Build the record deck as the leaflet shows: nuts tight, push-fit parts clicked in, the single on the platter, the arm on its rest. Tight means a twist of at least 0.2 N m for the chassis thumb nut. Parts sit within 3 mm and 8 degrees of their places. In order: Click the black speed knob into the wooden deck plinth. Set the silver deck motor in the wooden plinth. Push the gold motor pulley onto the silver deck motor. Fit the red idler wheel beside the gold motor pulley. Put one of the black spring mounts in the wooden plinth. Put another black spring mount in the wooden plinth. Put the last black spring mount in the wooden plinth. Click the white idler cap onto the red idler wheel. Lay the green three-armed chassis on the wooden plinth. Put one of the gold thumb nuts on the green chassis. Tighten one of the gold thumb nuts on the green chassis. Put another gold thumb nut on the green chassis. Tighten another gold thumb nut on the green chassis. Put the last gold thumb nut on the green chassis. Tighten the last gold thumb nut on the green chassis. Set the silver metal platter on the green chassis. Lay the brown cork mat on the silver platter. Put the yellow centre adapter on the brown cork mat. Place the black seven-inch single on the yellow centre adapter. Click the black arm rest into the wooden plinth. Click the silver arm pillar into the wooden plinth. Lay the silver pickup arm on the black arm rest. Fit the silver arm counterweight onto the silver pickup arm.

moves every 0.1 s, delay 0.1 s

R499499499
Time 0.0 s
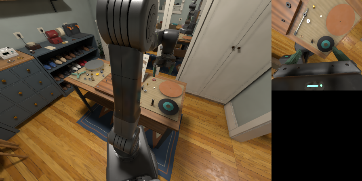C547 R545599379500600500597500522110e495512306

B502503500
B508509500
B516518500
B524528500
B531535500
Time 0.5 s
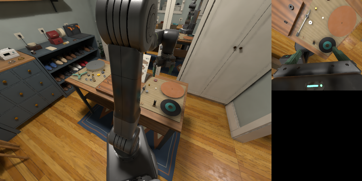C547 R544599379500600500597500522110e494512306

R498500501 B536541500
B539545500
B541547500
B541546500
B539545500
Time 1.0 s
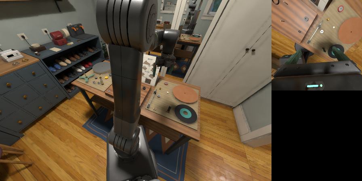C547 R545599379500600500597500522110e496512306

B536541500
B532536500
B526529501
B518521501
B510512500
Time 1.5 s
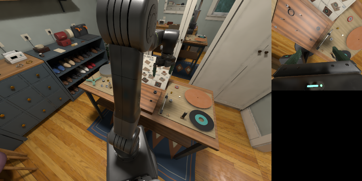C547 R545599379500600500597500522110e496512305

hold
hold
hold
hold
hold
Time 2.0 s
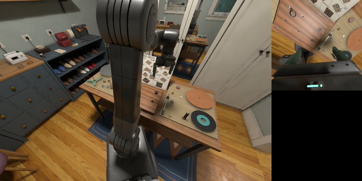C547 R545599379500600500597500522110e495512306

hold
hold
R494502502500501500460
R486505506500502500460
R474509512500504500460
R463514517500507500500
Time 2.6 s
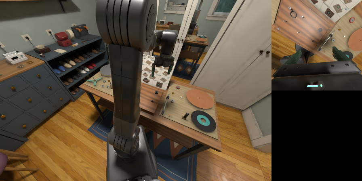C547 R541601381500600500598500520110e494512307

R454518522500509500460
R449519525500509500460
R447520525500509500477
R447521525501510500500
R447521526501510501500
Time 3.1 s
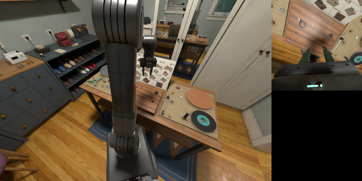C547 R514611394501600499600499503046e488514315

R447521526501510501500
R447521526500510500500
R447521526500509500500
R447522526501509501500
R448523525501510501500
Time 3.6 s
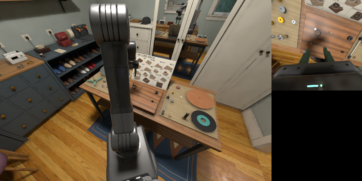C547 R485624409501600499599499484046e478520330

R448523525501510501500
R448523526501509501500
R449523526500509501500
R449524525500510500500
R449525525501510500500
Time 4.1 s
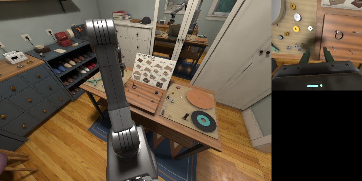C547 R456637423500600499594499466046e464532346

R449525526501509501500
R450525526501509501500
R450525525501509500500
R450525525501509500500
R451525525500509501500
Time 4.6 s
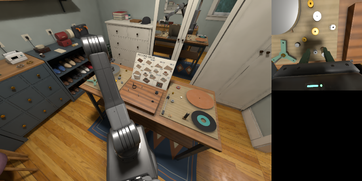C547 R428651437501600500587499450046e447552359

R457525523500508501500
R466524518501507501500
R480520510501504501500
R493515504
R500507501
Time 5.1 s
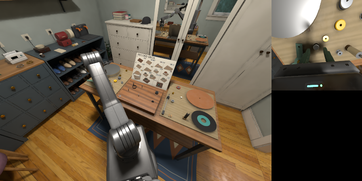C547 R409664446500600499580499440046e438569366

hold
hold
hold
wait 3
R502498499
hold
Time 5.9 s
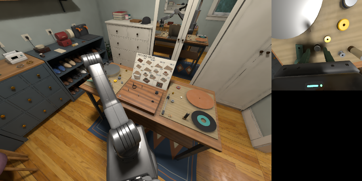C547 R409665446500600500580500440046e438569366

hold
hold
R501507497
R500514496
R500516497
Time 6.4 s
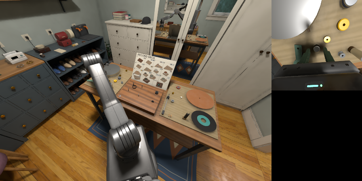C547 R410669446500600500580500440046e437570367

R500514499
R501509499
hold
R501499499
hold
R501499499500501500460
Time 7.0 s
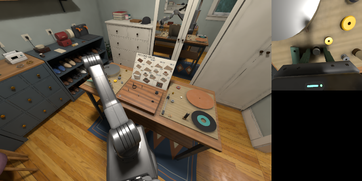C547 R409673446500600500580500440046e437572367

R501499499500501500460
R501499499500500500460
hold
R501499500500500500473
hold
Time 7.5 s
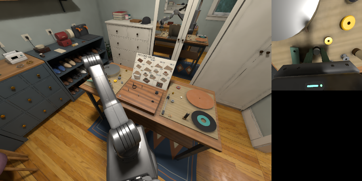C547 R410673445500600500580500440027e437572367

R501498499
R500492499
R500484499
R501471499
R502458498
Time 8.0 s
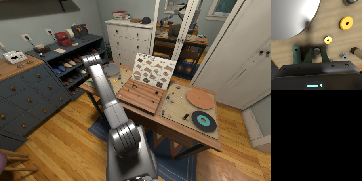C547 R409668445500600500580500440027e438568366

R506448493500499500500
R513448485
R525464471500498500500
R536484459500496500500
R541495453500496500500
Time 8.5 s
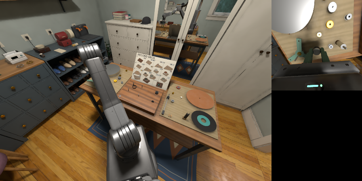C547 R417646436500600500581500442027e446547354

R541498452499496500500
R540499452499496499500
R541499453500497499500
R541499453500497500500
R541499452499496500500
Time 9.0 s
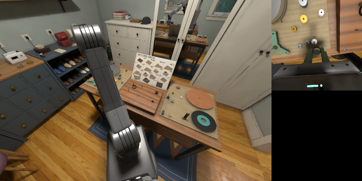C547 R440645410500600501585500448027e459528337

R540500452499496500500
R539503454500496500500
R532512462500497499500
R523522473499498499500
R512522485
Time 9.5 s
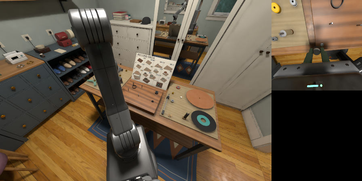C547 R459649387500600500589500454027e467521328

R505516495
R501508499
hold
R500499499
hold
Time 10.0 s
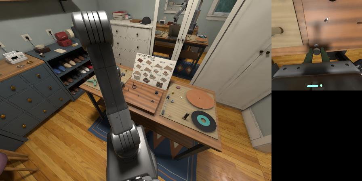C547 R462655385500600499589500454027e467522330

hold
hold
hold
R500500499
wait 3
R500504500
R500508500
R500510500
R501510500
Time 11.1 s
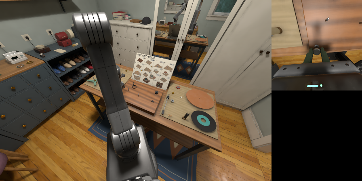C547 R461658385500600499589499454027e466524332

R501509500501499500500
R500508499
R500507499
R500507499
R500506499
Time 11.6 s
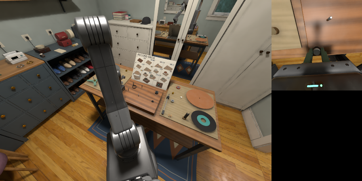C547 R461663385500600500589500455027e464526336

R500505499
R500506499
R500507499
hold
hold
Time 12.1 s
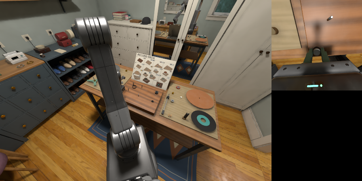C547 R461664385500600500589500455027e464526337

R500500499
R500497499
R500496499
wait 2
R500499499
hold
R500499499500500500500
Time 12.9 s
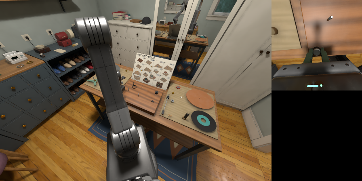C547 R461664385500600501589500455026e464526336

hold
hold
hold
hold
hold
R500499499500500500511
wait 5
R501492499
R501483499
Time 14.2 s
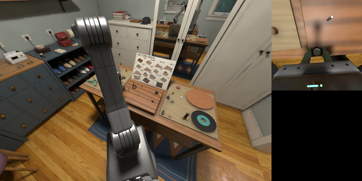C547 R462662385500600500589500455037e464525335

R500471500
R499464504
R497465519
R495471537499501500500
R493484550
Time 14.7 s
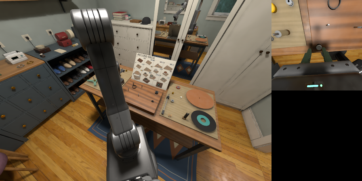C547 R460645394500600500589500454037e468521329

R492495555500500500500
R492500557
R492500557
R492500557
R492500556
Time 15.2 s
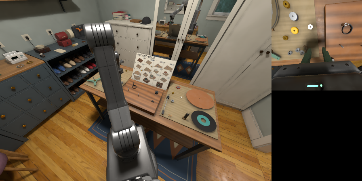C547 R455644426500600499589499454037e464535349

R492500556
R492501556
R492508554
R493517548
R496528530
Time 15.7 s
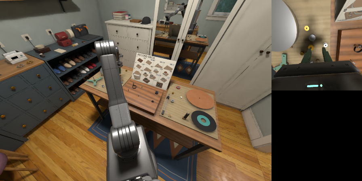C547 R451648455500600499589499454037e460558369

R498534511
R499527502
R500516499
R501507499
hold
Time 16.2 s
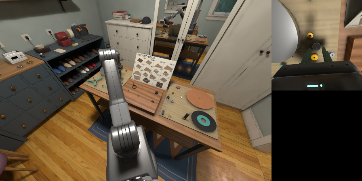C547 R451661459500600500589500454037e459566374

hold
hold
R500499499500500500517
hold
hold
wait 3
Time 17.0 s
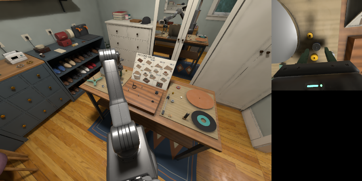C547 R451661459500600500589500454054e459566374

R500502499
R500506499
R500512499
R500518499
R500519499
R500515499
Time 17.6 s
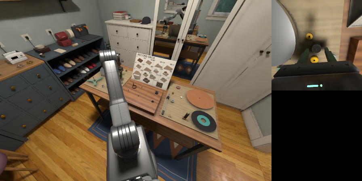C547 R451668459500600500589500454054e458569376

R500508498
hold
hold
R500499500
hold
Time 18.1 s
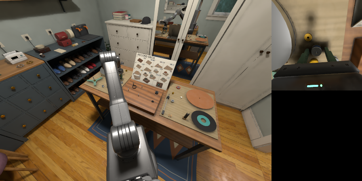C547 R450671459500600500589500454054e458570376

R500499499500500500460
R501499499500500500460
R501499499500500500460
R500500499500500500460
R500500499500500500490
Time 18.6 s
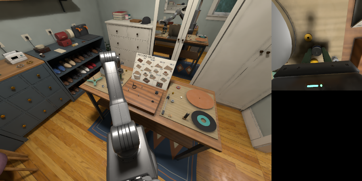C547 R450671459500600500589499454035e458570376

R500500499500500501490
R500496499500500501490
R500490499
R500477499
R500463499
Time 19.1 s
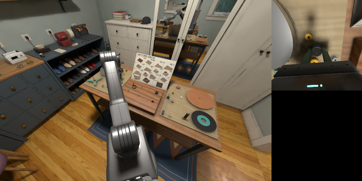C547 R450666458500600500589500454035e459568375

R501450499
R502442498
R509444491500499500500
R522455478500497500500
R533470466500496500500
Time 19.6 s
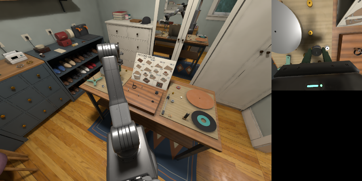C547 R455639454500600500590500456035e463552365

R540486459500496500500
R543497457500495499500
R544499456499495499500
R544499455499495500500
R544499455500495500500
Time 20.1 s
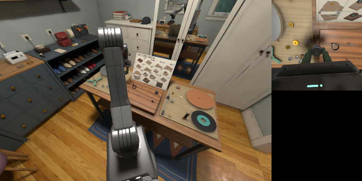C547 R478636431500600500594500465035e475533349

R542507458500496500500
R537520463500496499500
R526533473499497499500
R512540487
R503537496
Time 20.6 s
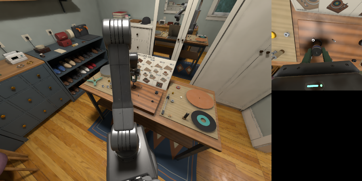C547 R495649415500600500596500471035e482530346

R500525498
R500512498
hold
hold
hold
hold
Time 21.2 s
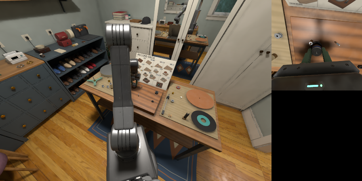C547 R495657414500600500596500471035e482533350

R500503500
R500507501
R499508500
R499507499
R500507499
R500505499
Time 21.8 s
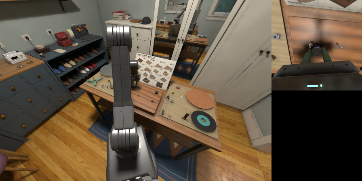C547 R495661415500600500596500471035e482535353

R500502499
hold
hold
R500500499501500500513
hold
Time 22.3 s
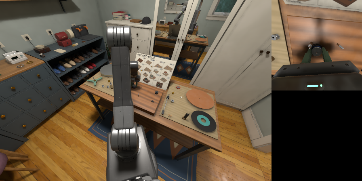C547 R495662415500600500596500471035e482535353

hold
hold
hold
hold
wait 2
R500493499
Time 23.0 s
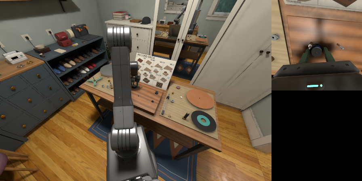C547 R495662415500600500596500471048e482535353

R500485499
R501473499
R505465498
R521465495500501500500
R539472493499502500500
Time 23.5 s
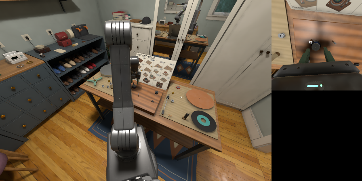C547 R499648414500600501595500470048e485529345

R551485492499502500500
R556496491500503500500
R558500490500503500500
R558499490500503500500
R558499490500503499500
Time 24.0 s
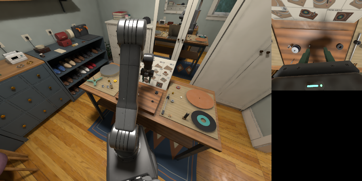C547 R530644410499600500594501465048e499529343

R557499490500503499500
R557499490500503500500
R557500489500503500500
R557499490500503499500
R557499490500503499500
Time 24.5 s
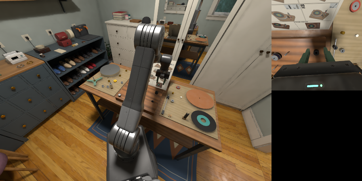C547 R562644404499600500592501460048e515533344

R557499490500503499500
R556502490500503499500
R549515492501503499500
R538529493
R520537496500501500500
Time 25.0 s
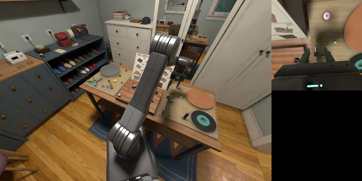C547 R590651400499600500589501455048e532544347

R505537498
R499528499500500499500
R499517499
R499507499
R499501499
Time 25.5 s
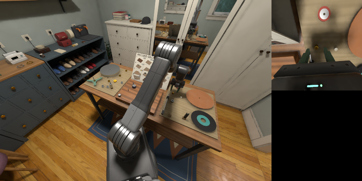C547 R592664400500600500589500455048e536550351

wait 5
R498499499
hold
hold
hold
R500506499500500500486
R500513499
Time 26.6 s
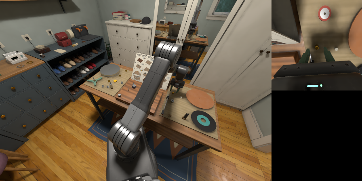C547 R592665400500600500589500455048e536551351

R500516499
R499515499
R499508499
hold
hold
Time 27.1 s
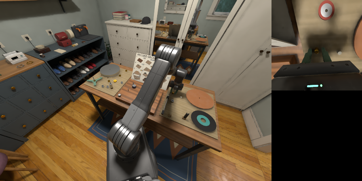C547 R592672400500600500589500455034e537554353

hold
hold
R499500499500500500466
hold
hold
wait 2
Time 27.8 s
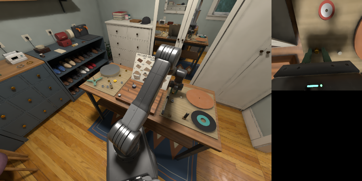C547 R592672400500600500589500455020e537554353

hold
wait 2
R500495499
R500490499
R499480499
R497468500
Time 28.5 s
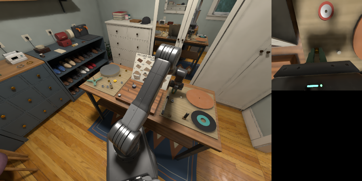C547 R592669400500600500589500455015e536552352

R485464501
R466469504500498500500
R451478507500497500500
R445486507500497500500
R443492507500497500500
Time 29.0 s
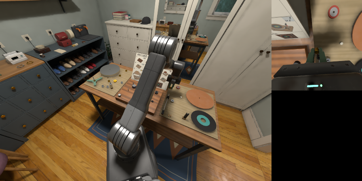C547 R575654403500600500591500458015e522539348

R442493508500497500500
R442493508500497501500
R443492507500497501500
R443492507501497500500
R442493508501497500500
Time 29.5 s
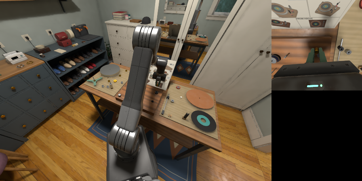C547 R544650407500600500593500463015e505532346

R442493508500497501500
R443493508500497501500
R443493507500497500500
R442493507500497500500
R447496507500497501500
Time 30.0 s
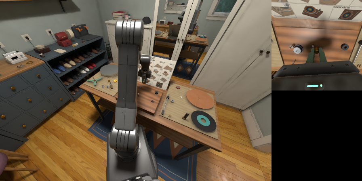C547 R512647412501600500595499468015e489528344

R456502506500498501500
R470508504
R486511501
R496509499
R499504499
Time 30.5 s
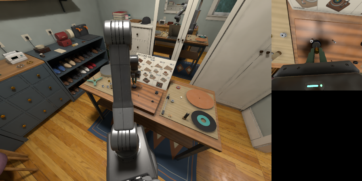C547 R495650414500600500596500470015e483530346

R500500499500499500500
hold
hold
R500504499
R500507500
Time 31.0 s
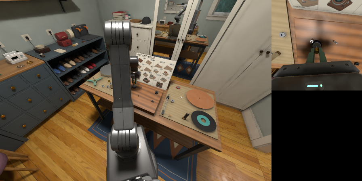C547 R495651415500600500596500471015e482531347

R499508500
R499507499
R500507498
R500508499
R500507499
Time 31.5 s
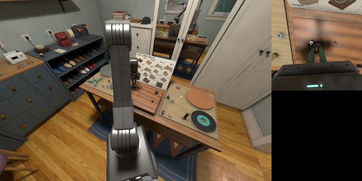C547 R495656415500600500596500471015e482533350

R500504499
R500504499
R500505499
R500506499
R500505499
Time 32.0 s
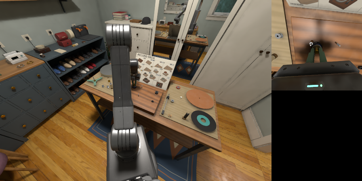C547 R495657415500600500596500471015e482533351

R500501498
R500498498
hold
hold
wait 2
R500500499
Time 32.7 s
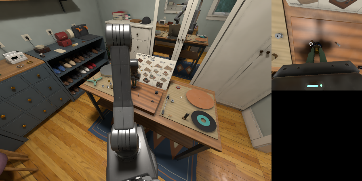C547 R495657415500600500596500471015e482533350

R500501499
R500502499
R499503499
R499504499
R500505499
R500506499
R500507499
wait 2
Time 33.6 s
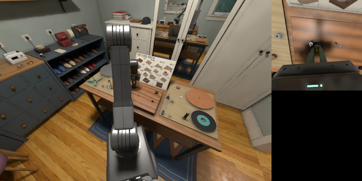C547 R495658415500600500596500471015e482533351

R500501499
R500497499
R500496499
hold
hold
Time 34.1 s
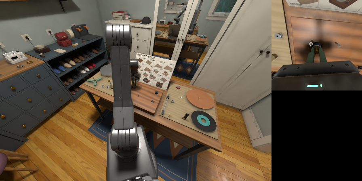C547 R495657415500600500596500471015e482533350

hold
R499499499500500500531
hold
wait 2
R500499499
hold
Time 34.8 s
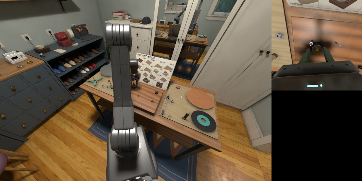C547 R495657415500600500596500471046e482533350

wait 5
R501500499
hold
hold
hold
R499493499
R500485499
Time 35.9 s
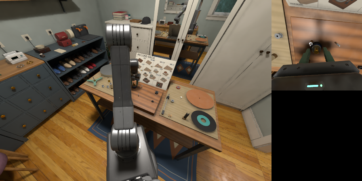C547 R495656414500600500596500471046e482532349

R502473499501500500500
R506464499
R522463501501501500500
R539469502501502499500
R551482502502502499500
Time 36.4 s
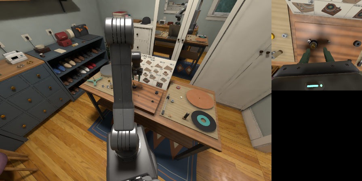C547 R505639415500600502595500470046e487526341

R557494502502502499500
R559500503502503499500
R559500503503503498500
R559499502503503498500
R558499502502502499500
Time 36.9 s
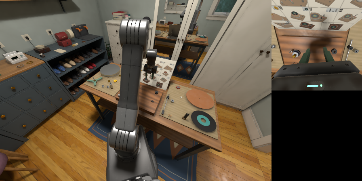C547 R537638417502600506594500465046e501529343

R558499502502502499500
R558500502503503498500
R559499502503503498500
R558498503503502498500
R558499503503502498500
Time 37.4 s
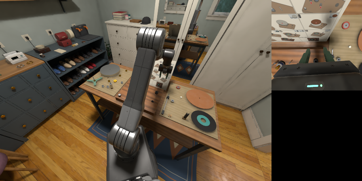C547 R570638419504599510592500461046e517537347

R558499502502503499500
R558499502502503499500
R558500502503503498500
R556507502503502498500
R551516502502502499500
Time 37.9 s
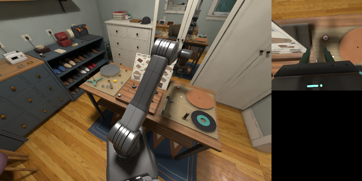C547 R603639421507599514590500457046e535551352

R535534501502502499500
R517548500
R504548499
R500541499
R499529499
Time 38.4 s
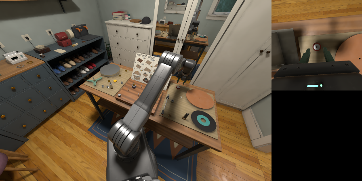C547 R613662422507598516589500455046e544565357

R499517499
R499506498
hold
R499499499
hold
hold
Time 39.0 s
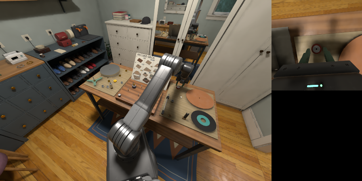C547 R613667422508598516589500455046e545567358

hold
R499498499
hold
hold
hold
R499499499500500500514
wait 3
R499502499
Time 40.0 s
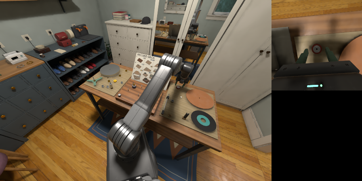C547 R612666422508598516589500455060e545567358

R499507498
R499512498
R500513498
R500510499
hold
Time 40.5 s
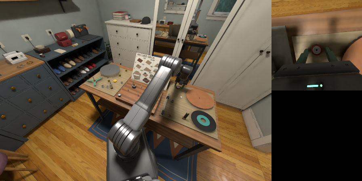C547 R613672421508598516589500455060e546570359

hold
hold
R499499499
R499499499500500500460
R499499499500500500460
R499499499500500500460
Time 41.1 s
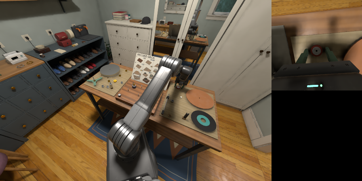C547 R612673421508598516589500455048e546570359

R499499499500500500460
R500499499500500500490
R500499499500500500490
R499495499500500499490
R499490499
R499479499
R500465499
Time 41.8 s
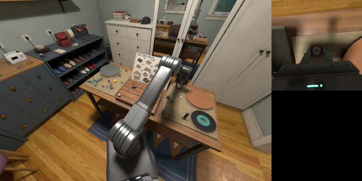C547 R612670421508598515589499455040e545568358

R499453499
R499445499
R497441499
R492441499500499501500
R478451499500497501500
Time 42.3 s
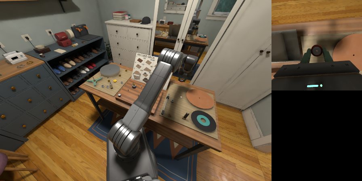C547 R612642421508598516589500455040e539555353

R460467499500495500500
R446483500500494500500
R441493499500493500500
R440498499500492500500
R439499499500492500500
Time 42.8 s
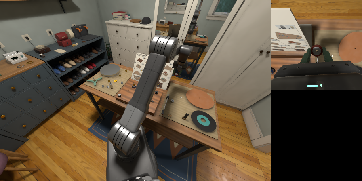C547 R587630422507598517594500465040e522538346

R439499499500493501500
R439499499500493501500
R440499499500492500500
R440499499500492500500
R439499499500493501500
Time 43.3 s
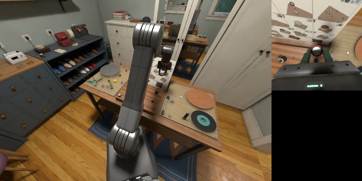C547 R553630422504598517598499479040e506529341

R439499499500492501500
R440499499500492500500
R440498499500493500500
R439498499500493501500
R439499499500492501500
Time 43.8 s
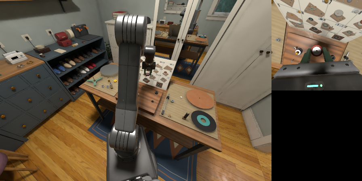C547 R520630422502598518600499493040e491524336

R443506499500492500500
R448518499500493500500
R461530499500495501500
R480536500
R494534499
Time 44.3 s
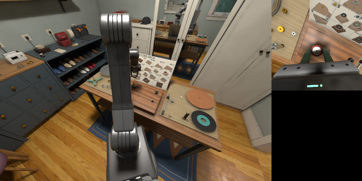C547 R493640422499598517600500506040e482526341

R499523499
R500511498
R501504499
hold
R500499499
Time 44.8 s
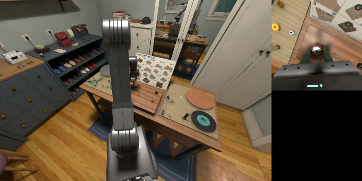C547 R493649422499598518600500505040e482529344

hold
R499501499
R499505499
R500507499
R500507499
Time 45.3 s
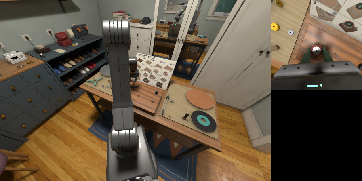C547 R492651422499598517600500505040e482529345

R500508499
R500510499
R500509499
R500507499
R500504498
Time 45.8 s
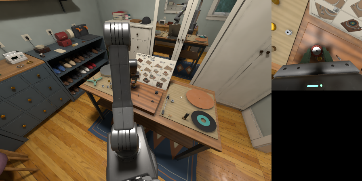C547 R493656422499598518600500505040e481532348

hold
R500500499
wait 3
R499499499500500500514
hold
hold
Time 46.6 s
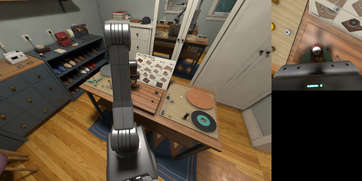C547 R492657422499598517600500505046e481532349

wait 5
R501500499
hold
hold
hold
R500493499
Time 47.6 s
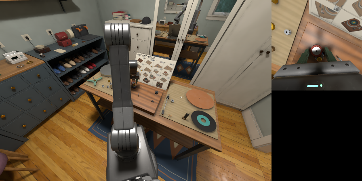C547 R493657422499598517600500505054e481532349

R500484499
R498470499
R494460499500501500500
R478460500499504500500
R460467501497507500500
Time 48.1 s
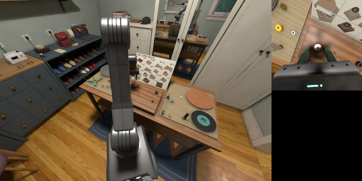C547 R488641422499599517600500503054e480526340

R447482501496509500500
R441494502497511501500
R439499502497511501500
R439499501496511501500
R439500501496511501500
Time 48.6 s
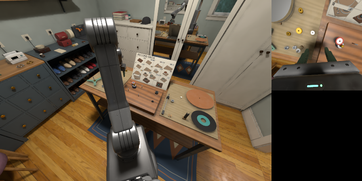C547 R456636424501599510598500482054e466528340

R439500501496511502500
R439499501497511502500
R440500501497511501500
R440505502496511501500
R444513502497510502500
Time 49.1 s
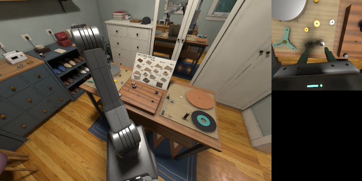C547 R422637425501600502592500462054e449537345

R461532501498507501500
R479547500499504501500
R492551500
R499544499
R502531499
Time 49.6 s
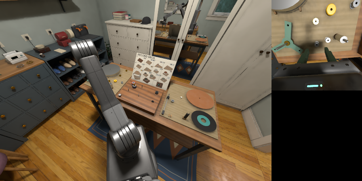C547 R410660425500600500589500455054e439550353

R502518499
R501508499
hold
hold
hold
hold
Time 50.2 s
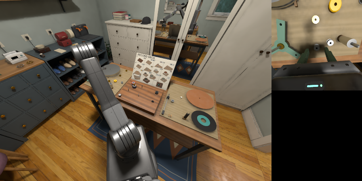C547 R410665425500600500589500455054e438552355

hold
R502499500
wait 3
R501506499500500500487
R501513499
R501516499
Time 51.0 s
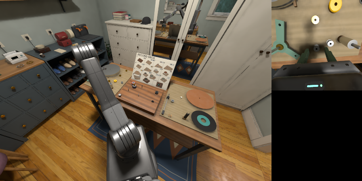C547 R411668425500600500589500455051e438554356

R501515499
R501509499
hold
hold
hold
hold
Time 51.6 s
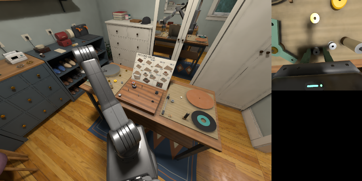C547 R411672425500600500589500455041e437556357

hold
R501499500500500500460
hold
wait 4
R500496499
R500490499
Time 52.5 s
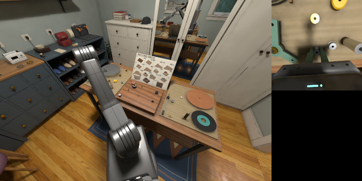C547 R411672425500600500589500455022e437556357

R501479499
R501466499
R503454498
R507446497
R519453492
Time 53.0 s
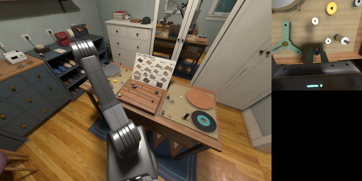C547 R412652424500600501589500455022e442546350

R538471484
R551487478
R555495475
R555498475
R555499476
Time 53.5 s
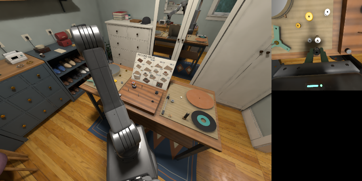C547 R437644413500600501589501455022e457531340

R556500476
R556500475
R555499475
R555499475
R555499475
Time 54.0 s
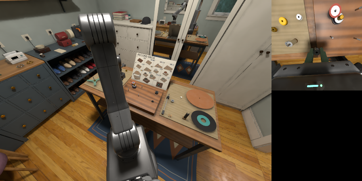C547 R468644400500600501589501455022e472522332

R555499475
R555499476
R555499476
R550504478
R541510481
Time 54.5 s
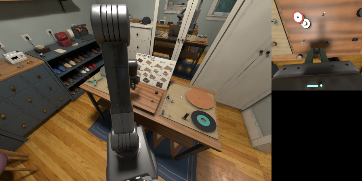C547 R498645387499600501589501455022e484518326

R528514487
R513514494
R504510499
R500505499
hold
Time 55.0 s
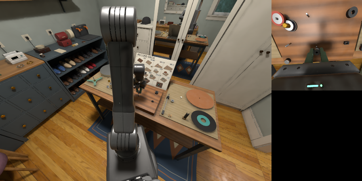C547 R506651384500600500589500455022e487520329

hold
hold
R500499500
hold
R499503500
R499507500
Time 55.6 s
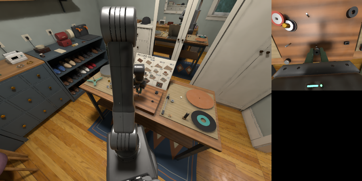C547 R505651384500600500589500455022e487520330

R499507499
R500506499
R500508499
R500509499
R500512499
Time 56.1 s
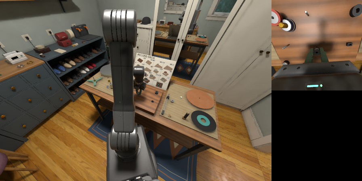C547 R505656384500600500589500455022e487522333

R500513499
R500512499
R500511499
R500509499
R500506499
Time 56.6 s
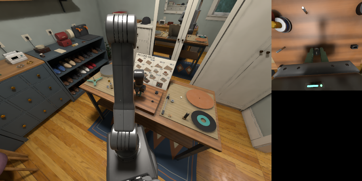C547 R505663384500600500589500455022e488525339

R500502499
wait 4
R500500499
R499500499
hold
hold
hold
R500499499500500500519
hold
hold
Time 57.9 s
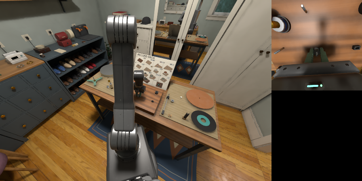C547 R505663384500600500589500455022e487525340

hold
hold
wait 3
R500494499
R500486499
R500473499
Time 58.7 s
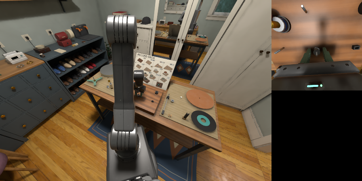C547 R505662384500600500589500455041e487524337

R497466502
R485473517
R473487533
R466500542
R464508544
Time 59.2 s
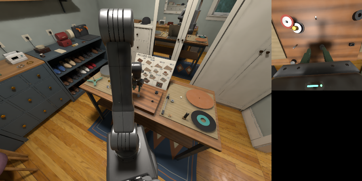C547 R497650394500600500589500455041e482523336

R464510544
R464510544
R464510544
R464510543
R464509543
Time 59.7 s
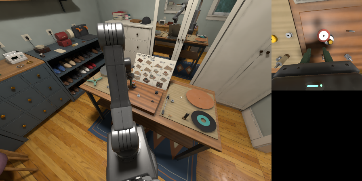C547 R477656419501600500589499455041e472536352

R465510543
R470512537
R477513528
R486513516
R495512506
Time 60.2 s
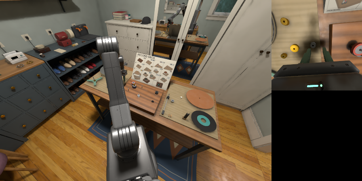C547 R461662439501600500589499455041e464550364

R500507501
hold
hold
hold
R500506499
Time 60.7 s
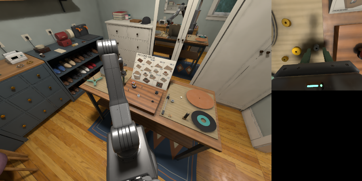C547 R460665440500600500589500455041e464551365

R500513499
R500517499
R500515499
R500508498
R500502499
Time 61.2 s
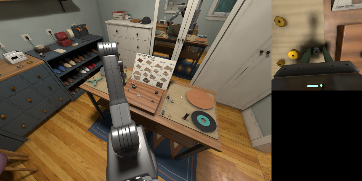C547 R460673439500600500589500455041e463555368

R500499499
hold
R500499499500500500460
hold
hold
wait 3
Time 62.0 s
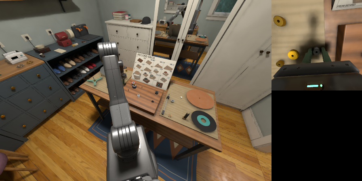C547 R460673439500600500589500455022e463555368

R501498499
R500493499
R500486499
R500474499
R501462499
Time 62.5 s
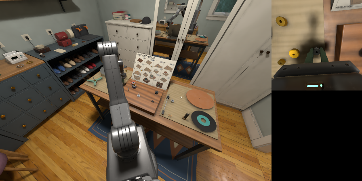C547 R460668439500600500589500455021e464551365

R503451498
R509449495
R525461487
R541478479
R550490475
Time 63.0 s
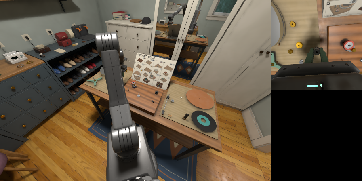C547 R468646436500600500589500455021e471538355

R552496473
R552499473
R552500473
R552500473
R550501473
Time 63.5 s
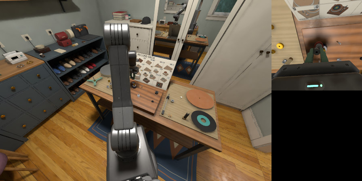C547 R497644421500600500589500455021e485530347

R542506477
R532512482
R518514490
R507513496
R501507498500500500500
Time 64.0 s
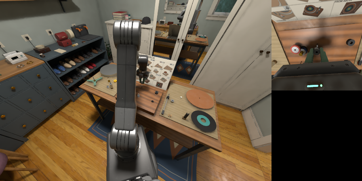C547 R514650412500600500589500455021e492530347

hold
hold
R499499499
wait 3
R499499499
hold
hold
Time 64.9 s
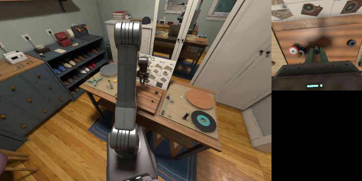C547 R514651412500600500589500455021e492531347

hold
R499503499
R498507499
R498508499
R499507500
R500508499
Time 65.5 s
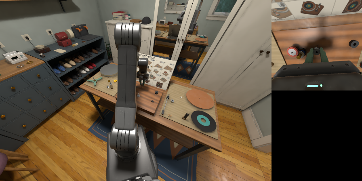C547 R514654412500600500589500455021e492532349

R500509499
R500511499
R500512499
R499512499
R499511499
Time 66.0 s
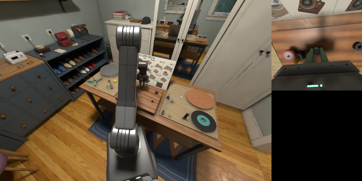C547 R514661412500600500589500455021e492535352

R499508499
R500505499
R500503499
hold
hold
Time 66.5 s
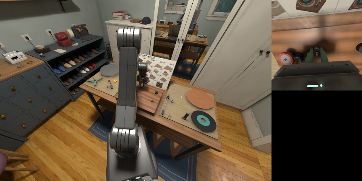C547 R514664412500600500589500455021e492536354

R500499499
hold
hold
hold
R499499499500500500520
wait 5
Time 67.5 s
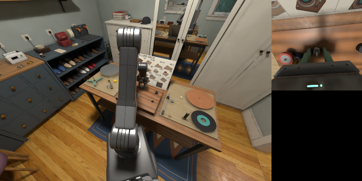C547 R514664412500600500589500455041e492536354

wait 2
R500493499
R500485499
R499471498
R499457499
R498446499
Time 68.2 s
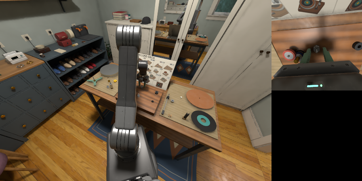C547 R514654412500600500589500455041e492531347

R494442500500502500500
R477450502500505500500
R459464504500509500500
R446481506499512500500
R440493506500513500500
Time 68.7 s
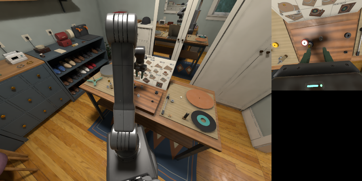C547 R501629414500600500584500446041e484523336

R438500506500514500500
R438500506500514500500
R438500507500513501500
R438500506500513501500
R438499506500514501500
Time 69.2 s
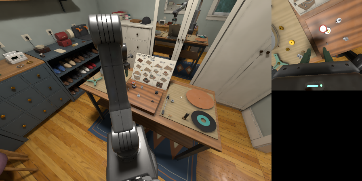C547 R467629418500600500567499426041e470526337

R438499506501514501500
R438500506501514500500
R440503506500513500500
R447517506500512501500
R457533505500510501500
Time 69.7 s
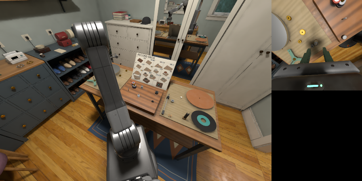C547 R433630422501600500546499411041e455533342

R476548502
R492556500501502501500
R501554500
R502547499
R502533499
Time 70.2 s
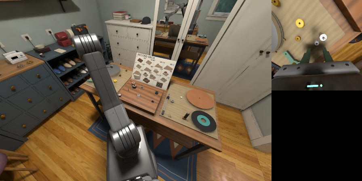C547 R424658423500600500539500408041e446545352

R501519499
R501508499
hold
hold
hold
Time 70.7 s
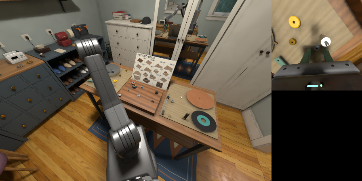C547 R424665423500600500539500408041e445547354

hold
hold
R502499500
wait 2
R501499499
hold
R501503499
R501510499
R501515499
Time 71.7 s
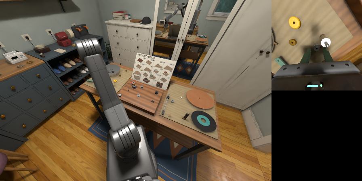C547 R424667423500600500539500408041e445549355

R501516499
R501511499
R501505499
hold
hold
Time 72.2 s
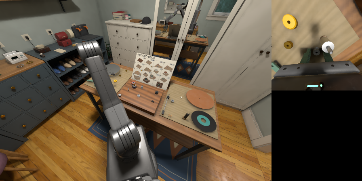C547 R424673423500600500539500408041e444551357

hold
R500499499500500500460
hold
hold
hold
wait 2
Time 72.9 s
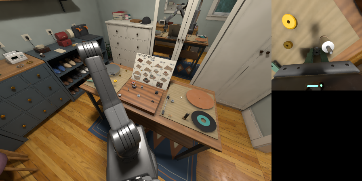C547 R424673423500600500539500408022e444551357

R501496499
R501490499
R501480499
R501468500
R502456499500499500500
R505448497499498500500
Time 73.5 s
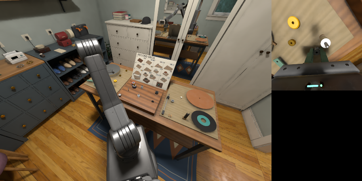C547 R424662423500600500539500408022e447544352

R517453493499494500500
R536469487500488500500
R549485482500483500500
R554494479500481500500
R555498479500481499500
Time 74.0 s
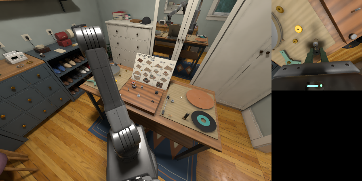C547 R441644416499600500558500418022e460531342

R555499479500481499500
R555500479500481499500
R555500478500481500500
R549503480499483500500
R540510484499486499500
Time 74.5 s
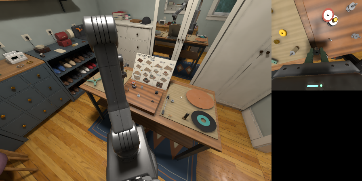C547 R471645405499600500583501444022e474524336

R527515490500490499500
R513514495
R503509497
R500504498
R500500499
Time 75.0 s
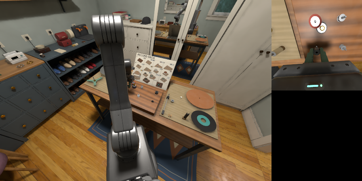C547 R481651401500600500589500455022e476525338

hold
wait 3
R499500499
hold
hold
hold
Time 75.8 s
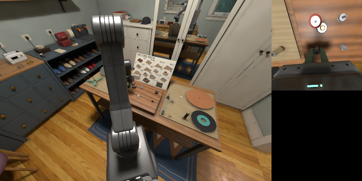C547 R481651401500600500589500454022e476525338

R500503498500499500500
R500506498
R500507499
R500507500
R500508499
R500509499
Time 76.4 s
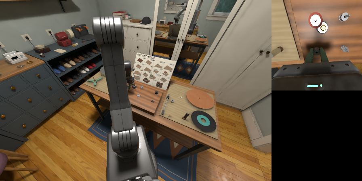C547 R481655401500600500589500455022e475527341

R500510499
R500512499
R500512499
R500511499
R500508499
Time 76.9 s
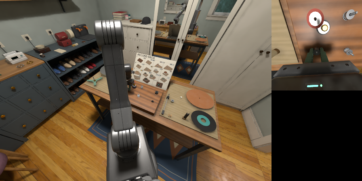C547 R481662401500600500589500455022e475530345

R500506499
hold
R500500499
hold
hold
R500500499500500500513
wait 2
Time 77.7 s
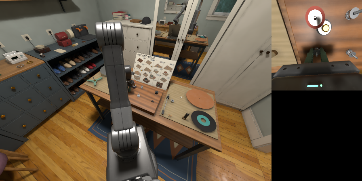C547 R481664401500600500589500455022e474531347

hold
hold
hold
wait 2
R500492499
R500484499
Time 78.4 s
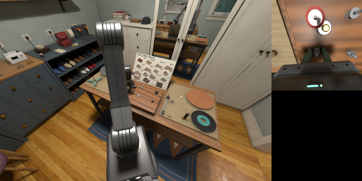C547 R481663401500600500589500455035e475530346

R501470499
R505461499
R523465497
R544477494
R556491493
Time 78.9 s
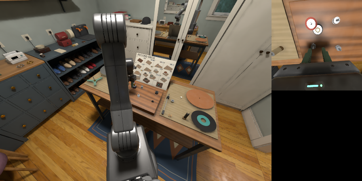C547 R491647400500600500589500455035e481523335

R560500492
R562505492
R562505492
R562505492
R562505492
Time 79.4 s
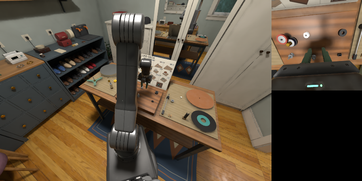C547 R525648396499600500589501455035e497524337

R562506492
R562505492
R561505492
R561505492
R561505492
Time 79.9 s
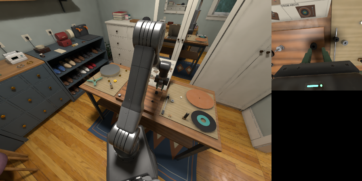C547 R559651392499600500589501455035e515530340

R561505492
R561505492
R561504492
R561505492
R558508493
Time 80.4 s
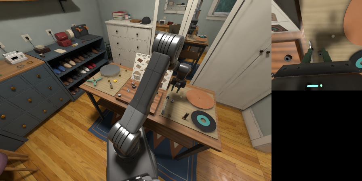C547 R594654388499600500589500455035e534541342

R544518494
R528528496
R513526498
R503517499
R499507499
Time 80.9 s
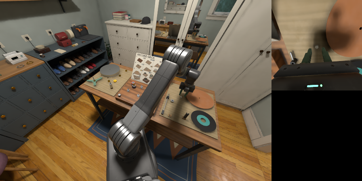C547 R608666387500600499589500455035e545553345

R499502499
hold
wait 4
R499498499
hold
hold
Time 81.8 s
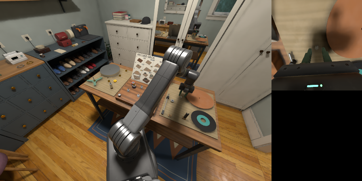C547 R608666387500600500589500455035e545553345

hold
R499506500500500500497
R500512500
R500514499
R500512499
R499507499
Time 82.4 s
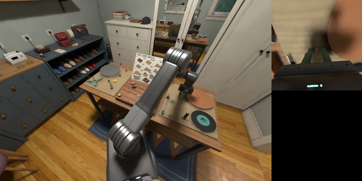C547 R608672387500600499589500455032e547556347

hold
R499499499
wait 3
R500499499500500500468
hold
hold
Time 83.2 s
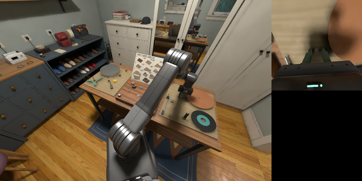C547 R608673387500600499589500455022e547556347

hold
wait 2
R499496499
R499490499
R493483501
R483476505
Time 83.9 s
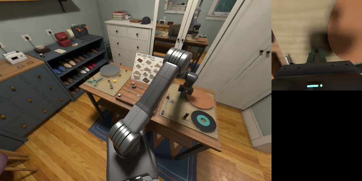C547 R608670387500600499589500455013e545554346

R468476509500499500500
R453483513500498500500
R445489516500497500500
R443490517500497500500
R444490516501498500500
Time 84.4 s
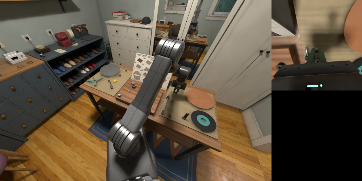C547 R585661394500600499591499458013e529542347

R444490515500498501500
R443490516500497501500
R443490516
R444490516500498500500
R444490516500497500500
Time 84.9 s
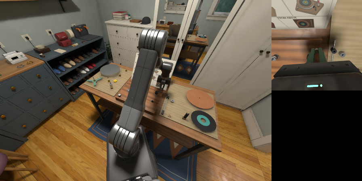C547 R554656403500600500592499462013e511535348

R443490516500497501500
R443490516501498501500
R444490516501498500500
R444490516500497500500
R444490516500497501500
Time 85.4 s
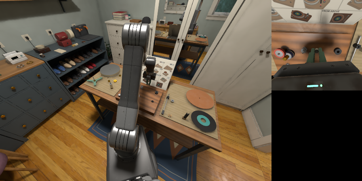C547 R523651413501600500594499467013e494531348

R444490516500498501500
R447492514500498501500
R454495513
R467500509500499500500
R483507504
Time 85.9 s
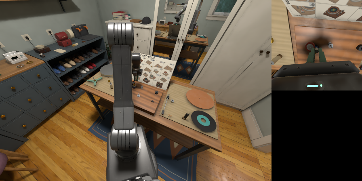C547 R495647421500600500595500470013e482532349

R494508500
R499504499501499501500
hold
hold
hold
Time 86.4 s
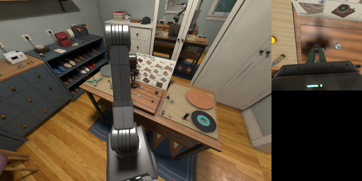C547 R493650422500600500596500471013e481533350

hold
hold
hold
R501499500
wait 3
R499503499
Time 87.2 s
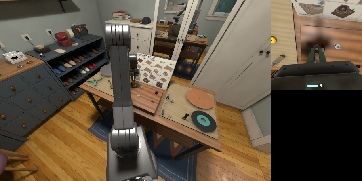C547 R493650422500600500596500471013e481533350

R499507499
R499508499
R500507499
R500506499
R500506499
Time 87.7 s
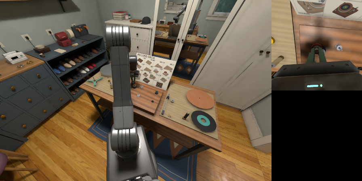C547 R493654422500600500596500471013e481535352

R500505499
R500505499
R500505500
R500507500
hold
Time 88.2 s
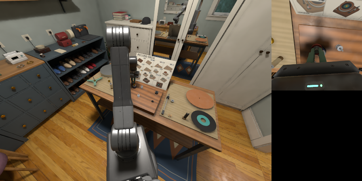C547 R493655422500600500596500471013e481535354

R500506499
R500502499
R500498499
R500497499
hold
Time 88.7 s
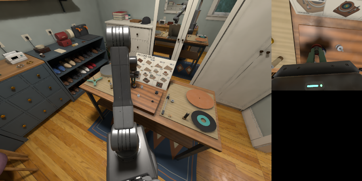C547 R493655422500600500596500471013e481535353

hold
R500497499500500500510
R500497499500500500508
hold
hold
hold
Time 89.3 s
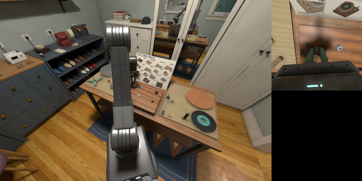C547 R493654422500600500596500471021e481535352

hold
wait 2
R500495499
R500490499
R500484499
R499481499
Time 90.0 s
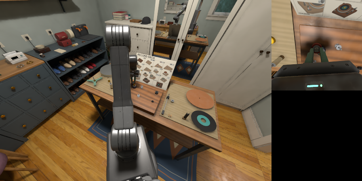C547 R493650422500600500596500471021e481533350

R499483499
R500489499
R500495499
R500498499
hold
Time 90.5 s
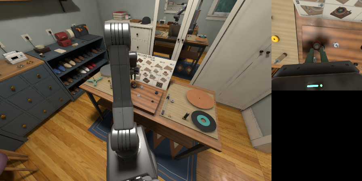C547 R493645422500600500596500471021e481531348

hold
B501501500
B505506500
B510513500
B516520500
B521525500
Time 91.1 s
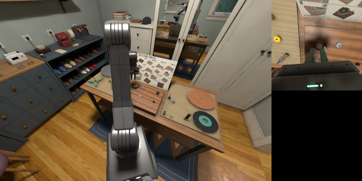C547 R492645422500600500596500471021e481531349

B525531500
B529536500
B533541499
B536545499
B539548500
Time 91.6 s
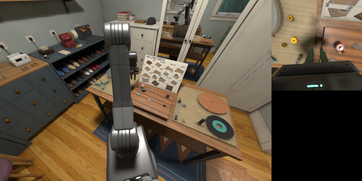C547 R492645422500600500596500471021e481531348

B541551500
B542553499
B543553499
B543553500
B542553500
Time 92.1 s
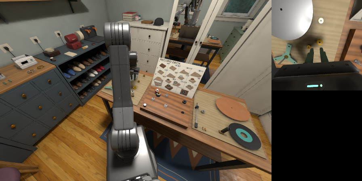C547 R493645422500600500596500471021e481531348

B541551500
B540548500
B537545499
B533542499
B530537500
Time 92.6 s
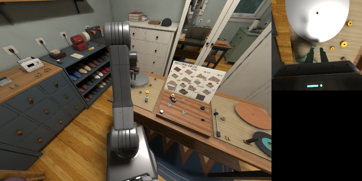C547 R493645422500600500596500471021e482531348

B526532500
B521526500
B516520500
B511514500
B506507500
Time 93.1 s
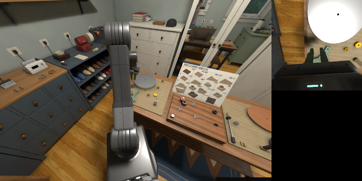C547 R493645422500600500596500471021e482531348

hold
hold
hold
hold
hold
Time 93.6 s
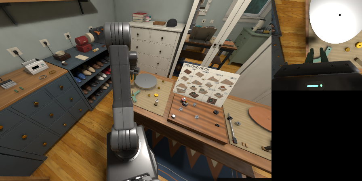C547 R493645422500600500596500471021e481531348

R500498493500501500504
R500497486500502500500
R499495476500503500500
R498495466500505500500
R498497455500507500500
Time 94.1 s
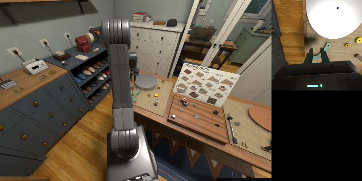C547 R492644412500600500594500466025e482526341

R498501449500507500500
R498508455500506500500
R499514466500505500500
R499515480500503500500
R500512491
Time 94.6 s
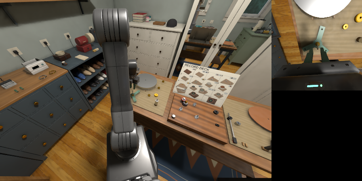C547 R491649392500600501590500457025e481521331

R500507497
R500502499
hold
hold
R500505499
R501513499
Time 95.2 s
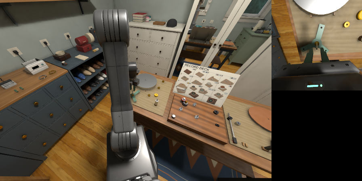C547 R492652391500600500590500457025e481522333

R501523500
R500528500500501500500
R500524499
R500516499
R500508499
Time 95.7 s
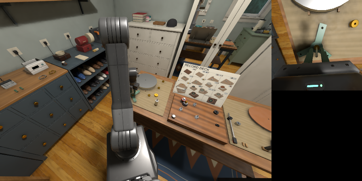C547 R492664391500600500590500456025e480528343

hold
hold
hold
R500499499500500500475
hold
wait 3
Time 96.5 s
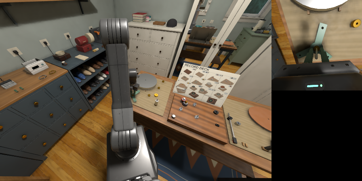C547 R492665391500600500590500456007e480528343

hold
R500496499
R500490499
R500477499
R500463499
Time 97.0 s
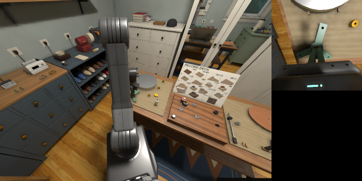C547 R492660391500600500590500456007e481525339

R505454497
R516450493
R531461487
R547481481
R556495479
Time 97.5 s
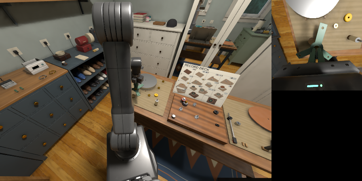C547 R505639386499600500590501456007e487517322

R558499477
R558499477
R558499477
R558500477
R558500477
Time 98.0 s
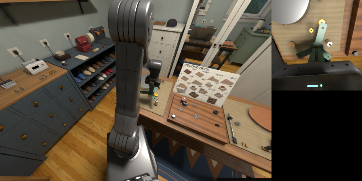C547 R537639374499600500590501456007e499516319

R558500477
R558500476
R558500476
R558500477500501499500
R558500477
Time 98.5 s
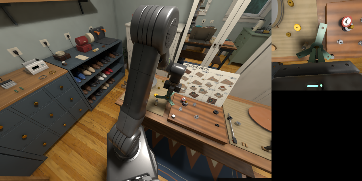C547 R569639361499600500589501455007e514520318

R558500477
R558500478
R558500478
R553503479
R545509481
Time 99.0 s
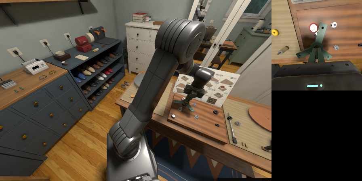C547 R600640349499600500589501455007e532527318

R531514487
R515515494
R504511499
hold
hold
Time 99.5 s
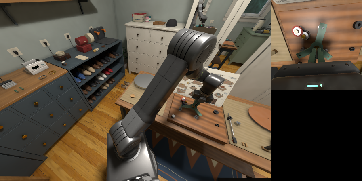C547 R609646346500600500589500455007e540532319

hold
hold
hold
R499500500
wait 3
R498502500
R498506500
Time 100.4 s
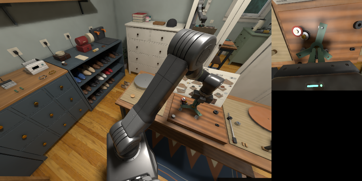C547 R609646346500600500589500455007e540532320

R499507500
R499506500
R499506499
R499507499
R499507500
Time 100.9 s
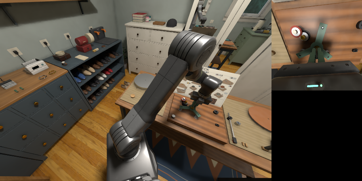C547 R609651346500600500589500455007e542534321

R499507500
R499506500
R499504500
hold
hold
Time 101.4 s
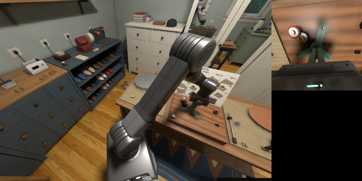C547 R609654346500600500589500455007e543535322

R499500499500500500530
hold
hold
hold
hold
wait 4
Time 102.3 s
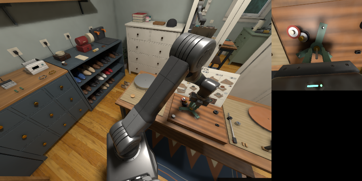C547 R609654346500600500589500455037e543535322

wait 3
R499493500
R499485500
R499472500
R499460500
R499449500
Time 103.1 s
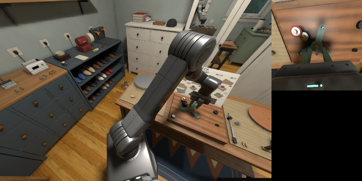C547 R609645346500600500589500455037e538530318

R497444503500499500500
R489449515500495500500
R479461529500490500500
R471478541500486500500
R467492548500484500500
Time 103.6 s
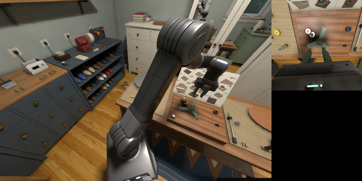C547 R603620355501600500594500465037e526523317

R466499550500483501500
R465500550500482501500
R465500549500483500500
R465500549500483500500
R466500549501483500500
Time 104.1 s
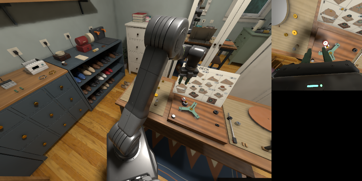C547 R584619383500600499600500497037e519525328

R466499549501483500500
R466499549500483500500
R466502548500483500500
R468513544501484501500
R473526537501487501500
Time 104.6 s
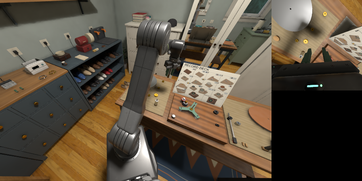C547 R566621410500600499595500530037e513531342

R484542523501492500500
R493553508
R498558500
R500558498
R500552498
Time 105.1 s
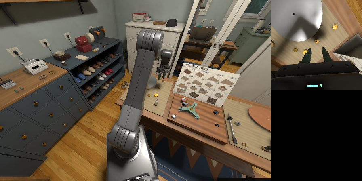C547 R560648419500600500592500540037e515542355

R499543498
R499530498
R499517499
R500507499
hold
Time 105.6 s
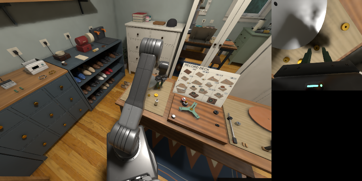C547 R560666419500600500592500539037e518549360

hold
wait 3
R499498498
hold
hold
hold
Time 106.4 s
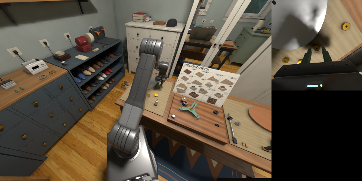C547 R560666419500600500592500539037e518549360

R500506499500500500507
R500513499
R499515499
R499513499
R499508499
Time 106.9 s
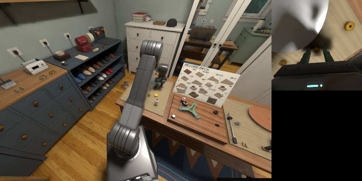C547 R560672419500600500592500539044e519552362

hold
hold
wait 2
R499499499500499500460
R499499499500499500460
R500499499500500500460
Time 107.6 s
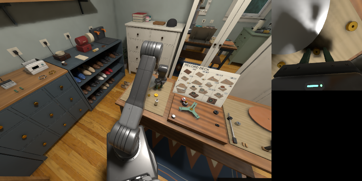C547 R560673419500600500592500540044e519552363

hold
hold
R499499499500500500473
hold
hold
R499496499
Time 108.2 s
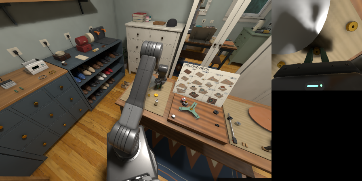C547 R560673419500600500592500540024e519553363

R499490499
R499479499
R500466499
R500454499
R500445499
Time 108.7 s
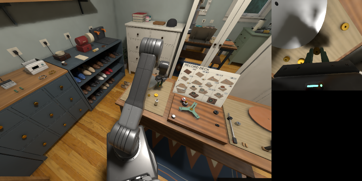C547 R560659419500600500592500540024e516545357

R500441497500499500500
R503441493500498500500
R510451481500493500500
R520468466500485500500
R527483454500480500500
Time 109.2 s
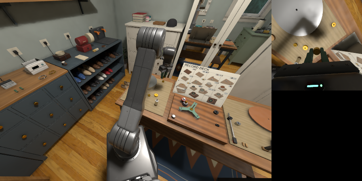C547 R565632410500600500586500551024e515533343

R530493450499479500500
R530498449499479500500
R531500448500478500500
R531499448500478499500
R530499448500478499500
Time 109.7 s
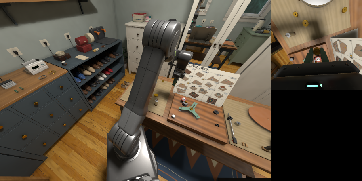C547 R582630383500600500558500582024e521527329

R530499449500478500500
R531499449499478500500
R531499449499477499500
R530499449500477499500
R530499449500478500500
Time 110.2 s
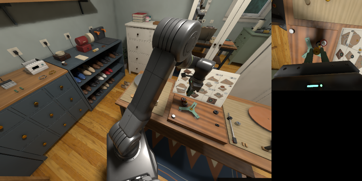C547 R600630354500600500518500598024e528525318

R531500449500478500500
R529509453500480499500
R524523459499483499500
R516535472499487500500
R507541488
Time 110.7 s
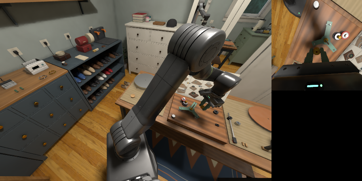C547 R614639331499600500484500599024e540529312

R500535497500498499500
R498523500
R499512500
hold
hold
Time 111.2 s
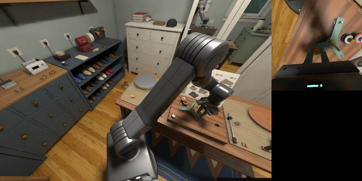C547 R614651330500600500482500598024e545533314

hold
hold
R499499501
hold
R498500501
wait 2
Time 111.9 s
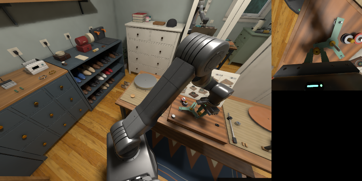C547 R614651331500600500482500598024e545533314

hold
R500502500
R500506500
R499507500
R499506500
R499506500
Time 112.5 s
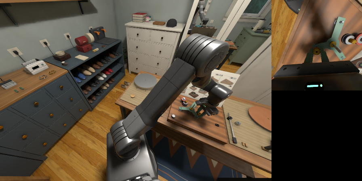C547 R614654331500600500482500598024e546534315

R499506500
R499506500
R499504500
hold
hold
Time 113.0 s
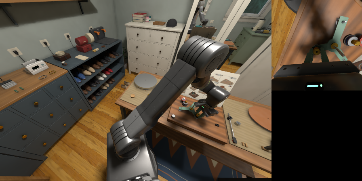C547 R614657331500600500482500598024e548535315

R499500500500512500500
R499500500500527500500
R500500500500541500500
R500500500500552500500
R500500500500556500500
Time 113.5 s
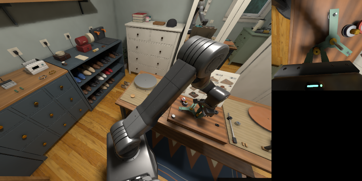C547 R614657331500600500530500595024e548535315

R500500500500557500500
R500500500500558500500
R500500500500558500500
R500501501500558500500
R500501501500558500500
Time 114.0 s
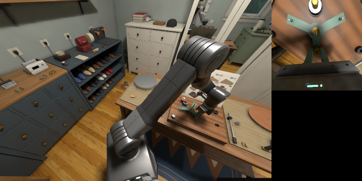C547 R614657331500600500599500516024e548535315

R500501501500558500500
R500501501500557500500
R500501500500557500500
R500501500500558500500
R500501500500558500500
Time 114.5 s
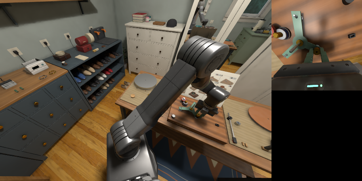C547 R614657331500600500558500419024e548535315

R500501500500558500500
R500501500500558500500
R500501500500557500500
R500501500500557500500
R500501500500558500500
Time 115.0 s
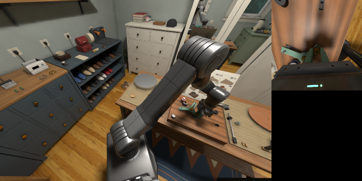C547 R614657331500600500453500412024e548535315

R500501500500558500500
R500501500500558500500
R500501500499558500500
R500501500499558500500
R500501500500557500500
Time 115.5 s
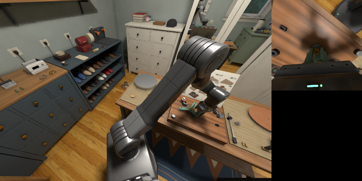C547 R614657331500600500400500503024e548536315

R500501500500555499500
R500501500500545499500
R500501500500532500500
R500501500500517500500
hold
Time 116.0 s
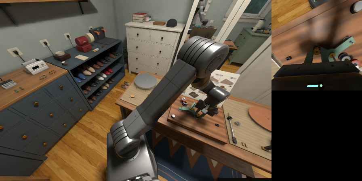C547 R614657331499600500434500576024e548536315

R500501500500501499500
hold
hold
R499499500500500500500
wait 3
R499499500500500500511
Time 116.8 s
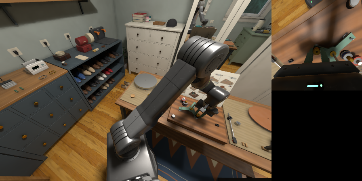C547 R614657331500600500437500578024e548535315

hold
hold
hold
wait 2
R499500500500499500500
R500500500500488500500
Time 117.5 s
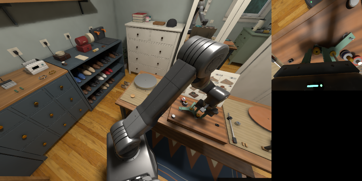C547 R614657331500600500436500577035e548535315

R500501500500474500500
R499501500500460500500
R499500500500448500500
R499499500501443500500
R499499500501443500500
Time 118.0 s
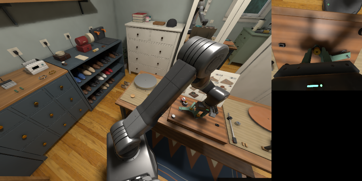C547 R614658331500600500400500507035e548536315

R499499499500443500500
R499499499500442500500
R499499500500442500500
R499499500500442500500
R499499500500442500500
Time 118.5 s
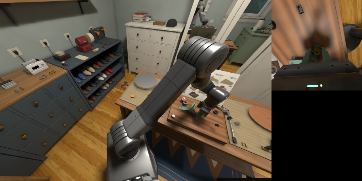C547 R614657331500600500449500414035e548536315

R499500500500443500500
R499500500500443500500
R499499500500442500500
R499499500500442500500
R499499500500442500500
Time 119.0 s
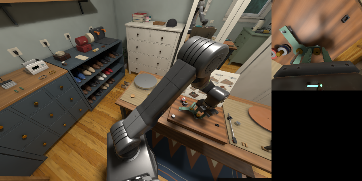C547 R614657331500600500555500416035e548536315

R499499500500442500500
R499499500500443500500
R499499500500443500500
R499500500500442500500
R499500500500442500500
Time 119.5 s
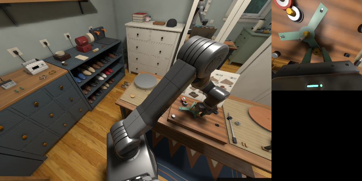C547 R614657331500600500599500512035e548536315

R499499500500443500500
R500499500500443500500
R500499499500442500500
R499499499500442500500
R499499500501443500500
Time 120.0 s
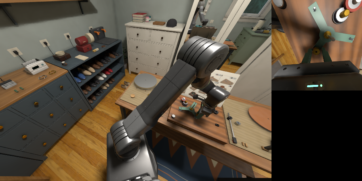C547 R614657331500600500534501594035e548536315

R499499500501451500500
R499500500500462500500
R499500500500477500500
hold
hold
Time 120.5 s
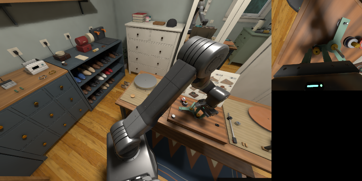C547 R614657331500600500475500597035e548536315

R499499500500500499465
hold
hold
hold
hold
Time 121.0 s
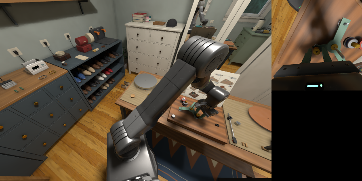C547 R614657331500600500475500597024e548535315

hold
R499499500500501500500
R499499500500512500500
R499499500500526500500
R499499500500540500500
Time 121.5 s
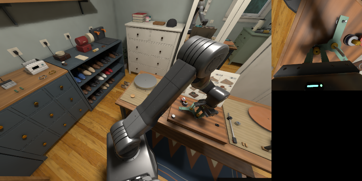C547 R614657331500600500494500600024e548535315

R499499500500551500500
R499499500500556500500
R499499501500558500500
R499499501500558500500
R499499501500557500500
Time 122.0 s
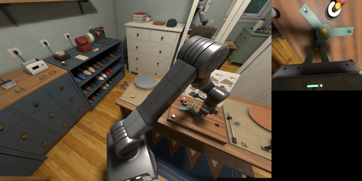C547 R614657331500600500584500554024e548535315

R499499501500557500500
R500499501500558500500
R500499501500558500500
R500499501500558500500
R500499501500558499500
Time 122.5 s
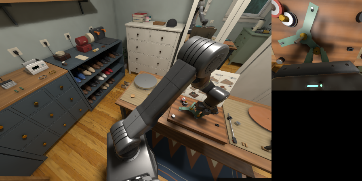C547 R614657331499600500586500449024e548536315

R500499501500558499500
R501499501500557500500
R501499501500557499500
R501499501500558499500
R501500501500558499500
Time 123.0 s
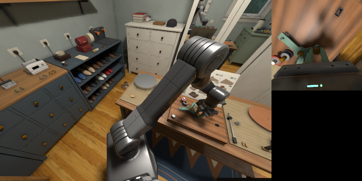C547 R614657331499600500492500400024e548536315

R501500500500558499500
R501500500500558499500
R501500500500558499500
R501500500500557499500
R500500500499557499500
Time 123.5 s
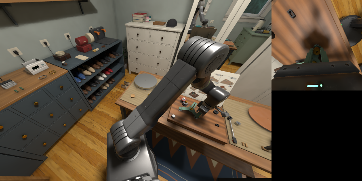C547 R614657331500600500407500462024e548536315

R500500499499558500500
R500500499500558500500
R500500499500557500500
R500500499500549500500
R499500499500538500500
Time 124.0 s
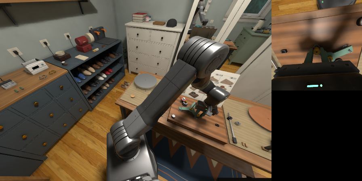C547 R614657331500600500422500562024e548536315

R499499500500523500500
R499499500500509500500
hold
hold
R499499500500500500511
hold
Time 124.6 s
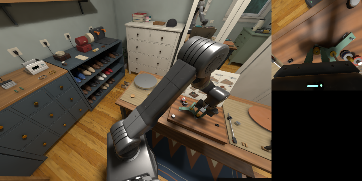C547 R614657331500600500437500577024e548536315

hold
hold
R499500499500494500500
R499500499500482500500
R499500500500468500500
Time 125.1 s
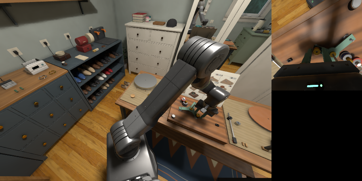C547 R614657331500600500427500569035e548536315

R499499500500454499500
R499499500500445499500
R499499500500443500500
R499500500500442501500
R499500500500442500500
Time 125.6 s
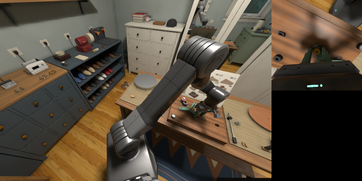C547 R614658331500600500403500475035e548536315

R499499500500443500500
R499499500500443500500
R500499500500442500500
R499499500500442500500
R499500500500442500500
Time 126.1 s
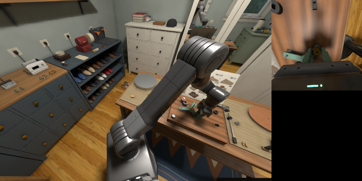C547 R614657331500600500480500402035e548536315

R499500500500442500500
R499499500500443500500
R499499499500443500500
R499499499500442500500
R499499500500442500500
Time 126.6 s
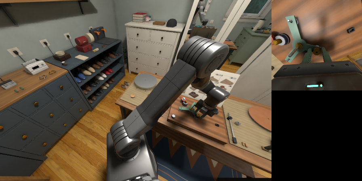C547 R614657331500600500579500438035e548536315

R499499500500442500500
R499500500500443500500
R500500500500443500500
R500499500500442500500
R499499500500442500500
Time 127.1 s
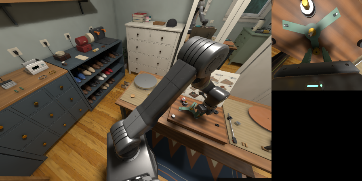C547 R614657331500600500590500543035e548536315

R499499500500442500500
R499500500500442500500
R499500500501443500500
R499499500501447500500
R499499500500456499500
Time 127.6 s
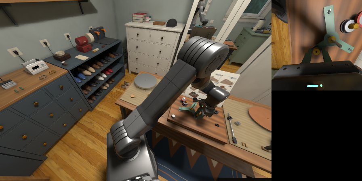C547 R614657331500600500504500600035e548536315

R499499500500469499500
R499499500500485500500
hold
hold
R499500500500501500465
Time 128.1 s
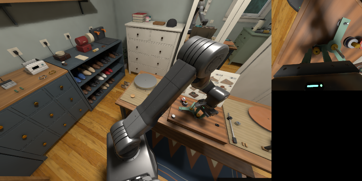C547 R614657331500600500476500597035e548536315

hold
hold
hold
R499499500
R499499500500511500500
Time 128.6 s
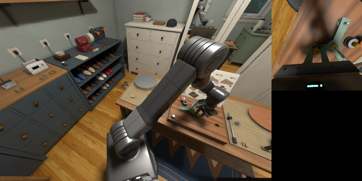C547 R614658331500600500476500597024e548536315

R499499500500525500500
R499499500500540500500
R499499500500551500500
R499499500500556500500
R499499501500558500500
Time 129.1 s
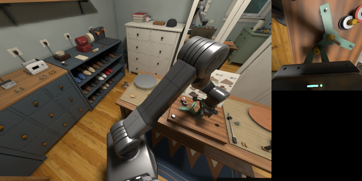C547 R614658331500600500553500585024e548536315

R499499501500558500500
R499499501500557500500
R499499501500557500500
R500499501500558500500
R500499501500558500500
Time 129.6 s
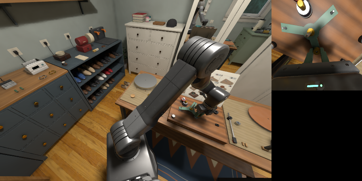C547 R614658331500600500600500491024e548536315

R500499501500558500500
R500499501500558500500
R500499501500558500500
R500499501500557500500
R500499501500557499500
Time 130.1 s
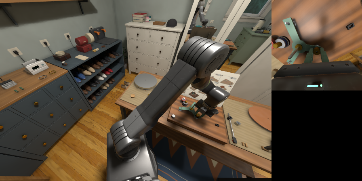C547 R614658331499600500536500407024e548536315

R501499501500558499500
R501499500500558500500
R501499500500558500500
R501499500500558499500
R500499500499557499500
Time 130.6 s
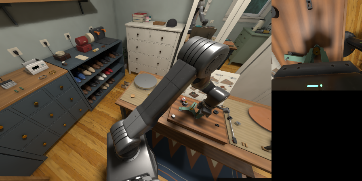C547 R614658331500600500432500427024e548536315

R500499500499557500500
R500499500500558500500
R500499500500558500500
R500499500500558500500
R500499500500557500500
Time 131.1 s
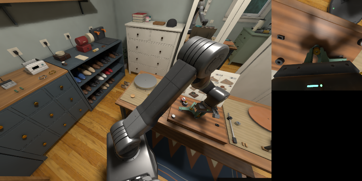C547 R614658331500600500404500528024e548536315

R500499500500549500500
R500499500500538500500
R500499500499522500500
R500499500499508500500
hold
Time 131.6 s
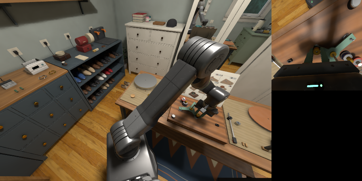C547 R614658331499600500436500577024e548536316

hold
R499499500500499499511
hold
hold
hold
hold
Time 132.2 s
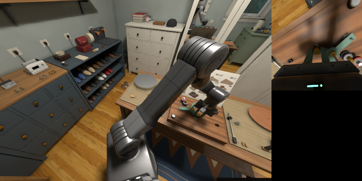C547 R614658331500600500436500577035e548536315

hold
R499500500500495500500
R499500500500482500500
R499499500500467500500
R499499499500454500500
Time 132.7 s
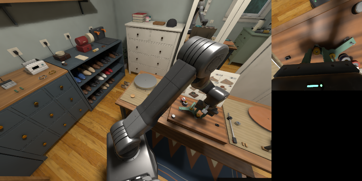C547 R614658331500600500417500556035e548536316

R499499499500446500500
R500500500500443500500
R499500500500442500500
R499499500500442500500
R499499500500443500500
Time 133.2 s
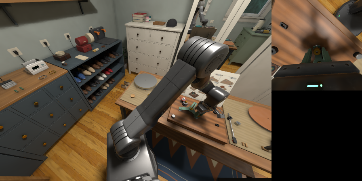C547 R614658331500600500411500454035e548536315

R499499500500443501500
R499500500500442501500
R499500500500442500500
R499499500500442500500
R499499500500442500500
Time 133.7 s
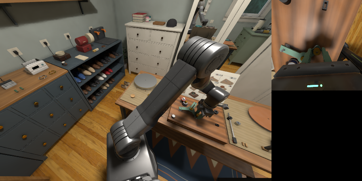C547 R614658331500600500502500400035e548536316

R500499500500443500500
R499499500500443500500
R499500500500442500500
R499500500500442500500
R499499499500442500500
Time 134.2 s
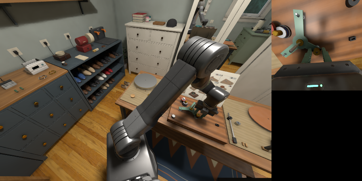C547 R614658331500600500591500458035e548536316

R499499499500443500500
R499499500500443500500
R499500500500442500500
R499500500500442500500
R499499500500442500500
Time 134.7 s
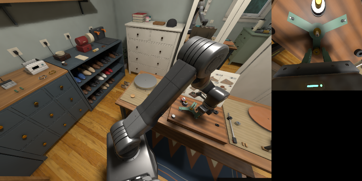C547 R614658331500600500578500562035e548536316

R499499500500442500500
R499499500501443500500
R499499500501447500500
R500499500500456500500
R499500500500469500500
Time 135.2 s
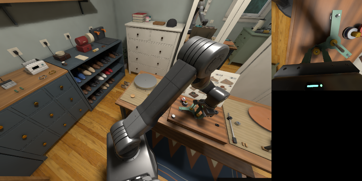C547 R614658331500600500488500599035e548536315

R499500500500485500500
hold
hold
R499499500500501500465
hold
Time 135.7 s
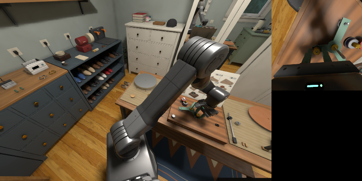C547 R614658331500600500475500597035e548536315

hold
hold
hold
R499500500500511499500
R499500500500526499500
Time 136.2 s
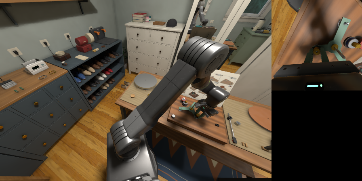C547 R614658331500600500482500598024e548536315

R499500500500540500500
R499500500500551500500
R499500500500556500500
R499500500500558500500
R499500501500558500500
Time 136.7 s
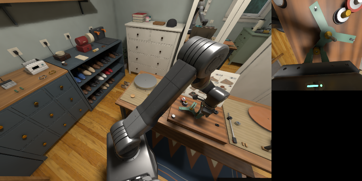C547 R614658331500600500570500571024e548536315

R499500501500557500500
R499500501500557500500
R500500501500558500500
R500500501500558500500
R500500501500558500500
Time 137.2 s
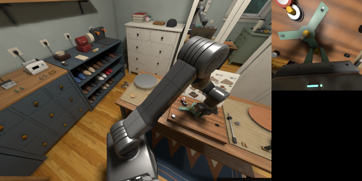C547 R614658331500600500595500469024e548536316

R500500501500558500500
R500500501500558500500
R500500501500557499500
R500500501500557499500
R500500500500558499500
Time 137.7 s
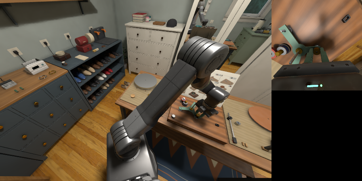C547 R614658331500600500515500401024e548536316

R500500500500558500500
R500500500500558500500
R500500500500558499500
R500500500500558499500
R500500500500557500500
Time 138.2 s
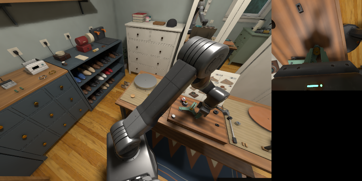C547 R614658331500600500418500443024e548536315

R500500500500557500500
R500500500500558500500
R500500500500558500500
R500500500499557500500
R500500500499549500500
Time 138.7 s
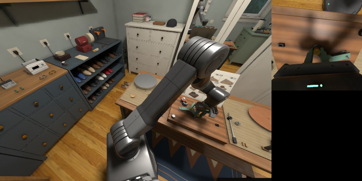C547 R614658331500600500412500548024e549536316

R500500500500538500500
R500500500500523499500
hold
hold
R500500500500500500511
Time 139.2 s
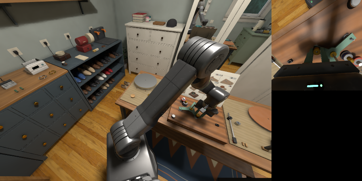C547 R614658331499600500436500577024e548536316

hold
hold
hold
R499499500500499499500
R498499500500491499500
R498499500500480500500
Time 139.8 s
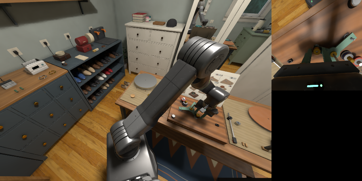C547 R614658331500600500432500573035e548536316

R499499500500466500500
R500500500500453500500
R499500500500446500500
R499499499500444500500
R499499499500445500500
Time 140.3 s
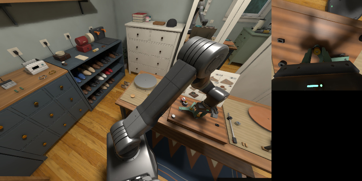C547 R614658331500600500400500494035e548536315

R499499500500445500500
R499500500500444500500
R499500500500444500500
R499499500500445500500
R499499500500445500500
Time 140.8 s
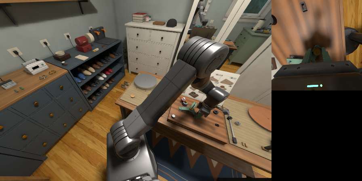C547 R614658331500600500457500410035e548536315

R499499500500445500500
R499500500500445500500
R499500500500445500500
R499499500500444500500
R499499500500444500500
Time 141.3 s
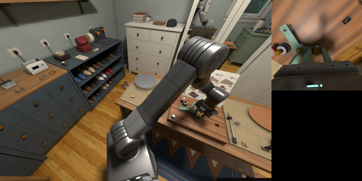C547 R614658331500600500558500419035e548536315

R499499500500446500500
R499499499500456500500
R499500499500468500500
R499500500500482500500
hold
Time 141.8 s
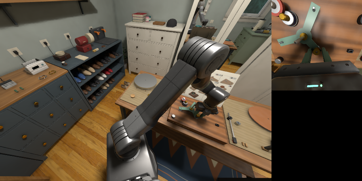C547 R614658331499600500597501477035e548536315

R499499500500499499500
hold
hold
R500499500500500500465
hold
R499500500
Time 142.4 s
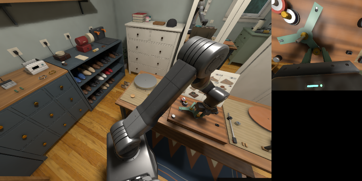C547 R614658331500600500598500479032e548536315

hold
R500500500500501500500
R500500500500509500500
R500500500500520500500
R500500500500534500500
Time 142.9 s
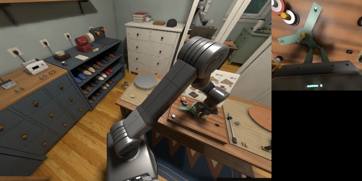C547 R614658331500600500595500469024e548536315

R500500500500547500500
R500500500500553500500
R500500500500555500500
R499500500500556500500
R499500500500555500500
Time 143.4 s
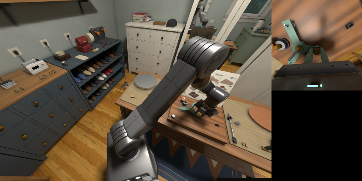C547 R614658331500600500533500405024e548536315

R499500500500555500500
R499499500500555500500
R499499500500555500500
R500499500500554500500
R500499500500554500500
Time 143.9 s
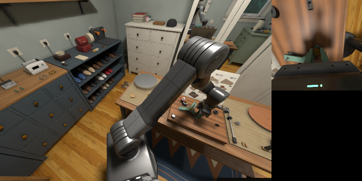C547 R614658331500600500434500425025e548536315

R500499501500555500500
R499499501500556500500
R500499501500556499500
R500500500500555499500
R500500500500554500500
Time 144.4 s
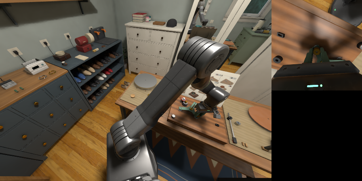C547 R614658331500600500402500520025e548536315

R500499500500545500500
R500499500500532500500
R499499500500518500500
R499499499
hold
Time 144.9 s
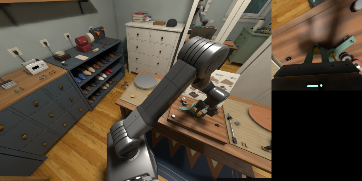C547 R614658331500600500431499573025e548536315

hold
R499499499500501500510
R499499499500501500509
hold
hold
hold
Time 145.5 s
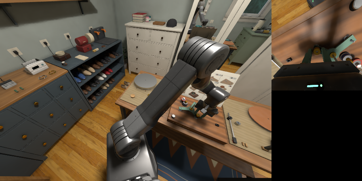C547 R614658331500600500432499574033e548536315

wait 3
R499493500
R499485500
R499471500
R499459501500499500500
R497450507500493500500
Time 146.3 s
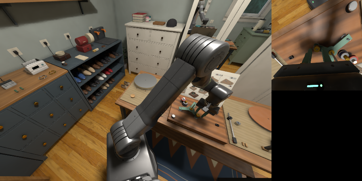C547 R614649331500600500432499573033e543531313

R494448516500486500500
R488463533499471500500
R483481549499457500500
R481493557500451500500
R480498558501450500500
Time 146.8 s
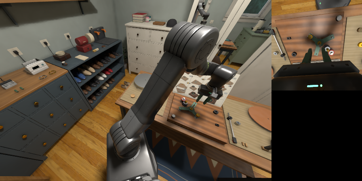C547 R609629348500600500404500529033e533527318

R480500558501450500500
R479500557500449500500
R480500557500449500500
R481500557501450501500
R480500557501450501500
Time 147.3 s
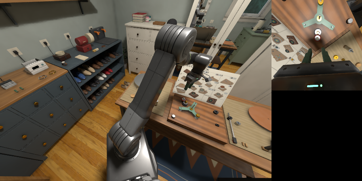C547 R598629380500600500423500437033e530532333

R480499557501449500500
R480499557501449500500
R480500556500449500500
R480500556500449500500
R480499556501450500500
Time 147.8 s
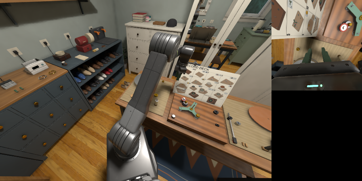C547 R587630412500600499510499401033e527544350

R481499556501450500500
R481503555501451500500
R483518548500457500500
R487535537500466500500
R493549520501480500500
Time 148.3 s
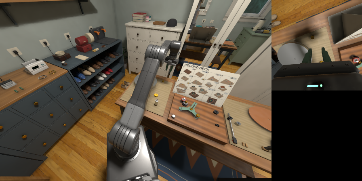C547 R578635442500600499584500445033e525565369

R497555506501493500500
R499552499
R500545498
R500531498
R500518498
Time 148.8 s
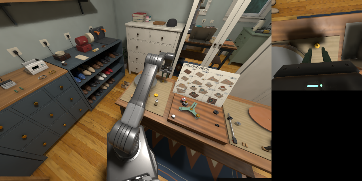C547 R577663445500600499590500455033e526575373

R499508498
hold
hold
hold
hold
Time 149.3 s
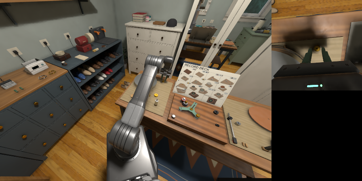C547 R577666445500600500589500455033e527576374

hold
R500498498
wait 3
R499506499500500500511
R500512498
R500515498
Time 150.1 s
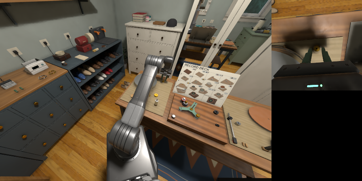C547 R577668445500600500589500455033e527577374

R500513499
R499508499
hold
hold
hold
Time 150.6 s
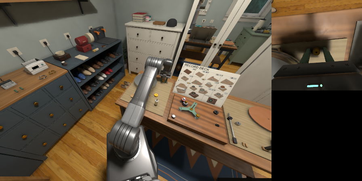C547 R577673445500600500589500455044e527579375

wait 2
R499499499500500500460
R499499499500500500460
R499499499500500500460
R500499499500500500468
hold
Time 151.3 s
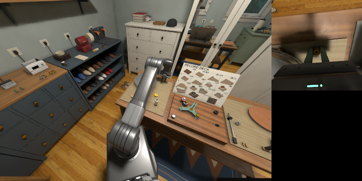C547 R577673445500600499589500455025e527579375

hold
R499495499
R499489499
R499477499
R499463499
R499451498
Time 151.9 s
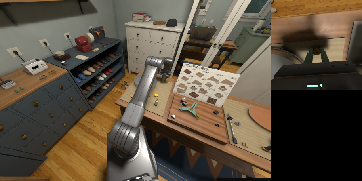C547 R577666445500600500589500455025e526574373

R500443497500499500500
R506445488500491500500
R514454472500479500500
R521470458500469500500
R526486450500462500500
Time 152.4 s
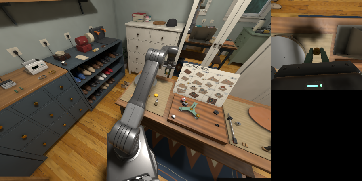C547 R581639437500600500597500476025e527558362

R528496446500458500500
R528499445500457500500
R528499444499457500500
R528499444499457500500
R529499445500457500500
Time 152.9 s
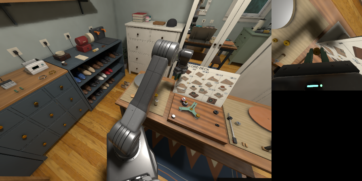C547 R597638407499600500584501554025e534545347

R529498445500457500500
R528498445500457499500
R528499445500457499500
R528501445500458500500
R528505446500458500500
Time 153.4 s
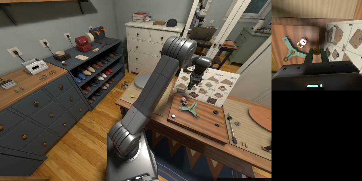C547 R614638377500600500518500598025e542540332

R524513455500464500500
R516526469499475499500
R508531483499486499500
R502523493
R499512498500499500500
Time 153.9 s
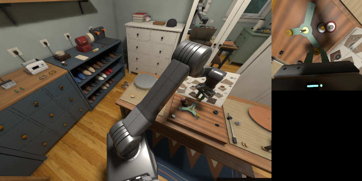C547 R623649359500600499470501595025e550544328

hold
R499500500
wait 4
R499499500
hold
hold
R499503500
R499506500
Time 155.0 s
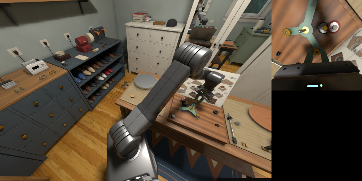C547 R623652359500600499469501595025e550544329

R499507500
R499506499
R499506499
R499506499
R499506500
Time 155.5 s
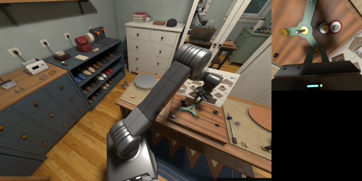C547 R623656359500600499469501595025e552546330

R499504500
R499502500
hold
hold
R499501500501511500500
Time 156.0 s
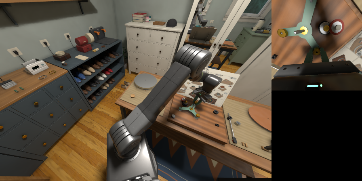C547 R623657359500600499469501595025e552547330

R499501500501525499500
R499501500500540499500
R499501500500552500500
R499501500500558500500
R499501500500559500500
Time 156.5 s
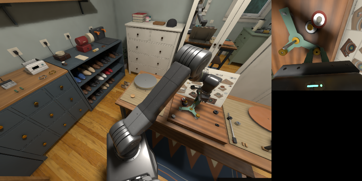C547 R623657359500600500547500588025e552546330

R499501500500558500500
R499501500500558500500
R499501500500558500500
R499501500500558500500
R499501500500559500500
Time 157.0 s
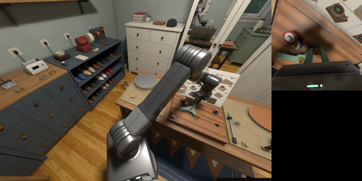C547 R623657359500600500600500498025e552547330

R499501499500559500500
R499501499500558500500
R499501500500558500500
R499501500500559500500
R498501500500559500500
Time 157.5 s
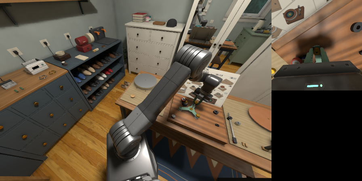C547 R623657359500600500542500409025e552547330

R498501500500558500500
R498501500500558500500
R499501500500558500500
R499501500500558500500
R499501500500559500500
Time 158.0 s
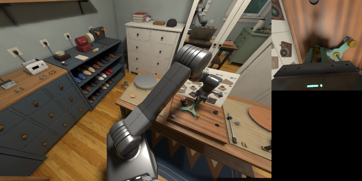C547 R623657359500600500438500422025e552547330

R499501500500559500500
R499501500500558500500
R499501500500558500500
R499501500500558500500
R499501500500556500500
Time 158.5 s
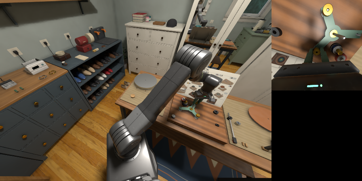C547 R623657359500600500402500521025e552546330

R499501500500546500500
R499501500500533500500
R499501500500517500500
hold
R499501500500501500500
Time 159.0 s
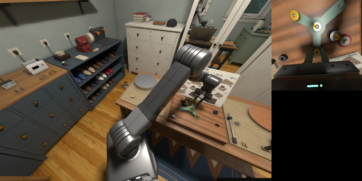C547 R623657359500600500425500566025e552546330

hold
R499499500
hold
hold
hold
R499499500500500500510
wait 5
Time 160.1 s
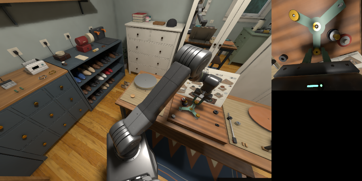C547 R623657359500600500425500566035e552546330

R499500499500499500500
R499500499500489500500
R499501499500476500500
R499500500500462500500
R499500500500449500500
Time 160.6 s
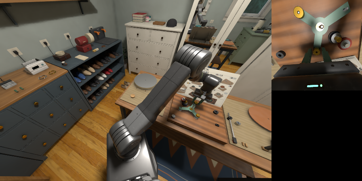C547 R623658359500600500411500545035e552547330

R499499500500444500500
R499499499500443500500
R500499499500442500500
R500499499500442500500
R499499500500442500500
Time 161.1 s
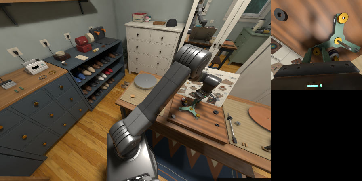C547 R623658359500600500418500442035e552547330

R499499500500442500500
R499499500500443500500
R499499499500443500500
R499499499500442500500
R499499499500442500500
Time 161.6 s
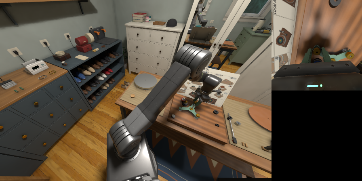C547 R623658359500600500516500401035e552546330

R499500500500443500500
R499500500500443500500
R499499500500442500500
R499499499500442500500
R499499499500442500500
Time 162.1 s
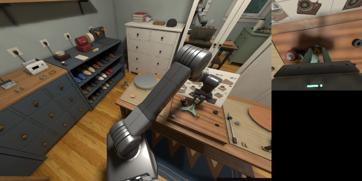C547 R623658359500600500595500470035e552547330

R499499500500442500500
R499499500500443499500
R499499500500443499500
R499499499500442500500
R500499499500442500500
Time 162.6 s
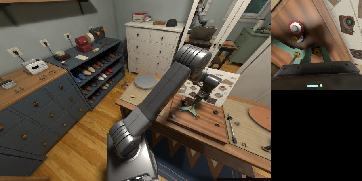C547 R623657359500600500569500572035e552547330

R500499499500443500500
R499499500500443500500
R499499500500451500500
R499499500500463500500
R499499499500479500500
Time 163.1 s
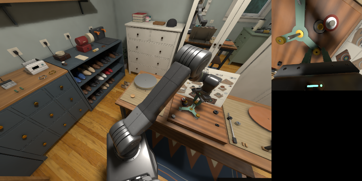C547 R623657359500600500476500597035e552547330

R499500499500492500500
hold
hold
R499499500501501500465
hold
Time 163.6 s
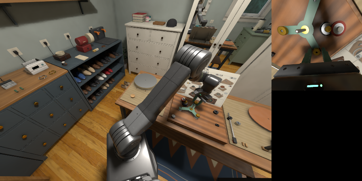C547 R623658359500600500463500593035e552547330

hold
R499499500
hold
R499499500500511500500
R499499500500525500500
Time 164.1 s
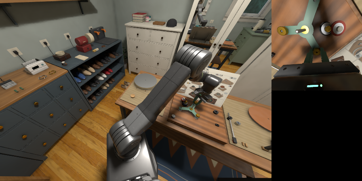C547 R623657359500600500470500595025e552547330

R499499500500539500500
R499499500500551500500
R499499500500556500500
R499499500499558500500
R499499500499558500500
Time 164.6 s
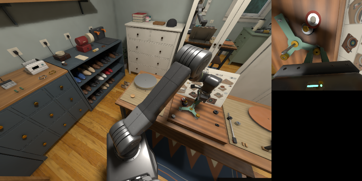C547 R623658359500600500560500580025e552547330

R499499500500558500500
R499499500500558500500
R499499500500557500500
R499499500500557500500
R499499500500558500500
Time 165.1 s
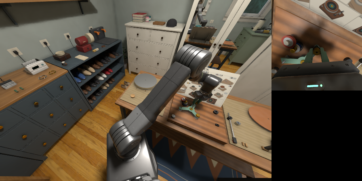C547 R623658359500600500598500482025e552547330

R499499500500558500500
R499499500500558500500
R499499500500558500500
R499499500500558500500
R499499500500557500500
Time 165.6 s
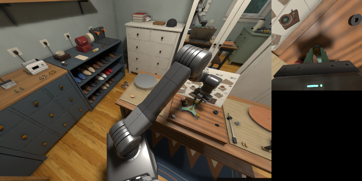C547 R623658359500600500527500404025e552547330

R499499500500557500500
R499499500500558500500
R499499500500558500500
R499499500500558500500
R499499500500558500500
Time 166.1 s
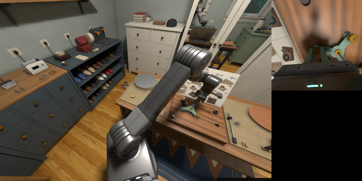C547 R623658359500600500426500433025e552547330

R499499500500558500500
R499499500500557500500
R499499500500557500500
R499499500500557500500
R499499500500549500500
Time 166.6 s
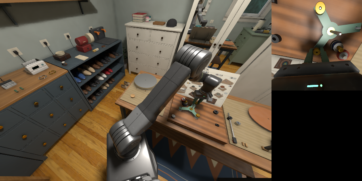C547 R623658359500600500407500536025e552546330

R499499500500538500500
R499499500500522500500
R499499500500508500500
hold
hold
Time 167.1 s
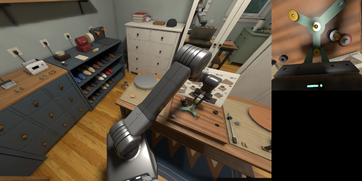C547 R623658359500600500426500568025e552546330

R499499500500500500510
hold
hold
hold
R499500499500495500500
R499500499500482500500
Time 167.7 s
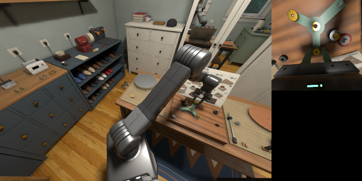C547 R623658359500600500426500567035e552547330

R499499499500467500500
R499499500500454500500
R499499500500446500500
R499499500500443500500
R499499499500442500500
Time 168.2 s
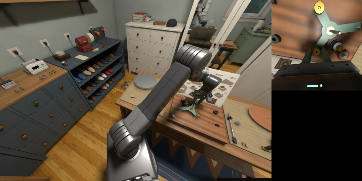C547 R623658359500600500400500494035e552547330

R499499499500442500500
R499499499500442500500
R499500500500442500500
R500500500500443500500
R500499500500443500500
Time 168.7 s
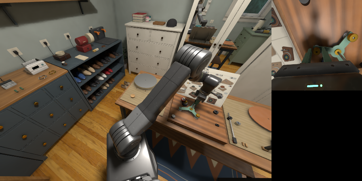C547 R623658359500600500461500408035e552547330

R499499499500442500500
R499499499500442500500
R499499499500443500500
R499499500500443500500
R499499500500442500500
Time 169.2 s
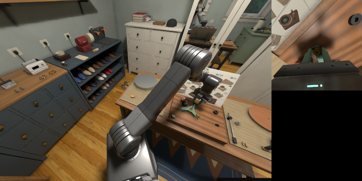C547 R623658359500600500565500424035e552547330

R499499500500442500500
R499500499500442500500
R499500499500442500500
R499499499500443499500
R499499500500443499500
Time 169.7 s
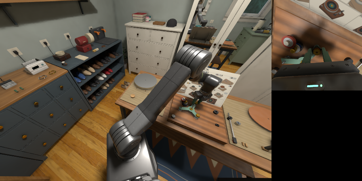C547 R623658359499600500597501525035e552547330

R499499500500442500500
R500499500500442500500
R500499499500442500500
R499499499500442500500
R499499499500447500500
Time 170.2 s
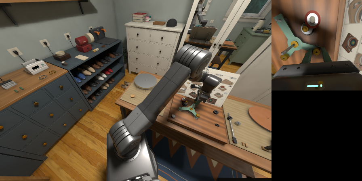C547 R623658359500600500520500598035e552547330

R499499500500457500500
R499499500500470500500
R499500500501485500500
hold
R499499499500500500500
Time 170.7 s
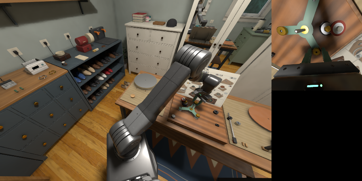C547 R623658359500600500462500593035e552547330

hold
R499499500500500500465
hold
hold
hold
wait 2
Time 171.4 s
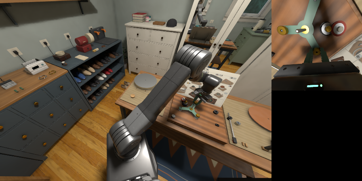C547 R623658359500600500463500593024e552547330

R499499500500505500500
R499499500500518500500
R499499500500533500500
R499499500500546500500
R499499500500554500500
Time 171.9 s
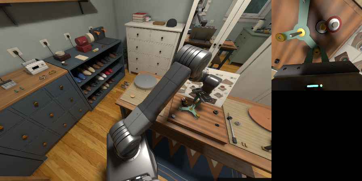C547 R623658359500600500498500600024e552547330

R499499500500557500500
R499499500500558500500
R499499500500558500500
R499499500500558500500
R499499500499558500500
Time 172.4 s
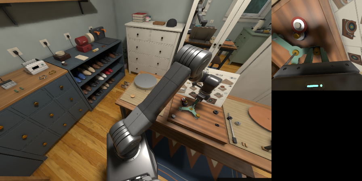C547 R623658359500600500588500547024e552547330

R499499500499557500500
R499499500500557500500
R499499500500558500500
R499499500500558500500
R499499500500558499500
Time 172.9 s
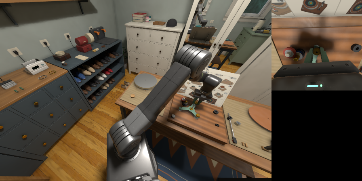C547 R623658359499600500581500442024e552547330

R499499500500558499500
R499499500500558500500
R499499500500557500500
R499500500500557500500
R499500500500558500500
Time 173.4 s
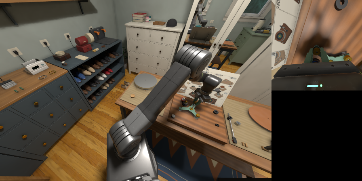C547 R623658359500600500484500401024e552547330

R499500500500558500500
R499500500500558500500
R499500500500558500500
R499500500500558500500
R499500500500558500500
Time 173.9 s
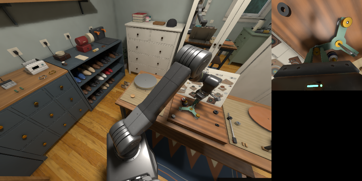C547 R623658359500600500404500471024e552547330

R499500500500557500500
R499500500500553500500
R499500500500544500500
R499500500500531500500
R499500500500515500500
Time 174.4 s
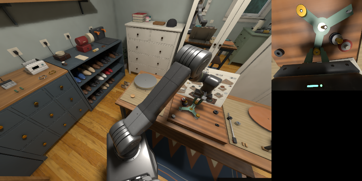C547 R623658359500600500421500561024e552547330

hold
hold
R499500500500500500511
hold
hold
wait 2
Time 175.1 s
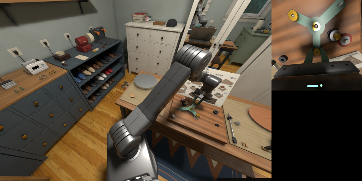C547 R623658359500600500426500568035e552547330

hold
R499498499500499500500
R499498499500489500500
R499499499500475500500
R499500500500460500500
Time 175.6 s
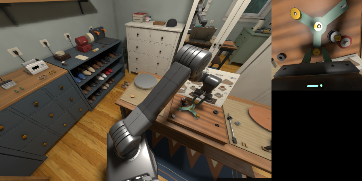C547 R623658359500600500415500552035e552547330

R499500500500449500500
R499499500500444500500
R499499499500442500500
R500499499500442500500
R500499499500443500500
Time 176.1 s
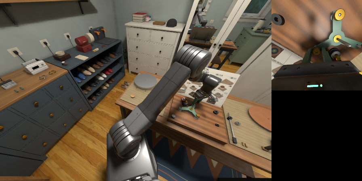C547 R623658359500600500412500452035e552547330

R499499500500443500500
R499499500501442500500
R499499499500442500500
R499499499500442500500
R499499500500442500500
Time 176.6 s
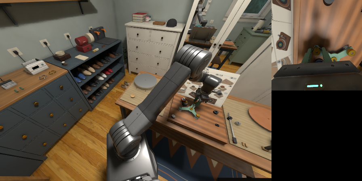C547 R623658359500600500505500400035e552547330

R499500500500443500500
R499500500500443500500
R499499499500442500500
R499499499500442500500
R499499499500443500500
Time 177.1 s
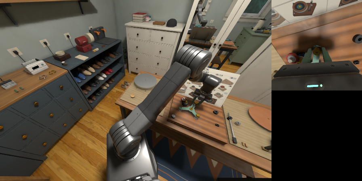C547 R623658359500600500591500460035e552547330

R499499500500443500500
R499499500500442500500
R499500500500442500500
R500500499500442500500
R500499499500442500500
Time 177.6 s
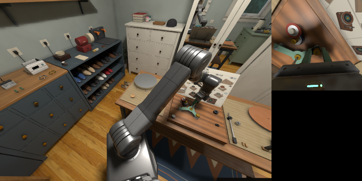C547 R623658359499600500577501564035e552547330

R499499499501443500500
R499499500501443500500
R499499500500443499500
R499499500500451499500
R499499499500462500500
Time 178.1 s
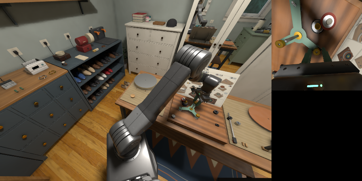C547 R623658359500600500482500598035e552547330

R499499499500478500500
R499499500500492500500
R499499500
hold
R499500499500501500465
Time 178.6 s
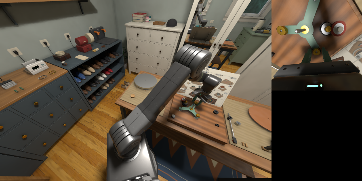C547 R623658359500600500463500593035e552547330

hold
hold
hold
hold
hold
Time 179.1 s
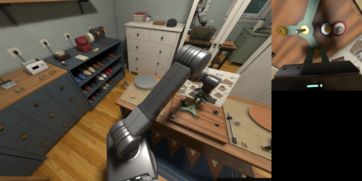C547 R623658359500600500463500593024e552547330

hold
R499499500500511500500
R499499500500525500500
R499499500500539500500
R499499500500551500500
R499499500500556500500
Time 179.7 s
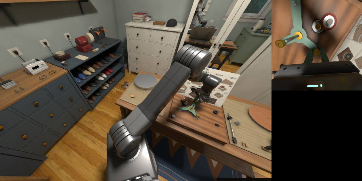C547 R623658359500600500520500598024e552547330

R499499500500557500500
R499499500500558500500
R499499500500558500500
R499499499500558500500
R499499499500558500500
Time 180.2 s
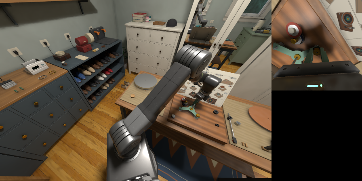C547 R623658359500600500597500526024e552547330

R499499499499558500500
R499499499499557500500
R499499499500557500500
R499499500500558500500
R499499500500558500500
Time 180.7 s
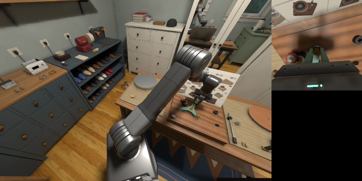C547 R623658359500600500566500425024e552547330

R498499500500558500500
R498499500500558500500
R498499500500558500500
R498499500500558500500
R498499500500557500500
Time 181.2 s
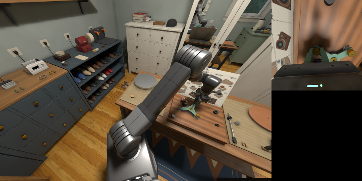C547 R623658359500600501462500408024e552547330

R499499500499557500500
R499499500500558500500
R499499500500558500500
R499499500500558500500
R499499500500558500500
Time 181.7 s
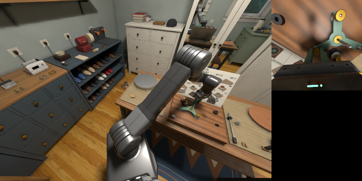C547 R623658359500600500400500493024e552547330

R499499500500557500500
R499499500500548500500
R499499500500537500500
R499499500500522500500
R499499500500508500500
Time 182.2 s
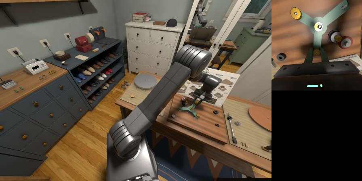C547 R623658359500600500425500566024e552547330

hold
hold
R499499500500500500511
hold
hold
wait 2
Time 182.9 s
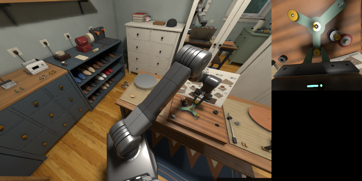C547 R623658359500600500426500567035e552547330

hold
R499499499500496500500
R499499500500486500500
R499499500500473500500
R499500499500458500500
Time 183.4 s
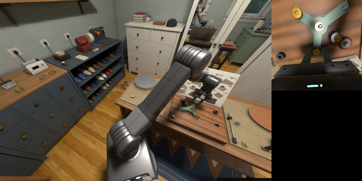C547 R623658359500600500413500549035e552547330

R499500499500448500500
R500499499501445500500
R499499500501444500500
R499499500500444500500
R499499500500444500500
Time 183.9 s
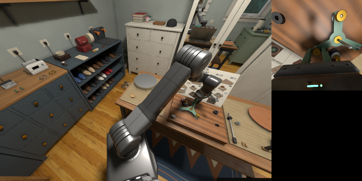C547 R623658359500600500414500449035e552547330

R499499499500444500500
R499499499500444500500
R499499500500443500500
R499500500500443500500
R499500499500444500500
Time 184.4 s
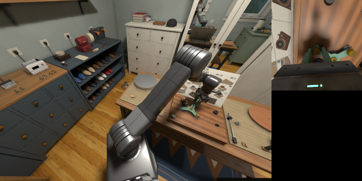C547 R623658359500600500505500400035e552547330

R499499499500444500500
R500499499500444500500
R499499500500449500500
R499499500500461500500
R499499500500475500500
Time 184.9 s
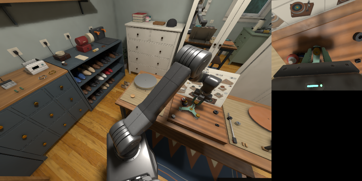C547 R623658359500600500585500447035e552547330

R499499499500489500500
R499499499500497500500
hold
hold
R499500500500501500465
hold
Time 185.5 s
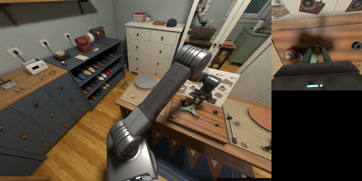C547 R623658359500600500590500456035e552547330

hold
hold
hold
hold
R499499500500504500500
R499499500500513500500
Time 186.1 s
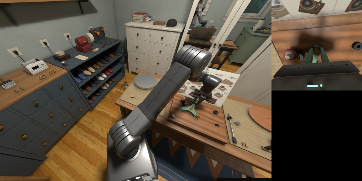C547 R623658359500600500589500455025e552547330

R499499500500526500500
R499499500500542500500
R499499500500552500500
R499499500500555499500
R499499500500555499500
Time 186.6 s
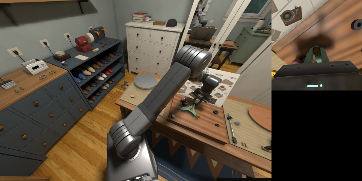C547 R623658359500600500538500408025e552547330

R499499500500555500500
R499499500500555500500
R499499500500555500500
R499499500500556500500
R499499500500556500500
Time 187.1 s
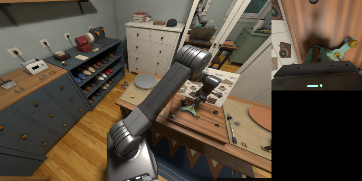C547 R623658359500600500438500422025e552547330

R499499500500555500500
R499499500500555500500
R499499499500556500500
R499499499500557499500
R499499499500552500500
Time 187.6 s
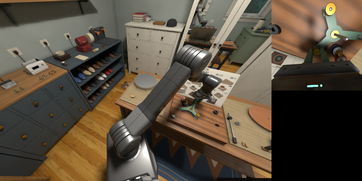C547 R623658359500600500401500516025e552547330

R499499500500539500500
R499499500500525500500
R499499499500512500500
R498499499500504500500
hold
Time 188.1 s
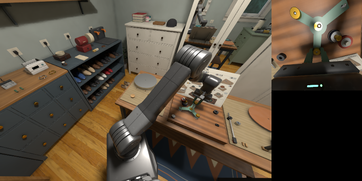C547 R623658359500600500423500563025e552547330

hold
R499499499500500500520
hold
hold
hold
R499499500
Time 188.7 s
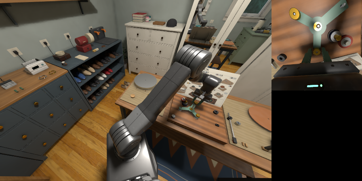C547 R623658359500600500423500564045e552547330

hold
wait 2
R499493499
R498485500500499500500
R496472501500496500500
R490464503500491500500
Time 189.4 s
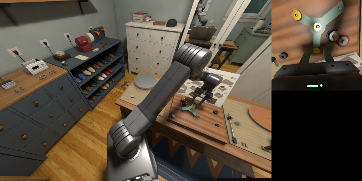C547 R622652359500600500421500561045e550544329

R475468508500475500500
R460480514500459500500
R453490517500452500500
R452496517500451500500
R452499517500450500500
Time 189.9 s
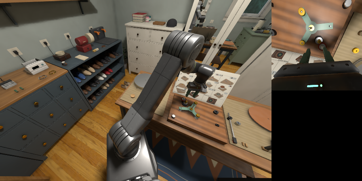C547 R602642367501600500400501493045e535532328

R452500517500450501500
R452500517500450501500
R452499517500450500500
R451499517500450500500
R451499517500450501500
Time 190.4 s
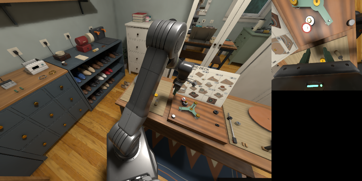C547 R576642377501600500450500414045e520526329

R452499517500450501500
R452499517500450501500
R452499516500450500500
R452500516500450500500
R452500517500450501500
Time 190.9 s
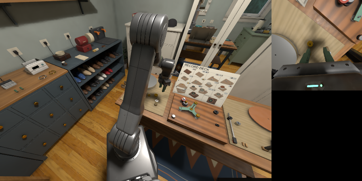C547 R549642387501600500543499410045e506523331

R454504516500452501500
R461521513500460501500
R471538509500471501500
R485545505500484500500
R495541501501495500500
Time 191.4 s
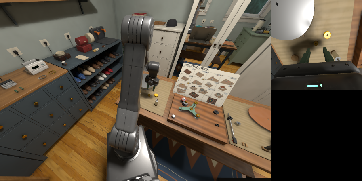C547 R531657393500600499589499455045e501528341

R499530499
R500518499
R500507499
hold
hold
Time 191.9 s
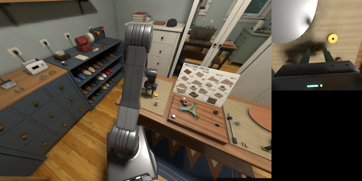C547 R531666393500600500589500455045e502532347

hold
R500506499
R500513498
R500515498
R499514498
R499508499
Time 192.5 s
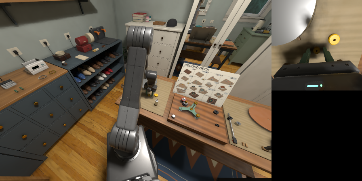C547 R531672393500600500589500455045e504536351

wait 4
R500499499500500500460
R500499499500500500460
R499500499500500500460
hold
R499499499500500500474
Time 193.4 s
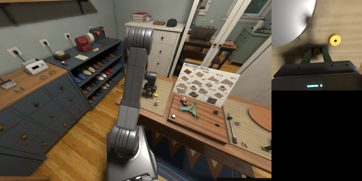C547 R531673393500600500589500455024e504536352

hold
R500496499
R500490499
R504482495500494500500
R512475488500484500500
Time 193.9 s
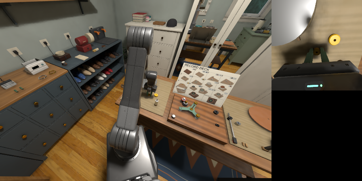C547 R532669392500600500591500458024e504534349

R524475480500472500500
R534481473500460500500
R539486469500453500500
R541487468500450500500
R541487467500450499500
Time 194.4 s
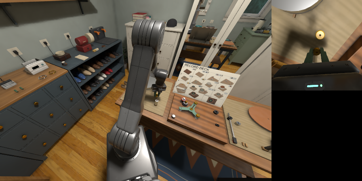C547 R551659378499600500595501532024e512527336

R541487467500450499500
R541487467500450499500
R541487467500450499500
R541487467500449499500
R541487468500449500500
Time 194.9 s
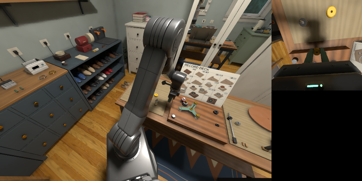C547 R574652360500600500527500596024e522525325

R538489470500453500500
R533493473500459499500
R524498480500470499500
R512506490499484499500
R504508496499493499500
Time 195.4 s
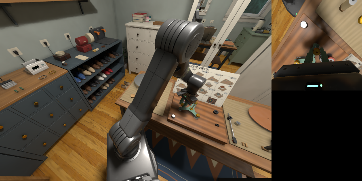C547 R589650348500600500464500593024e530526320

R500504499
hold
hold
R499503500
R499506500
R499507500
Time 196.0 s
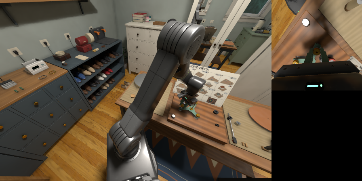C547 R590653348500600500461501592024e531527321

R499506500
R499506499
R499507499
R500506499
R499504500
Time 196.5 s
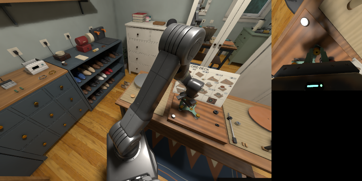C547 R590657348500600500461500592024e533529323

hold
hold
R499501499500512500500
R499501499500526500500
R499501499500540500500
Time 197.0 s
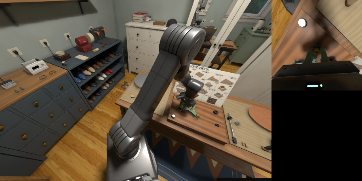C547 R590657348500600500480500598024e533529323

R499501499500552500500
R499501499500557500500
R499501499500558500500
R499501499500559500500
R499501499500559500500
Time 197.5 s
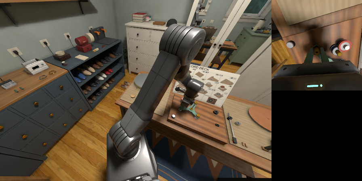C547 R590657348500600500575500566024e534529323

R499501499500558500500
R499501499500558500500
R499501498500559500500
R499501498500559500500
R499501498500558500500
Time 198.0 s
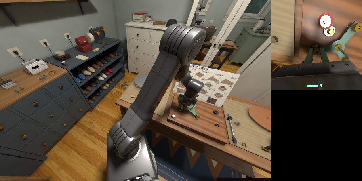C547 R590657348500600500592500462024e534529323

R499501498500558500500
R498501499499559500500
R498501499499559500500
R498501499500558500500
R498501499500558500500
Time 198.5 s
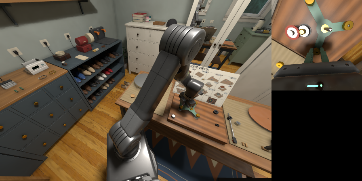C547 R590657348500600500507500400024e533529323

R498501499500559500500
R498501499500559500500
R498501499500558500500
R498501499500558500500
R498501499500558500500
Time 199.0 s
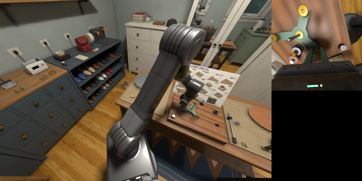C547 R590657348500600500414500449024e534529323

R499501500500558500500
R499501500500559500500
R499501500500557500500
R499501500500546500500
R499501500500532500500
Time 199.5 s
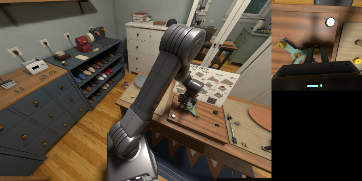C547 R590657348500600500412500548024e534529323

R499501500500517500500
hold
hold
R499499500
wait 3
R499499500500500500511
hold
hold
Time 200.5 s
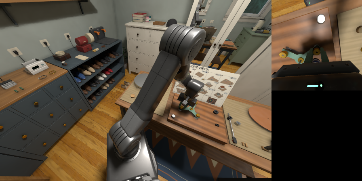C547 R590657348499600500420500560024e534529323

hold
R499500499500499500500
R500501499500490500500
R499501499500477500500
R499500500500461499500
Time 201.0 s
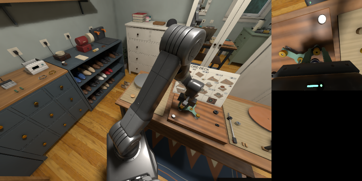C547 R590658348499600500414500551035e534530323

R499500500500449500500
R499500499500444500500
R499499499500443500500
R499499500500442500500
R499499500500442500500
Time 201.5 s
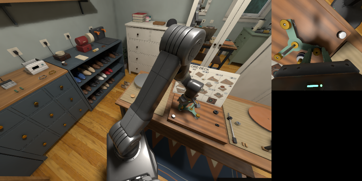C547 R590658348500600500411500455035e534529323

R499499500500442500500
R499499499500442500500
R499500499500443500500
R499500500500443500500
R499499500500442500500
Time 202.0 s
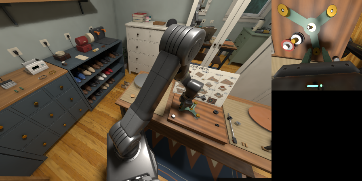C547 R590658348500600500501500400035e533529323

R500499500500442500500
R500499499500443500500
R499500499500443500500
R499499500500442500500
R499499500500442500500
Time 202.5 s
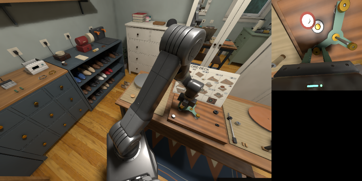C547 R590658348500600500590500456035e534529323

R499499499500442500500
R499499499500442500500
R499499500500443500500
R499500500500443499500
R499500500500442499500
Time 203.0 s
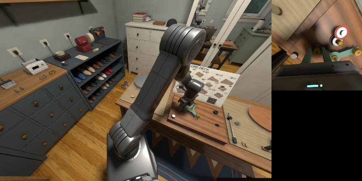C547 R590657348500600500579500561035e534529323

R499499500500442500500
R500499499500442500500
R500499499500443500500
R499499500500452500500
R499499500500463500500
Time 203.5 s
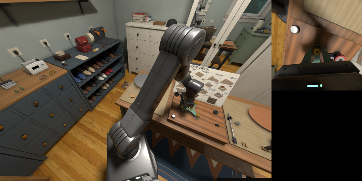C547 R590657348500600500482500598035e534529323

R499500499500478500500
hold
hold
R499499500500500500465
hold
hold
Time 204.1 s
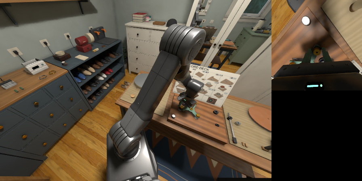C547 R590657348500600500456500590035e534529323

hold
hold
hold
R499499499500501500500
R499499499500511500500
R499499499500525500500
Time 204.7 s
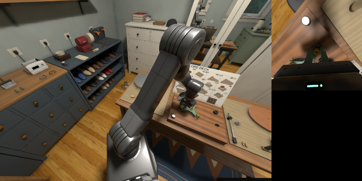C547 R590657348500600500459500591024e534529323

R499499499500539500500
R499499499500551500500
R499499499500557500500
R499499499500558500500
R499499499500557500500
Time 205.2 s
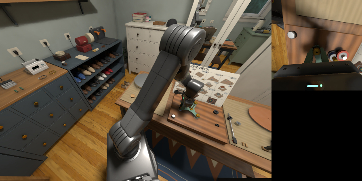C547 R590658348500600500544500590024e534529323

R499500499500557500500
R499500499500558500500
R499500499499558500500
R499500499499558500500
R499500499500558500500
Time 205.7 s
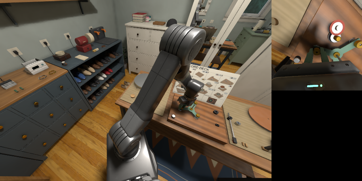C547 R590658348500600500600500501024e534529323

R499500499500558500500
R499500499500557500500
R499500499500557500500
R499500499500558500500
R499500499500558500500
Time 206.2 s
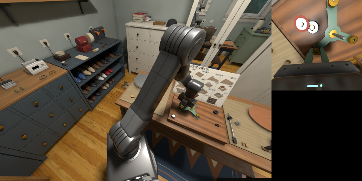C547 R590658348500600500545500411024e534529323

R498500499500558500500
R498500499500558500500
R498500499500557500500
R498500499500557500500
R499500499500558501500
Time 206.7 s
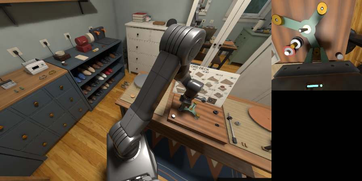C547 R590658348500600500440500420024e533529323

R499500499500558501500
R499500499500558500500
R499500500500558500500
R499500500500557500500
R499500500500548500500
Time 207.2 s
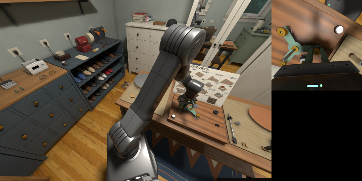C547 R590658348500600500402500518024e534529323

R499500500500537500500
R499500499500522500500
R499500499500508500500
hold
hold
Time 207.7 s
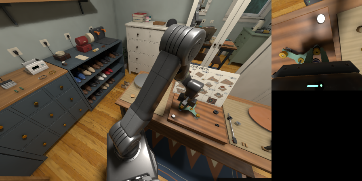C547 R590658348500600500421500561024e534529323

R499500499500500500511
hold
hold
hold
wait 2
R499499500500495500500
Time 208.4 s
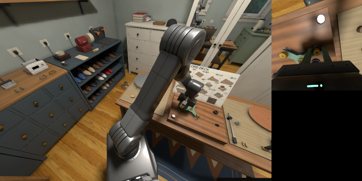C547 R590658348500600500421500561035e534529323

R499499500500482500500
R499499500500468500500
R500499500500454500500
R500499500500446500500
R499500500500443500500
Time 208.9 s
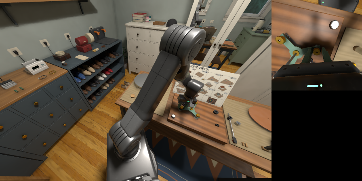C547 R590658348500600500400500497035e534530323

R499500500500442500500
R499499499500442500500
R499499499500442500500
R499499500500443500500
R499500500500443500500
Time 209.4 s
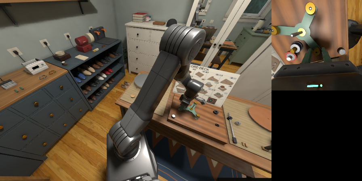C547 R590658348500600500458500409035e534529323

R499500500500442500500
R499499499500442500500
R499499499500442500500
R499499499500442500500
R499500500500443500500
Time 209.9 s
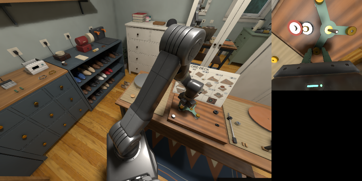C547 R590658348500600500563500422035e534529323

R500500500500443500500
R500499500500442500500
R499499500500442500500
R499499499500443500500
R499499499500443500500
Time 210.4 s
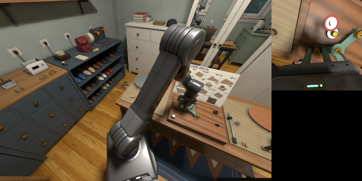C547 R590658348500600500598500522035e534529323

R499499500500442500500
R499500500500442500500
R499500500500442500500
R499499500500442500500
R499499499501443500500
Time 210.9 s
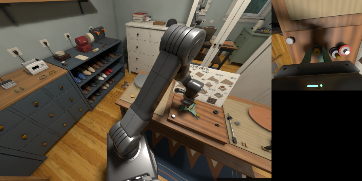C547 R590658348500600500524501597035e534530323

R499499499501447500500
R500500499500456500500
R499500500500470500500
R499499500500486500500
hold
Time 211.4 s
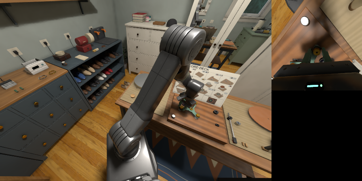C547 R590658348499600500456500590035e534530323

hold
R499500500500500499465
hold
hold
hold
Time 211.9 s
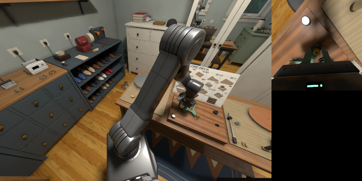C547 R590658348500600500456500590035e534529323

hold
hold
R499499499501501500500
R499499499501511500500
R499499499500525500500
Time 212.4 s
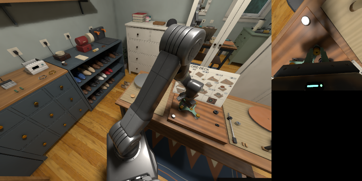C547 R590658348500600500462500593024e534529323

R499499499500539501500
R499499499500551500500
R499499499500556500500
R499499499500557500500
R499499499500558500500
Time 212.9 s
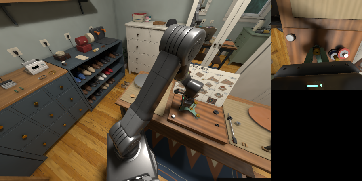C547 R590658348500600500553500585024e534529323

R499499499500558500500
R499499499500558500500
R499499499500558500500
R499499499500558500500
R499499499500557500500
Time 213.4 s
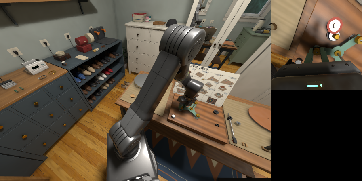C547 R590658348500600500599500490024e534529323

R499499498500557500500
R499499498500558500500
R499499499500558500500
R498499499500558500500
R498500499500558500500
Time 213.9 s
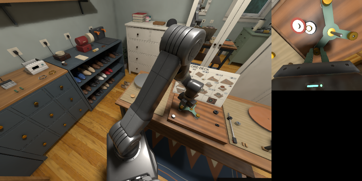C547 R590658348500600500535500406024e534530323

R498500499500558500500
R498500499500557500500
R498500499500557500500
R498500499500558500500
R498500499500558500500
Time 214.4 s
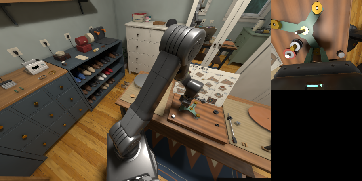C547 R590658348500600500432500427024e534530323

R498500499500558500500
R499500500500558500500
R499500500500558500500
R499500500500557500500
R499500500500548500500
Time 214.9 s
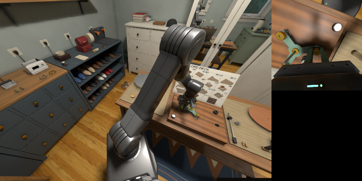C547 R590658348500600500404500528024e534530323

R499500500500537500500
R499500500500522500500
R499500500500508500500
hold
hold
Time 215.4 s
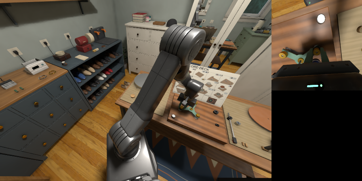C547 R590658348500600500421500561024e534530323

R499500500500500500511
hold
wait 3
R499499499
R499499499500495500500
R499499499500482500500
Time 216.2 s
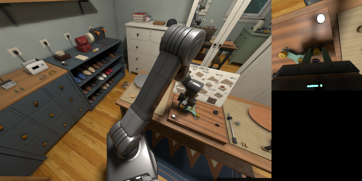C547 R590658348500600500420500560035e534530323

R500499500500468500500
R499499500501455500500
R499499500501446500500
R499499499500443500500
R499500499500442500500
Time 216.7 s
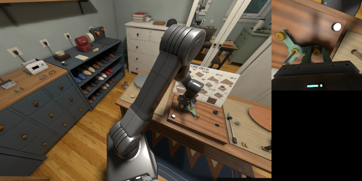C547 R590658348500600500401500486035e534530323

R499500500500442500500
R500499500500442500500
R499499500500442500500
R499500499500443500500
R499500499500443500500
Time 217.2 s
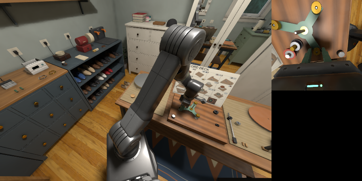C547 R590658348500600500469500405035e534530323

R499499499500442500500
R499499500500442500500
R499499500500442500500
R499500500500442500500
R500500500500443500500
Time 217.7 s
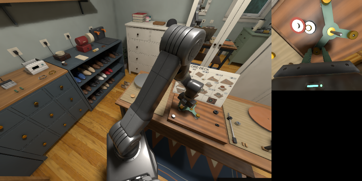C547 R590658348500600500571500430035e534530323

R500499499500443500500
R499499499500442500500
R499499500500442500500
R499500500500443500500
R499500499500443500500
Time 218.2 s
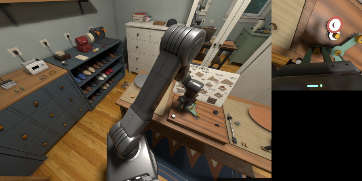C547 R590658348500600500595500533035e534530323

R499499499500442500500
R499499500501442500500
R499499500501442500500
R499499500500442500500
R499499499500447500500
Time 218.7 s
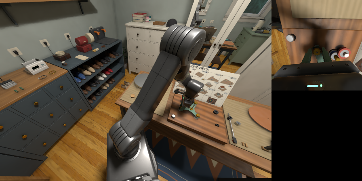C547 R590658348500600500513500599035e534530323

R499500499500457500500
R500500500500470499500
R499500500500485500500
hold
hold
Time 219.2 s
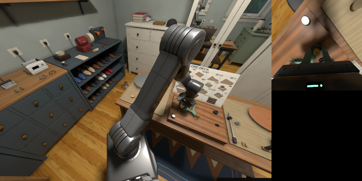C547 R590658348500600500455500589035e534530323

R500499500501501500465
hold
R499499499500500499500
hold
hold
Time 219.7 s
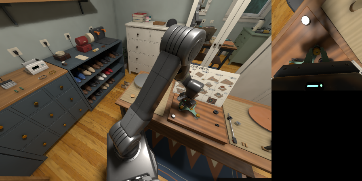C547 R590658348500600500456500590025e534530323

hold
R499499499500501500500
R499499499500511500500
R499499499500525500500
R499499499500540500500
R499499499500551500500
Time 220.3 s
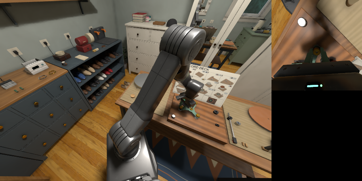C547 R590658348500600500481500598024e534530323

R499499499500556500500
R499499499500557500500
R499499499500558500500
R499499499500558500500
R499499499500558500500
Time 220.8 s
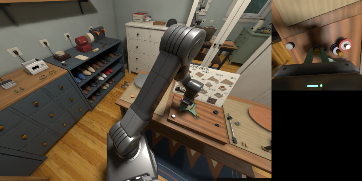C547 R590658348500600500578500563024e534530323

R499499499500558500500
R499499499500557500500
R499499499500557500500
R499499499500558500500
R499499499500558500500
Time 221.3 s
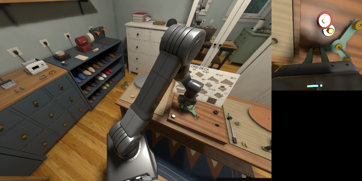C547 R590658348500600500591500458024e534530323

R499499499500558500500
R499499499500558500500
R499499499500558500500
R499499499500558500500
R499500499500557500500
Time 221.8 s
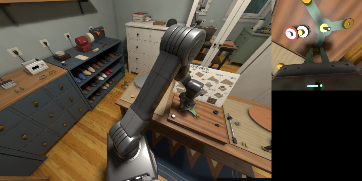C547 R590658348500600500502500400024e534530323

R499500499500557500500
R499500499500558500500
R499500499500558500500
R499500499500558500500
R499500499500558500500
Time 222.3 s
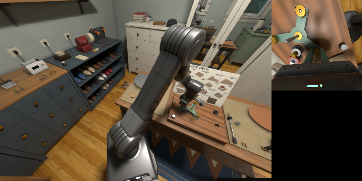C547 R590658348500600500412500453024e534530323

R499500499500558500500
R499500499500557500500
R499500499500549500500
R499500499500537500500
R499500499500522500500
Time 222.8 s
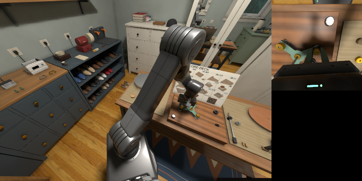C547 R590658348500600500414500550024e534530323

hold
hold
R499499499500500500511
hold
hold
hold
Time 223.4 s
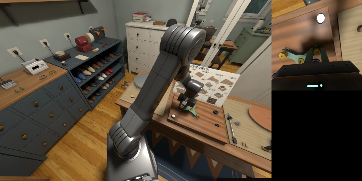C547 R590658348500600500421500561024e534530323

hold
hold
R499500500500499500500
R499500500500491500500
R499499500500480500500
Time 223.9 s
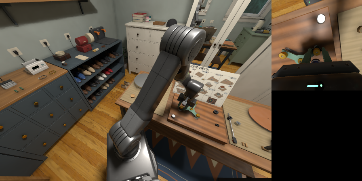C547 R590658348500600500418500557035e534530323

R499499500500465500500
R499499500500452500500
R499500500500445500500
R500500499500444500500
R500499499500444500500
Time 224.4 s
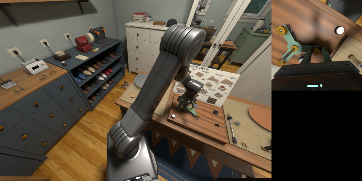C547 R590658348500600500404500472035e534530323

R499499500500444500500
R499499500500443500500
R499500499500443500500
R499500499500444500500
R499499500500444500500
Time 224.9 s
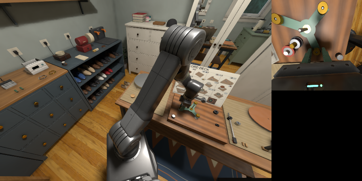C547 R590658348500600500481500402035e534530323

R499499500500444500500
R499499500500444500500
R499500499500443500500
R499500499500444500500
R499499500500455500500
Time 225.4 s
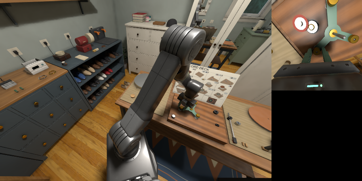C547 R590658348500600500578500437035e534530323

R499499500500468500500
R500499500500482500500
R500500499500494500500
R499500499
hold
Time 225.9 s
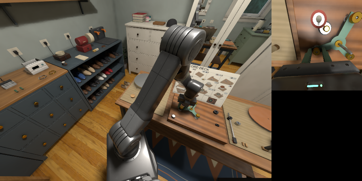C547 R590658348500600500593500464035e534530323

R499499500500500500465
hold
hold
hold
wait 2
R499499500500501500500
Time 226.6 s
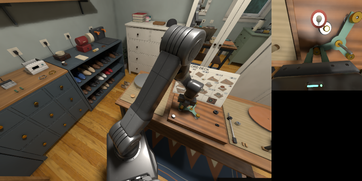C547 R590658348500600500593500464024e534530323

R499499500500509500500
R499499500500519500500
R499499500500534500500
R499499499500548499500
R499499499500554499500
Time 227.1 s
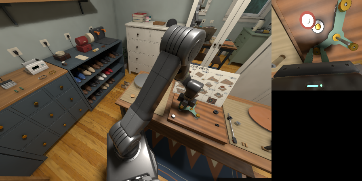C547 R590658348500600500564500423024e534530323

R499499499500555500500
R499499499500556500500
R499499499500556500500
R499499499500555500500
R499499499500555500500
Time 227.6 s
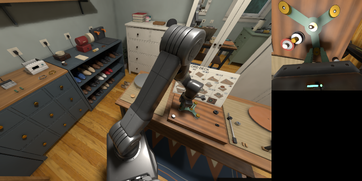C547 R590658348500600500464500407024e534530323

R499499499500556500500
R499499499500556500500
R499499499500556500500
R499499499500556500500
R499499499500556500500
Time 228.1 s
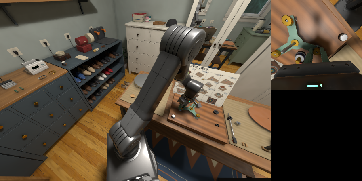C547 R590658348500600500401500487025e534530323

R499499499500555500500
R499499500500546500500
R499499500500533500500
R499499500500518500500
R499499499500507500500
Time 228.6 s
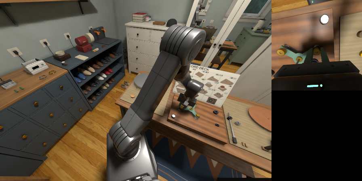C547 R590658348500600500417500556025e534530323

hold
hold
R499500499500501500510
R499500499500500500509
hold
R499499500
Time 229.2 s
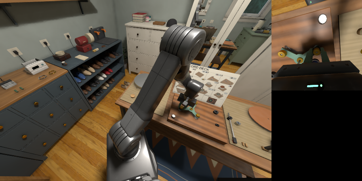C547 R590658348500600500418500557034e534530323

hold
hold
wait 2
R500493500500500500540
R499486500500500500540
R497479501501498500540
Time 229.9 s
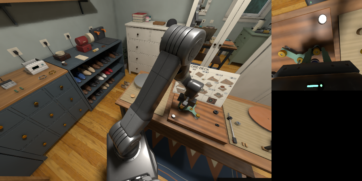C547 R590656348499600500418500557033e533529322

R495476503502495501540
R491481507503489504540
R487489512505483506536
R482496516508477507500
R479499520511472507500
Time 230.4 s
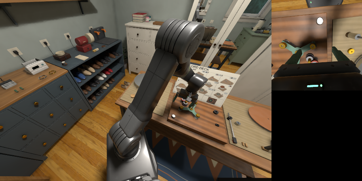C547 R585648352492600506408491538110e529525319

R477500523514470507500
R477500524515470507500
R478499524517471505500
R478498524518471504500
R478498525519471503500
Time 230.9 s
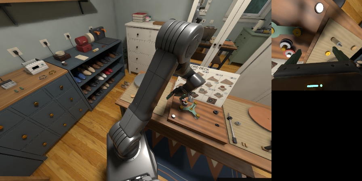C547 R573647365473594523405478478110e530527321

R479497527521472502500
R480496527523473500500
R480496526524475499500
R481496526525476498500
R481495527526476497500
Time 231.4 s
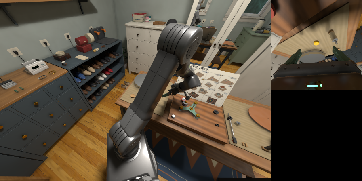C547 R562646380456580541431499428110e533530325

R482495527527477496500
R483494527529478495500
R485494527529480493500
R486494526529483492500
R487494525531485492500
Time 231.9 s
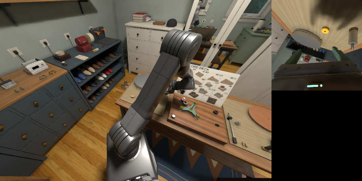C547 R553643396443559557467547418110e537535330

R489493525532486491500
R491493525532488489500
R492493524532490488500
R494496521530493488500
R496499518527495489500
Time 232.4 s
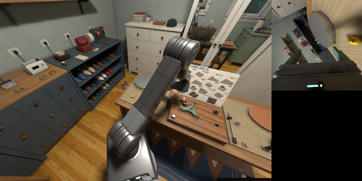C547 R548640410437533570498590457110e543543336

R498507514521497491500
R499514509514499493500
R499515504508500496500
R499513501
R499507499
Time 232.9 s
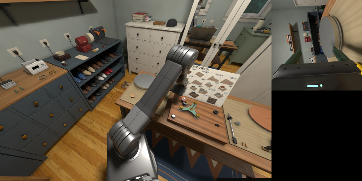C547 R547645416437519576512598485110e549552341

R499502499500500500500
hold
hold
R499505500
R497512502
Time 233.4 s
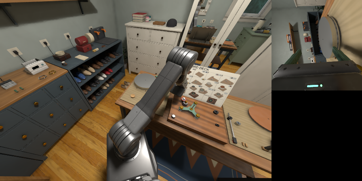C547 R547648416437519576512598485110e549553342

R496519504
R495521506
R493514508
R491505508
R491501508
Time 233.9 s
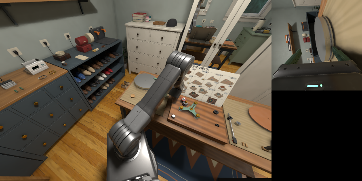C547 R544656420437519576512598485110e550559347

R492499508
R491499509
R491499509
R492498509
R492498508
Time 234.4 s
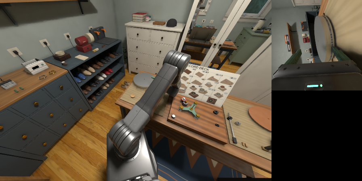C547 R540656425437519576512598485110e547559350

R496500503
R500503498
R502504497
R501504498
hold
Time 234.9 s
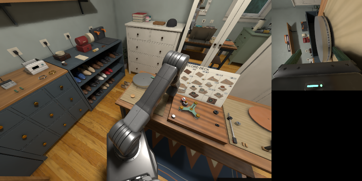C547 R540658425437519576512598485110e548561351

R499500499
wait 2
R498500501
R496500503
R495500505
R495500505
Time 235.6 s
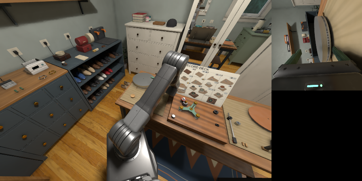C547 R539658426438520576512598485109e547561352

R495500505
R495500505
R495500505
R495500505
R496500504
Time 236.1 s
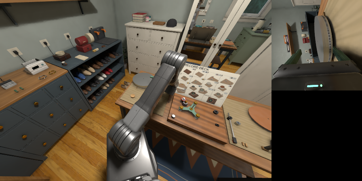C547 R537658429438520576512598484109e546561353

R497500502
hold
hold
R498500500501500500460
R498500500501500500460
R498500500500500501460
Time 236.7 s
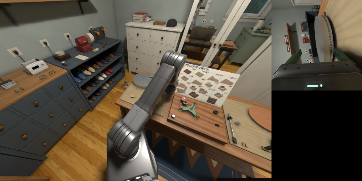C547 R537658429438520576513598485109e546561353

hold
hold
R499498500501500500460
R500497498501500500460
R500498498500500500460
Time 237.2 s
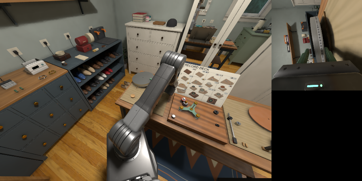C547 R536658429438519576512598485034e546562353

R500498499500500500466
hold
R499496499499500499500
R498491500497500497500
R496482502493500495500
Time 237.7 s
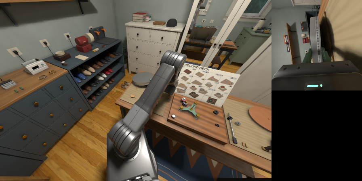C547 R536657430438522575514598483032e544559352

R495473504490500492500
R493468505488500490500
R493466506487500490500
R493467507487500489500
R492468509487500489500
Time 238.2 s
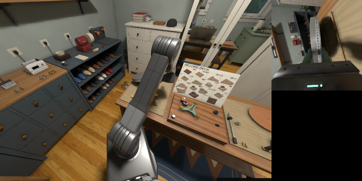C547 R533641433445550566532586461032e527540345

R490470511487500489500
R489472512487500489500
R488474513487500489500
R487475514487500488500
R485477516487500488500
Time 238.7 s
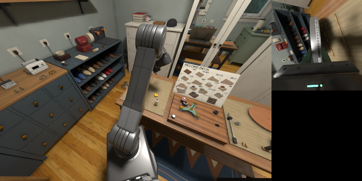C547 R527626441459577549549564441032e510531343

R484480517487500489500
R483483519487500489500
R481485521487500489500
R479487523487500489500
R479490524488500489500
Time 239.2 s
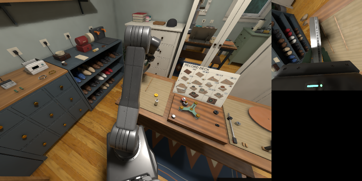C547 R518617453478594526560535428032e499536353

R482493520490500491500
R487496514493500494500
R492499507496500497500
R497500502
R499501499500500500500
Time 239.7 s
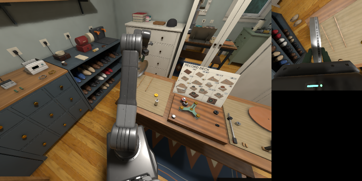C547 R512615460488598515562519424032e494545362

hold
hold
R500501499500500500508
hold
R499504500502500502500
R498508501505500504500
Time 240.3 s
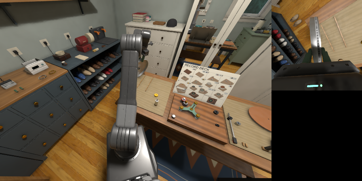C547 R511615460487598516562521424032e494544362

R497512502506500505500
R496515503507500506500
R495517505507500507500
R495515505507500506500
R494516506508500506500
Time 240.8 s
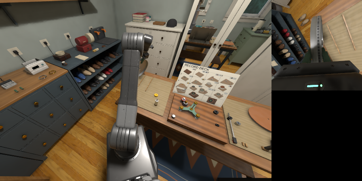C547 R509621463476593528559537428032e496543360

R494513505508500507500
R494511504507500506500
R495509504506500504500
R496507503503500502500
R498503500501500501500
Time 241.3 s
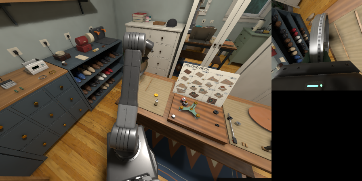C547 R507626466469587538555550433032e498542360

R499501499
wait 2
R499500499500500500490
R499499499
R499494499
R500488497502500501500
R506482489507502503500
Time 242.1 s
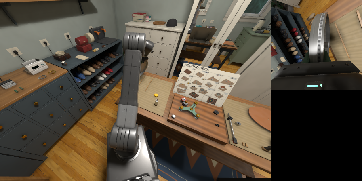C547 R507625465468586539554551433031e498542358

R514481479513504506500
R518484473517505509500
R520489471518505509500
R520490470518505509500
R521490469517506509500
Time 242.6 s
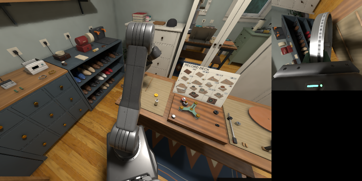C547 R516619453461564566539577449031e505530342

R521491469518506509500
R521492469518506509500
R521492469518506509500
R520490469519505509500
R521491469519505509500
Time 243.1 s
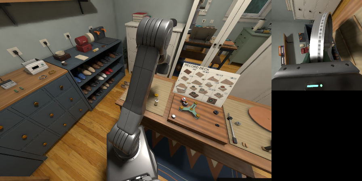C547 R528616436462530588520595476031e517527332

R522492469519505509500
R522492469520505510500
R522492468520506510500
R523492466519507509500
R524493464518506508500
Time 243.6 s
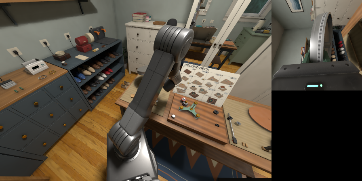C547 R541613419472491595503599510031e533533330

R524495463516506507500
R524497463514507506500
R524498463512507505500
R524499464509506504500
R524500464507507503500
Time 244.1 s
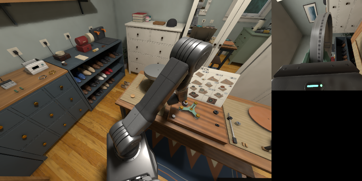C547 R555613399486469594497595531031e548540324

R523500464506507502500
R523502464504507501500
R524503464503507501500
R524503465503507501500
R524502465503507500500
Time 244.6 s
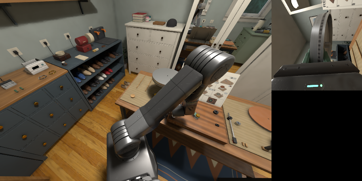C547 R569615379501466594500594534031e558542311

R523502465503507500500
R523503465503507500500
R523504465503507500500
R524503465502507500500
R524503465502507500500
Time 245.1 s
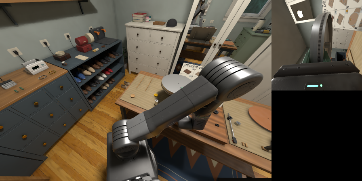C547 R583618359515466593506594533031e564545296

R524503465503507500500
R524503465503507500500
R524503465503508500500
R523503466503507500500
R522505468503506500500
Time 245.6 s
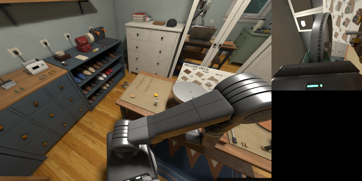C547 R597621339529466589511594532031e568548281

R517510475503505500500
R511515484503504499500
R504514493
R500511499
R499505501
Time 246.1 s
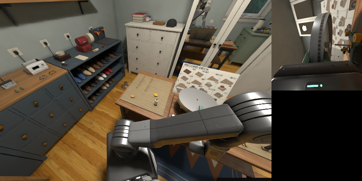C547 R603629331534465587513594532031e573556274

hold
hold
R498497501503500499500
R499497501504500499500
R499498501
R500499500504500498500
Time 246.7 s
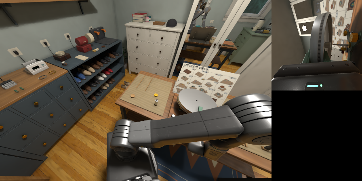C547 R603630331534465587513593533031e574557274

R500500498505500498500
R500502498505500498500
R500502499
R500502500503500499500
R499501500
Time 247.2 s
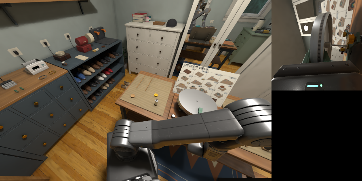C547 R603632330534462586514592536031e576561274

R499501501
R499500501503500499500
R499500501
hold
R499499501
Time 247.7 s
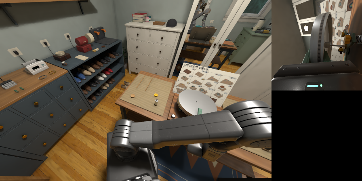C547 R604634330534461586514592536031e577563274

R499500501
hold
R498498501
hold
hold
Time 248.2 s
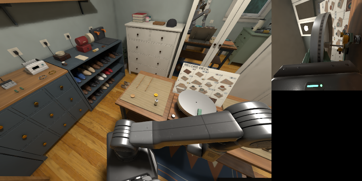C547 R603635330534461586514592536031e578563274

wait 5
R499498501
R499500501
R499501502
R499501502
R498502501
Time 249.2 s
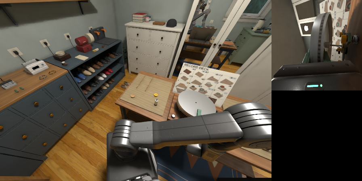C547 R604636330534461586514592536031e579565274

R499501501
R499499501
hold
hold
R499499501500500500540
R499499501500500500540
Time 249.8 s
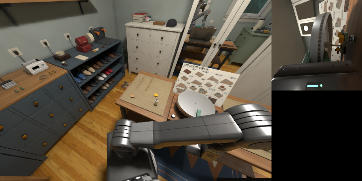C547 R603638330534462586514592536031e579565273

R498497501503500499540
R499497501503500499540
R500498502502500499520
hold
hold
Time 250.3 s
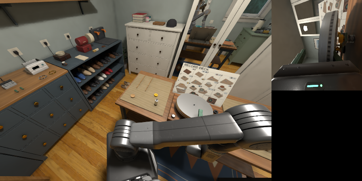C547 R603638330534462586514593535080e579566273

R496500499499500500500
R493503496495500502500
R493506495492500504500
R495507497489500505500
R497508497486499505500
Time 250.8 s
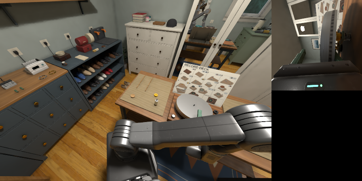C547 R602640328536472589510596527080e576561271

R497509497485499506500
R497509496484500506500
R497509496484500506500
R495511492485500506500
R493512486487500505500
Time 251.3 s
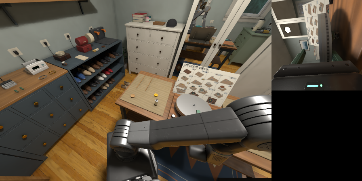C547 R601645327537500593500600500079e568550270

R492508482491500504500
R491504480495500502500
R491499480
R491495481
R492493485
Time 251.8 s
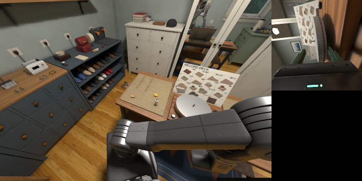C547 R597648316537512592495599489079e563546263

R494494489
R497496494
hold
hold
hold
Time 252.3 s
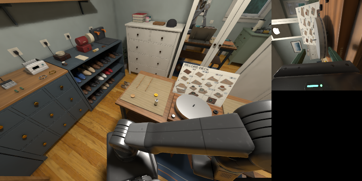C547 R595646312536512592495599489079e561545261

hold
hold
R499500501
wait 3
R499497500
R499493500
R499491501
R499492501
hold
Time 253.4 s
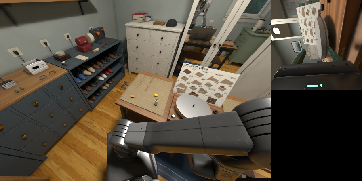C547 R596643312536512592495599489079e559542262

R498498501
hold
hold
B499499500
B495494500
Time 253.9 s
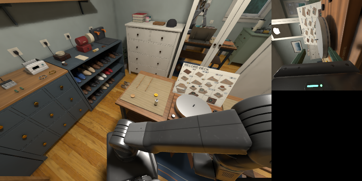C547 R595642312536512592495599489079e559542262

B487484500
B479473500
B471464501
B466459501
B464456501
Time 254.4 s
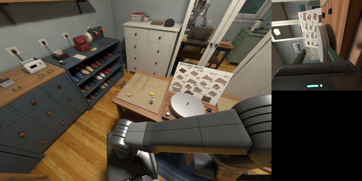C547 R596642312536512592495599489079e562542260

B464455500
B467458500
B472465501
B479474501
B487484500
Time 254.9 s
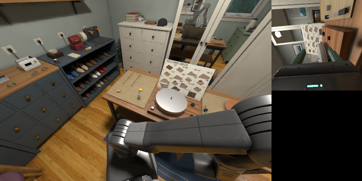C547 R595642312536512592495599489079e559542261

R498499501
hold
hold
hold
hold
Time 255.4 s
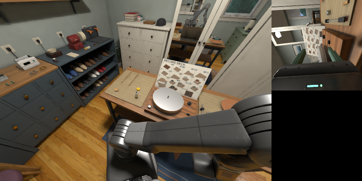C547 R595642312536512592495599489079e559542262

hold
hold
R502496501500501500531
R507492502499502499500
R519491503498504498500
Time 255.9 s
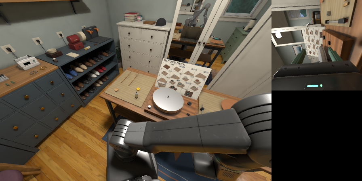C547 R597641312538513592496599488079e558540263

R534492505497507497500
R550497507496511496500
R560502509495514496500
R567504510496515496500
R570503512496517496500
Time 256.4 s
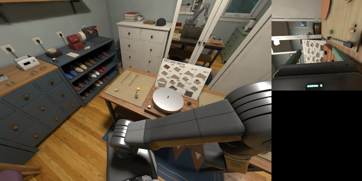C547 R626640316556515581499598482110e561542270

R570501514497518498500
R568499516499518499500
R567497519501519499500
R566496522502519501500
R560497526503518503500
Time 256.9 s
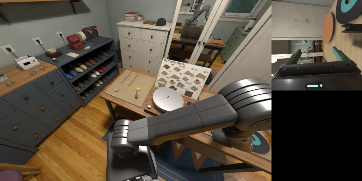C547 R664639325580515558494598482110e569550282

R553499529504517504500
R540505528505514504500
R528510523505510504500
R515512514503506503500
R506510507501504501500
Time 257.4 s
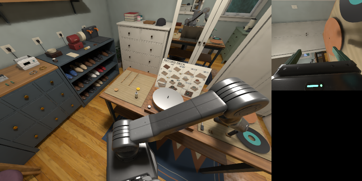C547 R684643338590518540484598492110e575559294

R501506502
R499502501500500500500
hold
hold
R500505501
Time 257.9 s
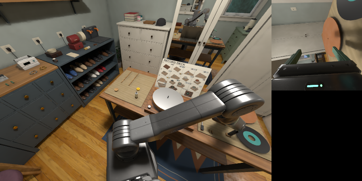C547 R685645338590518539483598493110e576561295

R501511501
R502518501
R502522500
R503522501
R504517502
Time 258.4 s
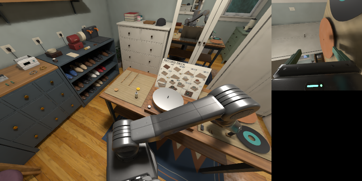C547 R687655339590518539483598493110e581569295

R506510503
R508503504
R507501504
R507500504
R506500504
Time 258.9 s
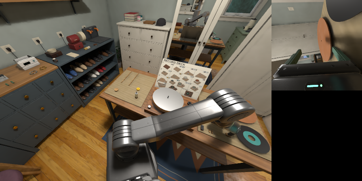C547 R691658340590518539483598493109e583574296

R506500504
hold
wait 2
R499500500500500500460
R499500500500500500460
R499500501500500500460
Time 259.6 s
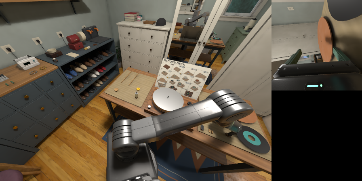C547 R693658341590518539483598493109e583575297

hold
hold
R499498500500500500460
R499498500500500500460
R499499500500500499460
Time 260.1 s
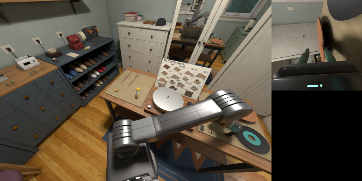C547 R693658341590519539483598493032e583575297

R499499500500500499468
hold
hold
hold
R499496501
R499490501
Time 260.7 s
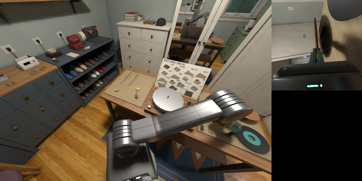C547 R693658341590518539483598493003e583574297

R498479500500500500500
R496467500
R485463501500497500500
R468470501501492499500
R455479500502489499500
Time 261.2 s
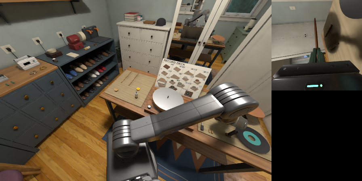C547 R688644341589518542484598492003e576560295

R448488501501488499500
R445493501501488499500
R444495501502487499500
R444495501502486498500
R444495501501487498500
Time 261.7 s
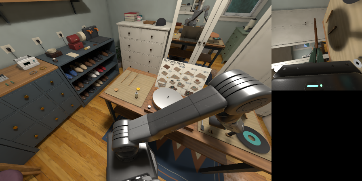C547 R659638341577515562487599492003e567547290

R444495500501487499500
R444495501502487499500
R444495501502487499500
R444495500501486499500
R443494500501486499500
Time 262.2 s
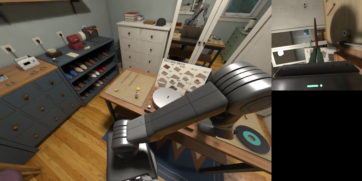C547 R629635341560512579491599491003e560539286

R443494500502487499500
R443495500502487499500
R443495500502487498500
R443495500502486498500
R443494500502486499500
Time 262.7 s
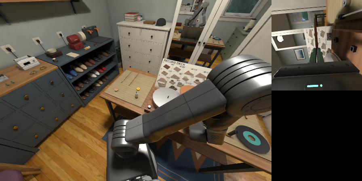C547 R598633341539509592495600492003e554535282

R443494499501487499500
R443495499501487499500
R447499500502488499500
R455507500502489499500
R468513500501492499500
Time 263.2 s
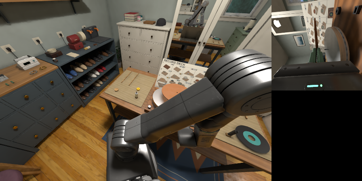C547 R569631340517507598498600494003e554534281

R484514500
R494511500
R498505500500499500500
hold
hold
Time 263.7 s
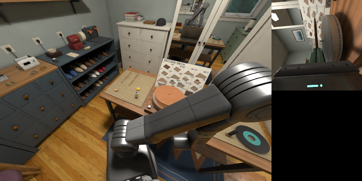C547 R562636340511506599499600494003e559538281

R499502501501500500500
R499504501
R499505502
R499506502
R499506501
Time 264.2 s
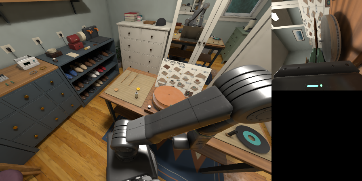C547 R562638340511505599499600495003e562541281

R499505500
R499504500
R499504501
R499505501
R498505501
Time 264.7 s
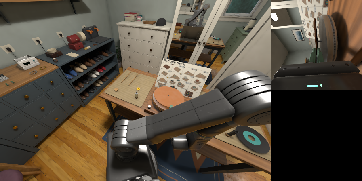C547 R562641341511505599499600495003e565544281

R499505500
R499505500
R499505501
R498504501
hold
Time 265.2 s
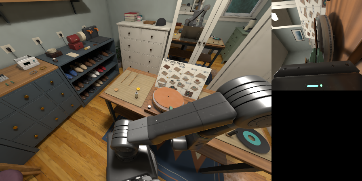C547 R562644341511505599499600495003e568548281

hold
hold
R499500501501500500510
hold
R499500500500500500500
hold
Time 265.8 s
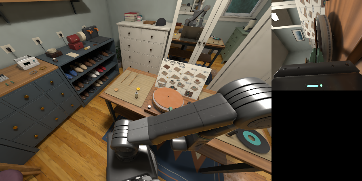C547 R562645341511505599499600495013e568548281

R499499499
R499499496
R498500493
R497500490
R497500490
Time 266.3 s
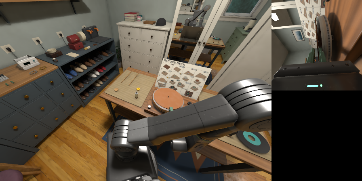C547 R562645338511505599499600495013e568548277

R498500491
R499500495
hold
hold
hold
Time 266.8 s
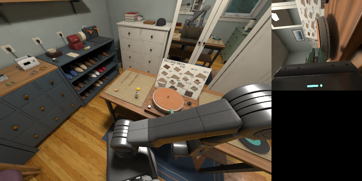C547 R562645335511505599499600495013e568548275

R499493500500500500540
R499485500500500500540
R499476501500500500540
R498470501500500500540
R496469503499498500540
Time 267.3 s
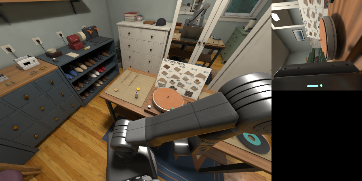C547 R562635335511505599499600495034e557538276

R492472507498494500521
R483480516494487501500
R474489524490480503500
R465500529484472503500
R461508530478467501500
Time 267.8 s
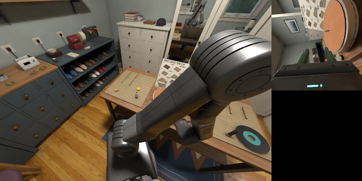C547 R551627344480521596499598478055e538523289

R463512530474467498500
R467514528472468495500
R473515529470470490500
R479516533470473485500
R482516541472476481500
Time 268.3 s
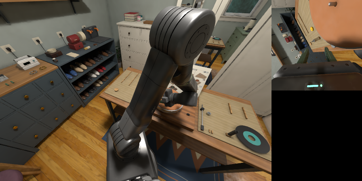C547 R535635361443568545536571439055e519518310

R484517548475479477500
R481516555481482475500
R477515559486485476500
R472516559491487477500
R467516557496488479500
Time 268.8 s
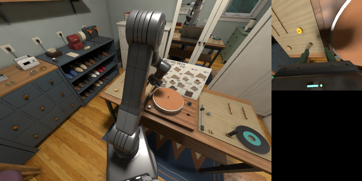C547 R523644391473596501578522442055e503523333

R463516552499490482500
R463517545501491485500
R469521532502493489500
R478525520502496493500
R489529509501498497500
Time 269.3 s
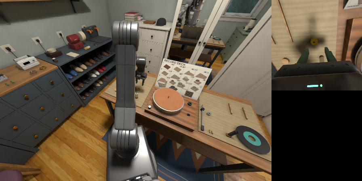C547 R506654414499600499589500454055e488532349

R496531502501499499500
R499525499
R500517498
R500508498
R500502499
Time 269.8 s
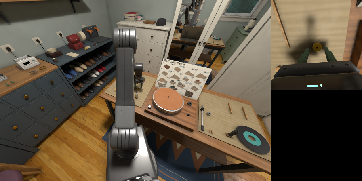C547 R505666415500600500589500455055e487538356

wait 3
R500499498
R500503499
R501509500
R501513500
R501514500
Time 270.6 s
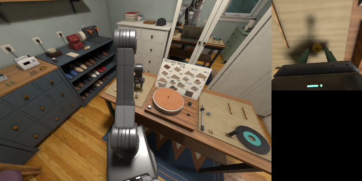C547 R505669415500600500589500455055e488540358

R500510499
R499505499
hold
R500499499
hold
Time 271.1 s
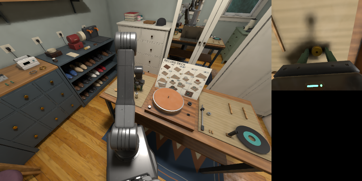C547 R506673415500600500589500455055e488542360

hold
hold
R500499498
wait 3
R500499499500500500460
R500499499500500500460
R499499499500500500460
R499499499500500500460
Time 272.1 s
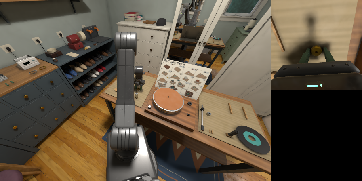C547 R506673415500600500589500455036e488542360

R500499499500500500490
R500499499500500500490
R500496499500500500490
R499489499
R501478498
R503464496
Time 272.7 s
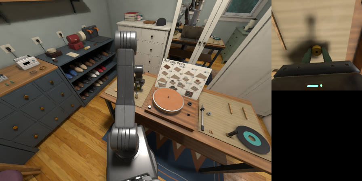C547 R506668414500600500589500455036e488539357

R513459489
R529464476
R541472467
R545477464
R546481463
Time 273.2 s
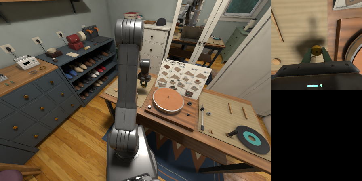C547 R522650402499600500589501455036e496527341

R546482462
R546481462
R547481462
R547481462
R547481462
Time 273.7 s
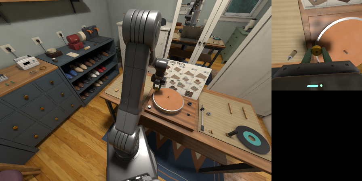C547 R548640381499600500589501455036e505520326

R544485464
R539491468
R528499477
R514508488
R504510496
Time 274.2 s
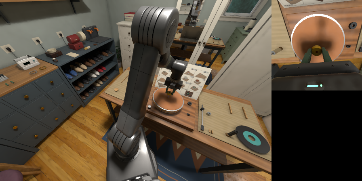C547 R566637367500600500589500455036e512520320

hold
hold
hold
R499503499
R498507498
R498508499
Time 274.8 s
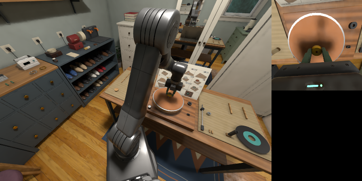C547 R566640367500600500589500455036e513520321

R499507499
R499507499
R499508499
R499510499
R500510499
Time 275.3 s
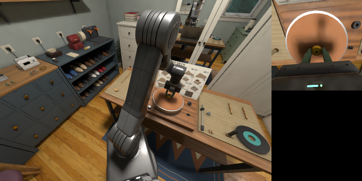C547 R566644367500600500589500455036e515522324

R500507499
R499505499
hold
hold
hold
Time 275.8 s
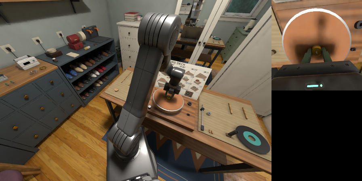C547 R566648367500600500589500455036e516523325

R499499499500500500510
R500499499500500500508
hold
hold
hold
hold
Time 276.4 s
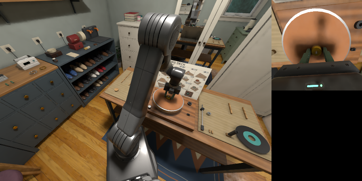C547 R566648366500600500589500455044e516523325

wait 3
R499494500500500500540
R499487500500500500540
R499478499501500500540
R501471499501501500540
R505470499502503501540
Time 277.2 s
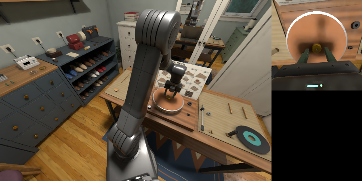C547 R566639367500600501589501455076e513520320

R511473500504507503534
R524477499509514506500
R537480499514520508500
R549483496518524509500
R558485493521526509500
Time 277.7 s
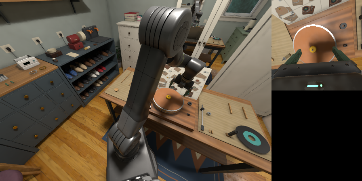C547 R583627366491597523571522433110e520520313

R562486489521525508500
R562487485520523506500
R561489480520522505500
R561490475520521505500
R561493469519519504500
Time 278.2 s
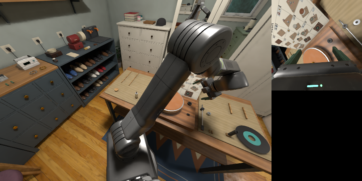C547 R617620357498579561532558425110e539526304

R559497465517518503500
R556500462516518502500
R553502458516517502500
R550504454516517502500
R547506451515516501500
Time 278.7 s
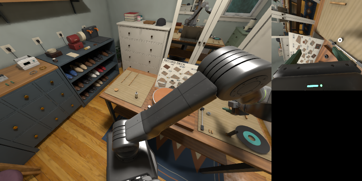C547 R649620334518557580505581441110e557537289

R542508449514515500500
R538510448514514500500
R535511446513514500500
R533513442513515499500
R528514441513514499500
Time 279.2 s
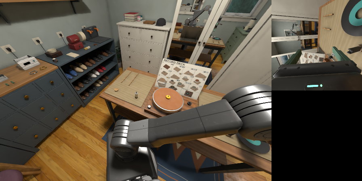C547 R671626304541535584492593465110e570552271

R524515441512513499500
R519517448510512498500
R513520457508510498500
R508523471505507499500
R504525484503504499500
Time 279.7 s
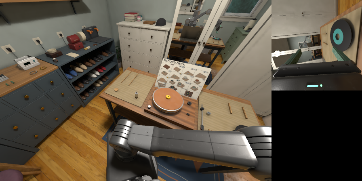C547 R681637278558520579489598484110e576567255

R501521494
R499515499
R498507500
hold
hold
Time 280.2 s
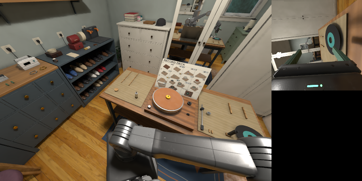C547 R681645276559518579489598485110e578572253

hold
hold
R499499502
R498499503
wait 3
R499505501
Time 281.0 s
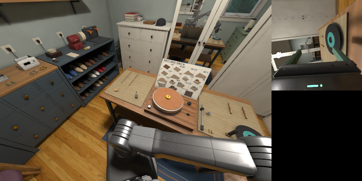C547 R681645277559518579489598485110e578572253

R500511502
R501518503
R502521504
R502521505
R502517505
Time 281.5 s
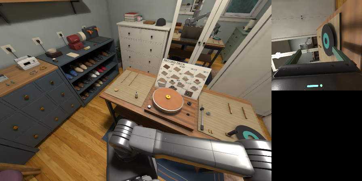C547 R682655278559518579489598485110e581579253

R503510507
R505503509
R505500508
R504500507
R504500507
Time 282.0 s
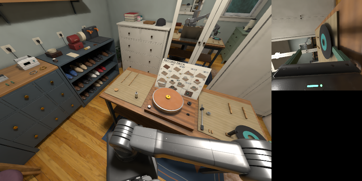C547 R685658281559518579489598485109e583582255

R503500507
hold
R500499503
hold
hold
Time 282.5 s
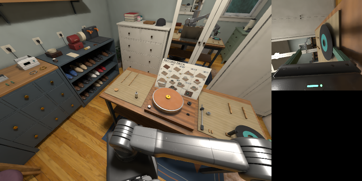C547 R686657283559519579489598485109e583583256

R499500501501500500460
R499500501501500500460
R499499501500500500460
hold
R499499501500500500460
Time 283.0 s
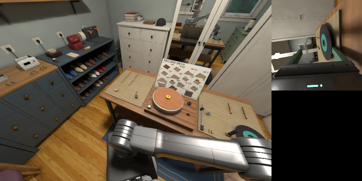C547 R686658283559519579489598485082e583583256

R499499500500500500460
R498499500500500500460
R498499501500500500460
R499498501500500499475
hold
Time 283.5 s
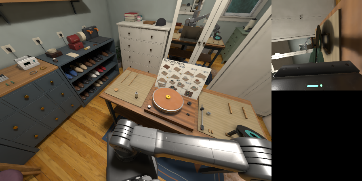C547 R686658283559518579489598485001e583583256

R499499500500500500500
R499495500
R498488501
R490480506500498500500
R479475513500496500500
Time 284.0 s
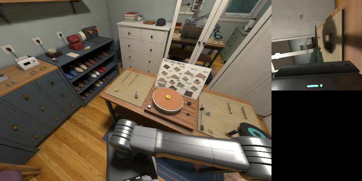C547 R684653284558519579489598485001e582579257

R466478520501493499500
R455485526501490499500
R450491529501489500500
R449492531501489500500
R449491531502488500500
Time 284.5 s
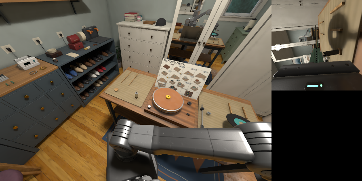C547 R661645297544517588492599485001e575563261

R448491530502488500500
R448492529501488499500
R448492530501488499500
R449492530501488500500
R449492529501489500500
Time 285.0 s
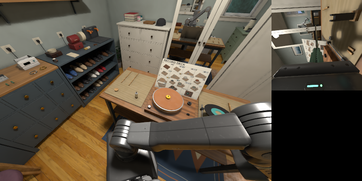C547 R633641313524515596495599486001e569552268

R448492529501489500500
R448492529501488500500
R448492529501488499500
R448492529502488499500
R448492529502488500500
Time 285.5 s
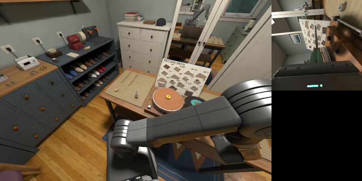C547 R605636329504512599499599488001e563543276

R448492529501488500500
R448492529501488500500
R448492528501489500500
R452495526501489500500
R457500523501490500500
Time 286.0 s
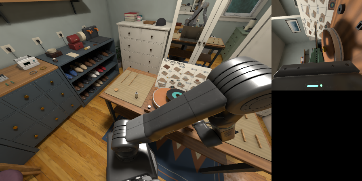C547 R578633344484510598501599490001e557537287

R470506516501493499500
R486511508
R495509502
R498504500
hold
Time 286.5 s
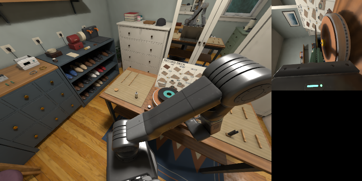C547 R570636348478510597503600491001e559539291

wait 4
R500500500
hold
hold
hold
R499501500
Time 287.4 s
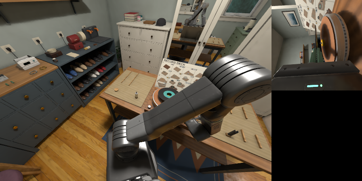C547 R570636348478510597503600490001e559539291

R498503500
R498505500
R499505499
R499505499501499500500
R499506499
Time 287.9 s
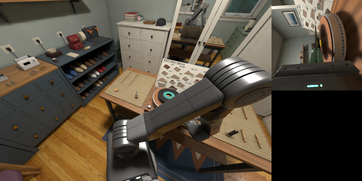C547 R570639348477509597503600491001e562541291

R499506500
R498505500
R498504500
R499504500
R499504501
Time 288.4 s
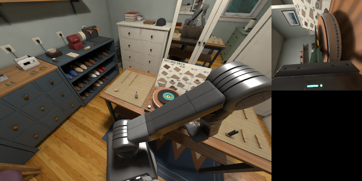C547 R570642347477509597503600491001e564544291

R499504501
hold
hold
hold
R499500500500500500512
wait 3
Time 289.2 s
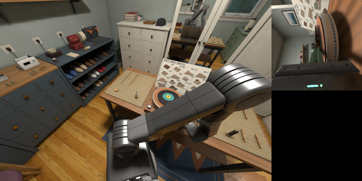C547 R570643347477509597502600491007e565545291

R499499501
hold
R499499499
R500500495
R501500491
R502500488
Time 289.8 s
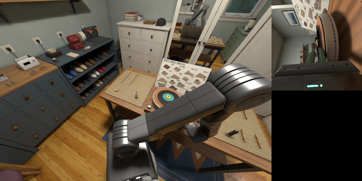C547 R570643346477509597502600491013e565545290

R502499486
R502499486
R503500486
R503500486
R502500487
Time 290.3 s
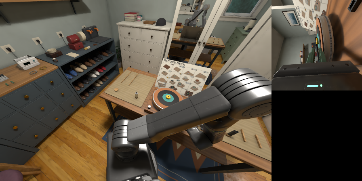C547 R572643338477509597502600491013e566546284

R501500490
R500500495
hold
hold
R499494500499500500523
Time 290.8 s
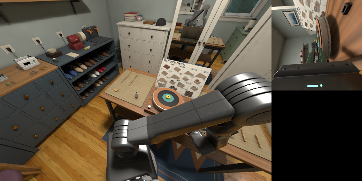C547 R573643334477509597502600491013e566546282

R500488500499499499500
R504485498497496496500
R510488495493493493500
R520498489488488488500
R531509484483483483500
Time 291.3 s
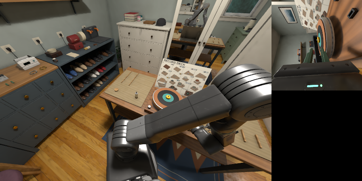C547 R577638332470519594511598484036e559539284

R544514479479481480500
R554516475477481478500
R561514473476482477500
R565510473476485477500
R566505475476487478500
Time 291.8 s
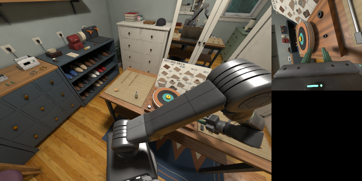C547 R605645319459567562556572459036e562541290

R566502476477489479500
R568499478478490480500
R569497479478491480500
R565495482479492481500
R558495485481493483500
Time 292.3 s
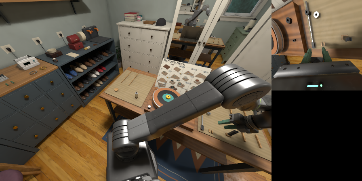C547 R643645306482596521584526453036e569551297

R544502490485495487500
R529510495490497490500
R515514497495499494500
R505513499498500497500
R500508500
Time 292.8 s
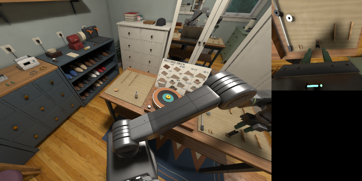C547 R661648301500600501590501456036e574558301

hold
hold
hold
R499504501
R499511500
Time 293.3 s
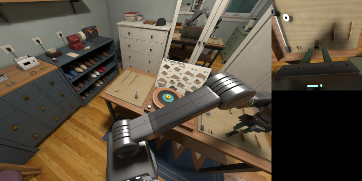C547 R661650301500600500590500456036e574559301

R499519500
R499524500500501500500
R498521501
R498514501
hold
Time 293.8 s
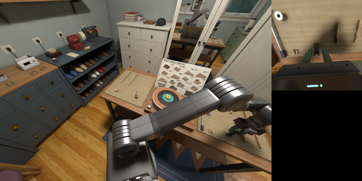C547 R661661301500600500589500455036e577563301

R499501500
hold
hold
R499499500500500500464
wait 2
R499499501
hold
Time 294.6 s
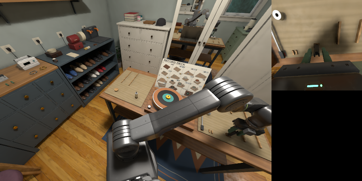C547 R661661301500600500589500455019e577563301

hold
R499498500
R499493500
R499485500
R499473501
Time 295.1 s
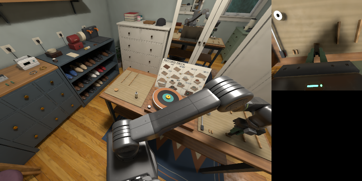C547 R661658301500600500589500455017e576562301

R496464502
R483461509
R469464518
R458474525
R452485528
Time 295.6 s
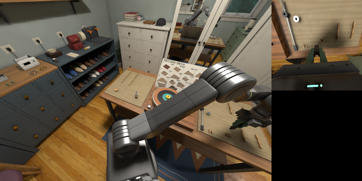C547 R650640308501600500589500455017e563546303

R450490529
R449490530
R449490530
R449490529
R449490529
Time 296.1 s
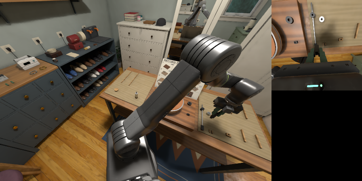C547 R622635324501600500589500455017e543530308

R451491528
R457497524
R466504520
R480509512
R492511505
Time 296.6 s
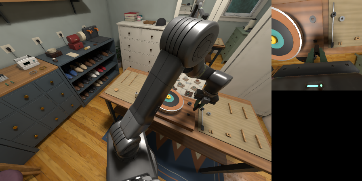C547 R602635336500600500589500455017e530523311

R497507500
hold
hold
hold
R500505500
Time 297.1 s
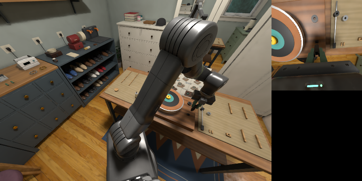C547 R601637336500600500589500455017e531524312

R499511500
R499515500
R499518500
R499518499
R499516499
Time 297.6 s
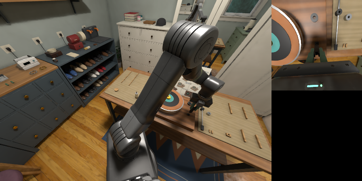C547 R601646336500600500589500455017e535526314

R498512500
R498508500
R499505500
R500504500
R499502500
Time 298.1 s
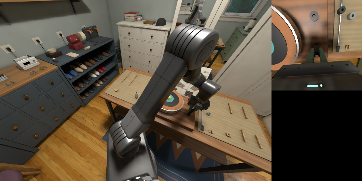C547 R601650336500600500589500455017e537528316

hold
hold
hold
R499502500
R499504500
R499505500
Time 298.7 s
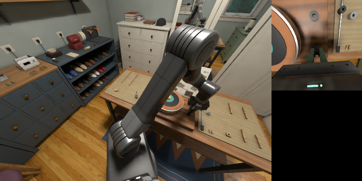C547 R601652336500600500589500455017e537529316

R499504500
R499505500
R499506500
R499507500
R499507500
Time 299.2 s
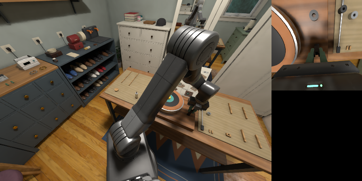C547 R602652337500600500589500455017e538529316

R499507500
hold
R499503500
R499499500
R499498500
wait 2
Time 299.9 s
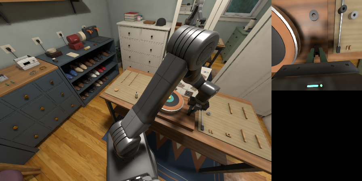C547 R601652336500600500589500455017e538529316

R499498500499500500527
hold
hold
hold
hold
hold
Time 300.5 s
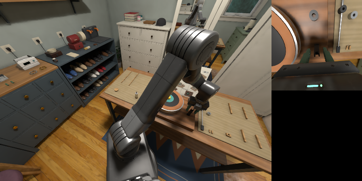C547 R601652336500600500589500455044e538529316

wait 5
R499499499
hold
hold
hold
R499493500
R499484500
R498471500
R494462502
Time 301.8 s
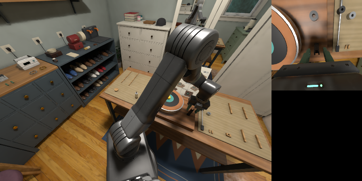C547 R601647336500600500589500455044e534526314

R478466511
R460476520
R450488525
R446498527
R445502528
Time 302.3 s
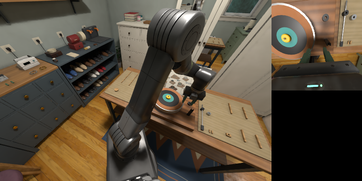C547 R583634345501600499589499455044e517518312

R444502528
R444502528
R444502528
R445502528
R445502528
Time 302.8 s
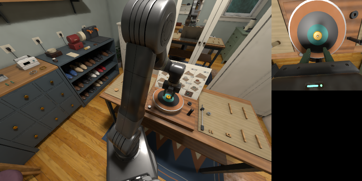C547 R553635361501600499589499455044e502515313

R444502528
R444502528
R445502528
R445503528
R444504528
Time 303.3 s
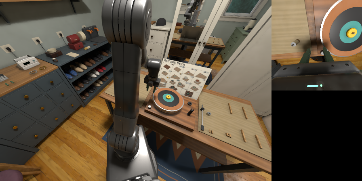C547 R523636377501600499589499455044e492515317

R447506527
R459516521
R473527514
R487526506
R496518501
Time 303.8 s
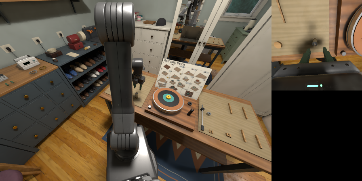C547 R501645388501600499589499455044e485519328

R500508499
hold
R500500499
hold
hold
hold
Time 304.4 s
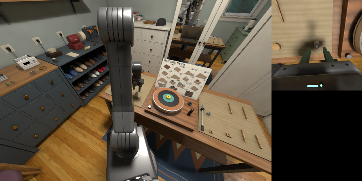C547 R501649388500600499589500455044e485520329

R501499499
hold
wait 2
R500504499
R500509499
R499517499
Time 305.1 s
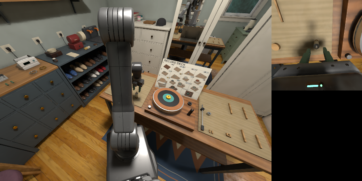C547 R501651388500600499589500455044e485521331

R499523499
R500526499
R500525499
R500518499501500500500
R500511499
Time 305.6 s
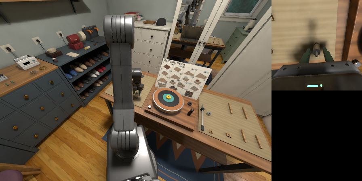C547 R501663388500600500589500455044e485526341

R500505499
hold
hold
R500499498500500500460
R500499499500500500460
R500499499500500500460
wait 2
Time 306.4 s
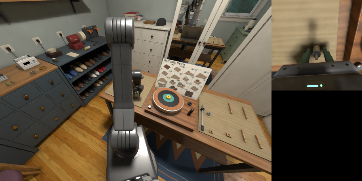C547 R501665388500600500589500455038e485527342

R499499499500500500473
hold
R500493499
R500484499
R500469499
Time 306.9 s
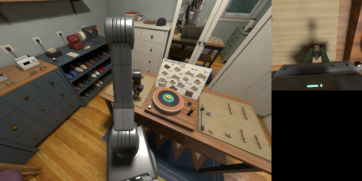C547 R501663387500600500589500455025e485525339

R500456499
R500446499
R503441499
R517446496
R533456492
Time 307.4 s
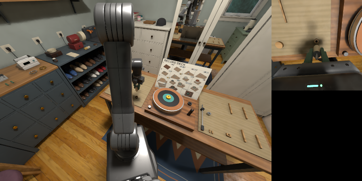C547 R503636387500600500589500455025e487515318

R548475489
R557491487
R561499486
R562500485
R562500485
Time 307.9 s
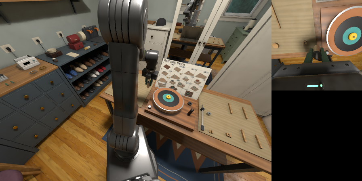C547 R531626381499600500589501455025e496515315

R561500485
R561501485
R562501486
R562500486
R561500485
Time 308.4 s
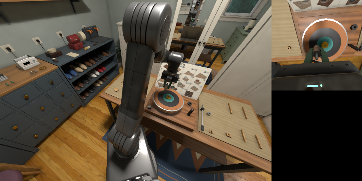C547 R565627373499600500589501455025e511519319

R561501485
R561501486
R561500486
R560503486
R553517487
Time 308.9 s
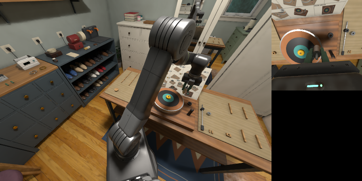C547 R599627365499600500589500455025e531528323

R542532490
R524541494
R508543498
R500533500
R499520500
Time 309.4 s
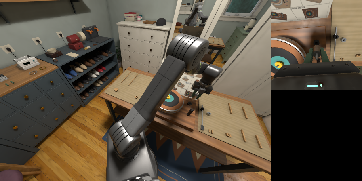C547 R615646362500600500589500455025e544539328

R498509499
hold
hold
hold
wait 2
R499499500
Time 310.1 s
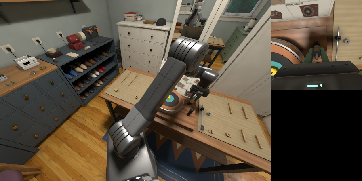C547 R615649362500600500589500455025e544539329

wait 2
R498502500
R498506500
R498507500
R499507500
R499507499
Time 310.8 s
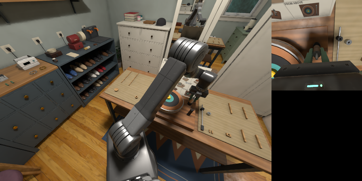C547 R614652362500600500589500455025e545541330

R499508499
R499509500
R499506500
R499504500
R499506500
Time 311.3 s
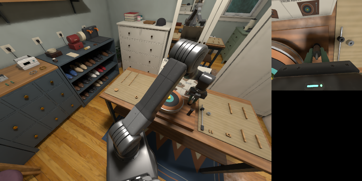C547 R614656362500600500589500455025e547542331

R499507500
R499508500
hold
R499506500
R499503500
R499499500
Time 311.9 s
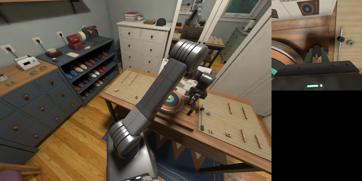C547 R615656362500600500589500455025e547542331

R499498500
hold
hold
R499498500500499500517
hold
hold
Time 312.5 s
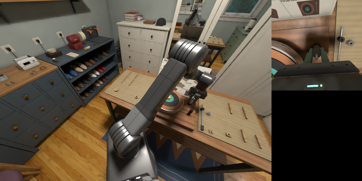C547 R614656362500600500589500455027e546542330

hold
hold
hold
R499493499
R499485499
R499472500
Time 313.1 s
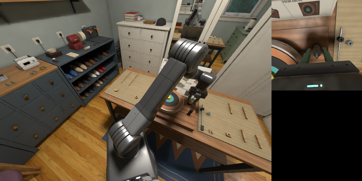C547 R614652362500600500590500456042e545540329

R499460500
R499449500
R501443499
R509443496500499500500
R519450492500497500500
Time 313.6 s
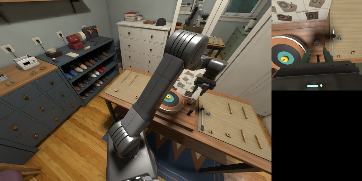C547 R616625362500600500590500456042e538532323

R535470487500493500500
R549492483500491500500
R550513482500491500500
R541528485500493500500
R523543491500496500500
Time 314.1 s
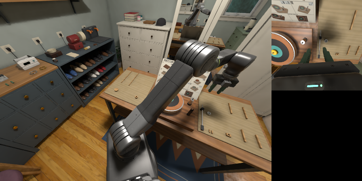C547 R639623354500600500595500469042e553544323

R508555496
R500559499
R499558500
R499552500
R499544499
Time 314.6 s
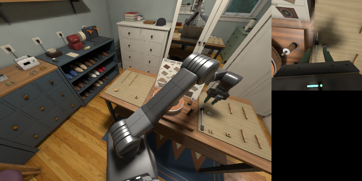C547 R641654353499600500596500470042e562555327

R499531499
R499518500
R499507500
hold
hold
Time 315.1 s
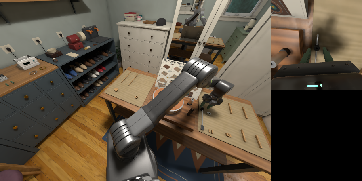C547 R641664353500600500596500470042e564559328

R499503500500499500500
R499508500
R499515499
R499518499
R499516500
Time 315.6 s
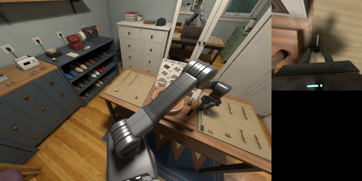C547 R641670353500600500596500471042e566562329

R499510500
R499505499
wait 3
R499499500500500500460
R499499500500500500460
R499499500500500499460
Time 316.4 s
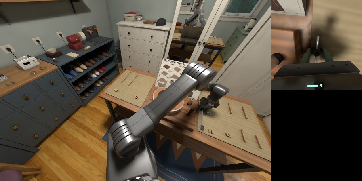C547 R641673353500600500596500471042e567564329

hold
R500499500500500500464
R500499500
R499495499
R499489499
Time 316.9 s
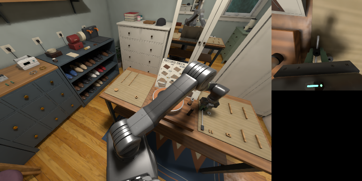C547 R641672353500600500596500471023e566563329

R499477500
R499464500
R499451500
R499443499
R494440501
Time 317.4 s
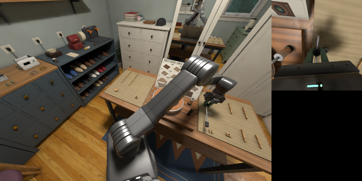C547 R641651353500600500596500471023e560553326

R486443504
R471458510
R453480515
R447498517
R454509515
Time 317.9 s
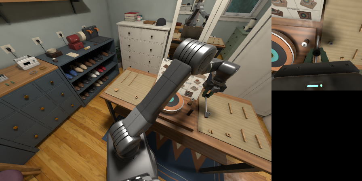C547 R623633359501600500596499471023e545537325

R468514510
R485515504
R495511501
hold
hold
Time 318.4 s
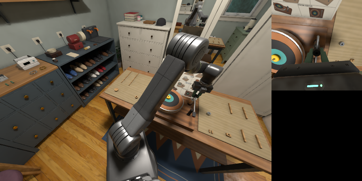C547 R614640362500600500596500471023e541536326

hold
R499503499
R499506499
R499507500
R499506500
R499507500
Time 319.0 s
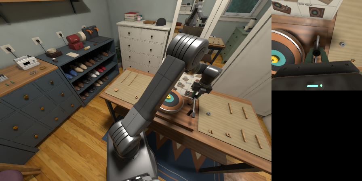C547 R614642362500600500596500471023e542537327

R499508499
R499509499
R499509500
R499507500
R499504499
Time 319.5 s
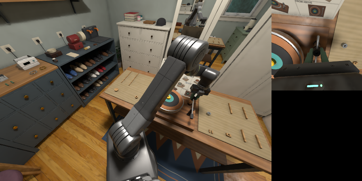C547 R614647362500600500596500471023e544539328

R499502499
hold
hold
R499500500500500500522
hold
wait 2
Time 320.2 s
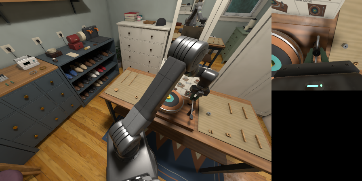C547 R614648362500600500596500471037e544539328

hold
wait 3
R499492499
R500483499
R500470499500502500500
R502462498499506499500
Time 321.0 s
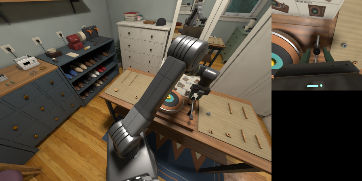C547 R614644362500600500596500471045e542536327

R507473495497516497500
R512491493495526496500
R514503492495530496500
R514506492495531495500
R513508491494531495500
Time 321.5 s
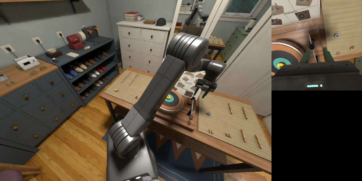C547 R620635359504600492576491435045e543537327

R513507491494530494500
R513507491495530494500
R513507491495531494500
R513508491495531493500
R513507492495530492500
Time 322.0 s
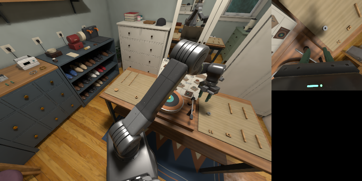C547 R628640354506597478525477406045e549545331

R512506492495529491500
R512507492496529490500
R512507492496529489500
R512507492496529489500
R512506492496529488500
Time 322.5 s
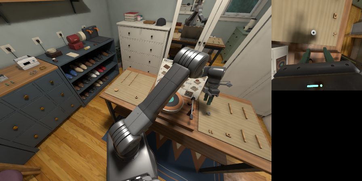C547 R635644350507594466466470411045e555553334

R513506492495528487500
R512506491495528487500
R512506492496528486500
R512506492495527486500
R512507491495527486500
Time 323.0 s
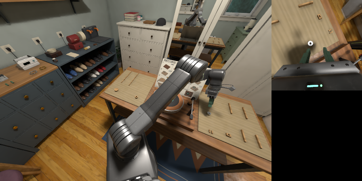C547 R642648346508588453419479446045e561563337

R512507492495528485500
R511508492495527486500
R508519494496521489500
R505530496498514492500
R502527498499507496500
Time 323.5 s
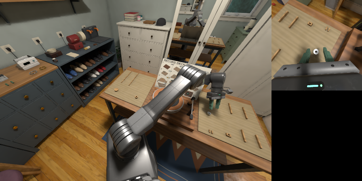C547 R648656342504582443401498490045e568577339

R500517498
R499508499
R499502499500500500500
hold
hold
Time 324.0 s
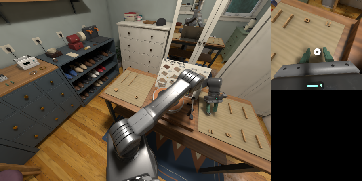C547 R649663341503582442400500494045e569581340

R499503500
R499508500
R499513499
R499516499
R498514499
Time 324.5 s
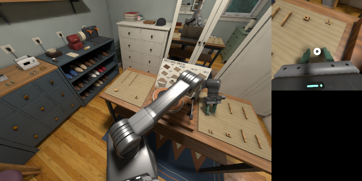C547 R649668341503582442400500494045e570584340

R498510500
R499504500
hold
R499499499
hold
R499499499500500499460
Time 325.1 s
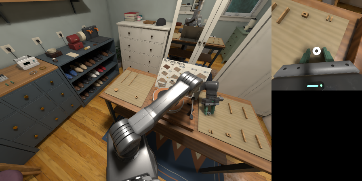C547 R649671341503582443400499494045e571585341

R499499499500500500460
R499499500500500500460
hold
R499499500500500500470
hold
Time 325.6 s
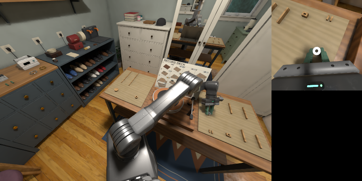C547 R649671341503582442400500494026e571585341

R499499499501500500500
R499499499503500500500
R499498499506500500500
R500497499513500500500
R499497499519500501500
R499496500525500502500
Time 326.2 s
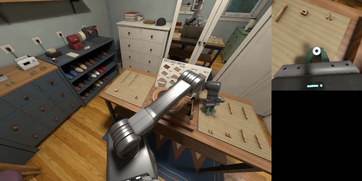C547 R649671341503589455400500494026e570576336

R499495501528500502500
R499495500530500502500
R499496500530500502500
R500497500530500501500
R499499501530500502500
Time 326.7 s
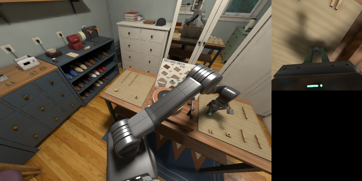C547 R649669342499600507400500494026e571563319

R499499501530500502500
R499500501530500502500
R499501501531500502500
R499502501530500502500
R499501500527500502500
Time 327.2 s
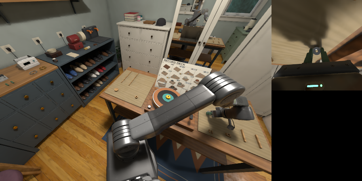C547 R649670343497580560400500495026e578565302

R499501500522500501500
R499501500516500500500
R499501501510499500500
hold
R498500500501500501500
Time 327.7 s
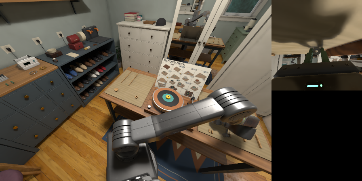C547 R649671343496558581400501494026e582572295

R498499500
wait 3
R499500501
hold
R498500501
hold
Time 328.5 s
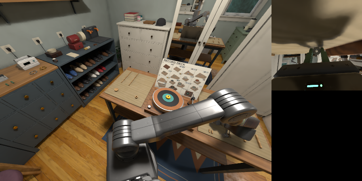C547 R649671343495558582400500494026e582572295

R499499501
hold
R499499501500500500510
R499499500500500500509
hold
hold
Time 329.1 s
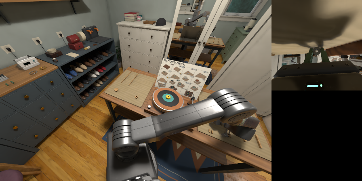C547 R649671343495557582400500494036e582572295

hold
hold
R499500501498500499500
R499500501495500499500
R498500501489500499500
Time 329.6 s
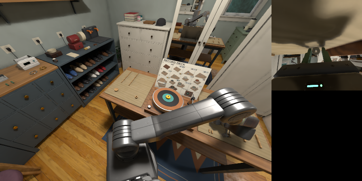C547 R649671343496560580400500494035e582571296

R498501501482500499500
R499501501476500499500
R499502501472500499500
R499501501469500498500
R499501500468500498500
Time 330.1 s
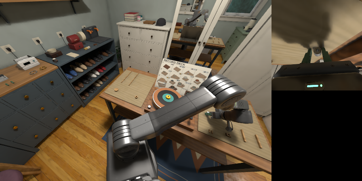C547 R648672343497589545400499494035e575564310

R499501500470500498500
R500501499473500498500
R500500499478500498500
R499500499486500498500
R499500499492500499500
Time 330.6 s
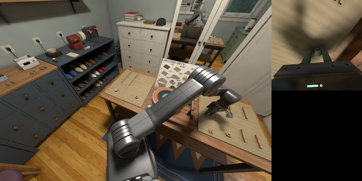C547 R649672343500600503400500494035e571565323

hold
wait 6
R499499499500500500465
hold
hold
hold
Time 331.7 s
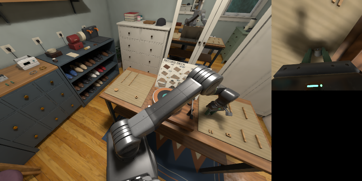C547 R649673342500600500400500494029e571566324

R499500500
hold
R499497500
R499491500
R499479500
R499467500
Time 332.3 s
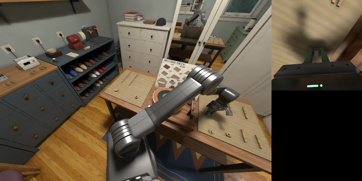C547 R649670342500600500400500494026e570564323

R499456500
R499447500
R499442500500498500500
R498440501500496500500
R494449507500486500500
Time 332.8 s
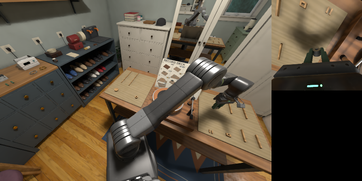C547 R649643342500600500400500492026e563552320

R488464515500469500500
R484480521500457500500
R482491523500453501500
R482498523500452501500
R482499522500452500500
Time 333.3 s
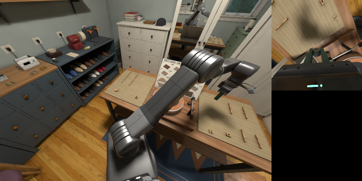C547 R641629352500600500428500430026e556547324

R482499522500452500500
R482499523500451500500
R482500523500451500500
R482499522500452500500
R483499522501452500500
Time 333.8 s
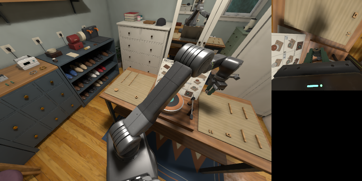C547 R632629365500600500514500401026e550544329

R483499522501452500500
R483507522500453500500
R483519520500456500500
R487531515500467500500
R494537507500484500500
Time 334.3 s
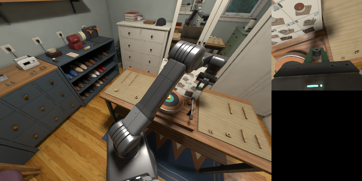C547 R623635377500600500585500447026e547546335

R498533502500495500500
R499522499
R499511498
R499503499
hold
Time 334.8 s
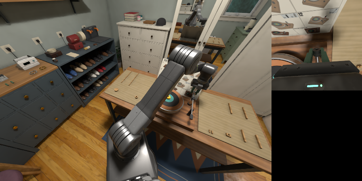C547 R622649378500600500589500454026e549550337

hold
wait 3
R500498498
R500498498500499500500
hold
hold
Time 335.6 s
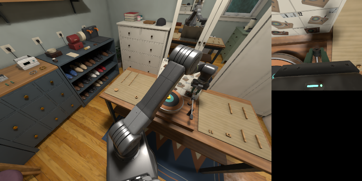C547 R623648378500600500589500455026e549550337

R497499497
R496498495501501500500
R496498493
R496499493
R496499493
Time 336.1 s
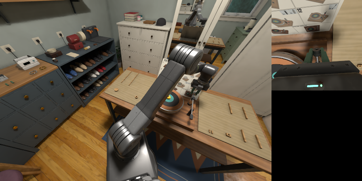C547 R621648375500600501589501454026e548547336

R495498492
R494498489
R494499488
R494499490
R495499492
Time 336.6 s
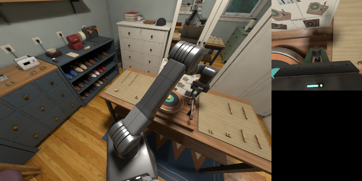C547 R619648370500600501589501454026e547544333

R496499493
R498499495
hold
hold
hold
R499499499500500499520
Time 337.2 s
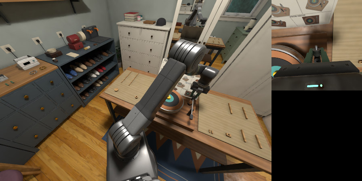C547 R618648369500600501589501454026e546543332

hold
R499499500500500500500
R499499500
hold
hold
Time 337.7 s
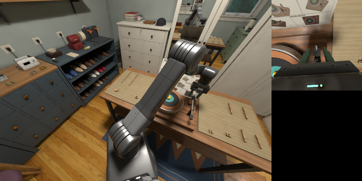C547 R618648369500600500589500454046e546543332

hold
hold
R499494499
R499487499
R499475499
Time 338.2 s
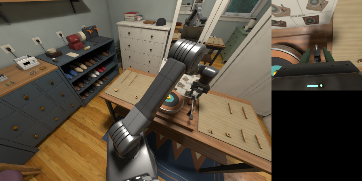C547 R618645368500600500589500454046e545542331

R498466497
R494463489503500499500
R490465481505500497500
R486467474506500496500
R485470472507500496500
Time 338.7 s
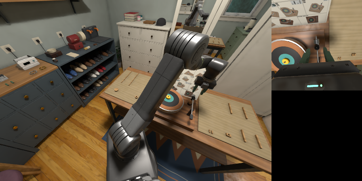C547 R614627361504600507589500454046e535529321

R485471471508500496500
R485471471507500497500
R486473473507500497500
R487476476506499497500
R490482482504499498500
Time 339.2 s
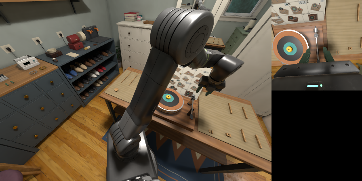C547 R607612346511597521589500455046e520518305

R494489490502500499500
R497496496501500499500
hold
hold
hold
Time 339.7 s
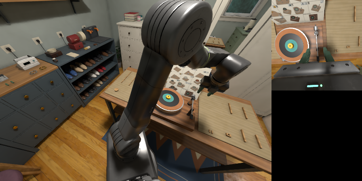C547 R605609343512597523589500455046e517516302

hold
hold
R499499501
hold
hold
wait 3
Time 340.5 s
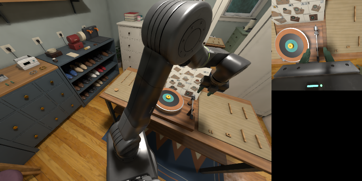C547 R605609344512597523589500455046e517516302

hold
hold
hold
hold
hold
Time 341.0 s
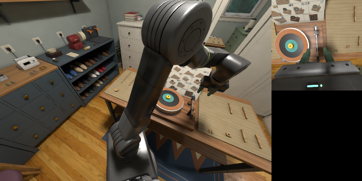C547 R605609344512597523589500455046e517516302

done
